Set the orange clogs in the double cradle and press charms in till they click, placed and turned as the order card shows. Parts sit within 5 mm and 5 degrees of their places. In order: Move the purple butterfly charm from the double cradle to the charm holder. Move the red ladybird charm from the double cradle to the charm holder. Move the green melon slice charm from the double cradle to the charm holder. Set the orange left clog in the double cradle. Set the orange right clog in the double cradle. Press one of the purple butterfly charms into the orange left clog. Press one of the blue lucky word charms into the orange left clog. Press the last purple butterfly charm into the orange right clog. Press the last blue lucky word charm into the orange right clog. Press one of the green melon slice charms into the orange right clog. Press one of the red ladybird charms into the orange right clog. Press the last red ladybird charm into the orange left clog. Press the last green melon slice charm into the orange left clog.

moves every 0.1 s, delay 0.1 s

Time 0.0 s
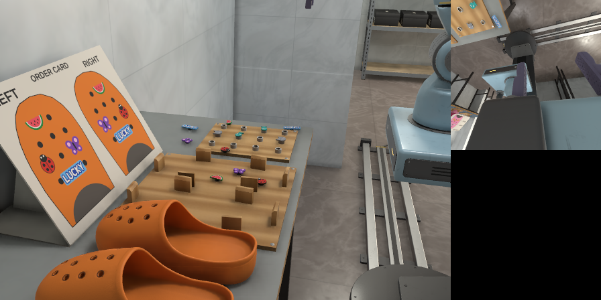C525 R561540589500600500524500597072e618462537

hold
B500505505
B500516519
B500532536
B501544549
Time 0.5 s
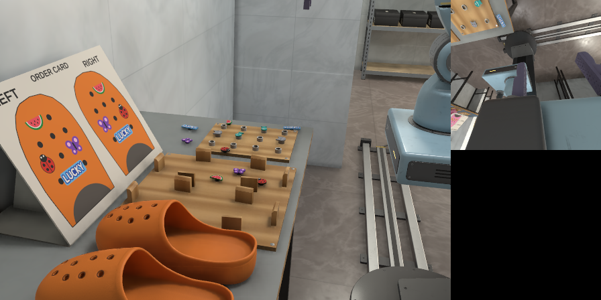C525 R556540577500600500518500598072e615462528

B503551556
B505551556
B507544550
B507534540
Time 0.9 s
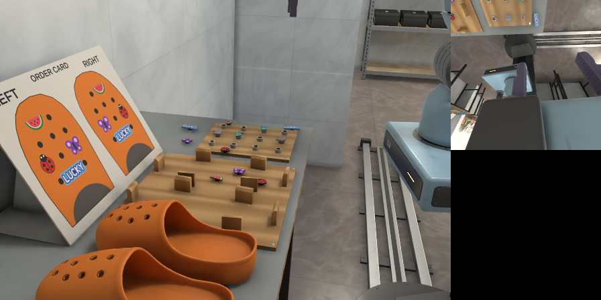C525 R542540538500600501502499600072e608462501

B504519523
hold
hold
hold
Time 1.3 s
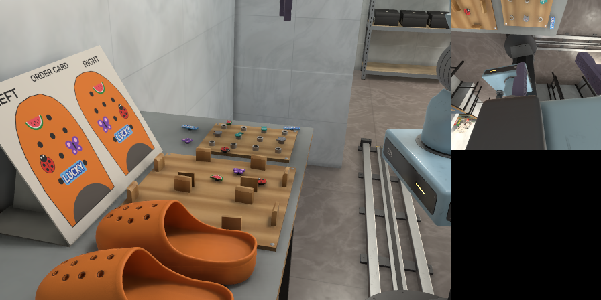C525 R539540530500600500498500600072e607462494

hold
hold
R497506494500500500494
R493514487500501500479
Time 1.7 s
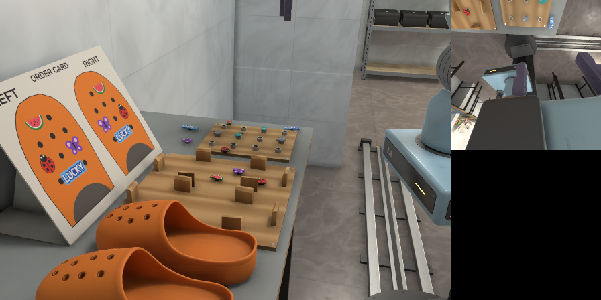C525 R539541528499600500498500600071e607462494

R486525477500502500500
R481535468500504500472
R479541463500505500500
R478543461500505500487
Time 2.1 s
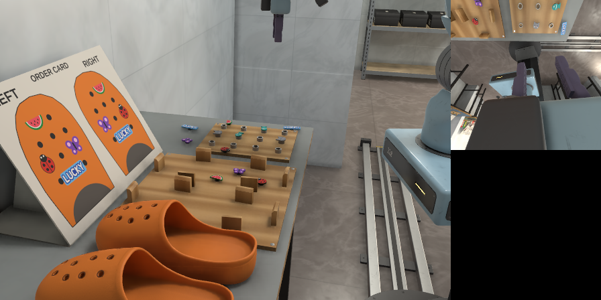C525 R531556515500600500503500600034e597465491

R478543461500506500500
R477544461500507500500
R478544463500507500500
R478545463500507500500
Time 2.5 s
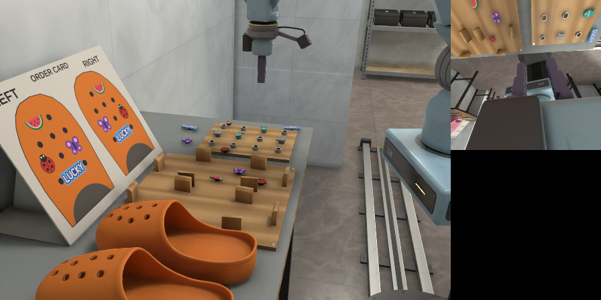C525 R520575498500600500513500599030e581473483

R479546464500506501500
R481547467500505501500
R485544474500504500500
R489538481500503500500
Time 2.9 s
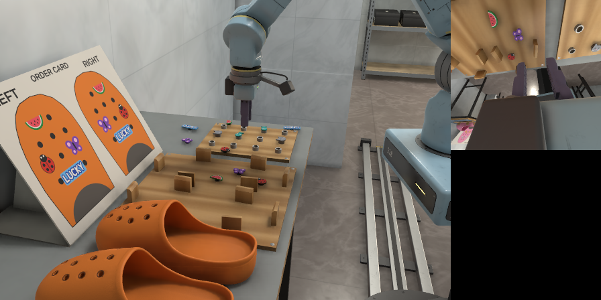C525 R512596484501600500521500598030e566485475

R493526490500502501500
R497517496
R500509499
hold
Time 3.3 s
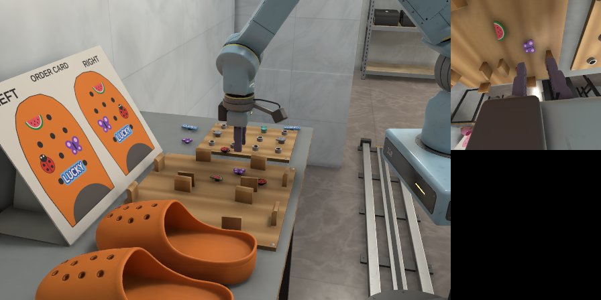C525 R510604481500600500522500597030e561490473

hold
hold
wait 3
R500506498
R500512496500498500500
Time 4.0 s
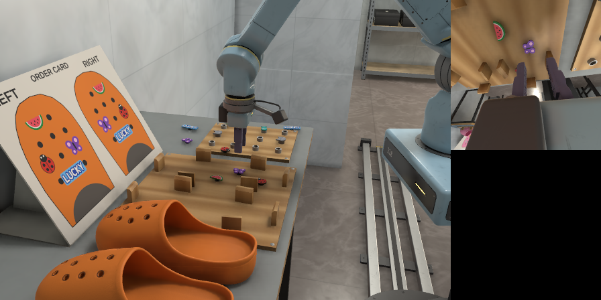C525 R510605481500600500522500597030e561491473

R500515497500497500500
R500516498500496500500
R500517499500496500500
R500518499500497500500
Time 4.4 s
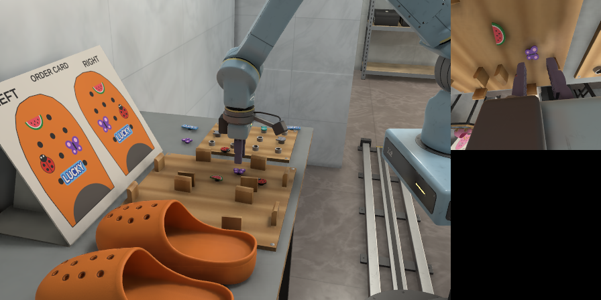C525 R510613480500600500517500599030e557495473

R500515500
R500512500
R500507500
hold
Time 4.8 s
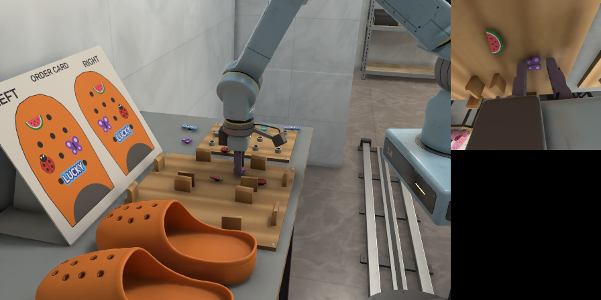C525 R510618480500600500516500599030e554499474

hold
hold
R500500501501499500469
R500500502
hold
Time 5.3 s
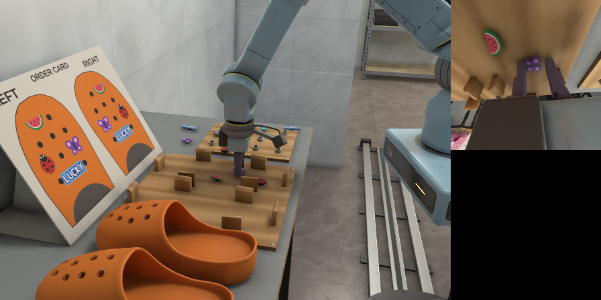C525 R510618480500600501515500599022e554499473

hold
hold
hold
hold
R500491500
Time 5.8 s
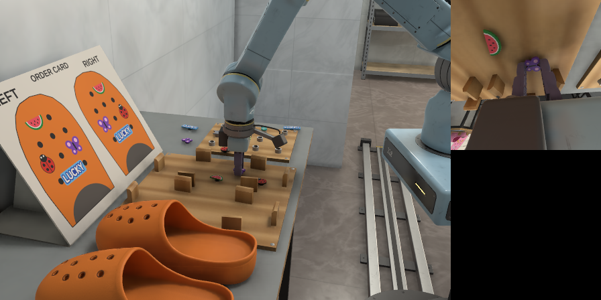C525 R510618480500600501515500599021e554499473

R501480502500498500500
R504469510500491500500
R507464521500484500500
R512472534499478500500
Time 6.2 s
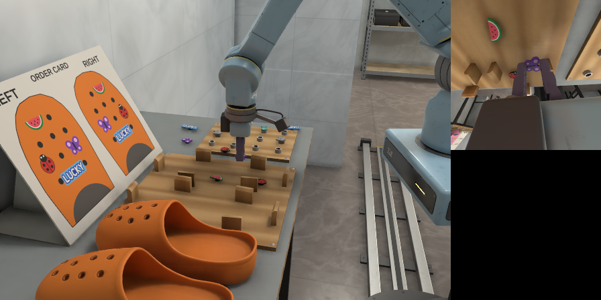C525 R512605485499600501502499600021e561490478

R517487544499475500500
R518499550500473500500e507492540
R518507548500474500500e503498538
R515514541500479500500
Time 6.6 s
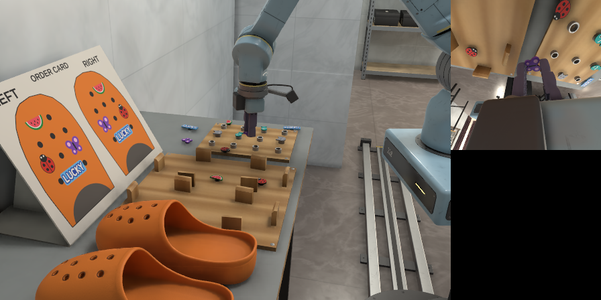C525 R520604505499600500463500593021e565485495

R513518533500485500500
R508517519500491500500
R503514508500495500500
R501508502
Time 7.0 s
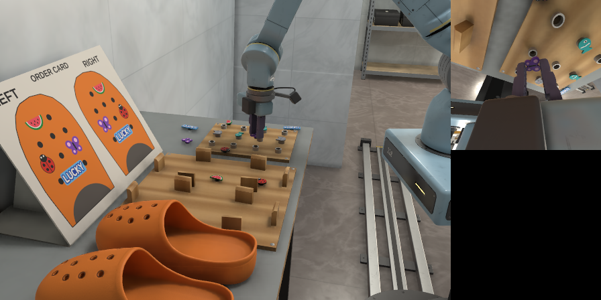C525 R523611515499600500449500586021e562489505

hold
R500500500
hold
hold
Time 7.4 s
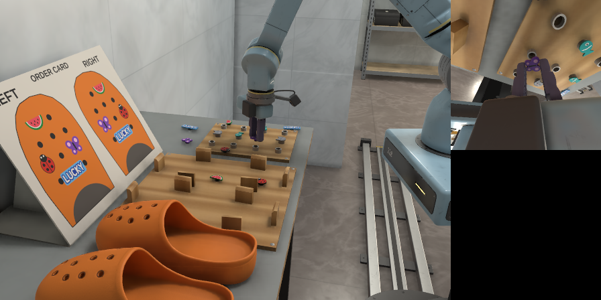C525 R523612515499600500448500586021e562489505

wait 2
R500503500
R499506500
R499509500
R499510500
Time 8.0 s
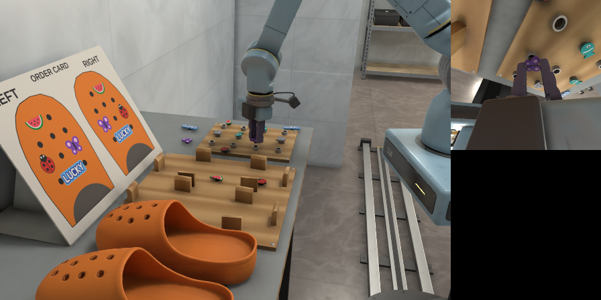C525 R523614515499600500448500586021e560491505

R500509500
R500506500
hold
hold
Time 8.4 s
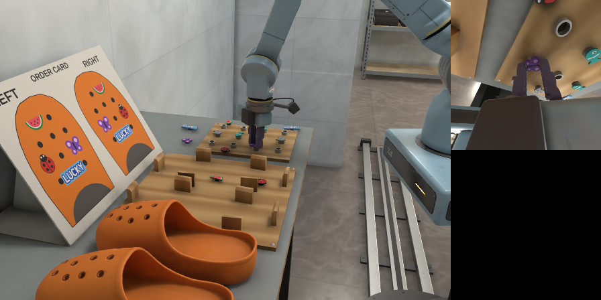C525 R523617515499600500448500586021e559493506

R500500500
hold
R500500500500500500510
R500500500500500500508
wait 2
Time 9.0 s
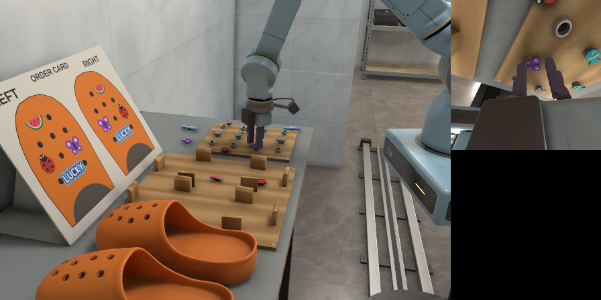C525 R523617515499600500448500586029e559493506

hold
hold
R501492497
R502483492500500500503
R503476477
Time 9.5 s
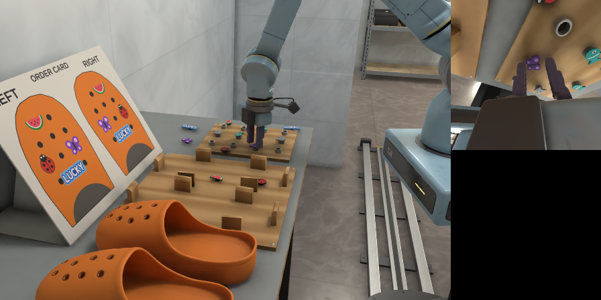C525 R523614514499600500449500586029e561490504

R503473461500499500500
R502477448
R501486443500499499500
R500494440500498499500
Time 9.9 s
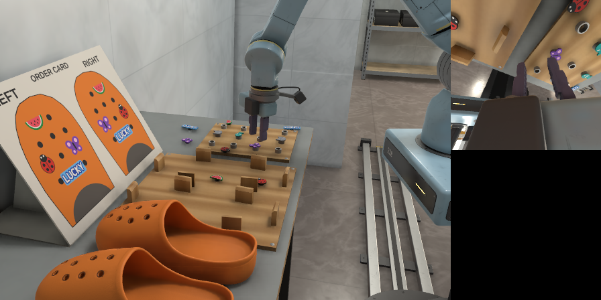C525 R524604496499600500448499585032e567483489

R501499440
R501508449
R500516462500499500500
R500517479
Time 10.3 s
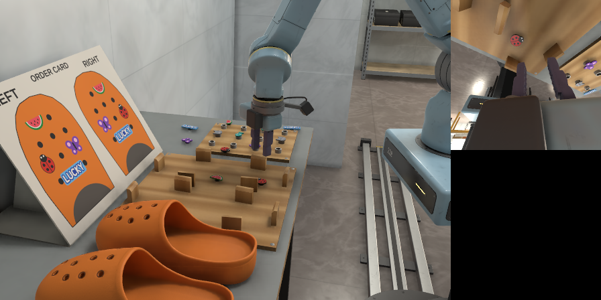C525 R524605472499600500446500584032e566486474

R500514491
R500508498
hold
hold
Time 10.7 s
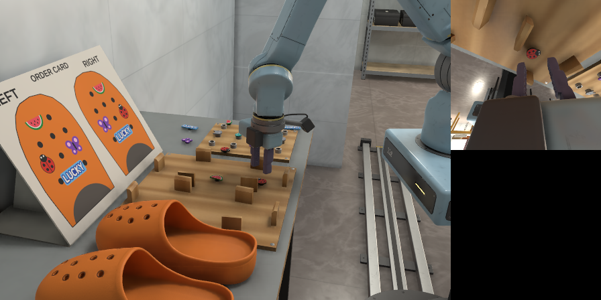C525 R524610468499600500446500584032e564488473

hold
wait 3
R500504500
R500509500
R499513500
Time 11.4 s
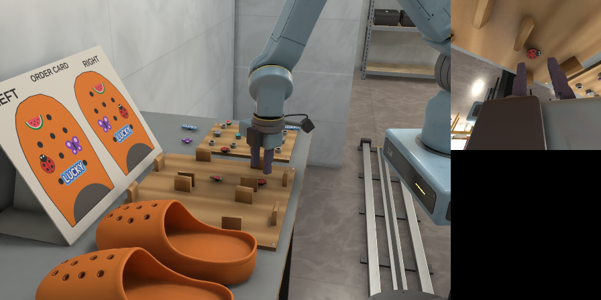C525 R524612468499600500446500584032e562489473

R499513500
R500512500
R500510500
R500505500
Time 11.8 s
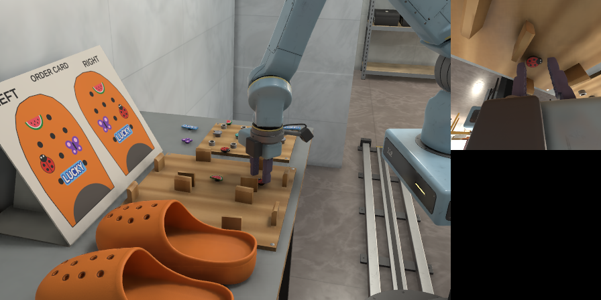C525 R524617468500600500446500584032e559493472

hold
hold
R500500500500500500468
hold
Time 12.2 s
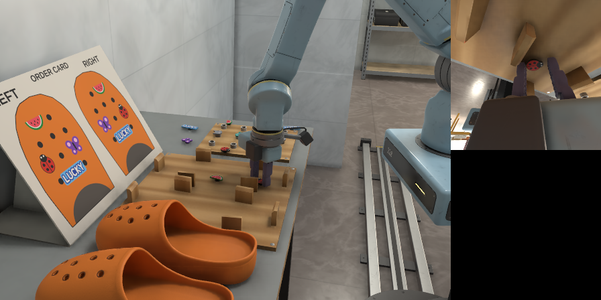C525 R524618468499600500446500584032e559493472

R499500501
hold
R500500500
hold
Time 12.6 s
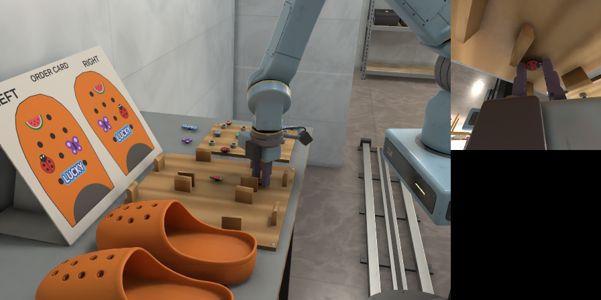C525 R524618468499600500446500584024e559493472

hold
hold
R500491500
R501481504500502500500
R505473519500507500500
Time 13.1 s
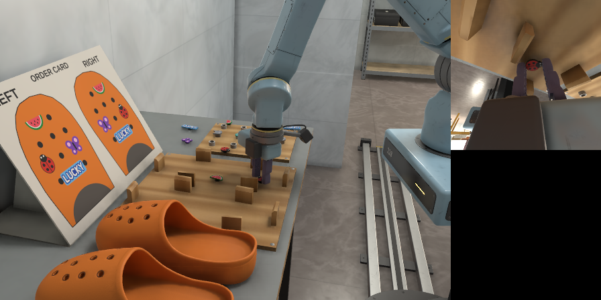C525 R524614468499600500447500585024e561490473

R509471535500512500500
R513478547499517500500
R515488553500520500500
R514496555500521500500
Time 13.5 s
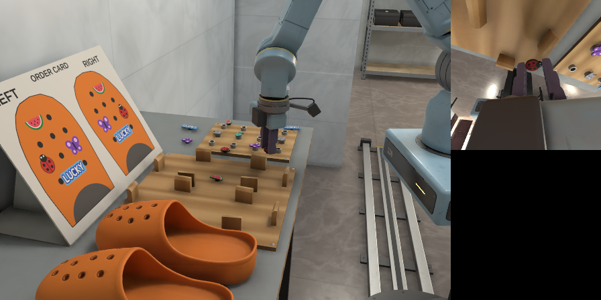C525 R529604488499600500468500595024e569482484

R515500556500521500500
R513508549500517500500
R510515537500512499500
R505517521500507499500
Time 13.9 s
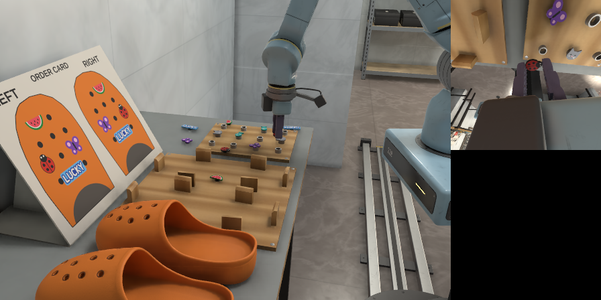C525 R535608509499600499494501600024e568483498

R502514509501504500500
R501508502
hold
R500500500
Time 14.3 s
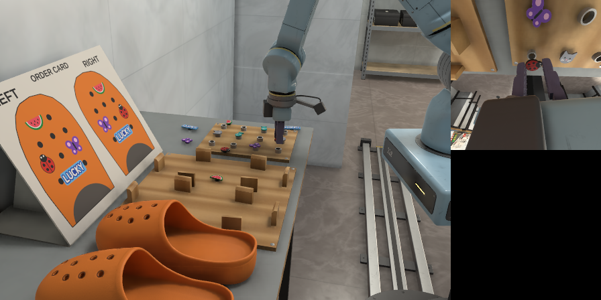C525 R536612511499600500498500600024e565485500

hold
R500500500
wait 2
R500503500
R500506500
R500510500
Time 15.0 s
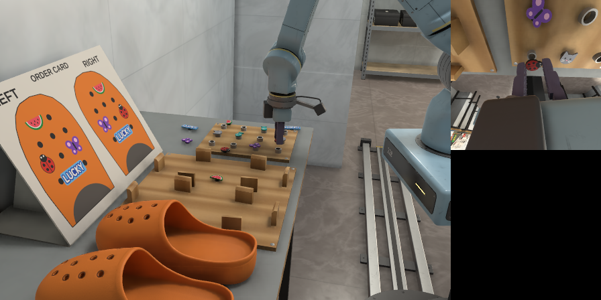C525 R536613511499600500497500600024e564486500

R500511500
R500509500
R500506500
R500503500
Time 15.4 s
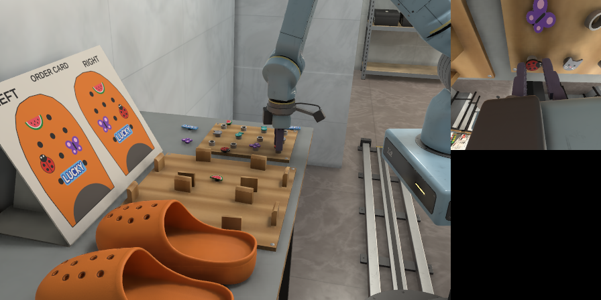C525 R536617511499600500497500600024e562489501

hold
hold
R500500500500500500510
R500500500500500500508
hold
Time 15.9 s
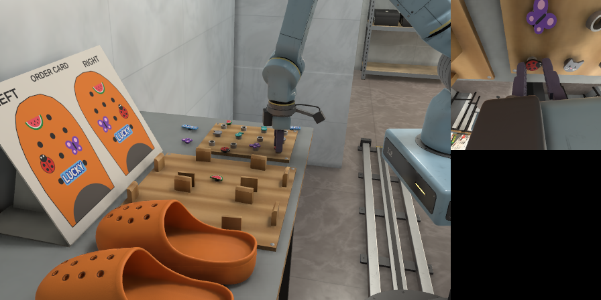C525 R536617511499600500497500600027e562489501

hold
hold
hold
R500492498
R497484494500501500495
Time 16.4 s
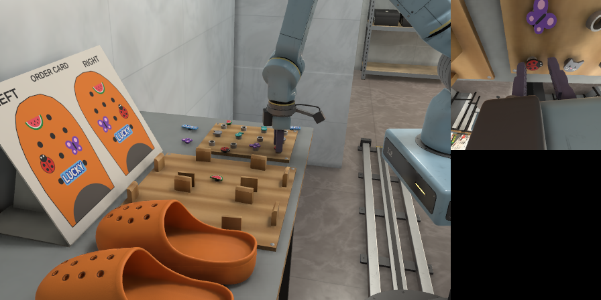C525 R536617511499600500498500600032e562488501

R488476484500505500500
R478473474500508500495
R469477466500511500500e505495461
R462484462499514500500e497504459
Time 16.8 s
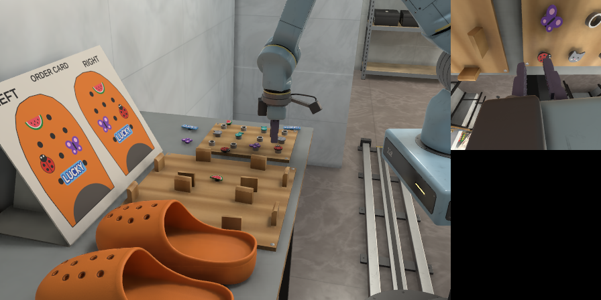C525 R529606502499600500506500600024e566484488

R459490461499516500500e492510462
R460494462500516500500e490514465
R460499461500515500500
R461505463500514500500
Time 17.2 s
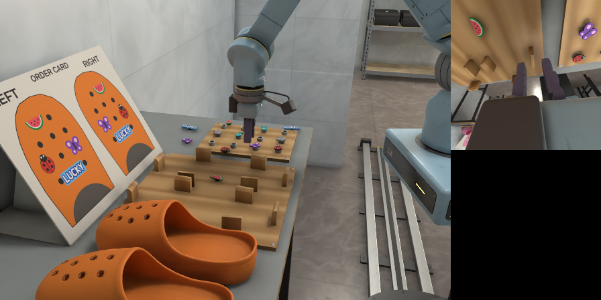C525 R511602485499600499530501595024e562490472

R468512470500511500500
R475518476500508501500
R486517488500504501500
R495513496500502500500
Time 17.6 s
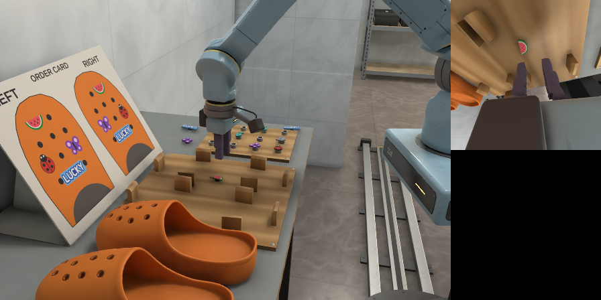C525 R498607473499600500544501590024e556500464

R499507500
R500503500
hold
hold
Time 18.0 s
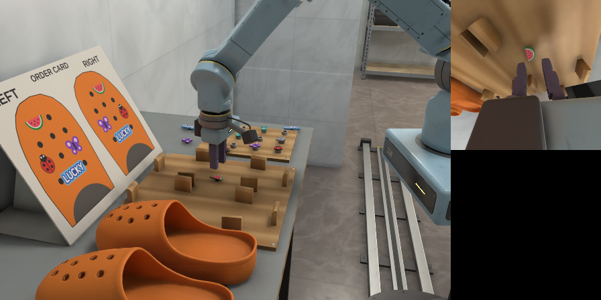C525 R498610472500600500545500589024e555501464

hold
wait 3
R500504500
R500509500
R500513500
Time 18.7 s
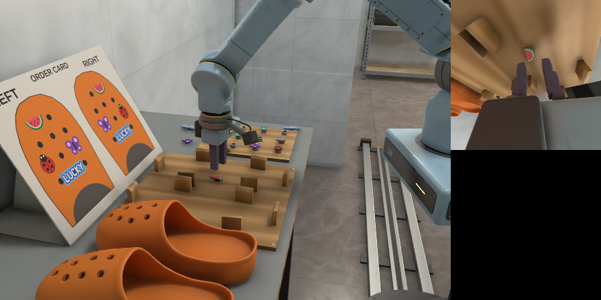C525 R498612472500600500545500589024e554502464

R500513500
R500512500
R500510500
R500505500
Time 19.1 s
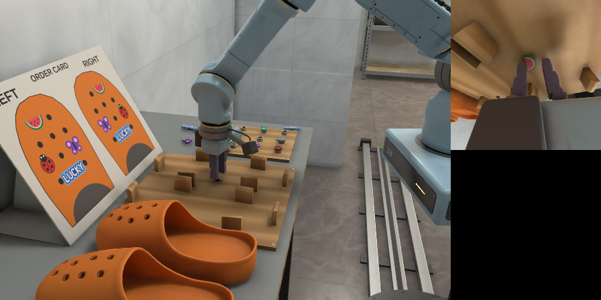C525 R498617472500600500545501589024e552506464

hold
hold
R500500500500500500476
hold
hold
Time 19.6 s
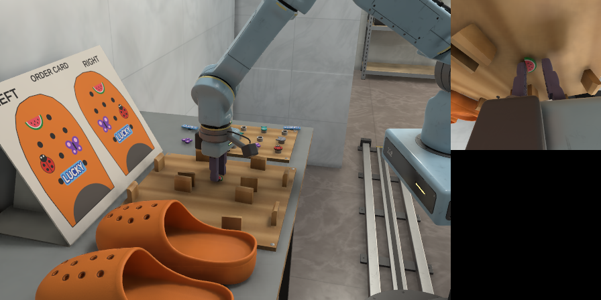C525 R498618472499600500545501589017e551506464

hold
hold
hold
hold
R500492501
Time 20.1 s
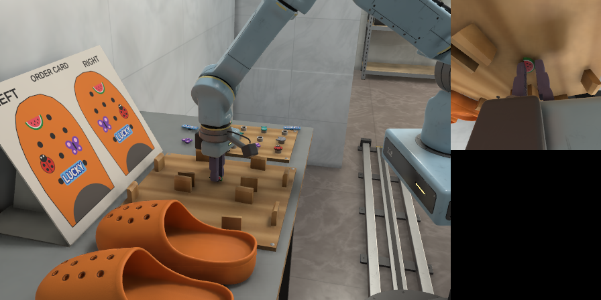C525 R498618472499600500545501589014e551506464

R501484503500503500500
R506477511500512500500
R510474521500521500500
R513478530499529500500
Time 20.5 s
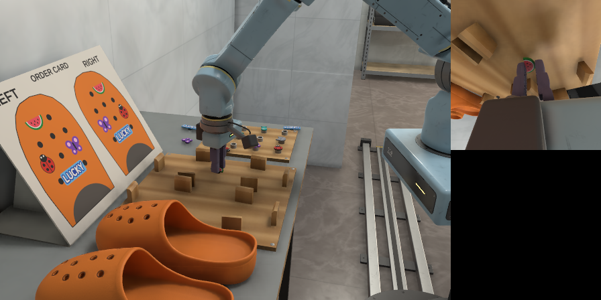C525 R499610476499600500556501583014e556499465

R514486534499534500500
R514492534500535500500
R514494532500536500500
R513496531500537499500
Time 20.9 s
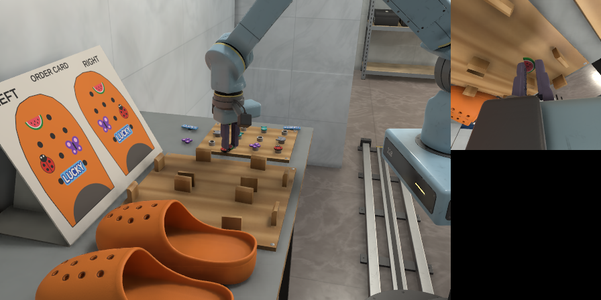C525 R506604491499600499590502544014e559495468

R513497531500537499500
R514498530500538500500
R513498531500539500500
R513499531500539500500
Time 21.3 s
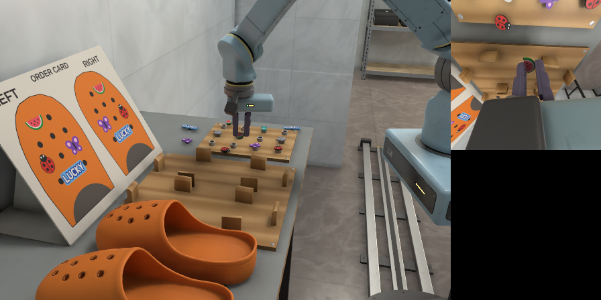C525 R512603504499600499599501487014e558495469

R513500531500538500500
R514501531500537500500
R514502532500536500500e491511503
R514505533500535500500e488513506
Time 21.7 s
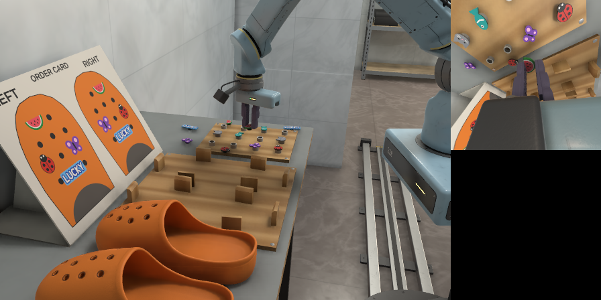C525 R518603518499600499575500434014e555498470

R514508533500533500500
R513513529500526500500
R510517523500519500500
R506516514500513500500
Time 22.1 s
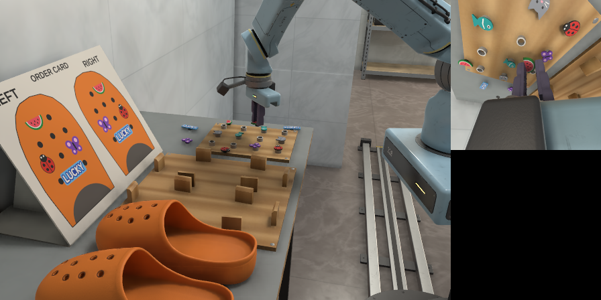C525 R524608531499600499538500408014e549505476

R503512505500507500500
R501506501500503500500
hold
R500500500
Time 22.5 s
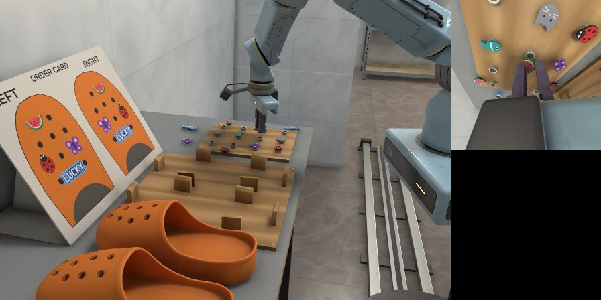C525 R525612534499600499529499404014e547507477

hold
hold
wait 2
R500503500
R500506499
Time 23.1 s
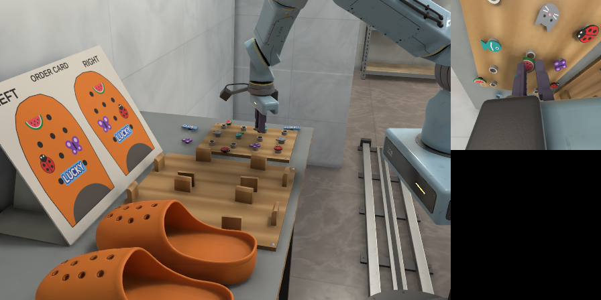C525 R525612534499600499529499404014e547507477

R500510499500501500500
R500511499
R500509500
R500506500
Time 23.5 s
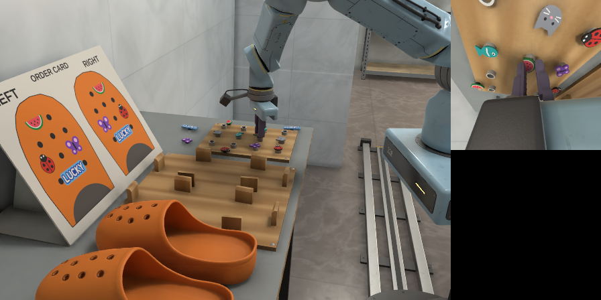C525 R525617534499600499528499404014e546510478

hold
R500501500
hold
hold
R500500500
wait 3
R500500500500500500510
R500501500500500500508
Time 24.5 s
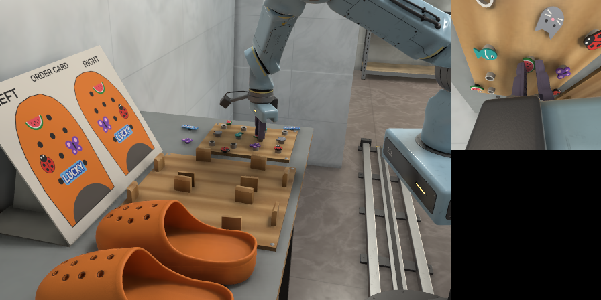C525 R525617534499600499528499404015e545511478

hold
hold
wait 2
R499493501500499500500
R498484498500497500500
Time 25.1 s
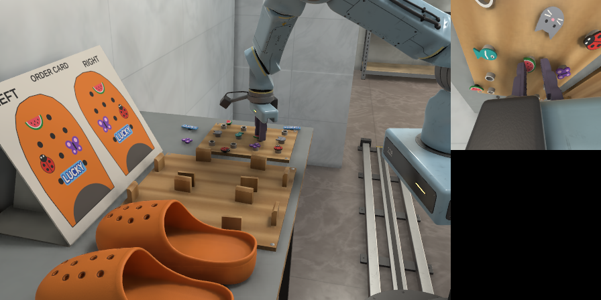C525 R525617534499600499528499404022e546510478

R494476483500491500500
R490475467500485500500
R487478457500480500500
R487482453500477500500
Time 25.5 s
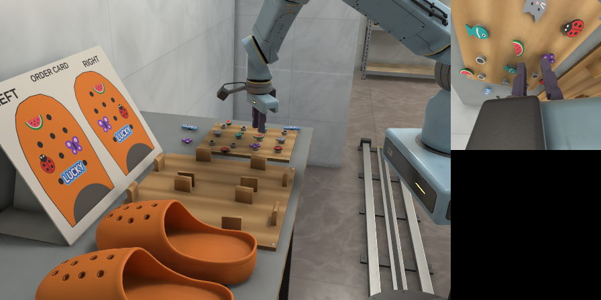C525 R522607524499600499544500410022e553501469

R487486452500474500500
R487488453500472500500
R487489454500470499500
R488490455500470500500
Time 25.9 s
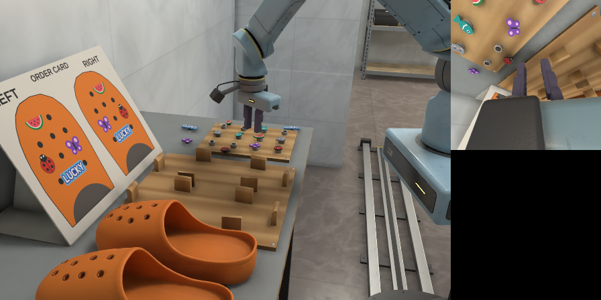C525 R516601503499600499576500435022e561495459

R489492456500470500500
R489492456500469500500
R488492456500468500500
R488492457500468500500
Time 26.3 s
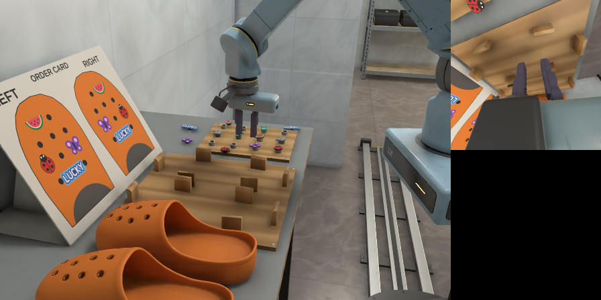C525 R511597483500600499598500478022e566492454

R489493458500469500500
R489494458500469500500
R489494456500468500500
R488494455500468500500
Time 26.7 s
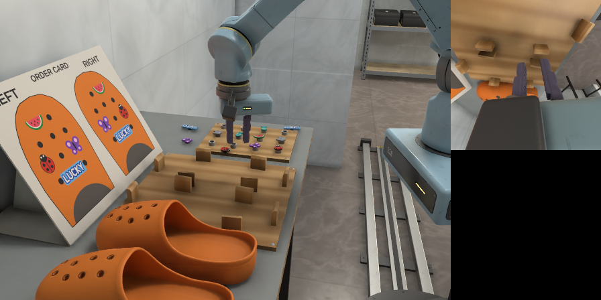C525 R505593464500600499596500527022e568492450

R489495456500470500500
R488495454500470501500
R488496453500472501500e498510487
R488497452500472500500e496514485
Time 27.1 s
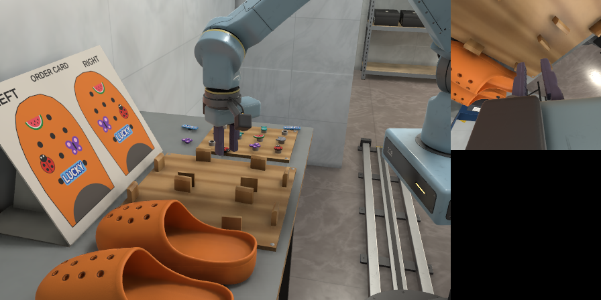C525 R500591444499600500574501567022e568495445

R487499450500474500500
R486501450499477500500
R489506456499482500500
R491510465500486500500
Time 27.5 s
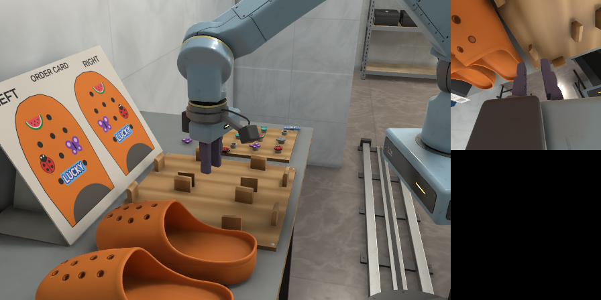C525 R494591423500600499544501590022e565504439

R495511478500492500500
R497511490500496501500
R499507497499498501500
hold
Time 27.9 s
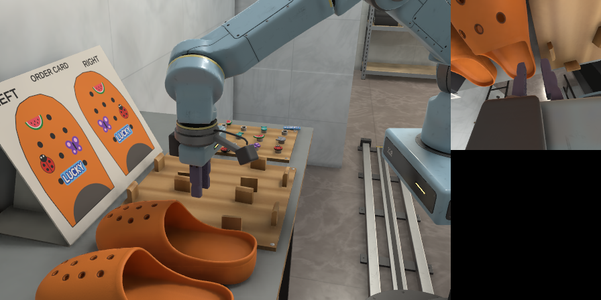C525 R492595415499600500533501594022e563509437

R500500500500500500500
hold
hold
hold
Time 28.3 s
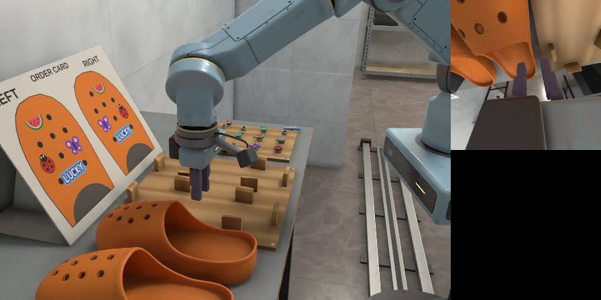C525 R492595414499600499533501594022e563509437

hold
R500507501
R500515501
R500520501
R500520501500499500500
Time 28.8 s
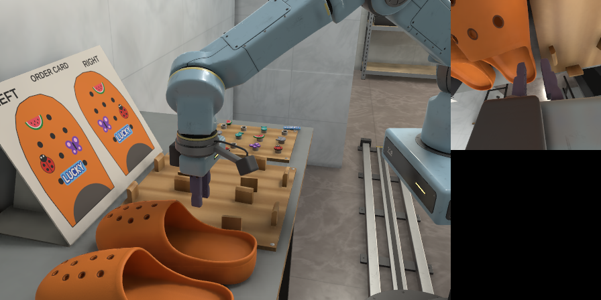C525 R492601415499600499533501594022e561512436

R500521501
R500520500
R500518500
R500514500
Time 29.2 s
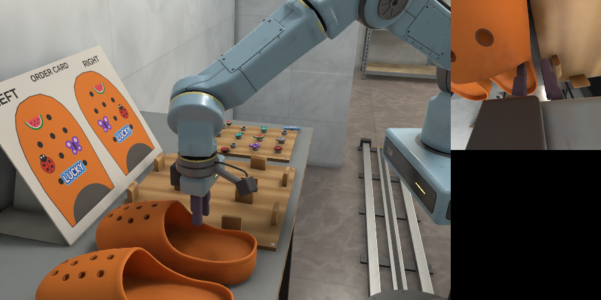C525 R492610415499600499532501595022e559516435

R500508500
hold
hold
R500500502500500500478
R501500503
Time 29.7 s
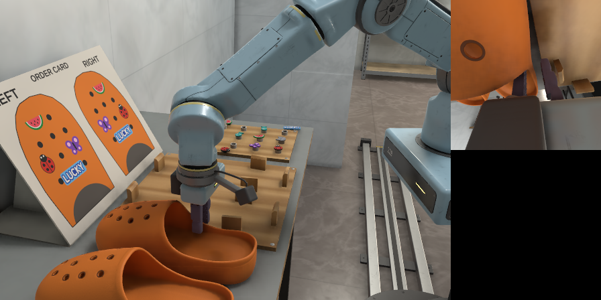C525 R492612415499600499532501595022e559517435

R501500503
R500500501
hold
hold
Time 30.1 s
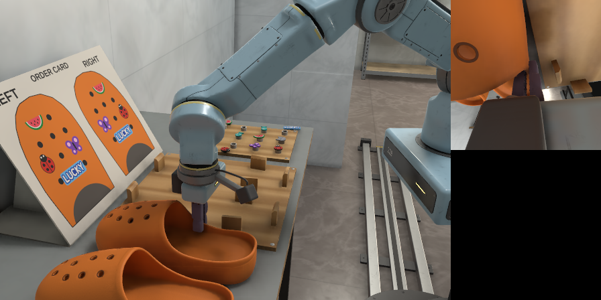C525 R492612416499600499532501595005e559517436

hold
R500491500
R500480501
R501466506500499500500
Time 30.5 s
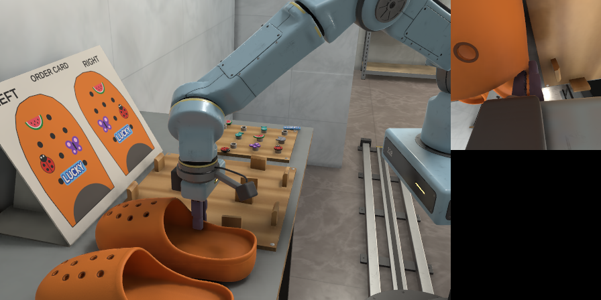C525 R492608416500600499532501595005e559515436

R504456515
R507462531
R511475544
R512488552500499500500
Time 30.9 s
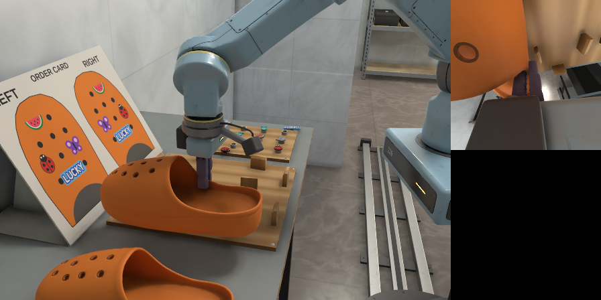C525 R496593429500600499531501595005e564500444

R513496552e506478523
R511506547
R509513537
R506515522500499500500
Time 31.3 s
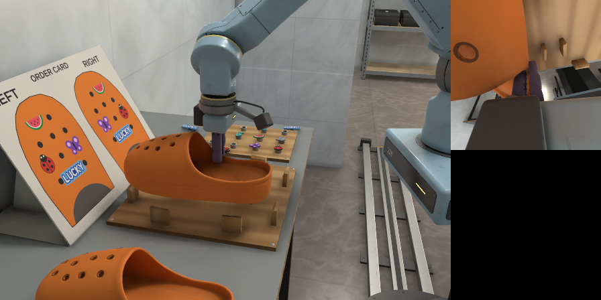C525 R501595449500600499530501595005e565494453

R503512510
R500507502
hold
hold
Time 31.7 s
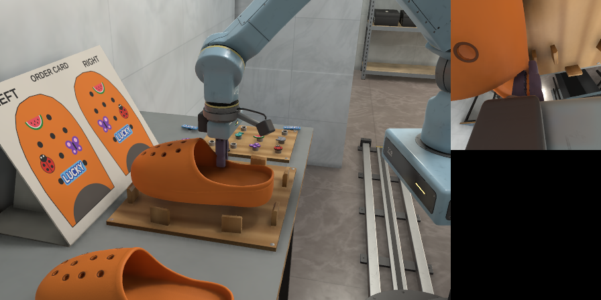C525 R501598451500600500529500596005e563495454

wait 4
R500502500499500501500
R500505500
R500509500500501501500
R500512499
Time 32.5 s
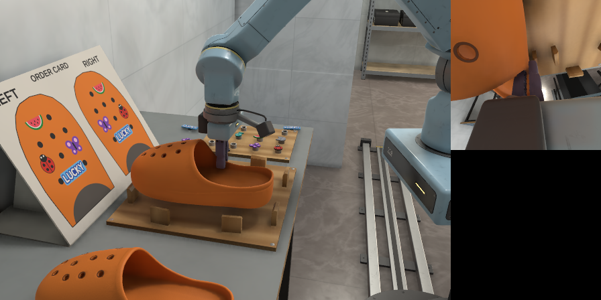C525 R501600451499600499530501596005e563496454

R501514499500500501500
R500514500
R500513500
R500511500
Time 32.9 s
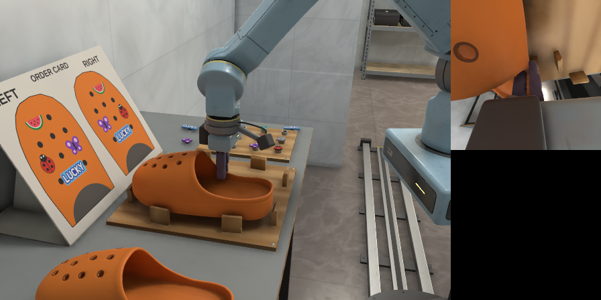C525 R501606451499600499530501595005e560499454

R500508500
R500504500
hold
R500500500
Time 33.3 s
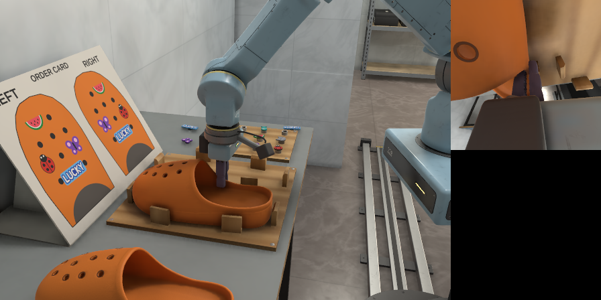C525 R502610451499600499530501595005e559501453

hold
hold
R500501500500500500516
hold
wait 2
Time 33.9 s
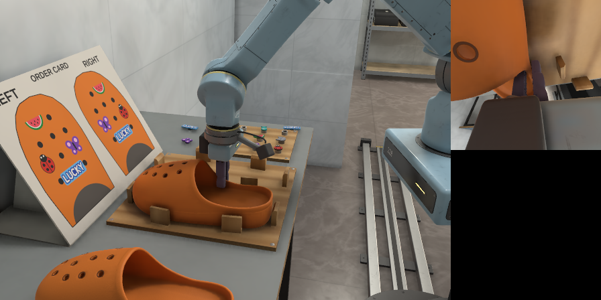C525 R501610451499600499530501595020e559501453

hold
hold
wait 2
R499491499
R498481496
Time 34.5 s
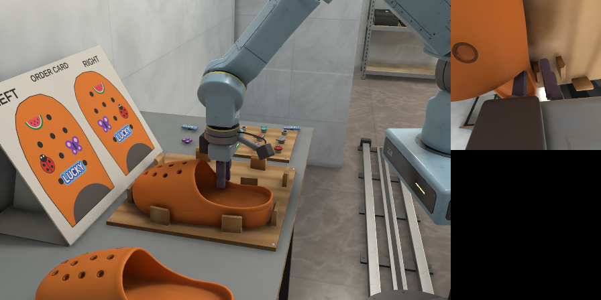C525 R501609451499600499530501595022e560500453

R496469485500500501500
R494463472500500502500
R490468457501500504500
R487478447502499505503
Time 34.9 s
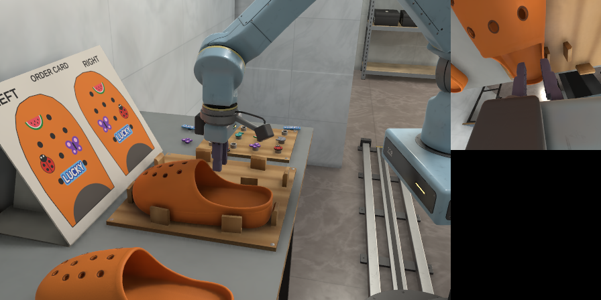C525 R499594440495600500530502595022e566496448

R486486440503499505500
R486490440503500506500
R485493440502500507500
R485494439502499507500
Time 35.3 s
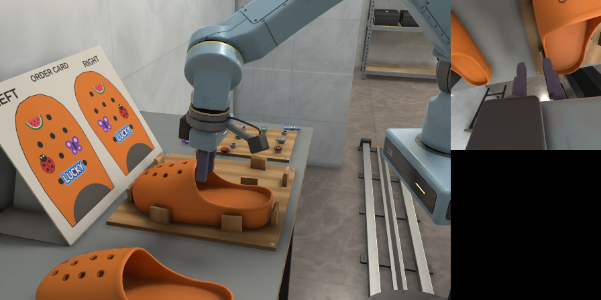C525 R492589413487599504529500596025e569504434

R486498441502499506500
R487502444501500506500
R488509450501500505500
R490515460501499503500
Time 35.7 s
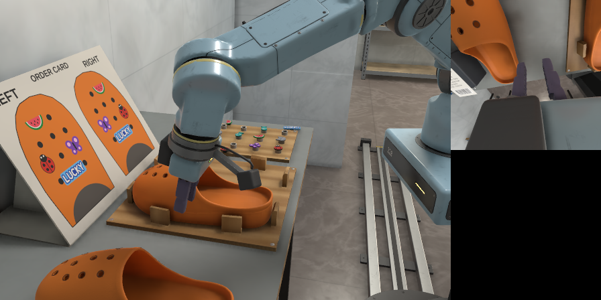C525 R486589389479597507529500596025e567521423

R493517476500499502500
R497515490
R499508497500500501500
hold
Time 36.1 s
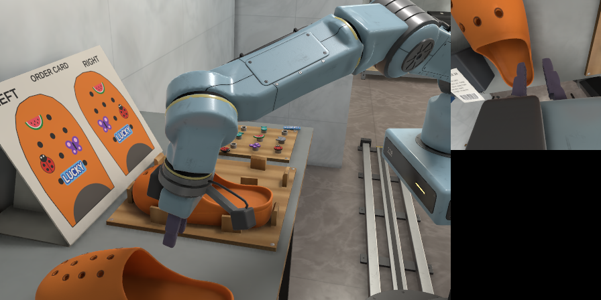C525 R484595382477597507528500596025e565531420

R500500500
hold
hold
hold
hold
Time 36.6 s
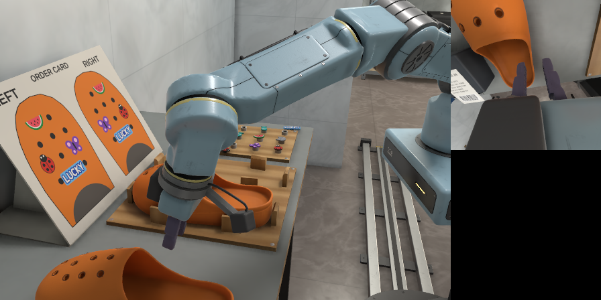C525 R484595382476597507528500596025e565531420

R500507500
R500514500
R499520500
R499521501
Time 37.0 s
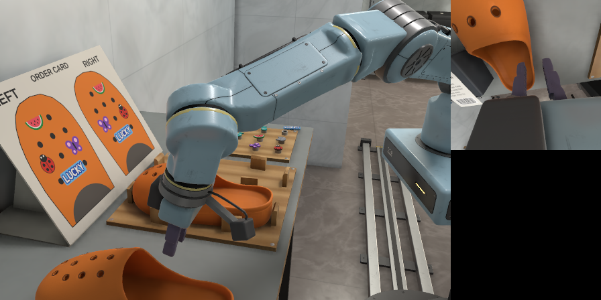C525 R484600382477597507528500596025e564534420

R498521501
R497521501
R496518501
R496514502
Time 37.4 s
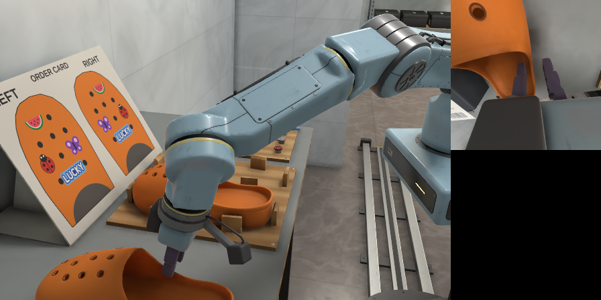C525 R483609382477597507528500596025e563539419

R498508501
hold
hold
hold
R500500502500499500475
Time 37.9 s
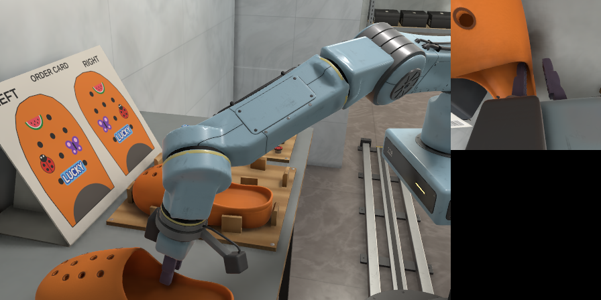C525 R483611383476597507528500596025e562541420

R501500503
hold
hold
hold
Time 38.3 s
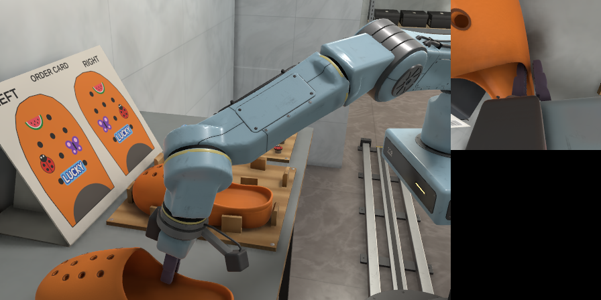C525 R483611383476597507528500596005e562540420

hold
hold
R500491500
R500480502
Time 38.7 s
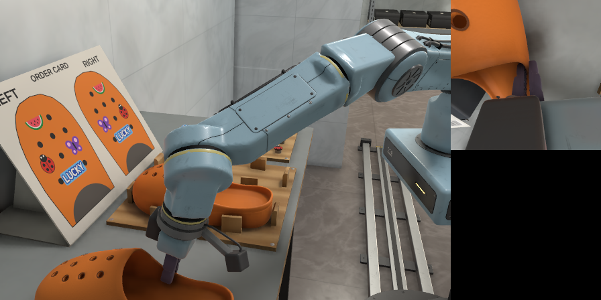C525 R483611383477597507528499596005e562539420

R503468513
R506463526e514453505
R510463537
R512470544
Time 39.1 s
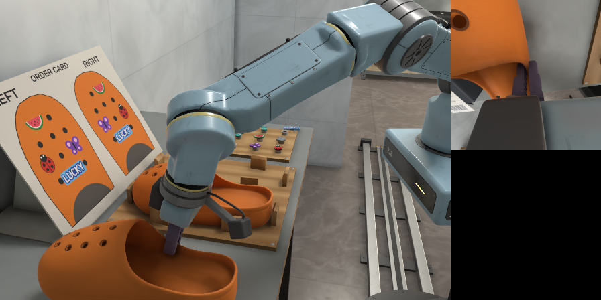C525 R485597391477597507527500596005e568521423

R513474550500501500500
R513476550
R513478551
R513479551
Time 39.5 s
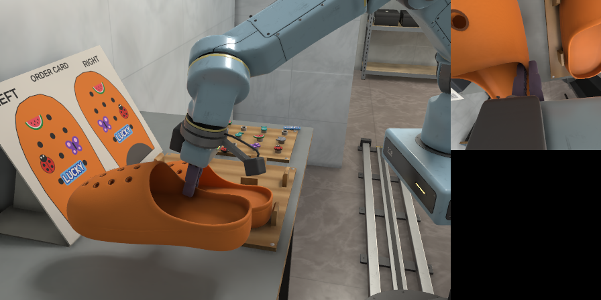C525 R491586413477597507528500596005e574500433

R513481552
R513482551
R512483552
R513484553500501500500
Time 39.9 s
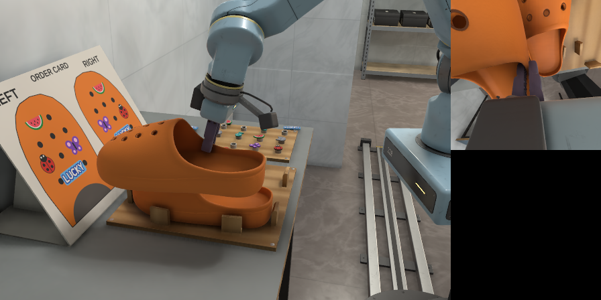C525 R497579436477597507528500596005e578486446

R514487554
R514489554
R513492554
R513496554
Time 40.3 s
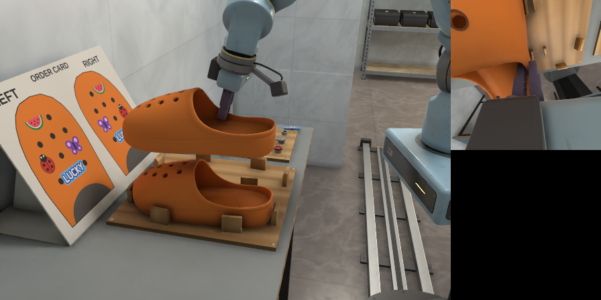C525 R503573459477597507528500596005e582477459

R514505554
R513514551
R511527543500501500500
R509538534
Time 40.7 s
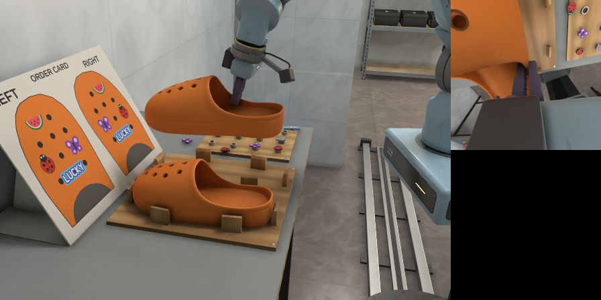C525 R509577482477597507529500596005e580475471

R506543522
R503539512
R501529504
R501519501
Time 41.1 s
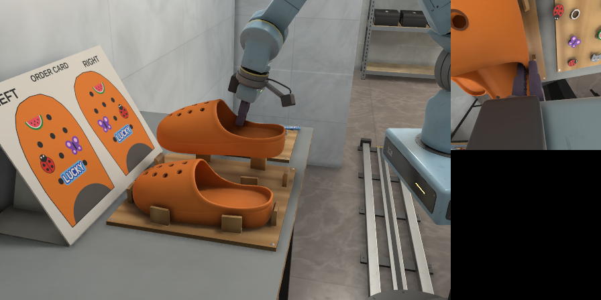C525 R511595491477597507529499596005e570482476

R501509500
hold
hold
R500499499500500501500
hold
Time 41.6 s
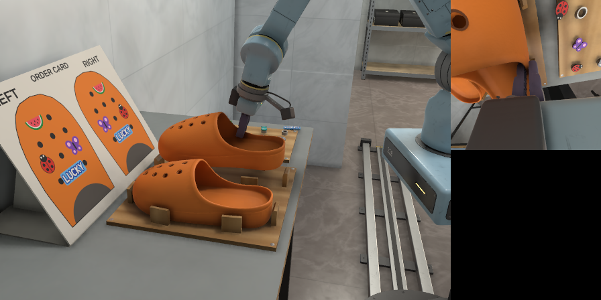C525 R511599491477597507529499596005e568483476

R500499500
hold
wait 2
R500501500
R500504500499500501500
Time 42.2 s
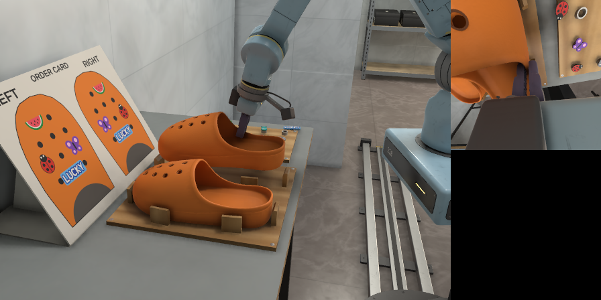C525 R511599491477597508529499596005e568483476

R500509499
R500513499
R500514500
R500514500
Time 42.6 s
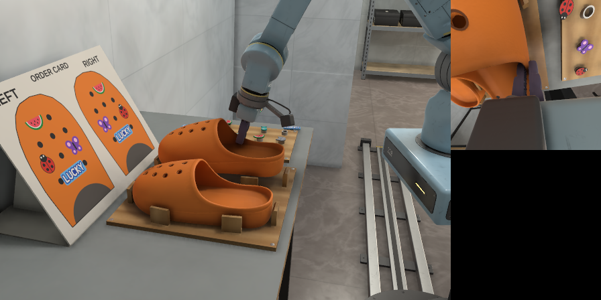C525 R511604490476597507529500596005e565486478

R500513500
R500511500
R500507500
R500504500
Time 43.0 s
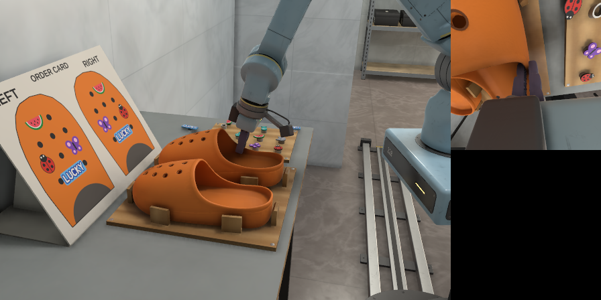C525 R511609490476597507529500596005e562489478

R500502500
hold
hold
R500500500
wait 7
R500500500500500500516
R500501500
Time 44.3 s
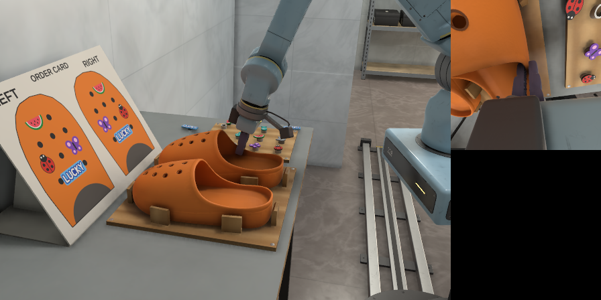C525 R511610490476597507529500596006e561489478

hold
R500501500
hold
hold
R500498500
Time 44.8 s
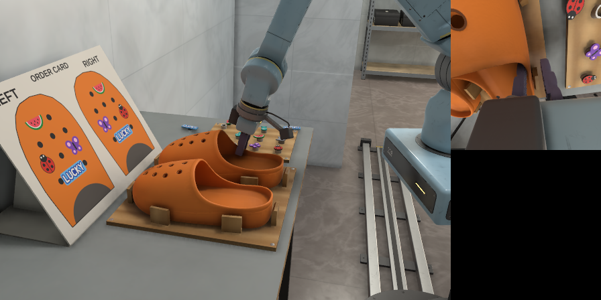C525 R511610490476597507529500596022e561489479

R500491498
R498481499499501499504
R489472507498503498500
R479467519498507498508
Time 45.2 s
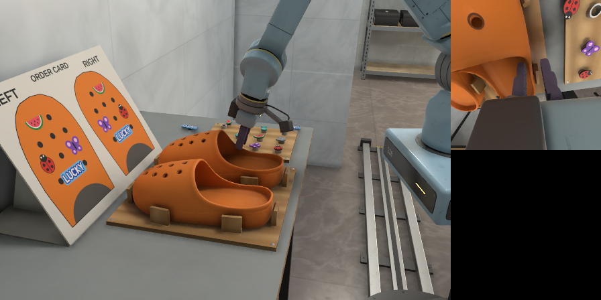C525 R509602491477597506531501595026e565485478

R469479532497511496500
R462494541495514494500
R460505546494516493500
R462509545495517493500
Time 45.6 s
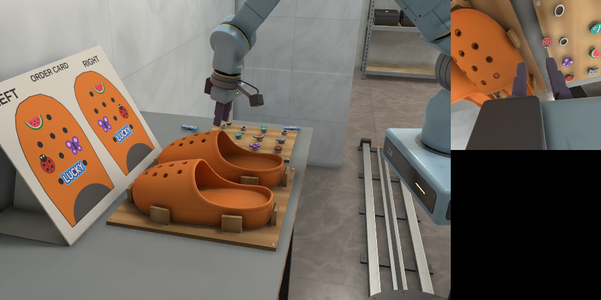C525 R494597508487599503550504587030e558492486

R464513543496517493500
R465518541497515493500
R470523535498513495500
R477526526498509497500
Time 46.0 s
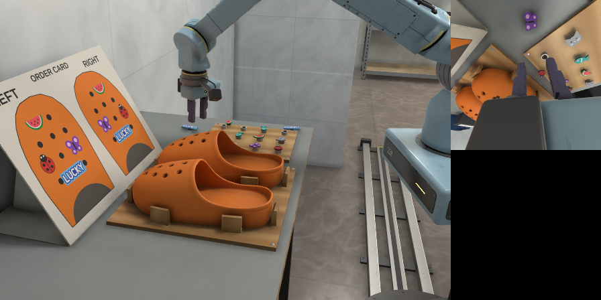C525 R479605526497600501569501572030e544512496

R487523515499505498500
R495517506500503499500
R499508500
hold
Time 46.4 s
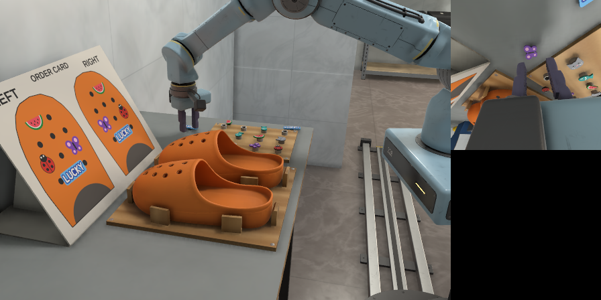C525 R476612530500600500573501568030e540522500

hold
hold
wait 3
R499504500
R498509500
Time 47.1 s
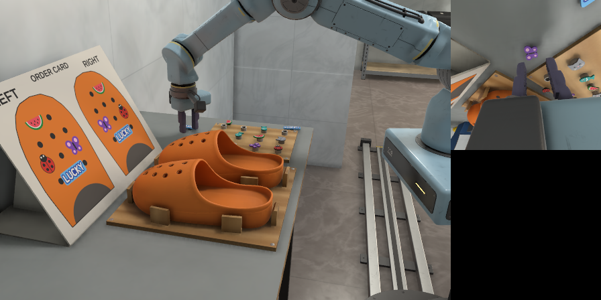C525 R476613530499600500573501568030e540522500

R498513500500501500500
R499513500
R499512500
R499509500
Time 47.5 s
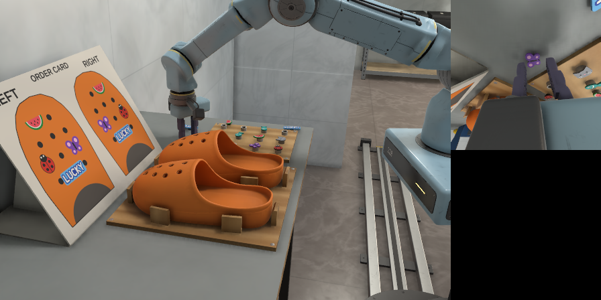C525 R475618530499600500574501568030e538526500

R500505500
hold
hold
R500500500500500500470
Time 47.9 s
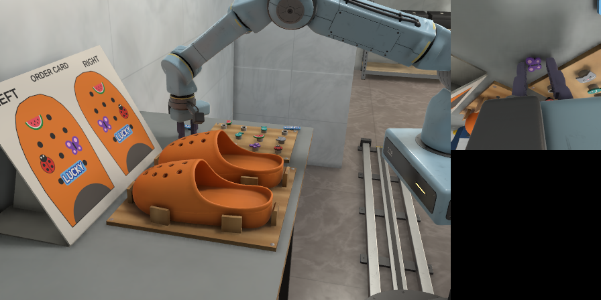C525 R475620530499600500574501568030e538526500

R501500500
hold
hold
hold
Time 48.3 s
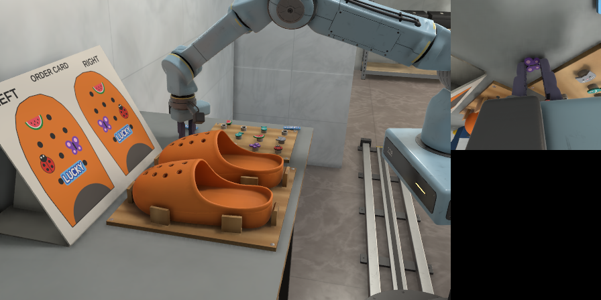C525 R475620530499600500574501568021e538526500

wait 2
R500492500499501500500
R500481498499502500500
R500467490498505499500
R500458479495509498500
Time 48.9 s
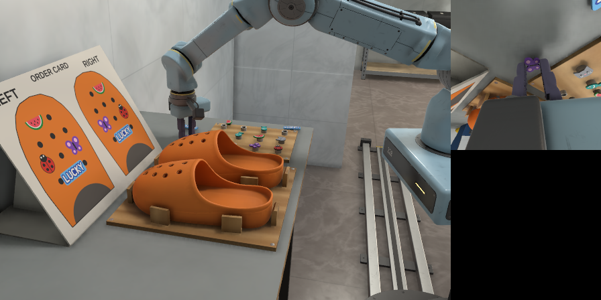C525 R475614529499600498575502566021e540521499

R501459466493514497500
R501465455492517496500
R501473448491519494500
R501478447491520493500
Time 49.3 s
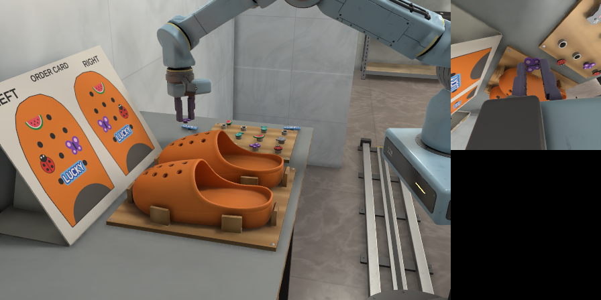C525 R475597513503599488588504547021e544513491

R500482446491520493500
R500485446491520492500
R501487445491520491500
R501489444491519491500
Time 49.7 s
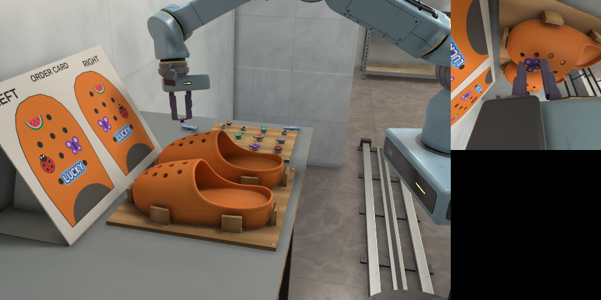C525 R476589489508596473598497518021e545511482

R501492443492517491500
R500496444493515492500e501505475
R500503451495512493500e500508476
R501510461496509495500e499509482
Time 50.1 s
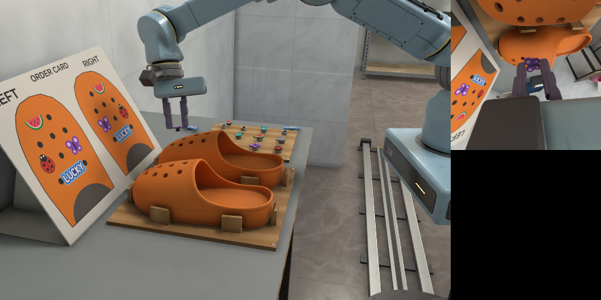C525 R476586464512591460599485494021e545513471

R500513478497505497500
R500512491499502498500
R500507498499501499500
hold
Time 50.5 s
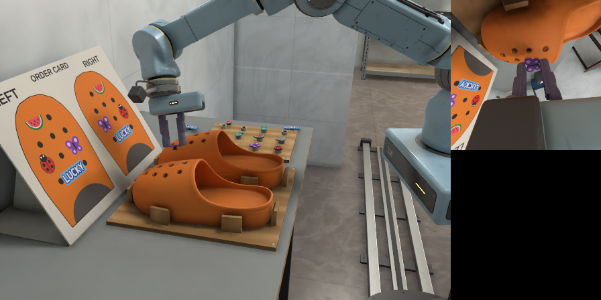C525 R476592455513589456597479488021e544516469

R500500501500500501500
hold
hold
hold
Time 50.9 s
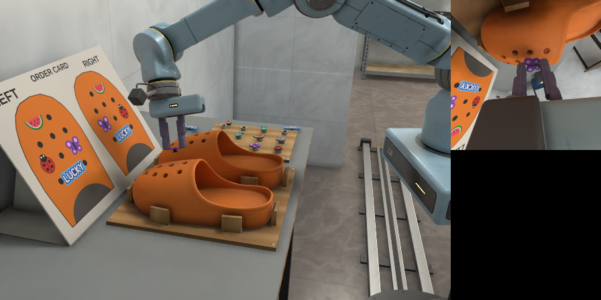C525 R476592455512589456597480487021e544516469

hold
R500503500
R500507500500501500500
R500510500
R500511500501501499500
R500509499
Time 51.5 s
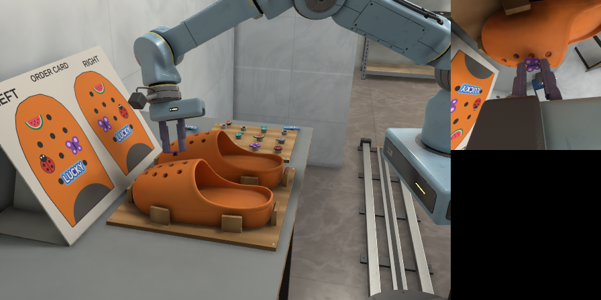C525 R476595455512589456597480486021e543518468

R501506498
R501503498
R500502499
hold
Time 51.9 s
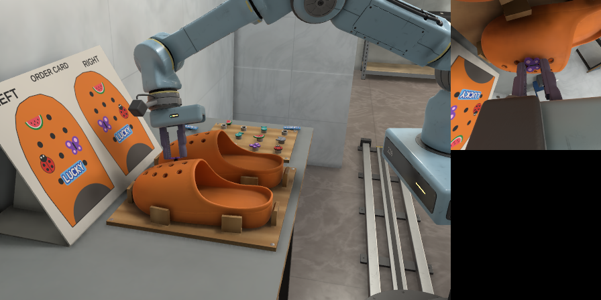C525 R476597455513589456597479486021e543518468

hold
R500503499
R501504498
R501505498
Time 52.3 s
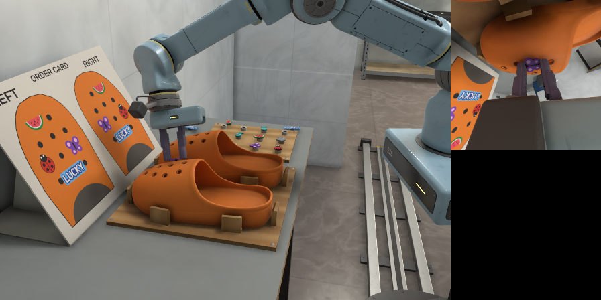C525 R476597455513589456597479486021e543519468

R501506497
R501508496
R501509496
R501509496
R501509496
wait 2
R501506497
R500503499
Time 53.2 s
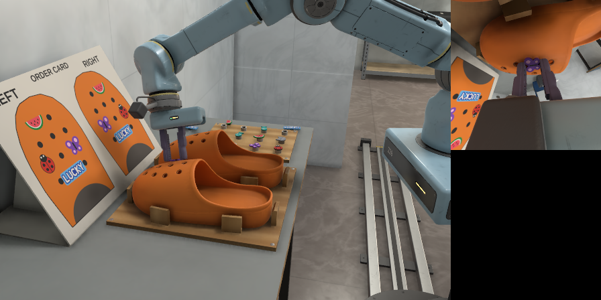C525 R476598454513589456597479486021e543519468

R500501500
R500499500
R500498501
R499497501
hold
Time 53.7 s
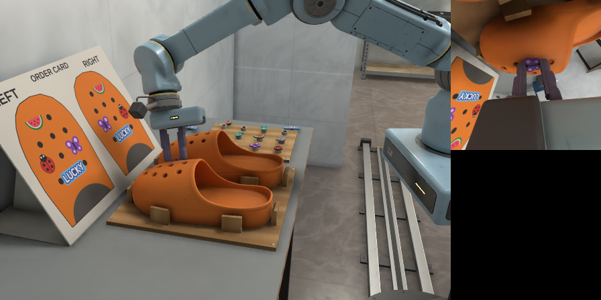C525 R476597455513589456597479486021e543518468

hold
R500499501
hold
hold
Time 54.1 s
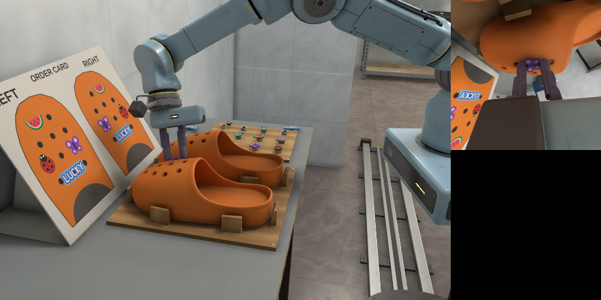C525 R476597455513589456597479486021e543518468

hold
R500501500
R500502499500500500510
R500501499500500500506
R500500500
R500500500
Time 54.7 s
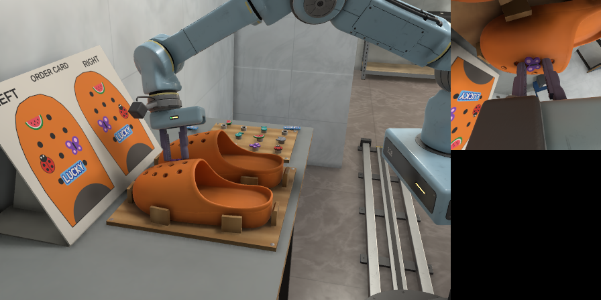C525 R476597455513589456597479486027e543518468

hold
hold
R499494504
R499487511500500501508
R507483525501500501500
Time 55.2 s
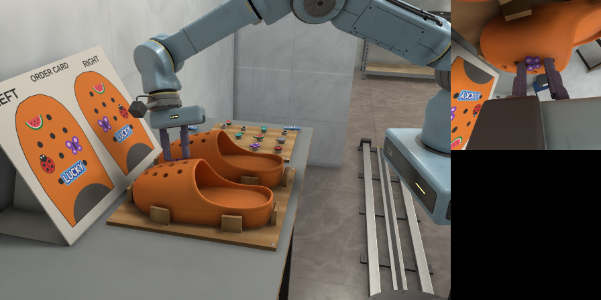C525 R476596456512589456597479486027e544517469

R517484539503499501514
R525488547504499501500
R531493551505499502510
R534498551506499502500
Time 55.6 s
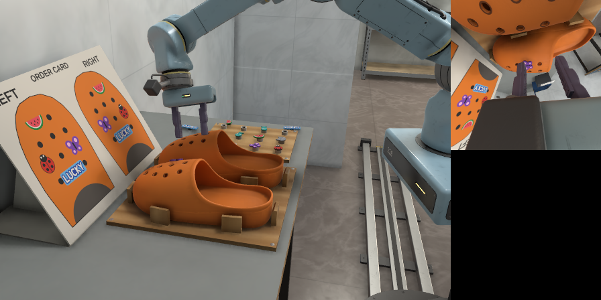C525 R484590473511591460597482486045e550504475

R534500552507499502509
R534502551507499502500
R535503551507499502500e512483511
R535504550508499502500
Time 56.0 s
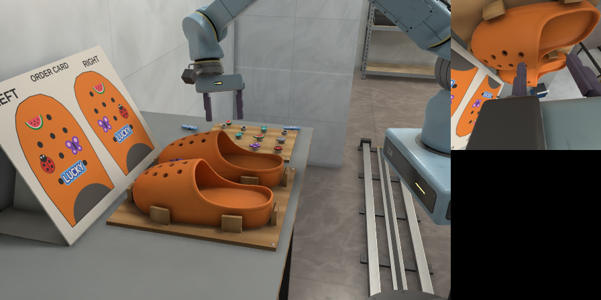C525 R500590496508595469598488486058e556495481

R534505549508499502500
R535505551508498502500
R534506550508498502500
R534508549508499502500
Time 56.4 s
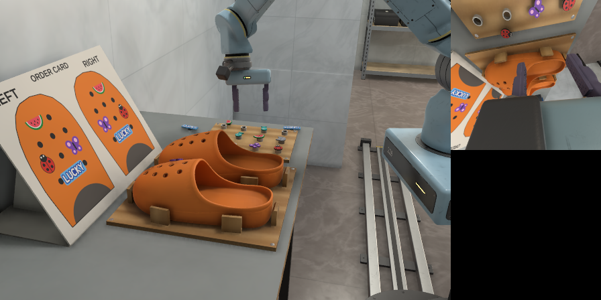C525 R515592518504598481599493487058e560489488

R534509548507499502500
R534511549507499502500
R534513548507499502500
R533518547506499501500
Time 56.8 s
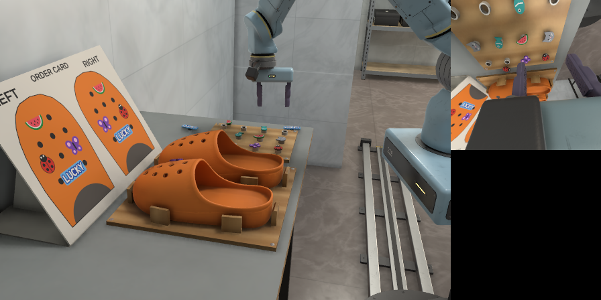C525 R530597539501600491599498488058e562488499

R531522543505499501500
R524527533504500501500
R516528522503500501500
R508523512502500500500
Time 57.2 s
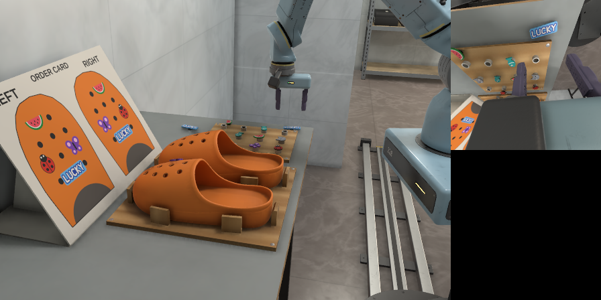C525 R542608556499600498599501489058e561492513

R504516505
R501508500
hold
hold
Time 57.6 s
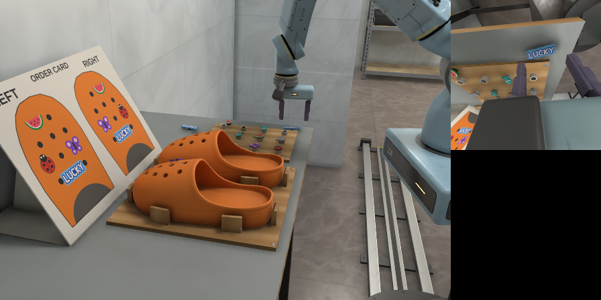C525 R544613558499600499599501489058e560495516

hold
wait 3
R500504500500498500500
R500509499500495500500
R500512499500494500500
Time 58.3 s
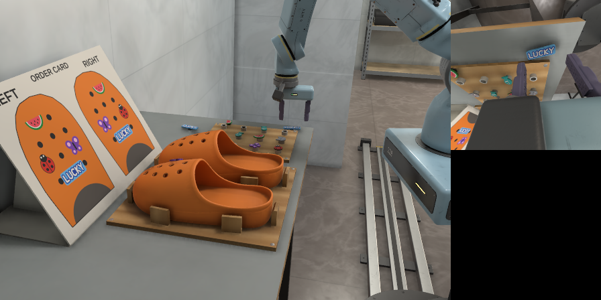C525 R544615558499600499600501492058e559496517

R500513499500494500500
R500512500500496500500
R500510500
R500505500
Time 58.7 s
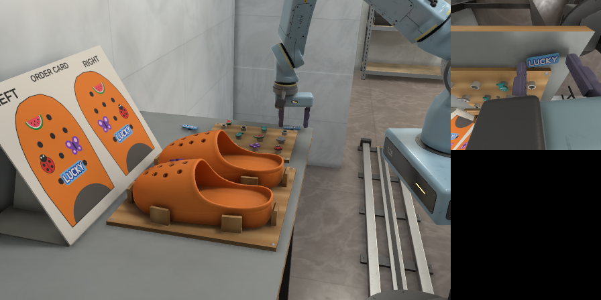C525 R544620558499600499600501499058e558499520

R500501500
hold
hold
R501500500501500500460
R501499500501499500460
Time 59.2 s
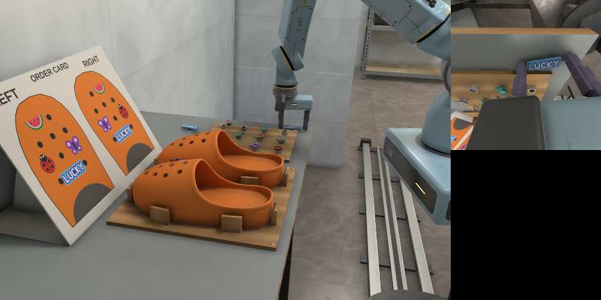C525 R544621557499600499600501499058e558499520

R501499500500499500460
R501500500500500500460
R500500500500500500490
R500500500500500500490
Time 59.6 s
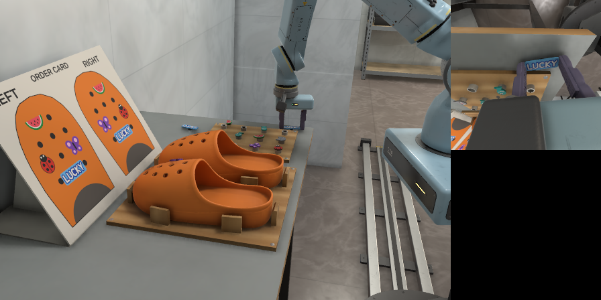C525 R544621557499600500600501499047e558499520

R500500501500500500490
hold
hold
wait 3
R500491499
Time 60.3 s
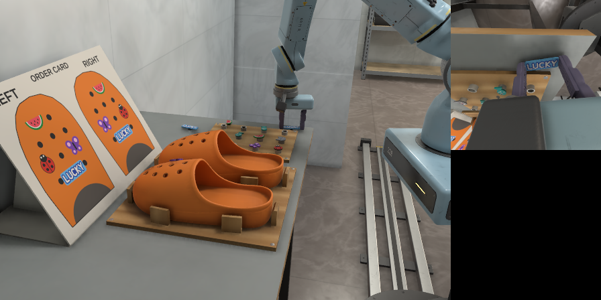C525 R544621558499600500600501499047e558499520

R498482496500499500500
R491474482500496500500
R483471468500492499500
R478473457499489498500
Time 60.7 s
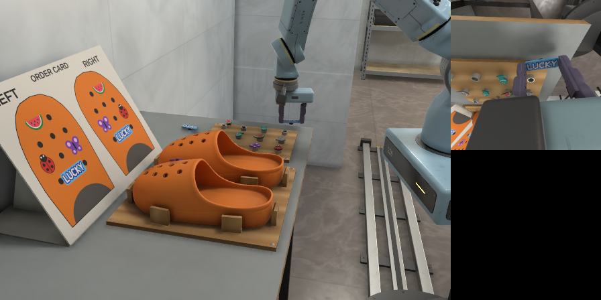C525 R541612552499600500600501504047e561492509

R475477452499486497500
R474481450499484497500
R474483450498483497500
R474485451498482497500
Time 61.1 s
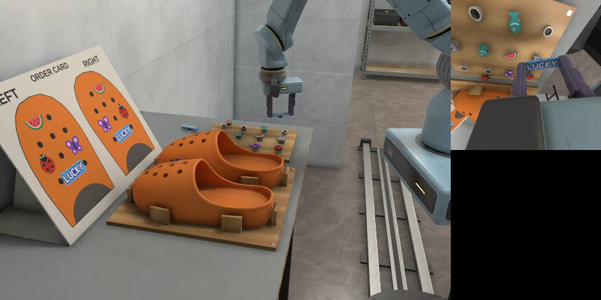C525 R530602531504600499597497526047e562487491

R474486451498481497500
R475487451497480497500
R475487451496480497500e500503476
R475488452496480497500e499505478
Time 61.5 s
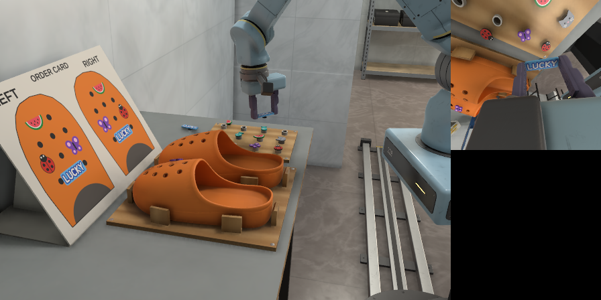C525 R519595509509600497584494553047e563487479

R474488450497480497500e498506482
R475489450496480497500e496507484
R475490451496480497500
R474490450496480497500
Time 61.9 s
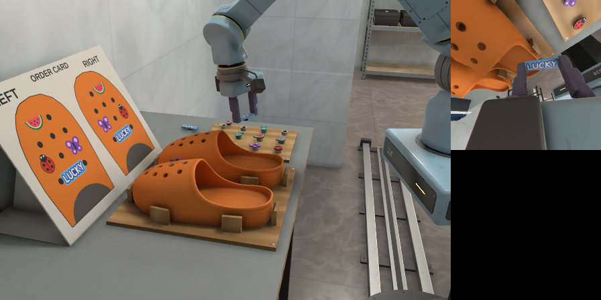C525 R508590487515599496564494577047e561490471

R474490451495481498500
R474491450495482498500
R474493450495484498500
R473495448496485498500
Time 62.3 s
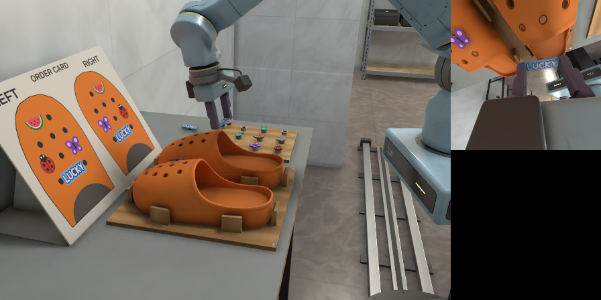C525 R496585465520598495539497592047e556498466

R473496448496487498500
R477502454496490499500
R481507464497493500500
R488511478498496500500
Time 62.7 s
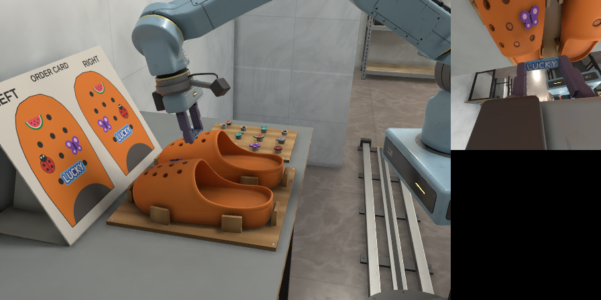C525 R485585444524597494522501598047e549513459

R494512489499497500500
R498507497
R500502499500500500500
hold
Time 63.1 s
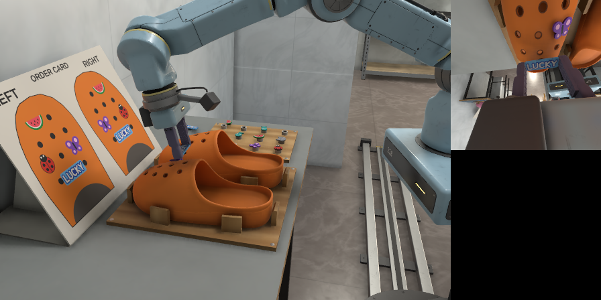C525 R482588439524597493518502598047e547517458

R500500501
hold
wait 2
R500502500
R500505500
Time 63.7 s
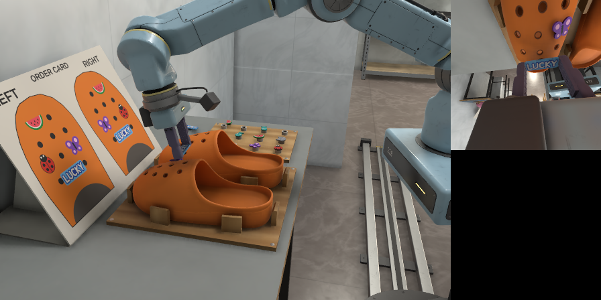C525 R482588440524597493518502598047e547517458

R500507500500501500500
R500508501
R500509501
R501508500
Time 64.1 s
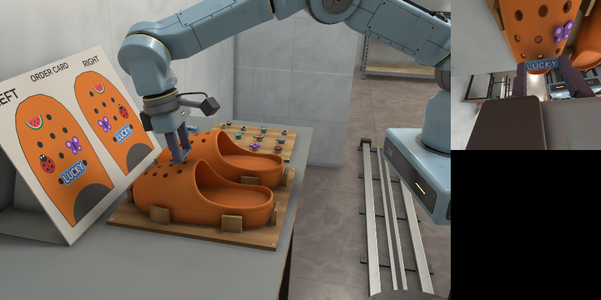C525 R482591440524597493519502598047e546518458

R501506499
R501504499
hold
hold
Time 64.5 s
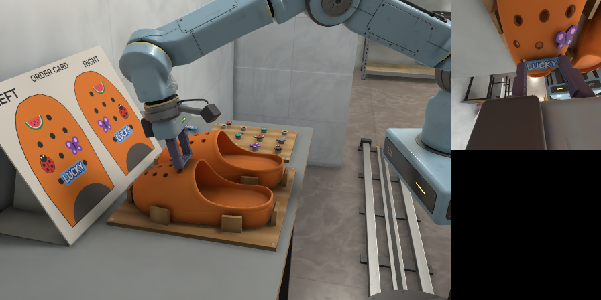C525 R483593440524597493519502598047e546518458

R501504500
R501506500
R501506500
R502507500
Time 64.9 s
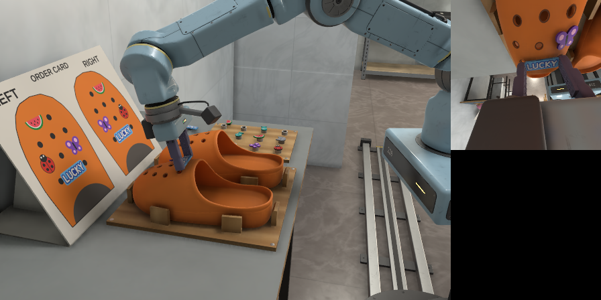C525 R483594440524597493519502598047e546519458

R502508500
R502510499
hold
R502510500
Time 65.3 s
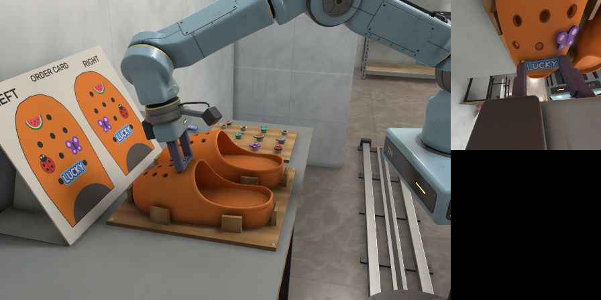C525 R483595440524597494519502598047e546519458

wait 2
R501506500499501499500
R500503500
R500501500
R499499500
R499498500
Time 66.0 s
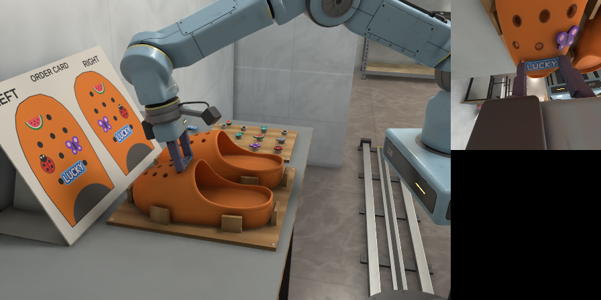C525 R483594440524597493520502598047e546519458

R499497501
R500497500
R500498500
hold
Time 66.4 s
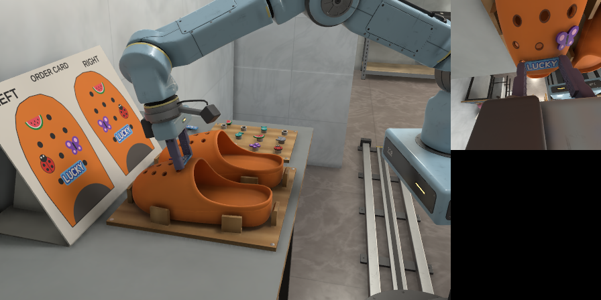C525 R483594440524597493520502598047e546519458

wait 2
R500501500
R501502500500500500510
R501502500500500500508
R500500500
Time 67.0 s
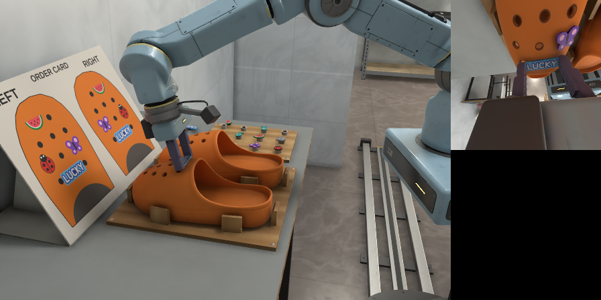C525 R483594440524597493520502598053e546519458

hold
hold
hold
R499493500
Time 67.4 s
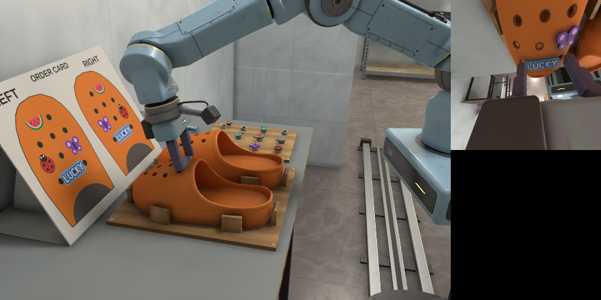C525 R483594440524597493520502598055e546519458

R501486502500499501491
R512483513500496502500
R524485525499494502484
R531490536499492503500
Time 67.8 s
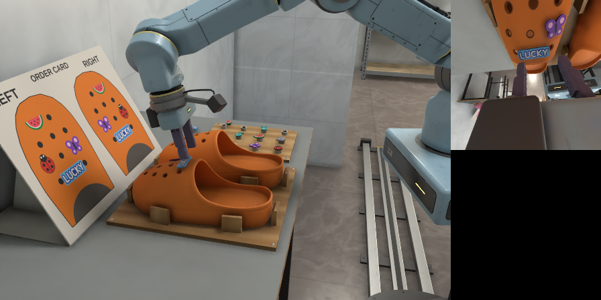C525 R488588445522597493514503599039e551508461

R534497541499489504492
R534502543499487505500
R533504544499487505500e521469520
R530506545499486505500e518475521
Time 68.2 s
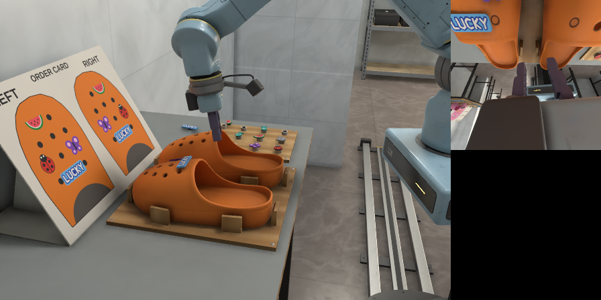C525 R503588464516599495496506600031e561491470

R529507546500485506500
R526508546500485506500
R525510547500485505500
R522512550500486505500
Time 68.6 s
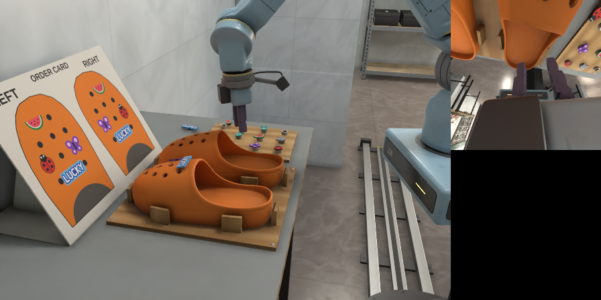C525 R515592484508600497472505596031e567483482

R520514549501487505500
R517517549501488505500
R513520548501489504500
R507522539501491503500
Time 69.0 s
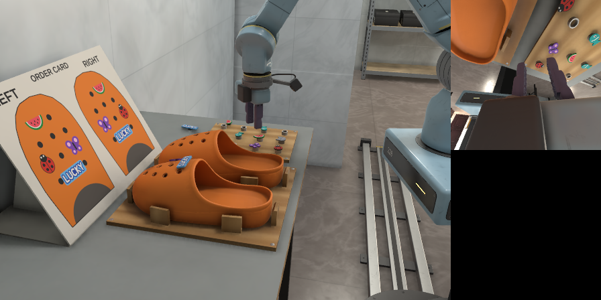C525 R522600506501600499454501589031e568483496

R504524528501494502500
R502520516500497501500
R500514507
R499507502500499501500
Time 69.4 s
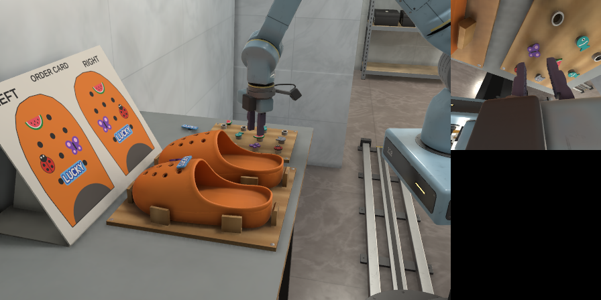C525 R523609515499600500449500586031e563488503

hold
hold
R500500500
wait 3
R500504500
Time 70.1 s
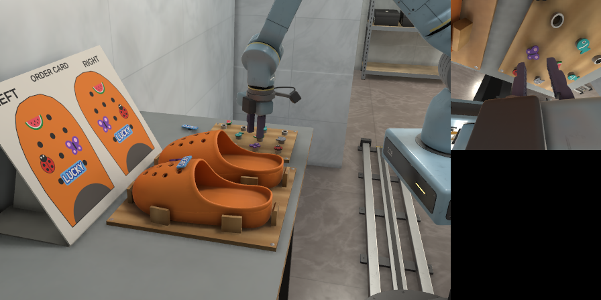C525 R523609515499600500448499586031e563488504

R500509500
R500513500500501499500
R500514500
R500512500
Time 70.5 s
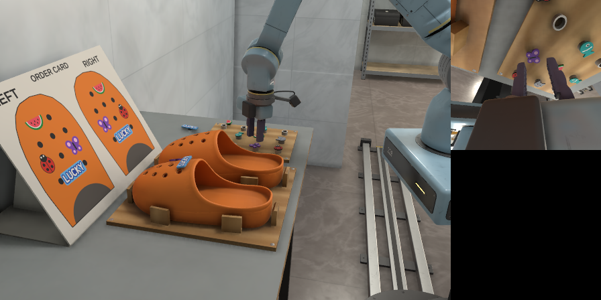C525 R523614515499600500449500586031e560491504

R500509500
R500505500
hold
hold
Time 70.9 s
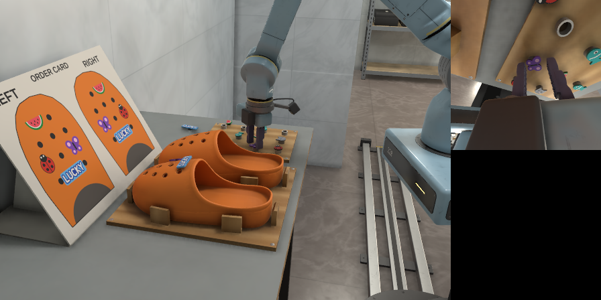C525 R523617515499600500449500586031e558493505

R500500501500499500469
hold
hold
hold
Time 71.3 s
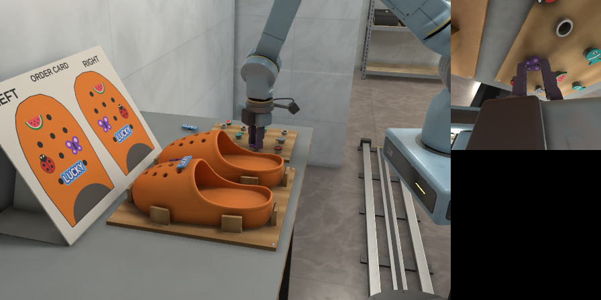C525 R523617515499600500448500586021e558493505

hold
hold
hold
R500491500
R499481499501499500500
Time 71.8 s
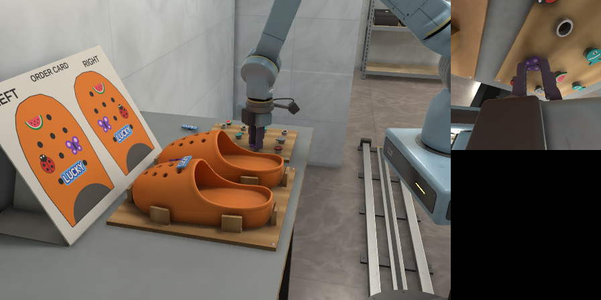C525 R523615515499600500448500586021e559492505

R495468495503495498500
R489458488504490495500
R481459480506486493500
R474465473507483491500
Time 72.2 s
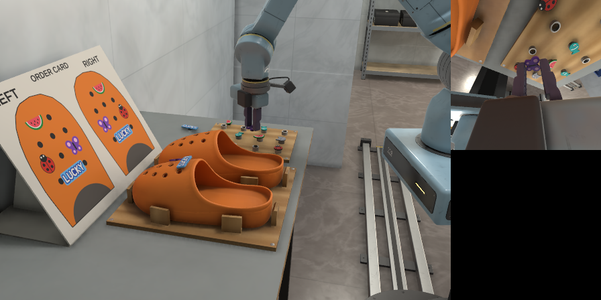C525 R518599510505600506437498577021e565485495

R470473468507482490500
R468478466506481489500
R466483465506480488500
R466487464506481487500e477527471
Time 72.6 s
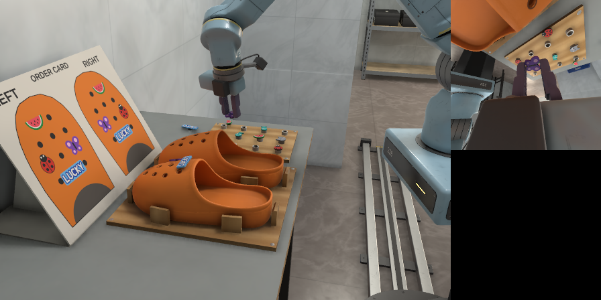C525 R505588496517597519418504556021e560490483

R465491462505482487500e475534471
R465495463503484488500
R468504467502487490500
R476513474502491493500
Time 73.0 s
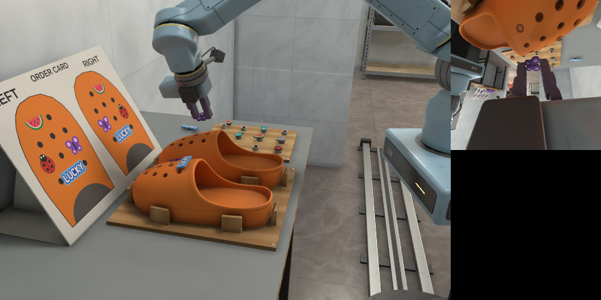C525 R490586480528591530408516536021e549506472

R487515486501495496500
R494514494500497498500
R498508499
R499503500
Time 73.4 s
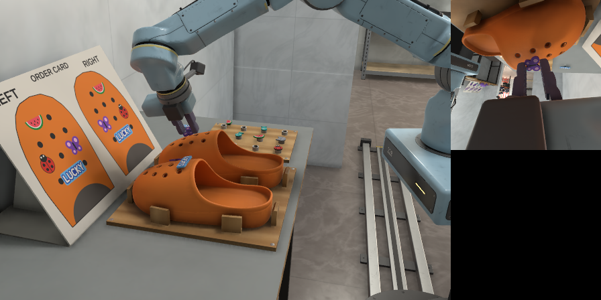C525 R486591476530589533407520531021e545514469

R500501500500500500500
hold
R500500500
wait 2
R500503500
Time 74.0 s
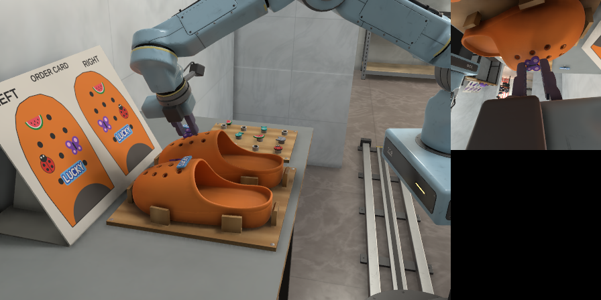C525 R486591476530589533407520531021e545514469

R500506500
R501510500
R502511500
R502509501
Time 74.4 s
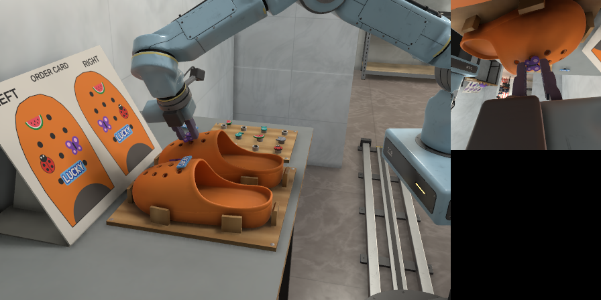C525 R486595476530589533407520531021e544516469

R501506502
hold
hold
hold
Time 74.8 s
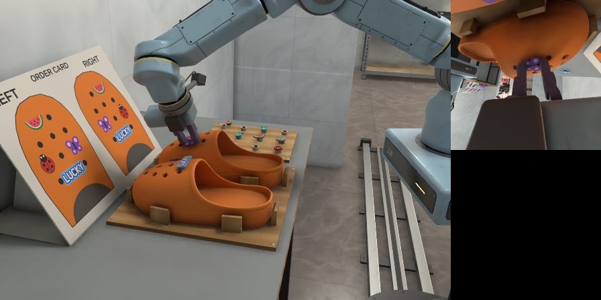C525 R487596476530589533407520531021e544516470

hold
R501502500
R501504501
R502505502
R502507502
R503508503
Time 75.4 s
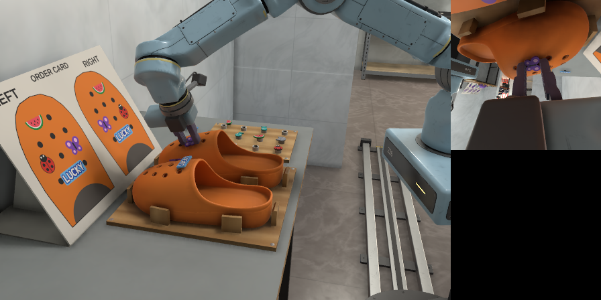C525 R487596477529590533407519531021e544515470

R503509503
R503509503
R503509503
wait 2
R502506502
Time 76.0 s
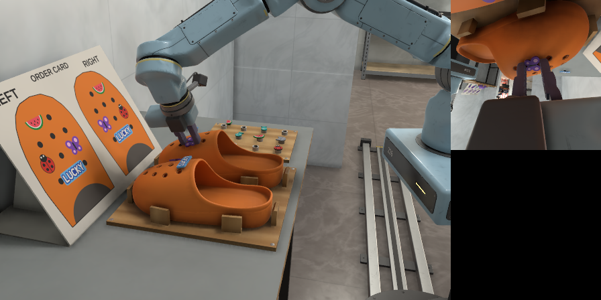C525 R487597477529590533407518531021e544515470

R501504501
R500501500
R500500499
R499498499
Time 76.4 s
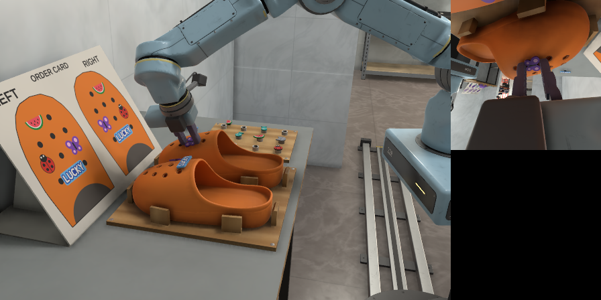C525 R487597477530590533407519531021e544516470

hold
hold
R500498499
hold
hold
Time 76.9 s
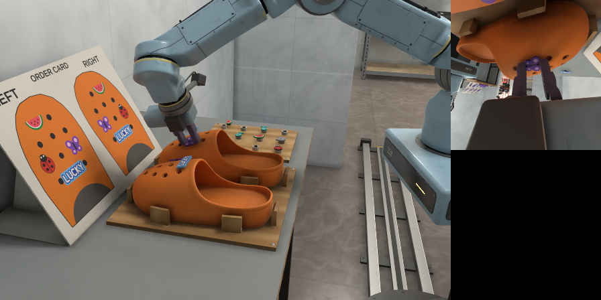C525 R487596476530589533407520531021e544516470

hold
R500501500
R500502500500500500510
R501502500500500500506
hold
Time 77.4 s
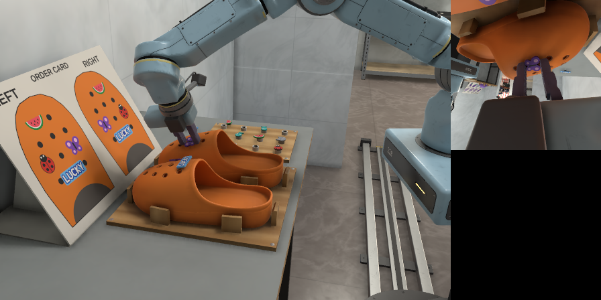C525 R487597476530589533407520531029e544516469

hold
hold
hold
R499491499500501500500
R498483501500503501500
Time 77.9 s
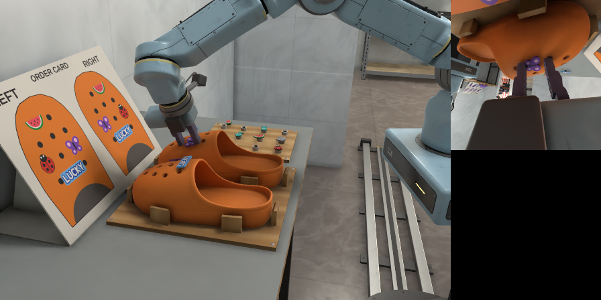C525 R487595476530589533407520532027e544515469

R496483518501509505500
R494488538501516509500
R492494549501521511500
R493501549502525512500
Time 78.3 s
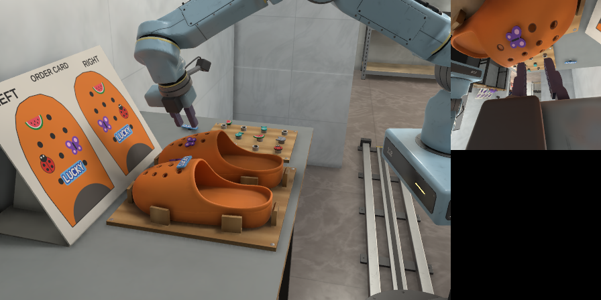C525 R484590490526592528415509552027e546510477

R493506547502528513500
R494507545501528514500
R495508545500530513500
R494509544499531512500
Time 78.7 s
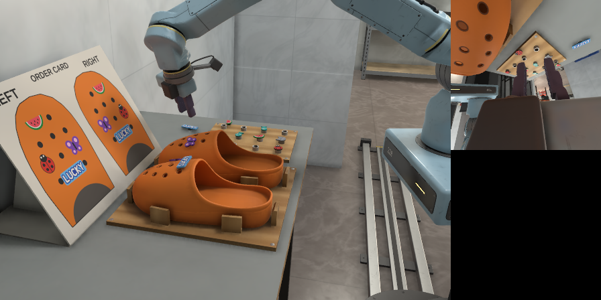C525 R482593511518596519445493584027e545509489

R494510543499531512500
R494511543498531511500
R494511543497531510500
R494513545497531509500
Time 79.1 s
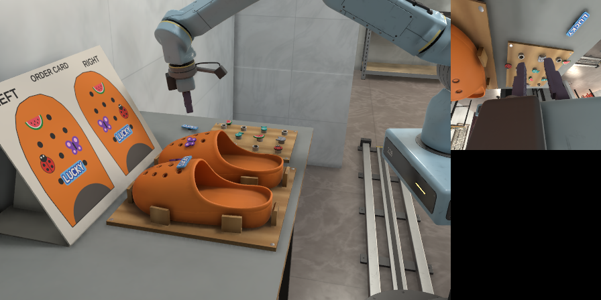C525 R479597530509599510492491599027e544512501

R494516546496529508500
R494518545496526507500
R495522540497522505500
R496523530497516503500
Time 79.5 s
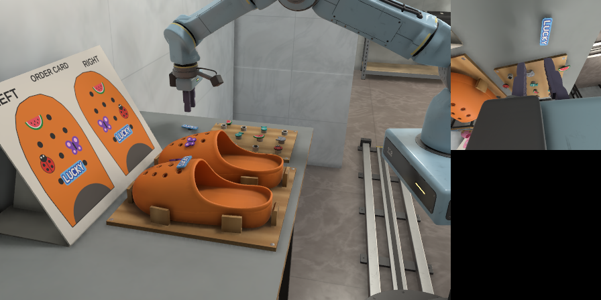C525 R477605549501600502532497595027e543522514

R497520517498510502500
R499514507499505501500
R500508502
R500503501
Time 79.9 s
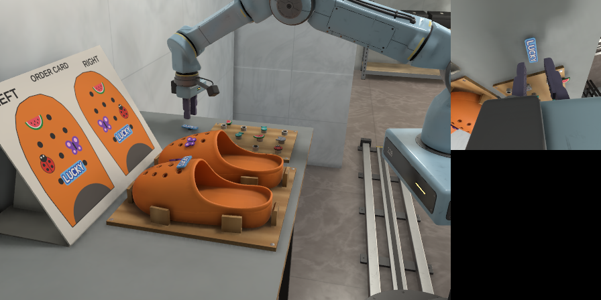C525 R476612554500600500542500591027e542528518

hold
hold
hold
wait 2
R499505500
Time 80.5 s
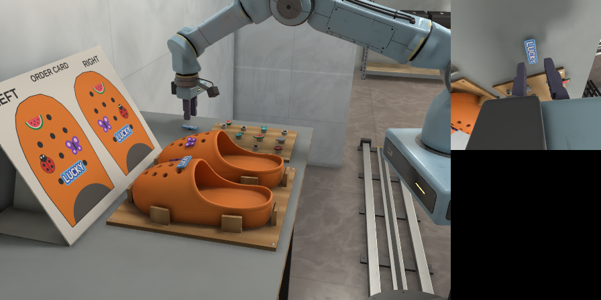C525 R476612554500600500541500591027e542528518

R499509501
R499513501
R499513500
R500513500
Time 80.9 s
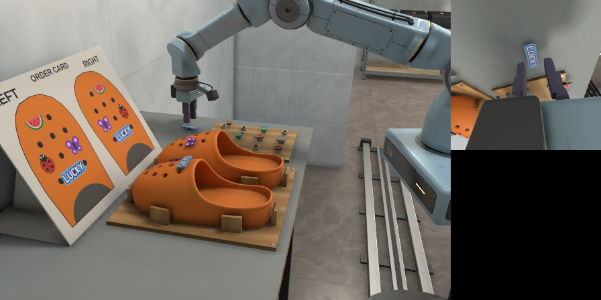C525 R476616554500600500541500591027e541531519

R500509500
R500505500
hold
hold
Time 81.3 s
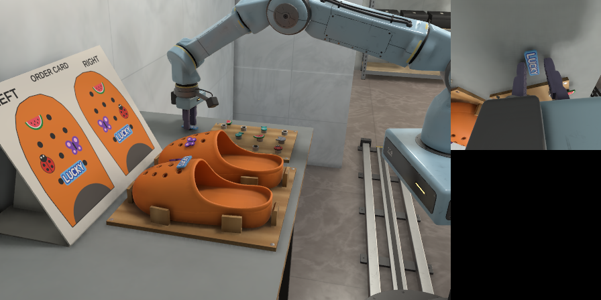C525 R476620554500600500541500591027e540533519

hold
R500500501500500501473
hold
R501500501
hold
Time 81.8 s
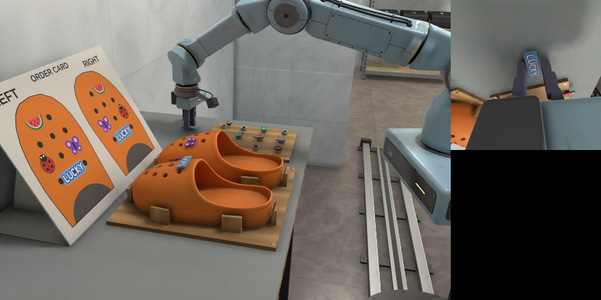C525 R476619555499600500541501591017e540532519

hold
hold
hold
R500491500500499500500
R501481497500497499500
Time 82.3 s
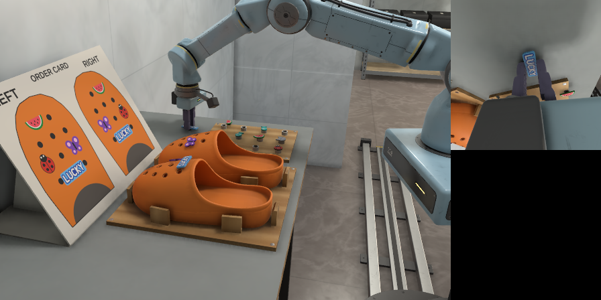C525 R476619555499600500541501591016e541532519

R504470486500491498500
R506466474499483498500
R509466465498476497500
R511471460498472496500e508469478
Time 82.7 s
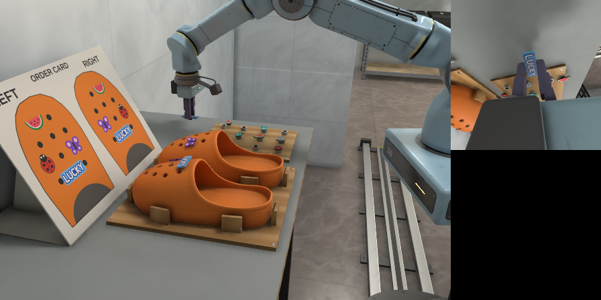C525 R478606547501600499523501597016e544519514

R511476459498470495500
R510479458497468495500
R510481460496467496500
R511483461495468496500
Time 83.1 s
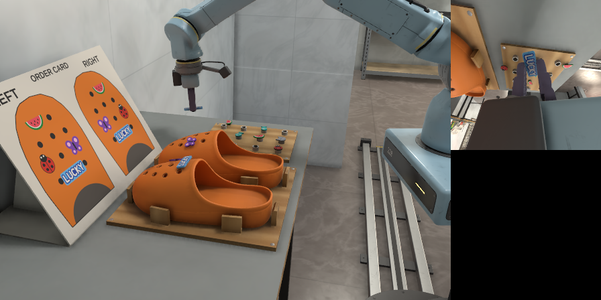C525 R483596528509600498476504597016e548508506

R511484460495468496500
R510484459494467496500
R511484458493467496500
R511486458493469496500
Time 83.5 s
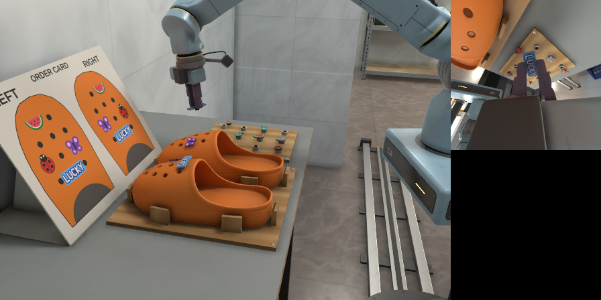C525 R487588511516599496433514573016e551501501

R512487454493470497500
R512489455493473497500
R511497459494479497500
R508505464496484498500
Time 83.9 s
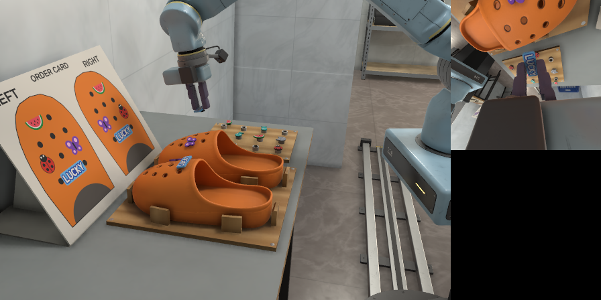C525 R492583491522597495409523535016e553498495

R505509478497490499500
R503510491498495500500
R501508499
hold
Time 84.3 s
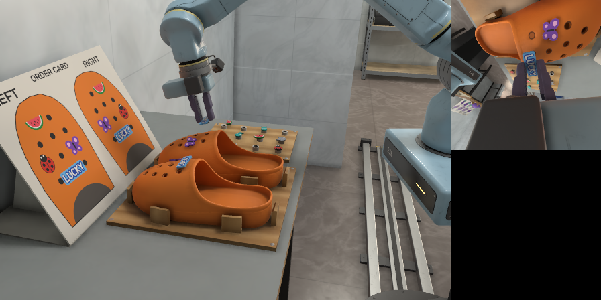C525 R494587483524597494406525522016e552499493

hold
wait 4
R499503500
R499507500
R500510500
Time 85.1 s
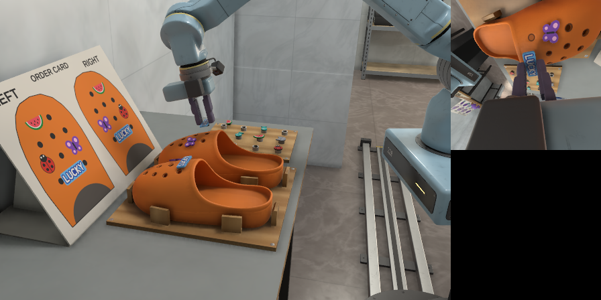C525 R494588483524597494406525522016e552500493

R501510499
R501508499
R501506499
R501503500
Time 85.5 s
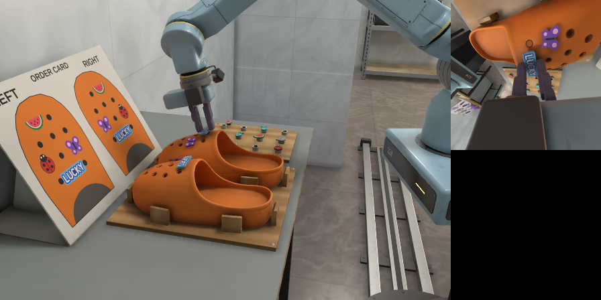C525 R494592482524597494406525522016e551501493

hold
hold
R500502500500501500500
R501505500
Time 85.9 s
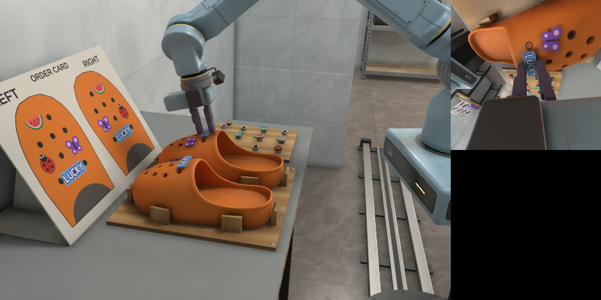C525 R494593482524597494406525523016e551501493

R501506500
R502507500
R502508500
R503510500
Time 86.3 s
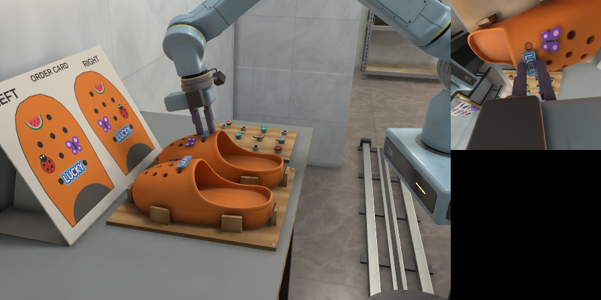C525 R494593482523597494406524523016e551501493

hold
R502510500
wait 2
R502507500
R501504500
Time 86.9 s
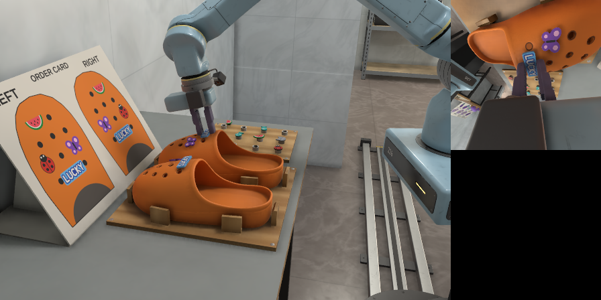C525 R495593482523597494406524523016e551501493

R500501500
R500499501
R499498501
R499497500500500499500
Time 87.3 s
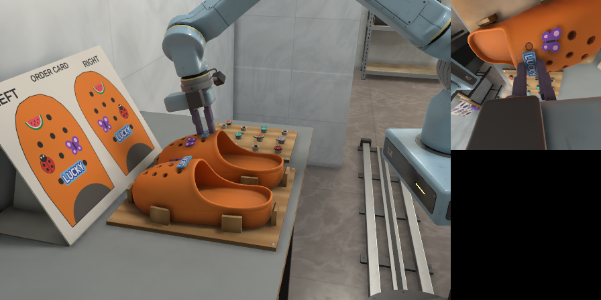C525 R495593483524597494406525523016e551501494

hold
R500499500
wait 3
R500501500
R501502500500500500510
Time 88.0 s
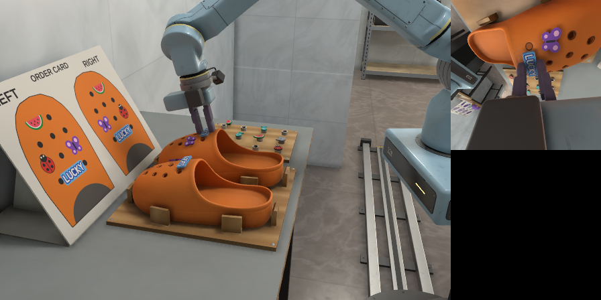C525 R494593482525597494406525523016e551501494

R501501500500500500507
R500500500
hold
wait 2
R499493501
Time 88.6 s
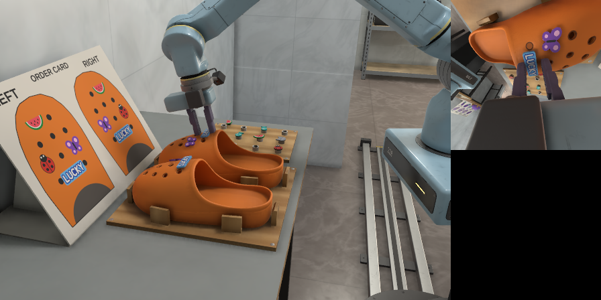C525 R495593482525597494406526523023e551501494

R500485505
R503482521500499502500
R506485538500498503500
R508494551500498504500
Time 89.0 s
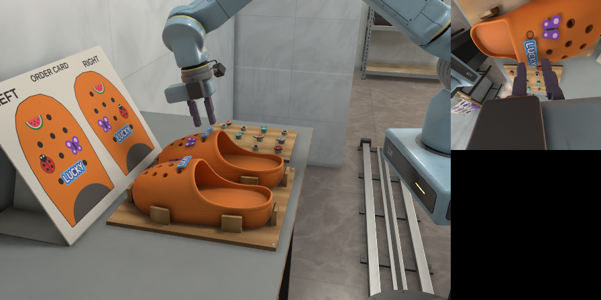C525 R495587489523597494405524522023e555496498

R509503555501498505500
R509508557501497505500
R509509557501497506500
R509512556501497506500
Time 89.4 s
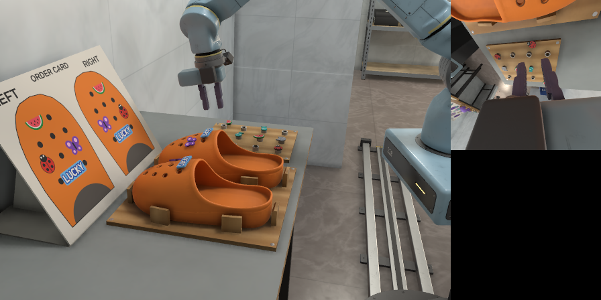C525 R500588514516599496403516518023e560493511

R509513556501497506500e507501526
R508515556501497506500
R508517555501497506500
R509520554501497506500
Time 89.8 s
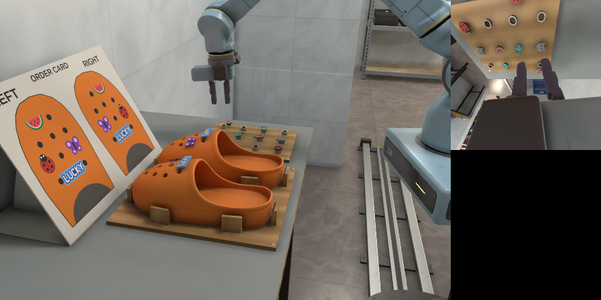C525 R504595538507600498401507514023e563495524

R508522551502497505500
R506524541501498503500
R505525530501499503500
R503519516
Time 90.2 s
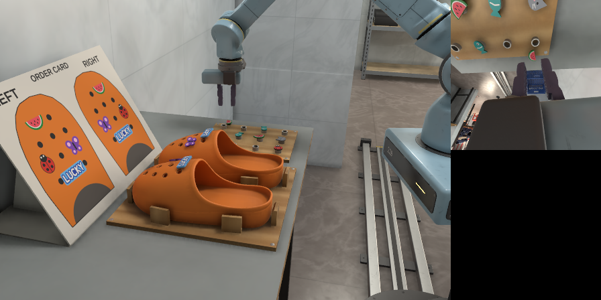C525 R507605559501600500401501511023e564502536

R502514507
hold
R500502500
hold
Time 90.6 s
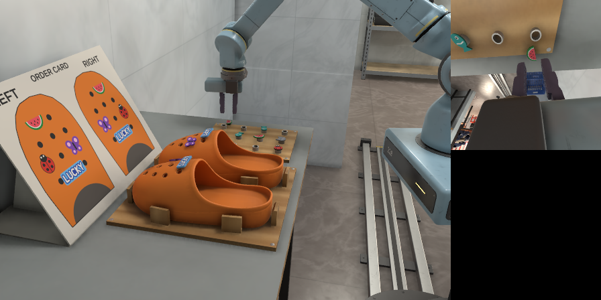C525 R508610562500600500401499511023e563504537

hold
hold
R500500500
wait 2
R500505500500498500500
R500510501500495500500
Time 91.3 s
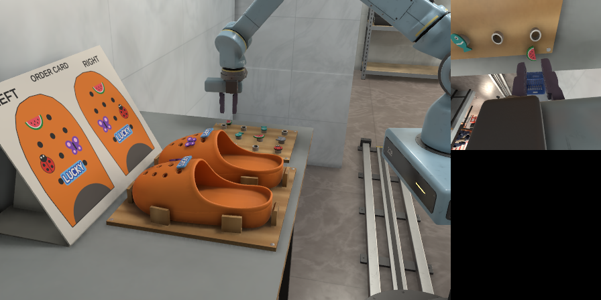C525 R507610562499600500401499510023e563505538

R500513501500494500500
R500513501500495500500
R500512500
R500509500
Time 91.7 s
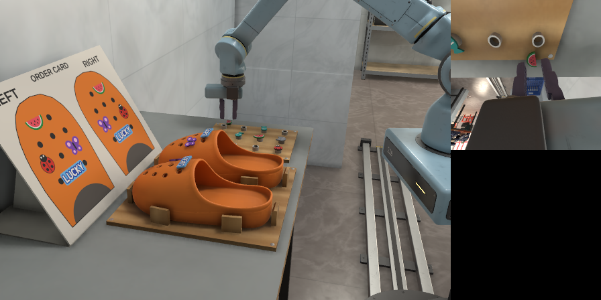C525 R507616562500600500400500502023e561508539

hold
hold
R500500500
hold
R500501500500500500477
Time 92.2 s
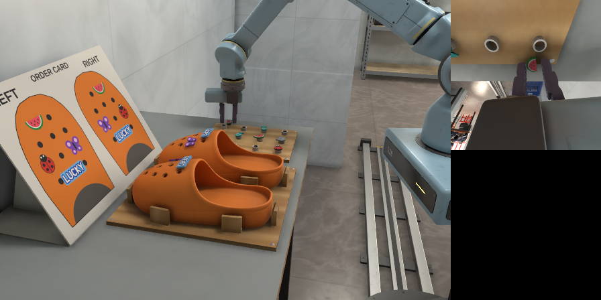C525 R507617562499600500400499502023e561509540

hold
R499500500
hold
hold
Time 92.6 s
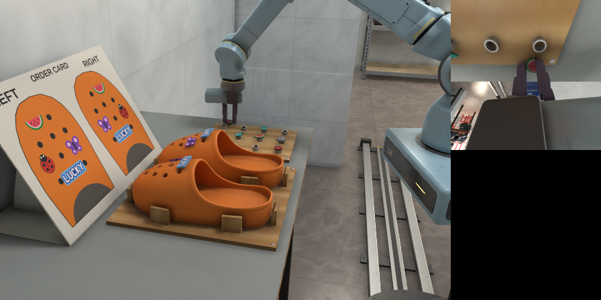C525 R507617562499600500400499502014e561509540

hold
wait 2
R500492500
R499483498
R494472486498501498500
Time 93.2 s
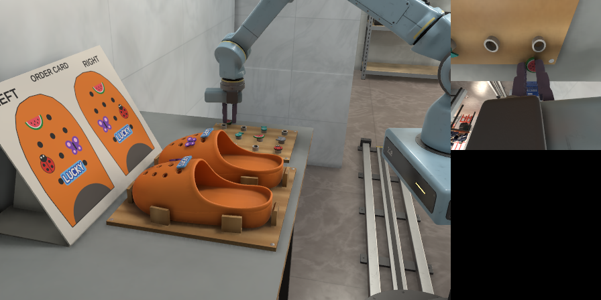C525 R507615562499600501400499502014e562507539

R487467472497502495500
R482469459497504493500
R480475453496505491500
R478479450495506490500
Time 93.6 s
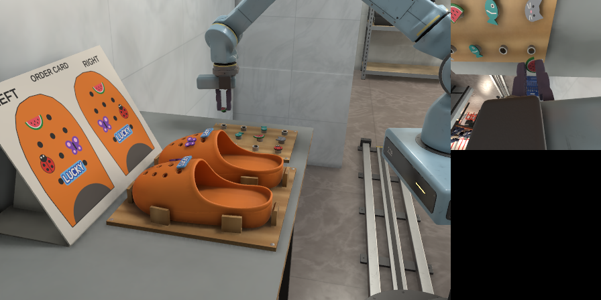C525 R501602548507600496400507507014e559503529

R477482448495506489500
R478484448495506488500
R477485448495507488500
R478487449495506488500
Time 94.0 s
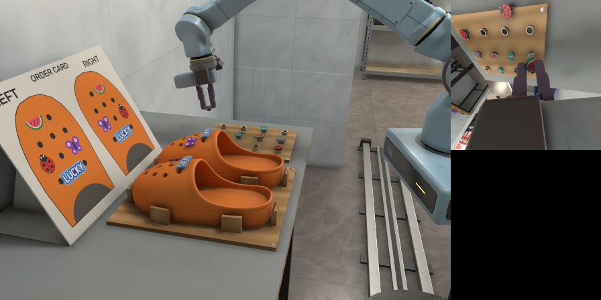C525 R491594525523596487404525515014e550509517

R478489449496506488500
R478493449496505489500
R478496451497504491500
R481503458498504493500
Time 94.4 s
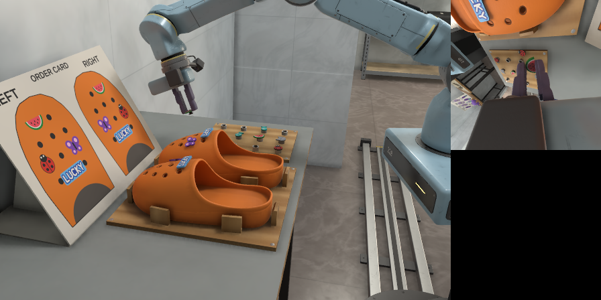C525 R481589503537590479411541521014e539525505

R484509465498503494500
R490513479
R496514490
R500507498499500499500
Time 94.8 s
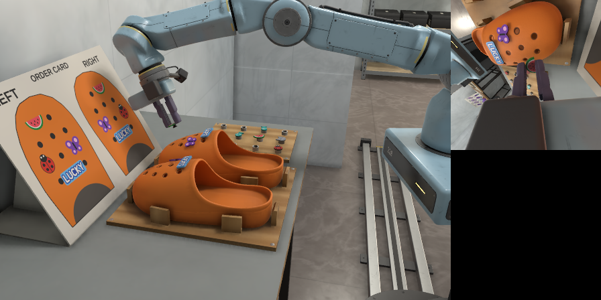C525 R475593490542587475415548523014e534539498

R500503500
R499501501500500500500
R500500501
hold
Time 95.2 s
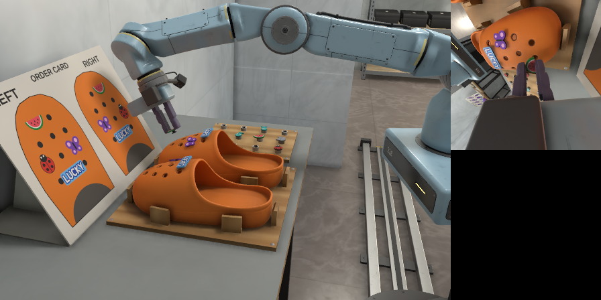C525 R475594490543587475415548523014e534541498

hold
hold
R500502500
R500504500
R500507501
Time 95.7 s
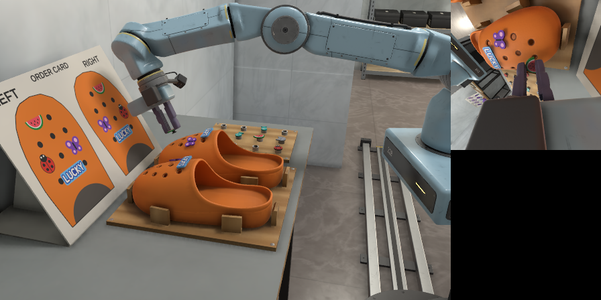C525 R475595490543587475415548523014e534541498

R500508501
R501509500
R502508499
R502506499
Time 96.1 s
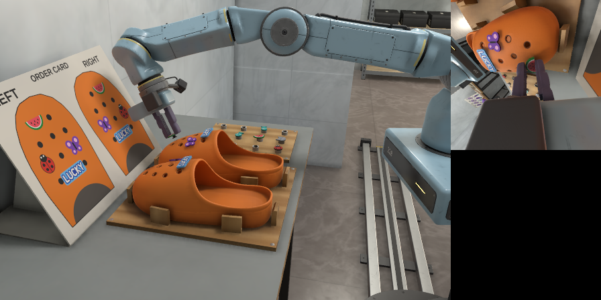C525 R475598490543587475416548523014e534542499

R501503499
R501502500
hold
hold
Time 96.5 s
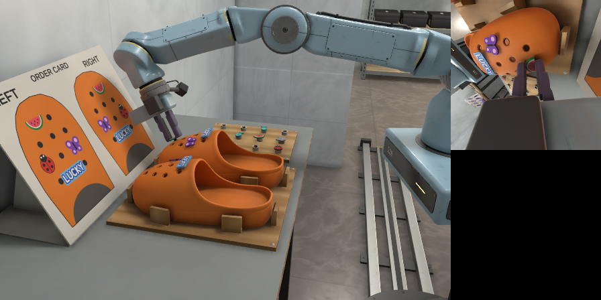C525 R476600490543587475416548523014e534541499

hold
R500501500500499501500
R501503499
R502505499
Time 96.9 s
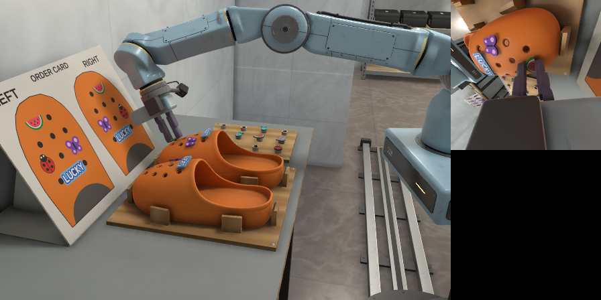C525 R476600490542587475415548522014e534540499

R502506499
R503507499
R503508498
R503509498
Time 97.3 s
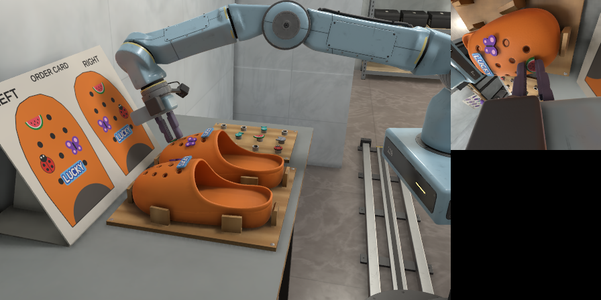C525 R476600490542587475415547522014e535539499

hold
hold
R501506500
R499503500
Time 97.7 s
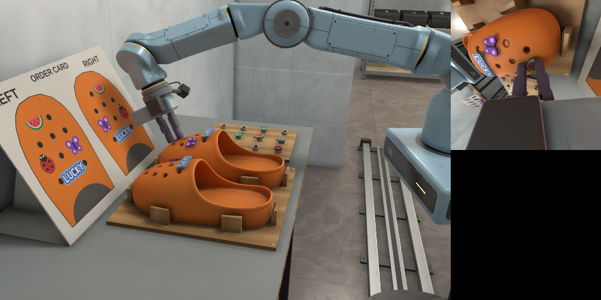C525 R477600489542587475415547522014e535539499

R498501501
R498499501
R498498501
R498497501
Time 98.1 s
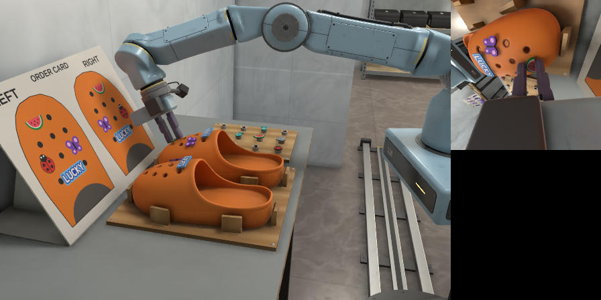C525 R476600490543587475415548522014e534541499

hold
hold
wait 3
R499500501
R500501500500500500510
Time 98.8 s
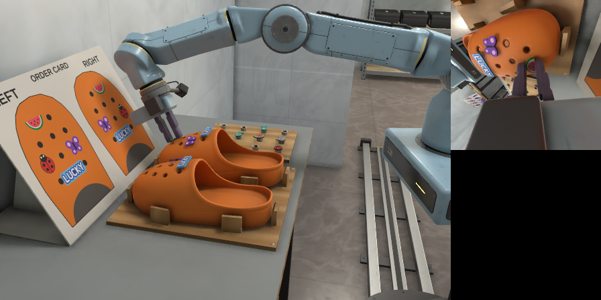C525 R476600490543587475415548522014e534541499

R499501500500500500505
R499500500
hold
hold
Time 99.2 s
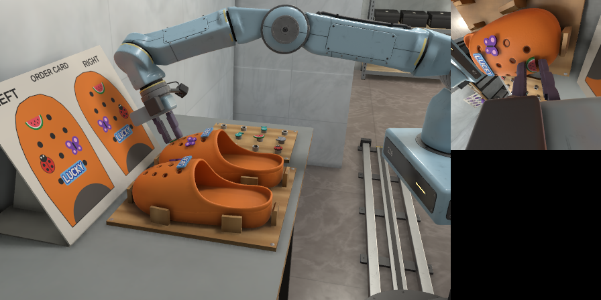C525 R476600490543587475415548522019e534541499

hold
R498492502501501501500
R499486505502501502510
R505488508503502503500
R512494510504503504500
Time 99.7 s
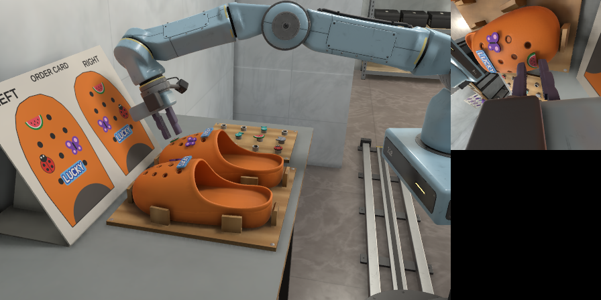C525 R476596491541588476415546524023e536535500

R516495512504504505500
R516495513504504505500
R518498514506505506504
R522504516508507508500
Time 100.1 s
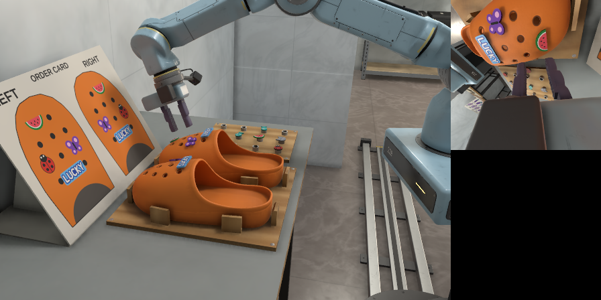C525 R483595496533592480413538531031e543516504

R525507517509508510500
R527509518509509511500
R529512520509510512500
R530515521509510513500
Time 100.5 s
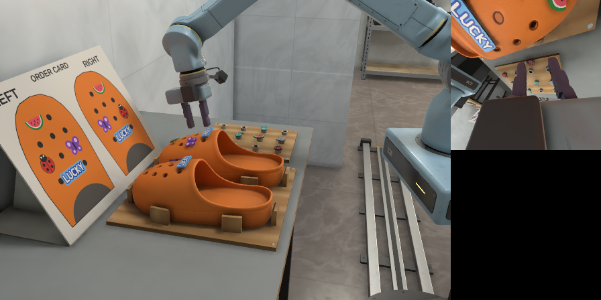C525 R494598504517598489414520547033e553500505

R527519518508509512500
R522522514507507509500
R513520509504504506500
R505515504502502503500
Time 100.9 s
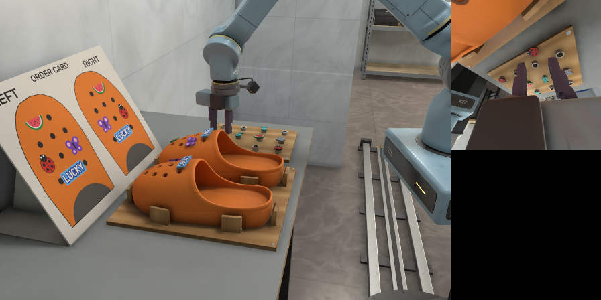C525 R505607511501600499419501558033e557495504

R501508501
hold
hold
hold
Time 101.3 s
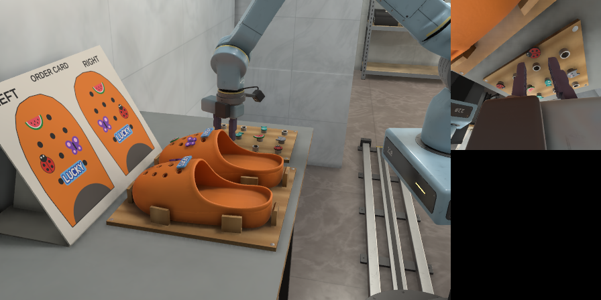C525 R506610511499600500419499559033e556495504

hold
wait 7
R500505500
R500510500
R500513500
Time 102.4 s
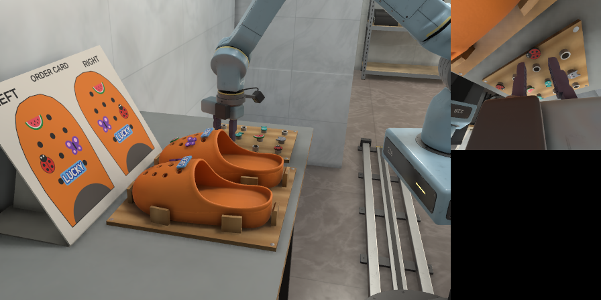C525 R506612511499600500419500559033e555497504

R500513499500500501500
R500511499
R500509500
R500505500
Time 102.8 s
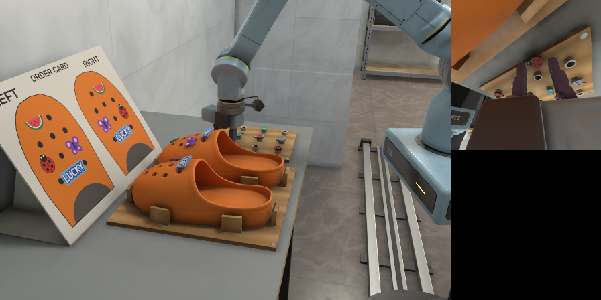C525 R506617511499600500419499559033e553500505

hold
R500500500
hold
R500500500500500500467
R499500500
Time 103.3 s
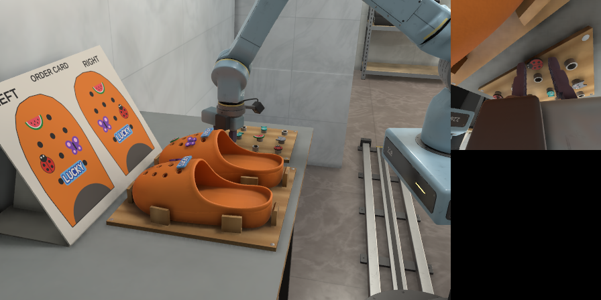C525 R505618511499600500419499559030e553500505

R499500501
R499500501
hold
hold
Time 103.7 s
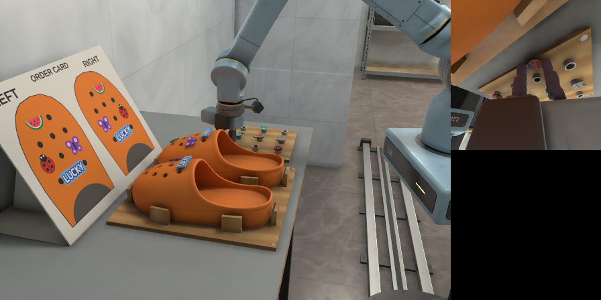C525 R505618511498600500419499559024e552500505

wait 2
R500492500500502499500
R499484499499506499500e506491495
R496480496496519498500e507491495
R493480493493532497500e504494496
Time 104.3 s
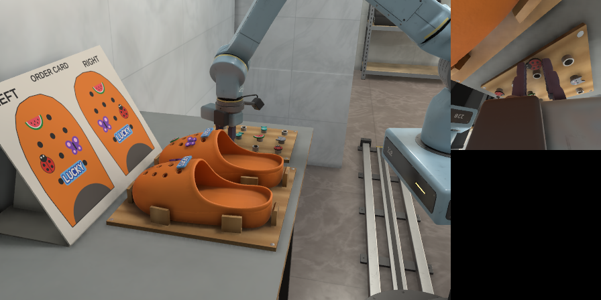C525 R505613511500600498425501566024e554498503

R490481492492538495500e501497496
R489483491492542493500
R489487491492543491500
R489488491492544489500
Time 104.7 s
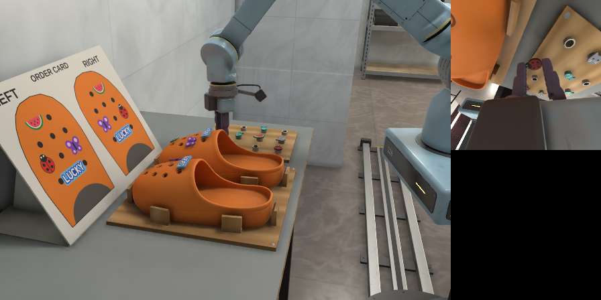C525 R501605507503599485476515596024e554497501

R489488491493544488500
R490489492494543486500
R490489491494542484500
R489489491494542483500
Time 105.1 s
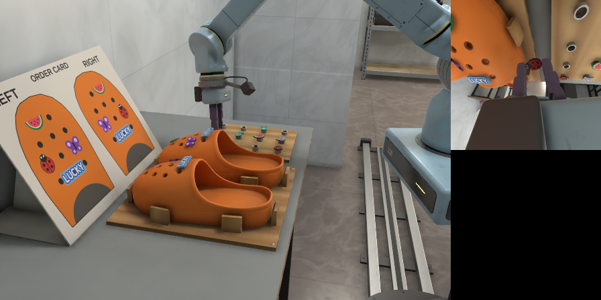C525 R496600503508595471544523587024e551500498

R489489491495542482500
R488489491495541480500
R487489490495539479500
R486490490496537479500
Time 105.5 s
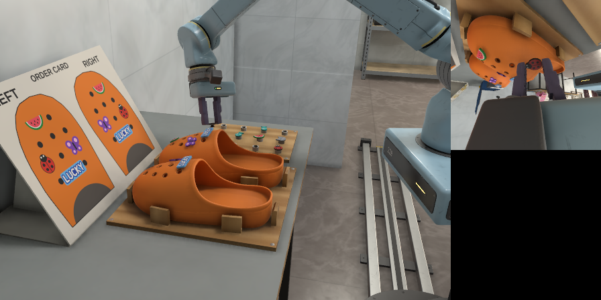C525 R491594499512589457591507540024e548506495

R486492490497532480500
R486496490498526483500
R490502493498517488500
R496505497499509494500
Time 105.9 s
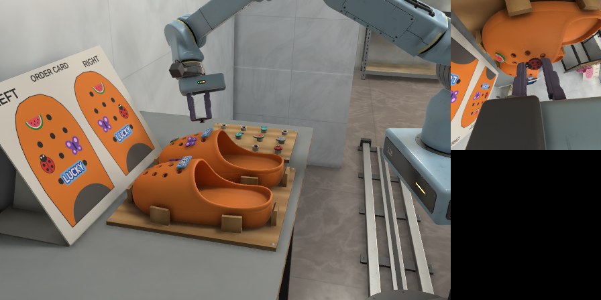C525 R485592495515584447598481497024e544513493

R499504499500505497500
hold
hold
hold
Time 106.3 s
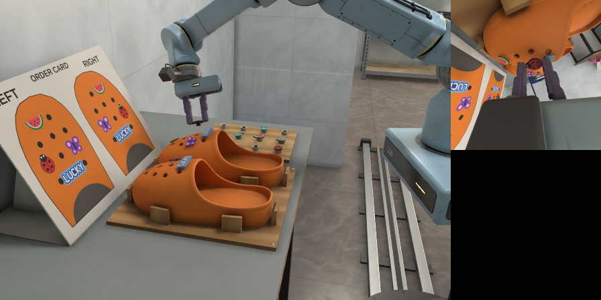C525 R484593494515583446597476491024e543514493

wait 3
R500504500
R500507500
R501510499499499501500
R501510498
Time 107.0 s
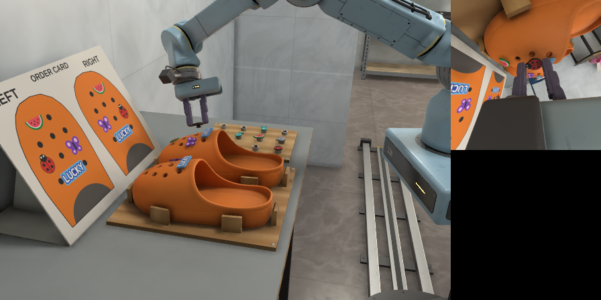C525 R484595494515583446597477491024e542515493

R501508498500500500500
R501505498
R500503498
R500501499
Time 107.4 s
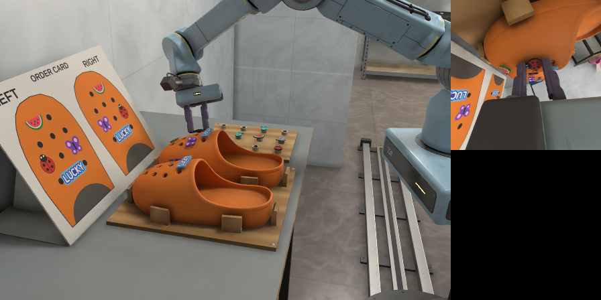C525 R485598493515582445597477491024e542516493

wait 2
R500502499
R500503498
R501505497
R501506496
R501507495
R501508495
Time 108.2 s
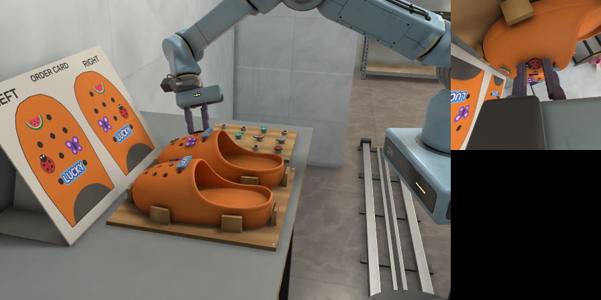C525 R485598493515582445597477492024e542516493

R501509495
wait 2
R500506499
R500503500
R499501501
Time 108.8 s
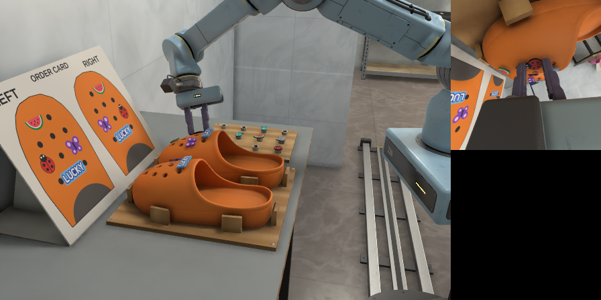C525 R485599492515582445597477492024e542516492

R499499502
R499498503
hold
R499498501
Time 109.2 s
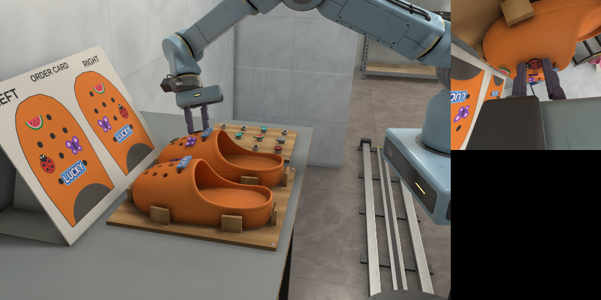C525 R485598493515582445597477492024e542516493

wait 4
R500500501
R500501500500500500510
R500501500500500500506
hold
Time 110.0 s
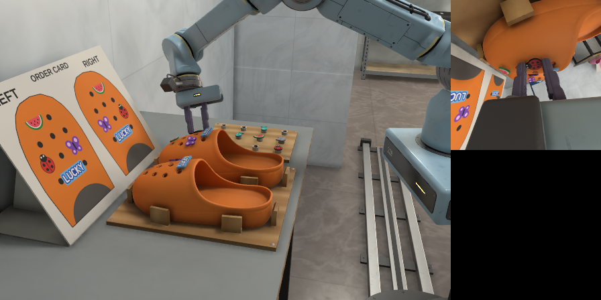C525 R485598493515582445597477492027e542516493

hold
hold
hold
R498494503500497502500
R498488507501494505500
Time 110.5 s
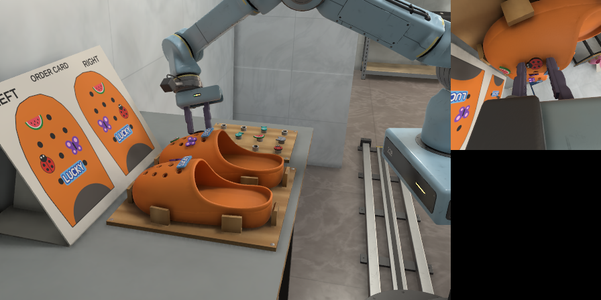C525 R485598494515583446597478493030e542516493

R506485512502485511500
R515485514502475517500
R521490514503469520500
R524496511504466521500
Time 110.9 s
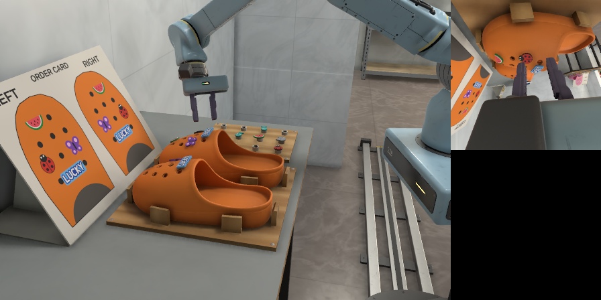C525 R490592499512588453597501526030e548505496

R525499509505463521500e520472500
R523500508505463519500
R522502507506461518500
R522502508507460517500
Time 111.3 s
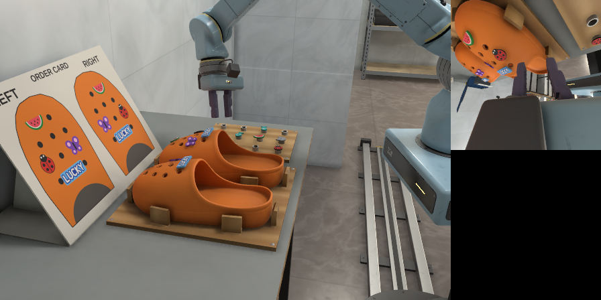C525 R500592503507594466563522575030e556494497

R521503507507459516500
R520503507508459515500
R520503507508458513500
R520503506509458511500
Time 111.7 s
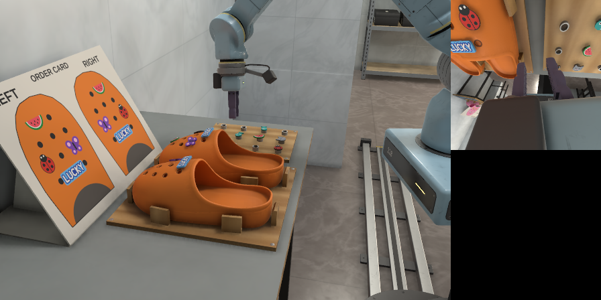C525 R509594506502598481500519598030e564486500

R519504506510459510500
R520504506510458509500
R520504507510457507500
R520505507511457505500
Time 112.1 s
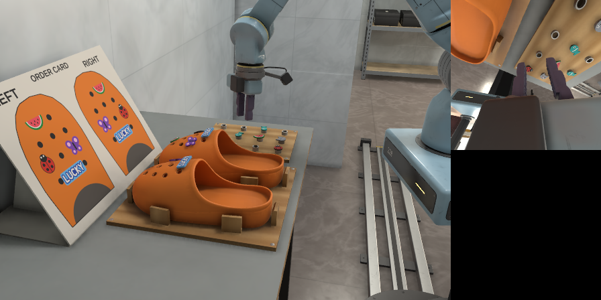C525 R518595509496600495438501579030e570481501

R520505506512459503500
R521506506512459502500
R522507506513459500500
R522508506513460499500
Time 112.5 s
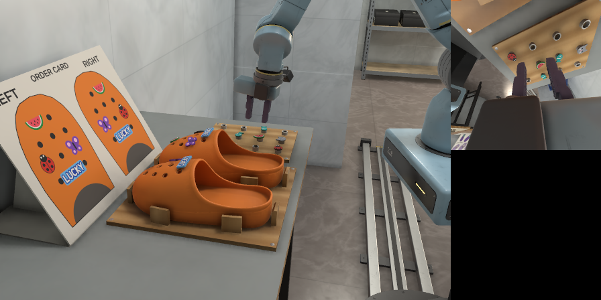C525 R527598512491599511404488525030e573478498

R522511506513460498500
R522513507513463497500
R520517505512468496500
R515518503510475496500
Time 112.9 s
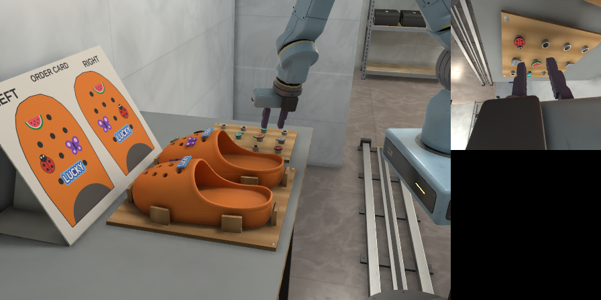C525 R537604514485596523406493467030e570480486

R508515503507484497500
R503510502504491498500
R501506501502496499500
R500502500
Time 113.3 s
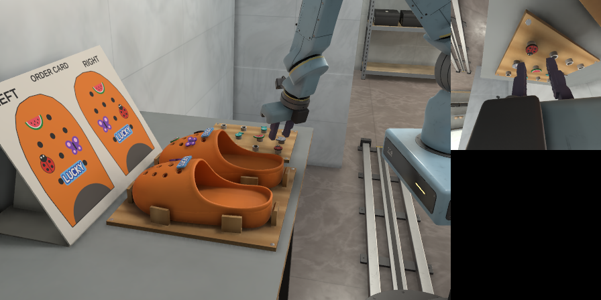C525 R539609515484595527413500451030e565486475

hold
hold
hold
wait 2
R499504501
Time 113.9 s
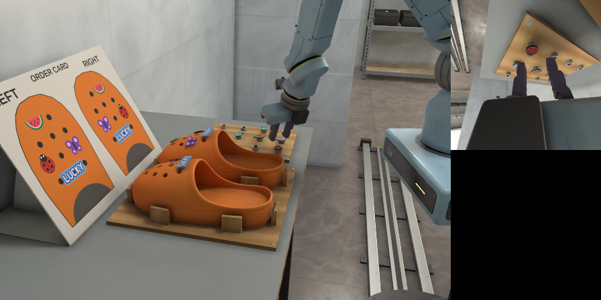C525 R539609515484595527413500451030e565486475

R499509502
R498512503
R498512504
R498511504
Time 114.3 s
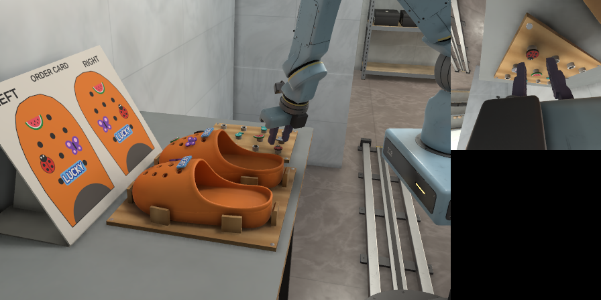C525 R538614516485595527413500451030e561491474

R499509503
R499505501
hold
hold
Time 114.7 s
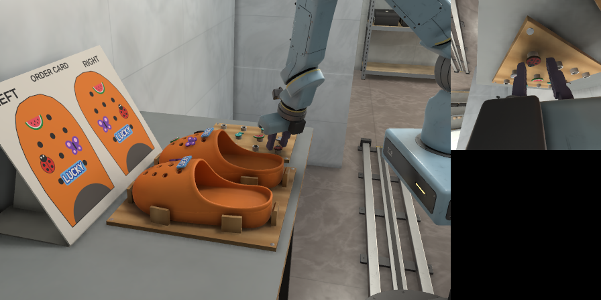C525 R538617517484595527413500451030e558493473

R500499499500500500470
R499499499
hold
hold
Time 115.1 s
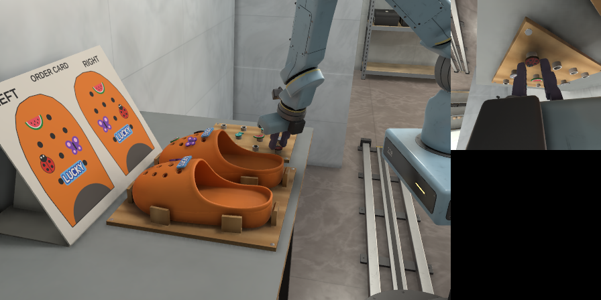C525 R537616516484595527413500451021e559493473

hold
hold
hold
R500494500
R500486500
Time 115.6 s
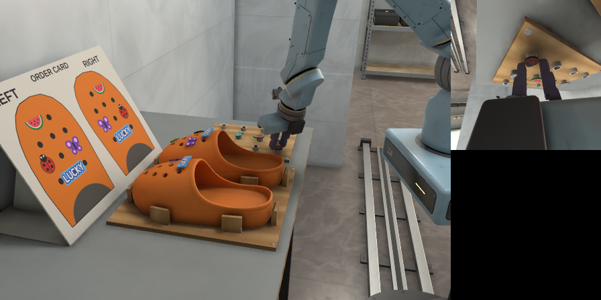C525 R538616516485595527413500451020e559492474

R501475500
R501467500
R500465500
R500470500
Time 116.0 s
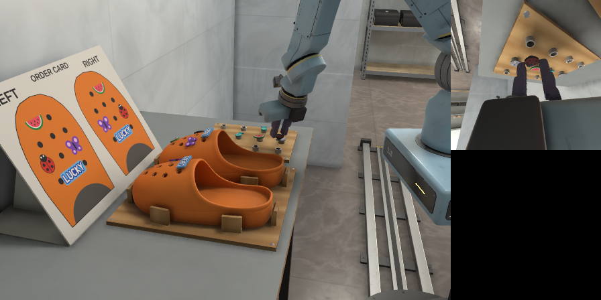C525 R538604516484595527413500451020e572479482

R500479500
R500487500
R499495500
hold
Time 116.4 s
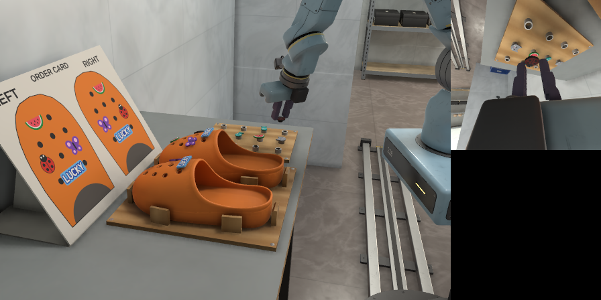C525 R538596517484595527413500451020e578474487

R500500500
hold
hold
R499499501500503501500
R495497504499510503500
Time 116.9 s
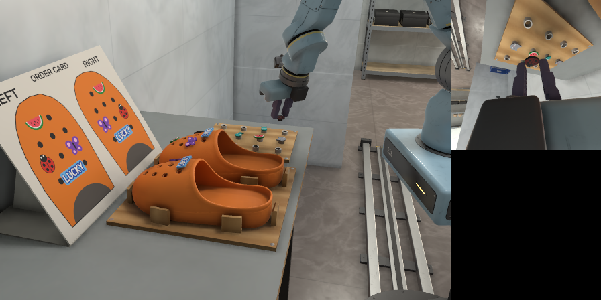C525 R538596517484595527413500452020e578474487

R491494506499518504500
R487491508498526505500
R486488508498532507500e501499508
R486487508497534507500e502498509
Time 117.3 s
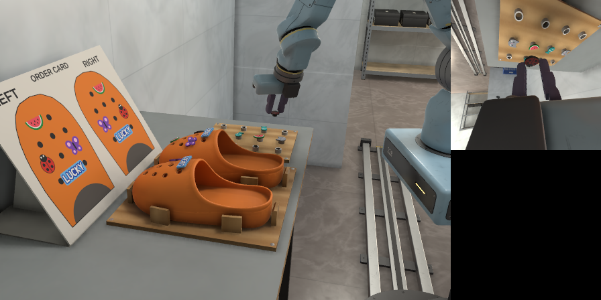C525 R533592519487595530402492482020e579474489

R487487507497532507500e502499508
R489488505497528506500e502499507
R492491503498520504500e501499505
R496496501499510502500
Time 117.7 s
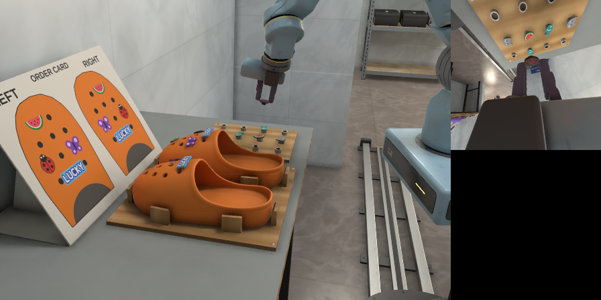C525 R528587522491595530405483527020e579474492

hold
hold
hold
R499499500500502500500
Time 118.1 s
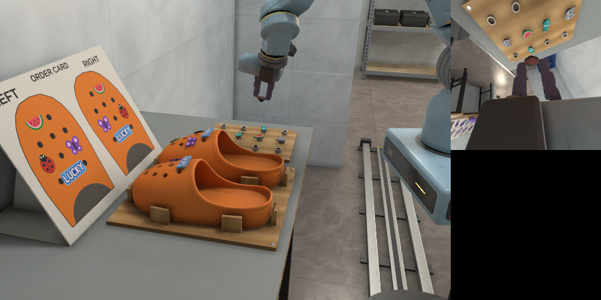C525 R528586522492595530407482533020e579474492

R497495501499510502500
R493491501497521504500e502499506
R490487501495530505500e503499509
R488483500493535506500e503499508
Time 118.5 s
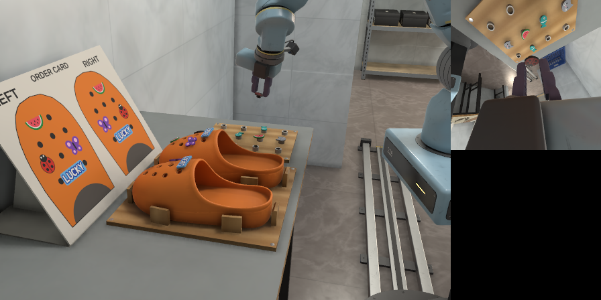C525 R525582523495596528422479559020e580473494

R488482497493535506500e503498507
R490484496493532505500e502498507
R492488496494525503500e502499505
R495492497496515502500
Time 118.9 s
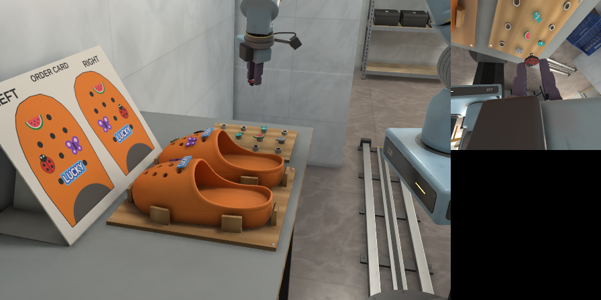C525 R520575521499598519460482590020e581473497

hold
hold
hold
hold
R500499500500502500500
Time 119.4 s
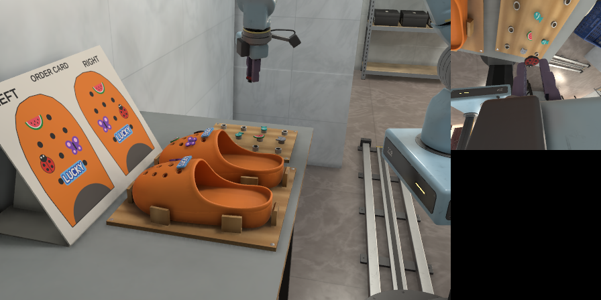C525 R520574521499598517464483592020e581473497

R497495498498508501500
R494489495495518502500e502499505
R491484493492527502500e502499508
R489480491490532502500e503499508
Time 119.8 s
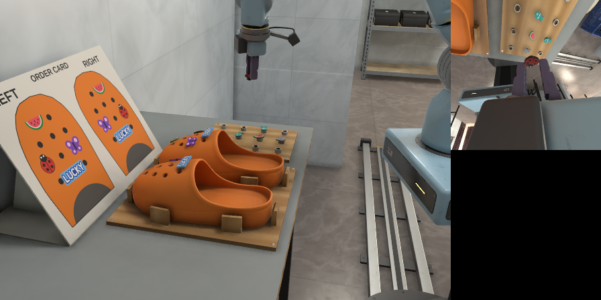C525 R518571520500599512484488598020e582472498

R489478490490531502500e503499507
R490480490491526501500e503499505
R493487493493516500500
R497495497496507500500
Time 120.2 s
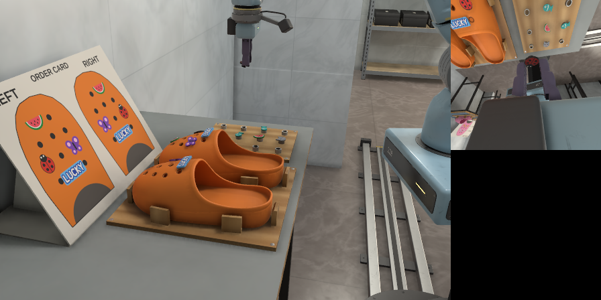C525 R514562515500600498526502596020e583472501

R500499500
hold
hold
R496502493501503500500
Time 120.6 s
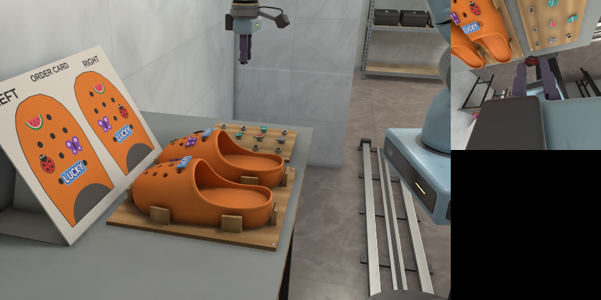C525 R514562515500600496530504595020e583472501

R492504485501507500500
R486507474503514499500
R482509467504521498500
R480510463505527499500
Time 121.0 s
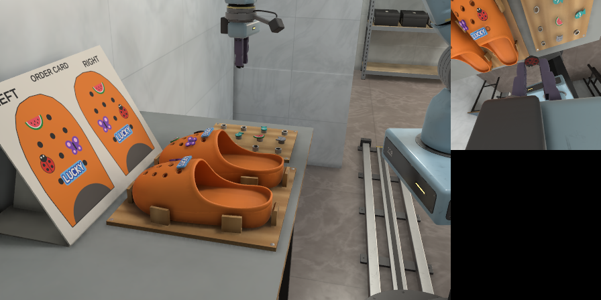C525 R509564507500600499545501589020e578475494

R480509463506532500500
R481509464506534501500
R482510467506535501500
R483509468507537502500
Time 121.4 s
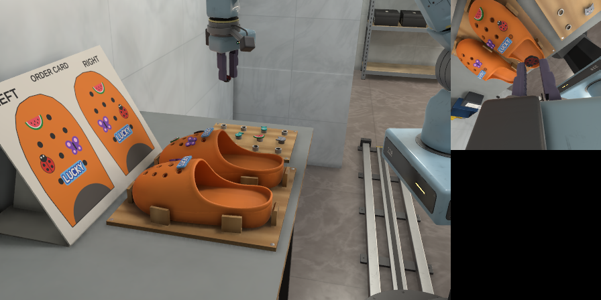C525 R500568491502600506581495558020e570481480

R483509468507537502500
R484509470507536503500
R483509470507537505500
R483509469508537506500
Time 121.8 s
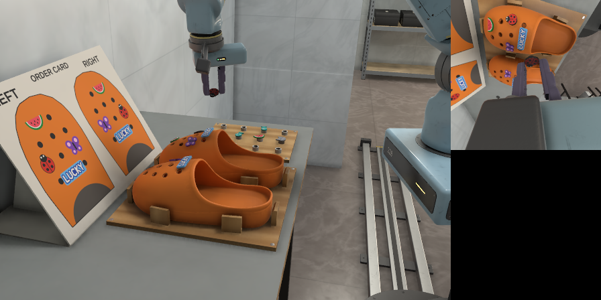C525 R493572477504599515600495505020e564490465

R483510469508537506500
R484510470508535507500
R484510470508535508500
R483512468508535509500
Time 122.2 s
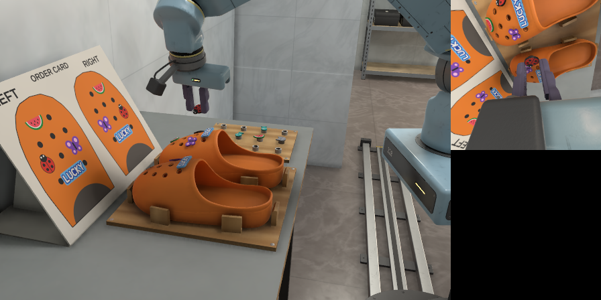C525 R485576463506597524586507450020e559503450

R482514468508533509500
R482515467508531509500
R482518467507528509500
R484522472506523508500
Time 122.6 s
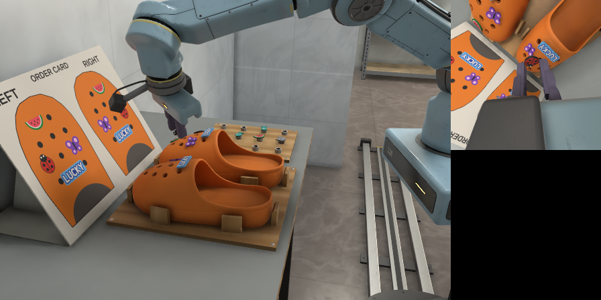C525 R477582449508594533550525417020e552524440

R488522479504517506500
R492519487503511504500
R496514496501506502500
R499507500500503501500
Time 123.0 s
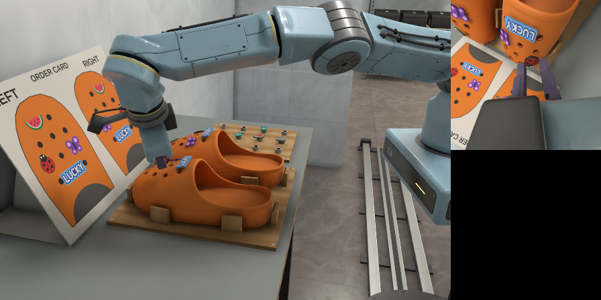C525 R473591440509593537527533410020e547538440

hold
hold
hold
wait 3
R500503500
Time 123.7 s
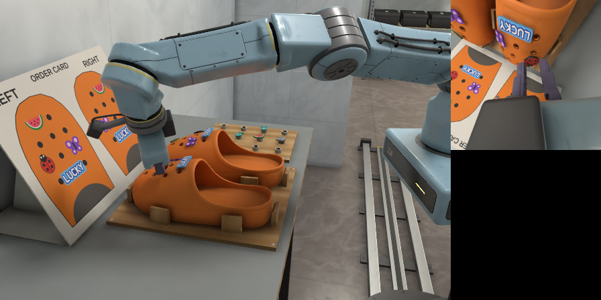C525 R473592441509593536526533409020e547538440

R500506500
R501510500500499500500
R502511500
R502508501500499500500
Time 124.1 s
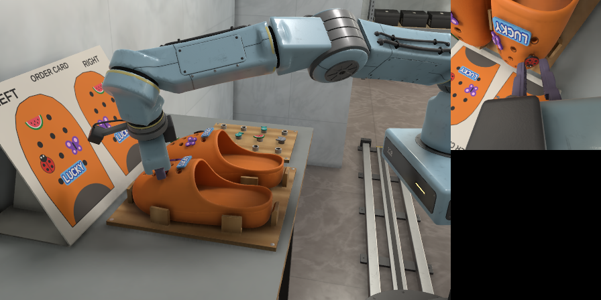C525 R473596440509593536527533409020e548539439

R501505502
R501504502
hold
hold
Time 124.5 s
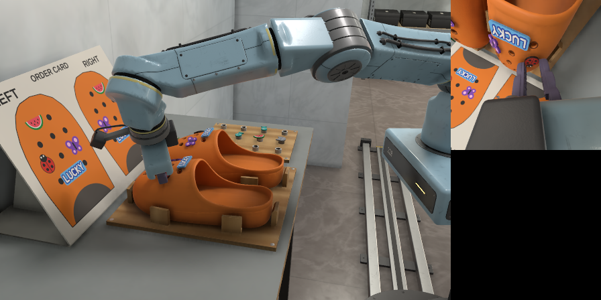C525 R473597441508593536527533410020e548538439

R501503501
R502505502
R502506503
R503508504500500499500
R503509504
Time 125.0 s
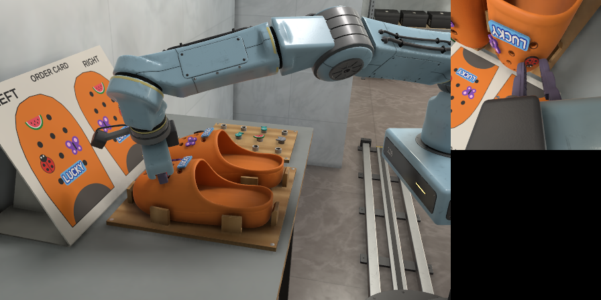C525 R473597441508593536527533410020e549537438

R504510504
hold
R504511505
hold
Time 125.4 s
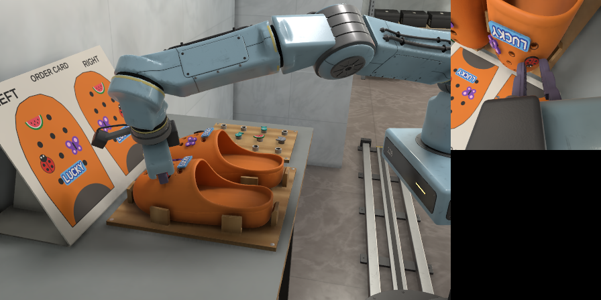C525 R474597441507593536527533409020e549536438

hold
R502508503
R501505502
R500503501
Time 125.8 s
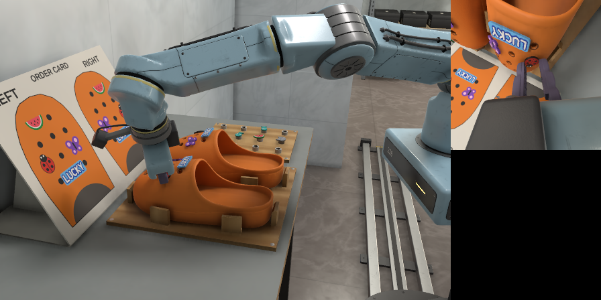C525 R474597441508593536527532409020e549537438

R500501501
R499500500
hold
R499499500
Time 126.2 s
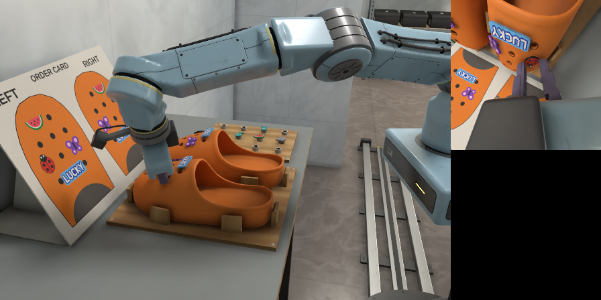C525 R473597441509593536527533410020e548538439

hold
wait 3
R501501500
R501502501500500500510
R501502501500500500507
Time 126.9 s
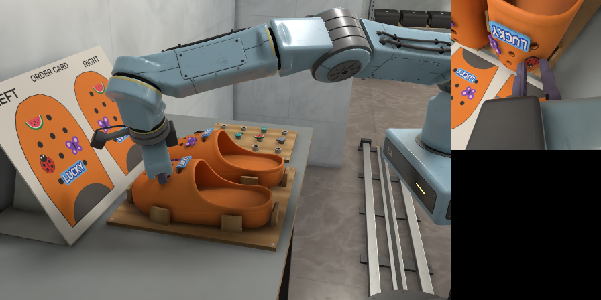C525 R473597441508593536527533409020e548538439

hold
hold
hold
hold
R497493499500499499500
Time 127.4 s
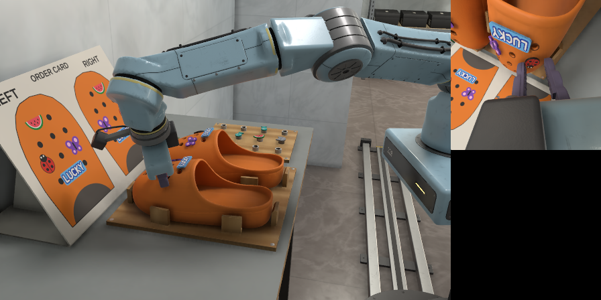C525 R474598441508593536527533410027e548538439

R496484500500498499503
R503478509500495499500
R513475518500491498504
R520480524500489498500
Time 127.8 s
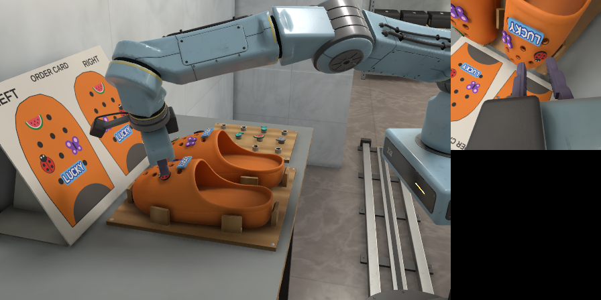C525 R475589445507593537535532412034e551529438

R523489529500487497500
R526495532500485496503e521458502
R529498536501482495500e521458507
R531501540501479495500e520461509
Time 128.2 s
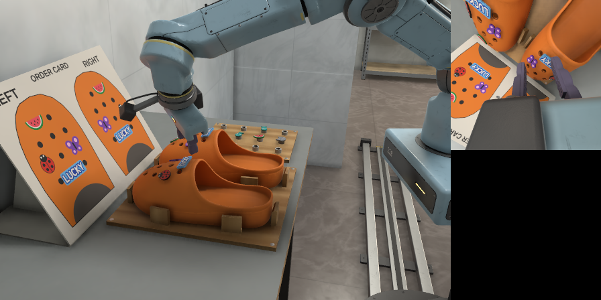C525 R486586459504592538556530423037e561510439

R530504540501477494500e518466512
R529505541502476494500
R528506542503475493500
R527507541503475493503
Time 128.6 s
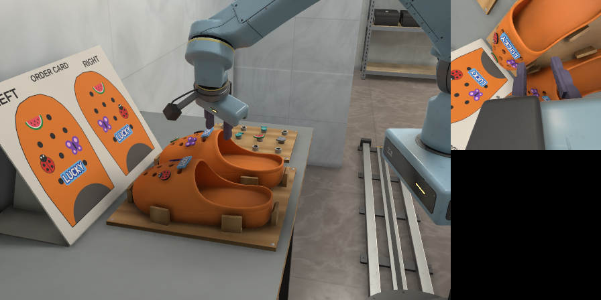C525 R499588477497591541583525450037e568496445

R524508541503476493503
R523508542504476493500
R523509543504477493500
R522510542504478493500
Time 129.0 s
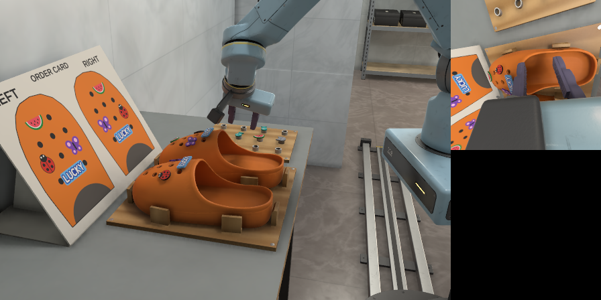C525 R510592496490589544597518485040e569489454

R520513545504478493500
R519514546505479493500
R517517547505481493500
R515519544504484494500
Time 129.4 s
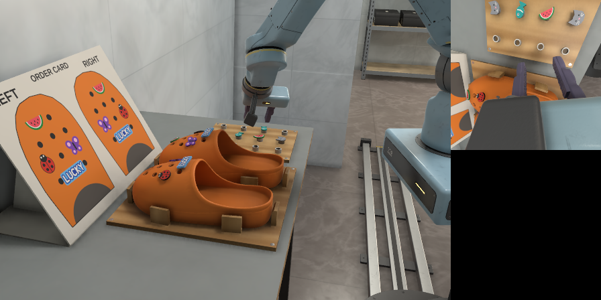C525 R518598516485588546598507518040e565489463

R511522539503487496500
R507523529503491497500
R503519516502495498500
R501514507501497499500
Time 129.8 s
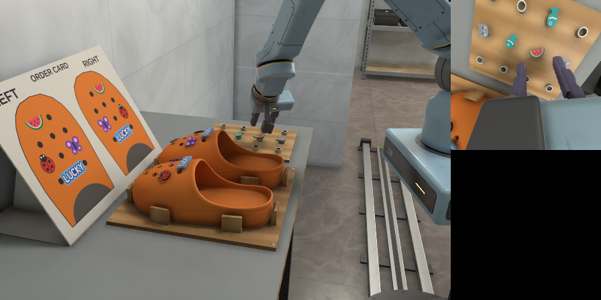C525 R522608529483587547594501533040e557496468

R500506502
R500502500
R500500500
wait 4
R500498504500501500500
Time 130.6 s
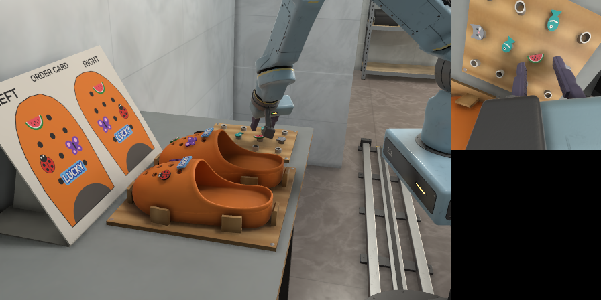C525 R522610530482587547594500534040e556498468

R500498508
R498503508500503500500
R496508504500504500500
R497511502500503500500
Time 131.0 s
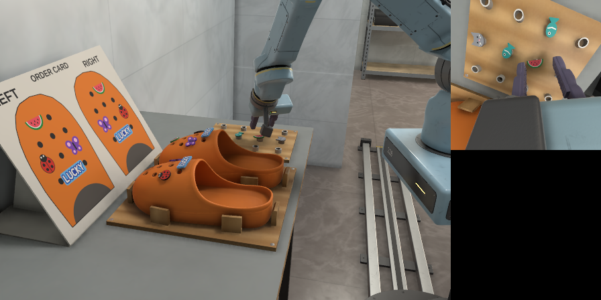C525 R521611532484587548595500530040e554499470

R500512501500503500500
R499511502
R499509503
R500505502
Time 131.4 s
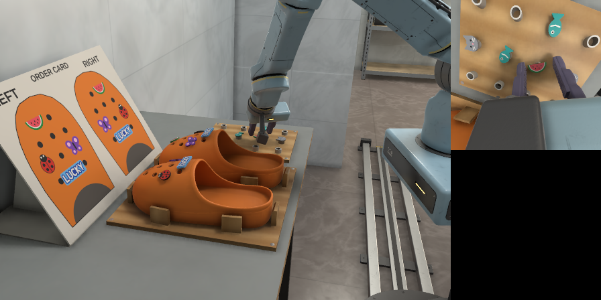C525 R521616533486587548596500528040e551504470

hold
R500500500
hold
R500500500500500500460
hold
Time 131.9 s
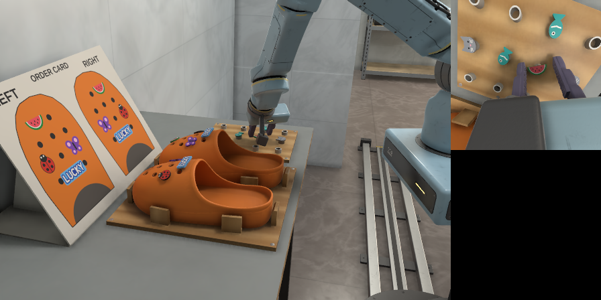C525 R521616533486587548596500528038e551504470

R501500501
hold
hold
hold
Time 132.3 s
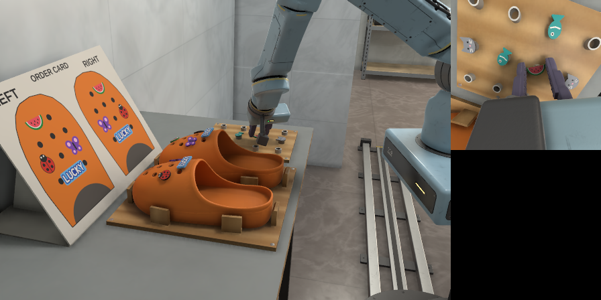C525 R521616534486587548596500528029e551504470

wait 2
R500492500
R499482498500499499500
R494470490499496497500
R487463481498493495500e527464513
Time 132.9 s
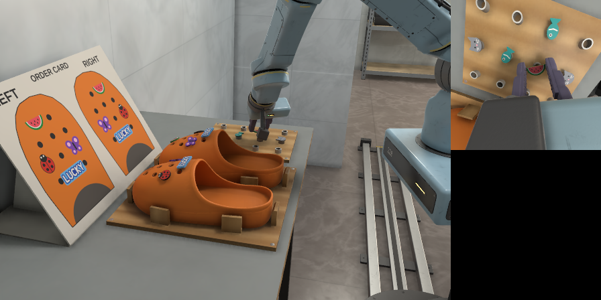C525 R520609532486587547595499530029e556497472

R479464470497490494500e525467515
R473471462497488493500e518478512
R471478457497487491500e511488509
R470482456496485491500e505495507
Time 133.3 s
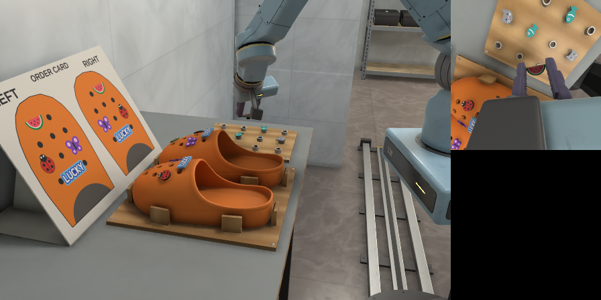C525 R509595516488590541588490546029e564487477

R469485455495483491500
R469488455495482491500
R470490455494482491500
R470491456494482491500
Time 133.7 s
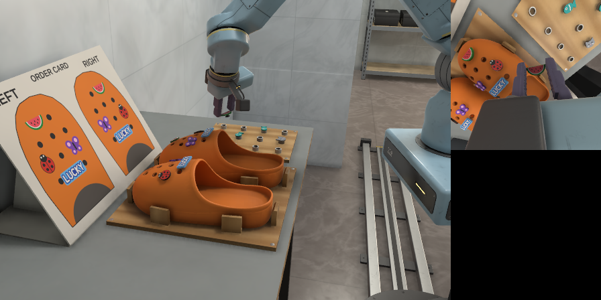C525 R495589496492595532570483569029e562488478

R471492456494482492500
R469493454494481493500
R469495455494481494500
R470497455494481494500
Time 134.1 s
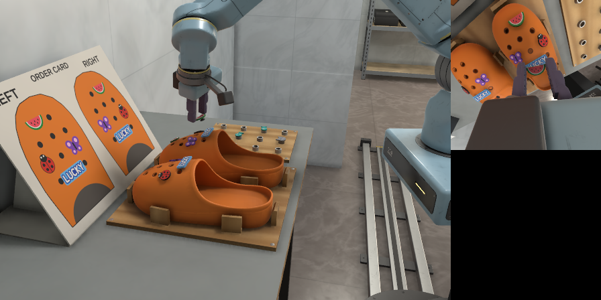C525 R482585477495598521546483587029e555496477

R469498454494482495500
R469500455494484496500
R472504459495486497500
R475508463496489497500
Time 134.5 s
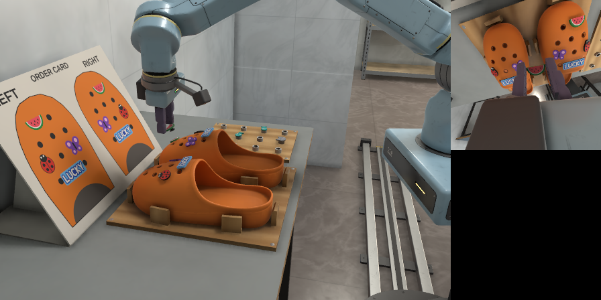C525 R469585457498599512522489597029e546512471

R478512469496491498500
R482521474497492499500
R487524481498494499500
R493520490498496500500
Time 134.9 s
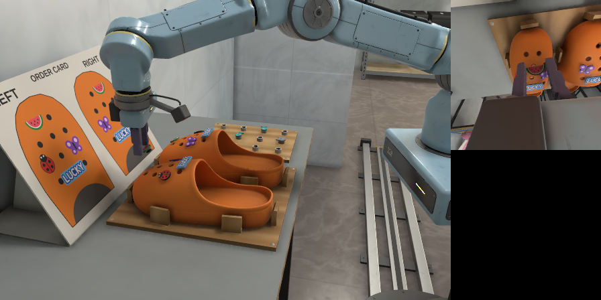C525 R461593446500600508510492599029e539533465

R497513496
R500505499
R500502500
hold
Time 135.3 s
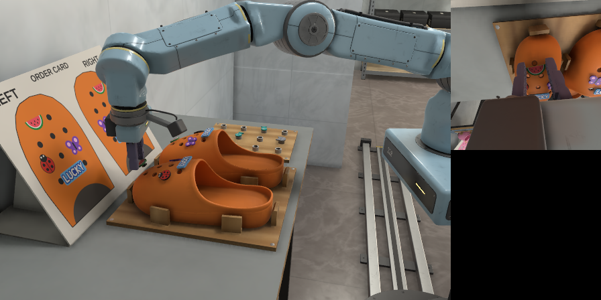C525 R460596445499600507509494599029e538535465

hold
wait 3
R500502500501502500500
R500504500503504500500
R499506499504506500500
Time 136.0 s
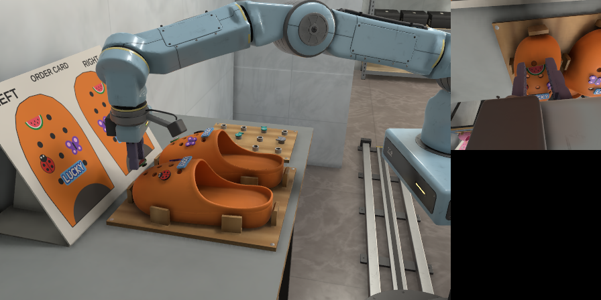C525 R460597445499600508511492599029e538536464

R499507500504507500500
R500508501504507500500
R501509500504506500500
R502507499503503500500
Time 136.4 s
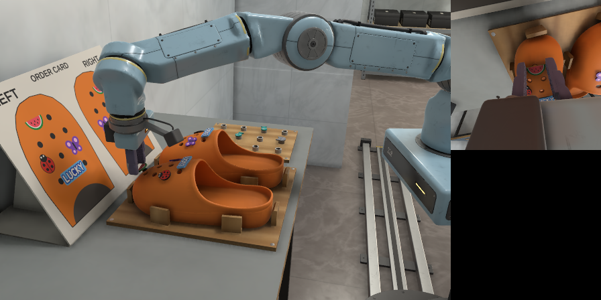C525 R460600445501599514521486597029e538542461

R502505500501501500500
hold
hold
hold
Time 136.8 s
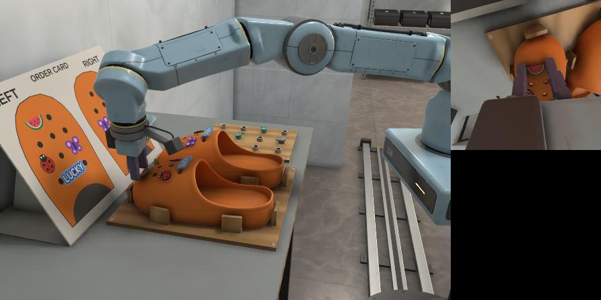C525 R461602445501599515523485596029e538542461

R501502501
R502504501500501500500
R503505500
R503506500
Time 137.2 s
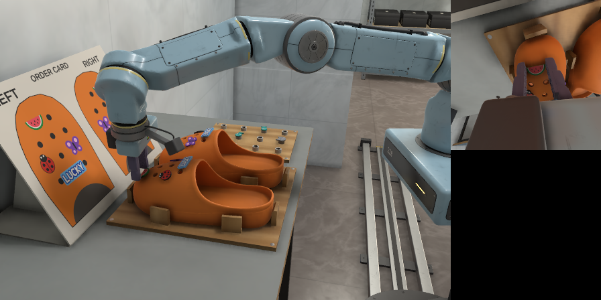C525 R461602445501599516523484596029e538540461

R503508500
R504509500
hold
R504508500
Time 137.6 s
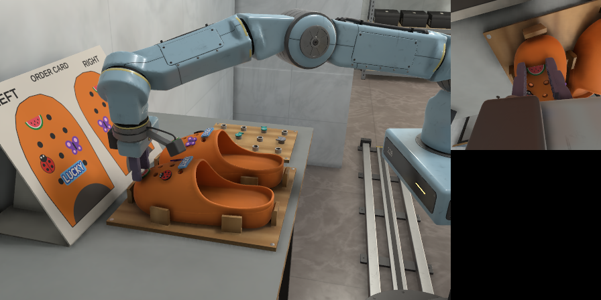C525 R461602445500599516523485596029e538539461

hold
hold
R502506500
R501503500
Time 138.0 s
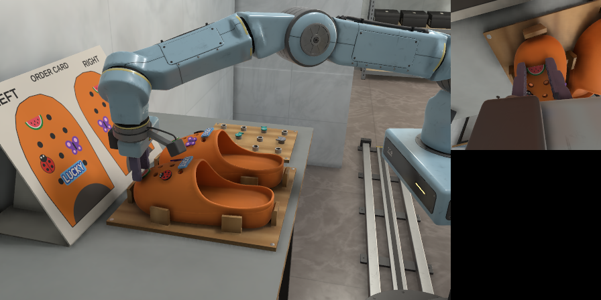C525 R461602445500599516523485596029e538539461

R499501500
R498499500
R498498500
R499497500
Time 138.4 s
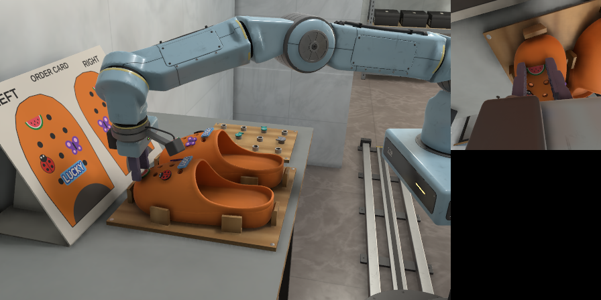C525 R461602445501599516524485596029e538542461

R500498500
hold
hold
hold
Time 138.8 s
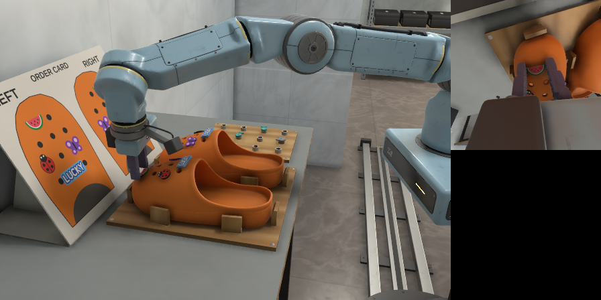C525 R461601445501599515524485596029e538542461

hold
R500501500
R501502500500500500510
R501501500500500500506
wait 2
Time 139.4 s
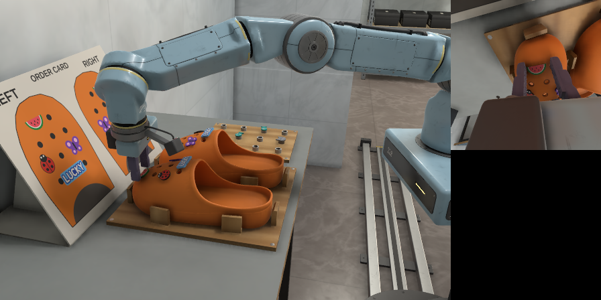C525 R461602445501599515524485596035e538541461

hold
hold
R498492499500500500503
R498484498499500499514
R505480501497500498500
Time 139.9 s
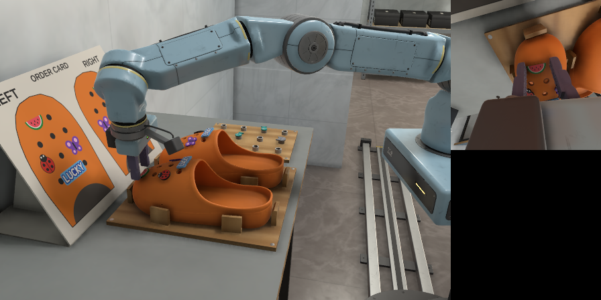C525 R460599445501599515524485596040e538542461

R513479505496500497500
R517476507496500498500
R520475507496500497500
R528468510493501495500
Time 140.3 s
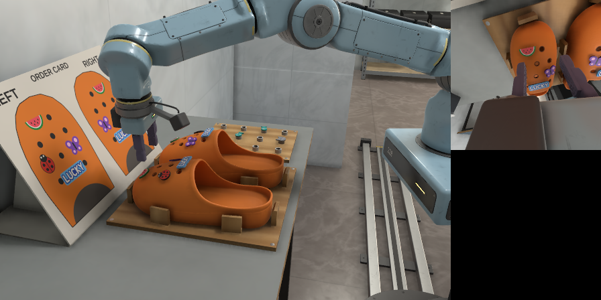C525 R466590447504599510523490597049e542524466

R534462513491501494500
R532462512492500494500e519455526
R524467509495500495500
R513475505497500497500
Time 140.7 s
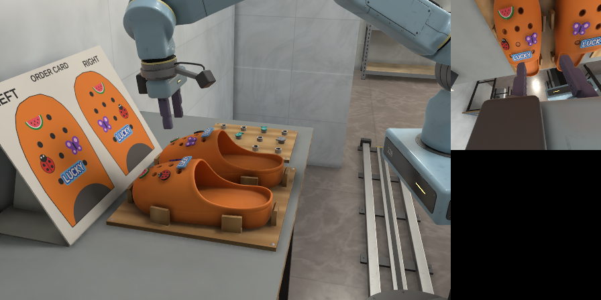C525 R480574452512599498523499597049e550503476

R505484501
hold
R500498501
R500500500
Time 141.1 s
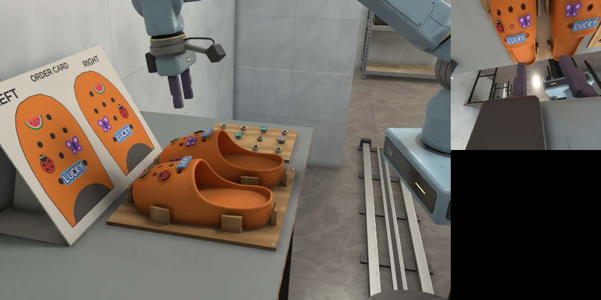C525 R482568453514599496523500597049e551501477

hold
hold
hold
hold
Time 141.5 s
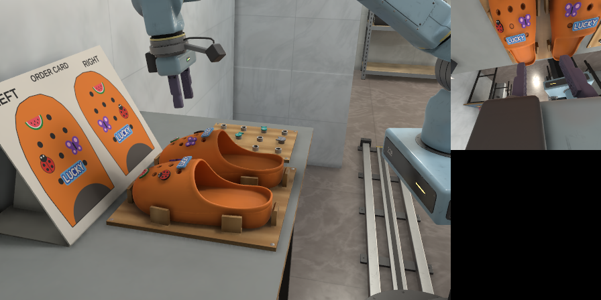C525 R482568453514599496523500597049e551501477

hold
hold
hold
hold
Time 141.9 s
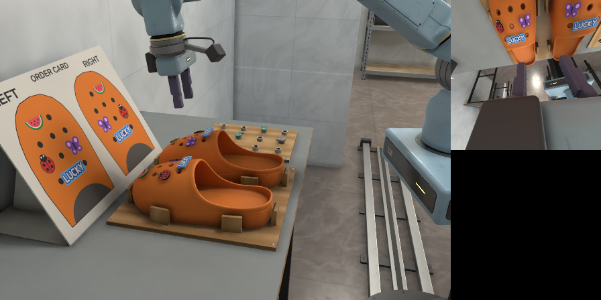C525 R482568453514599496523500597049e551501477

done
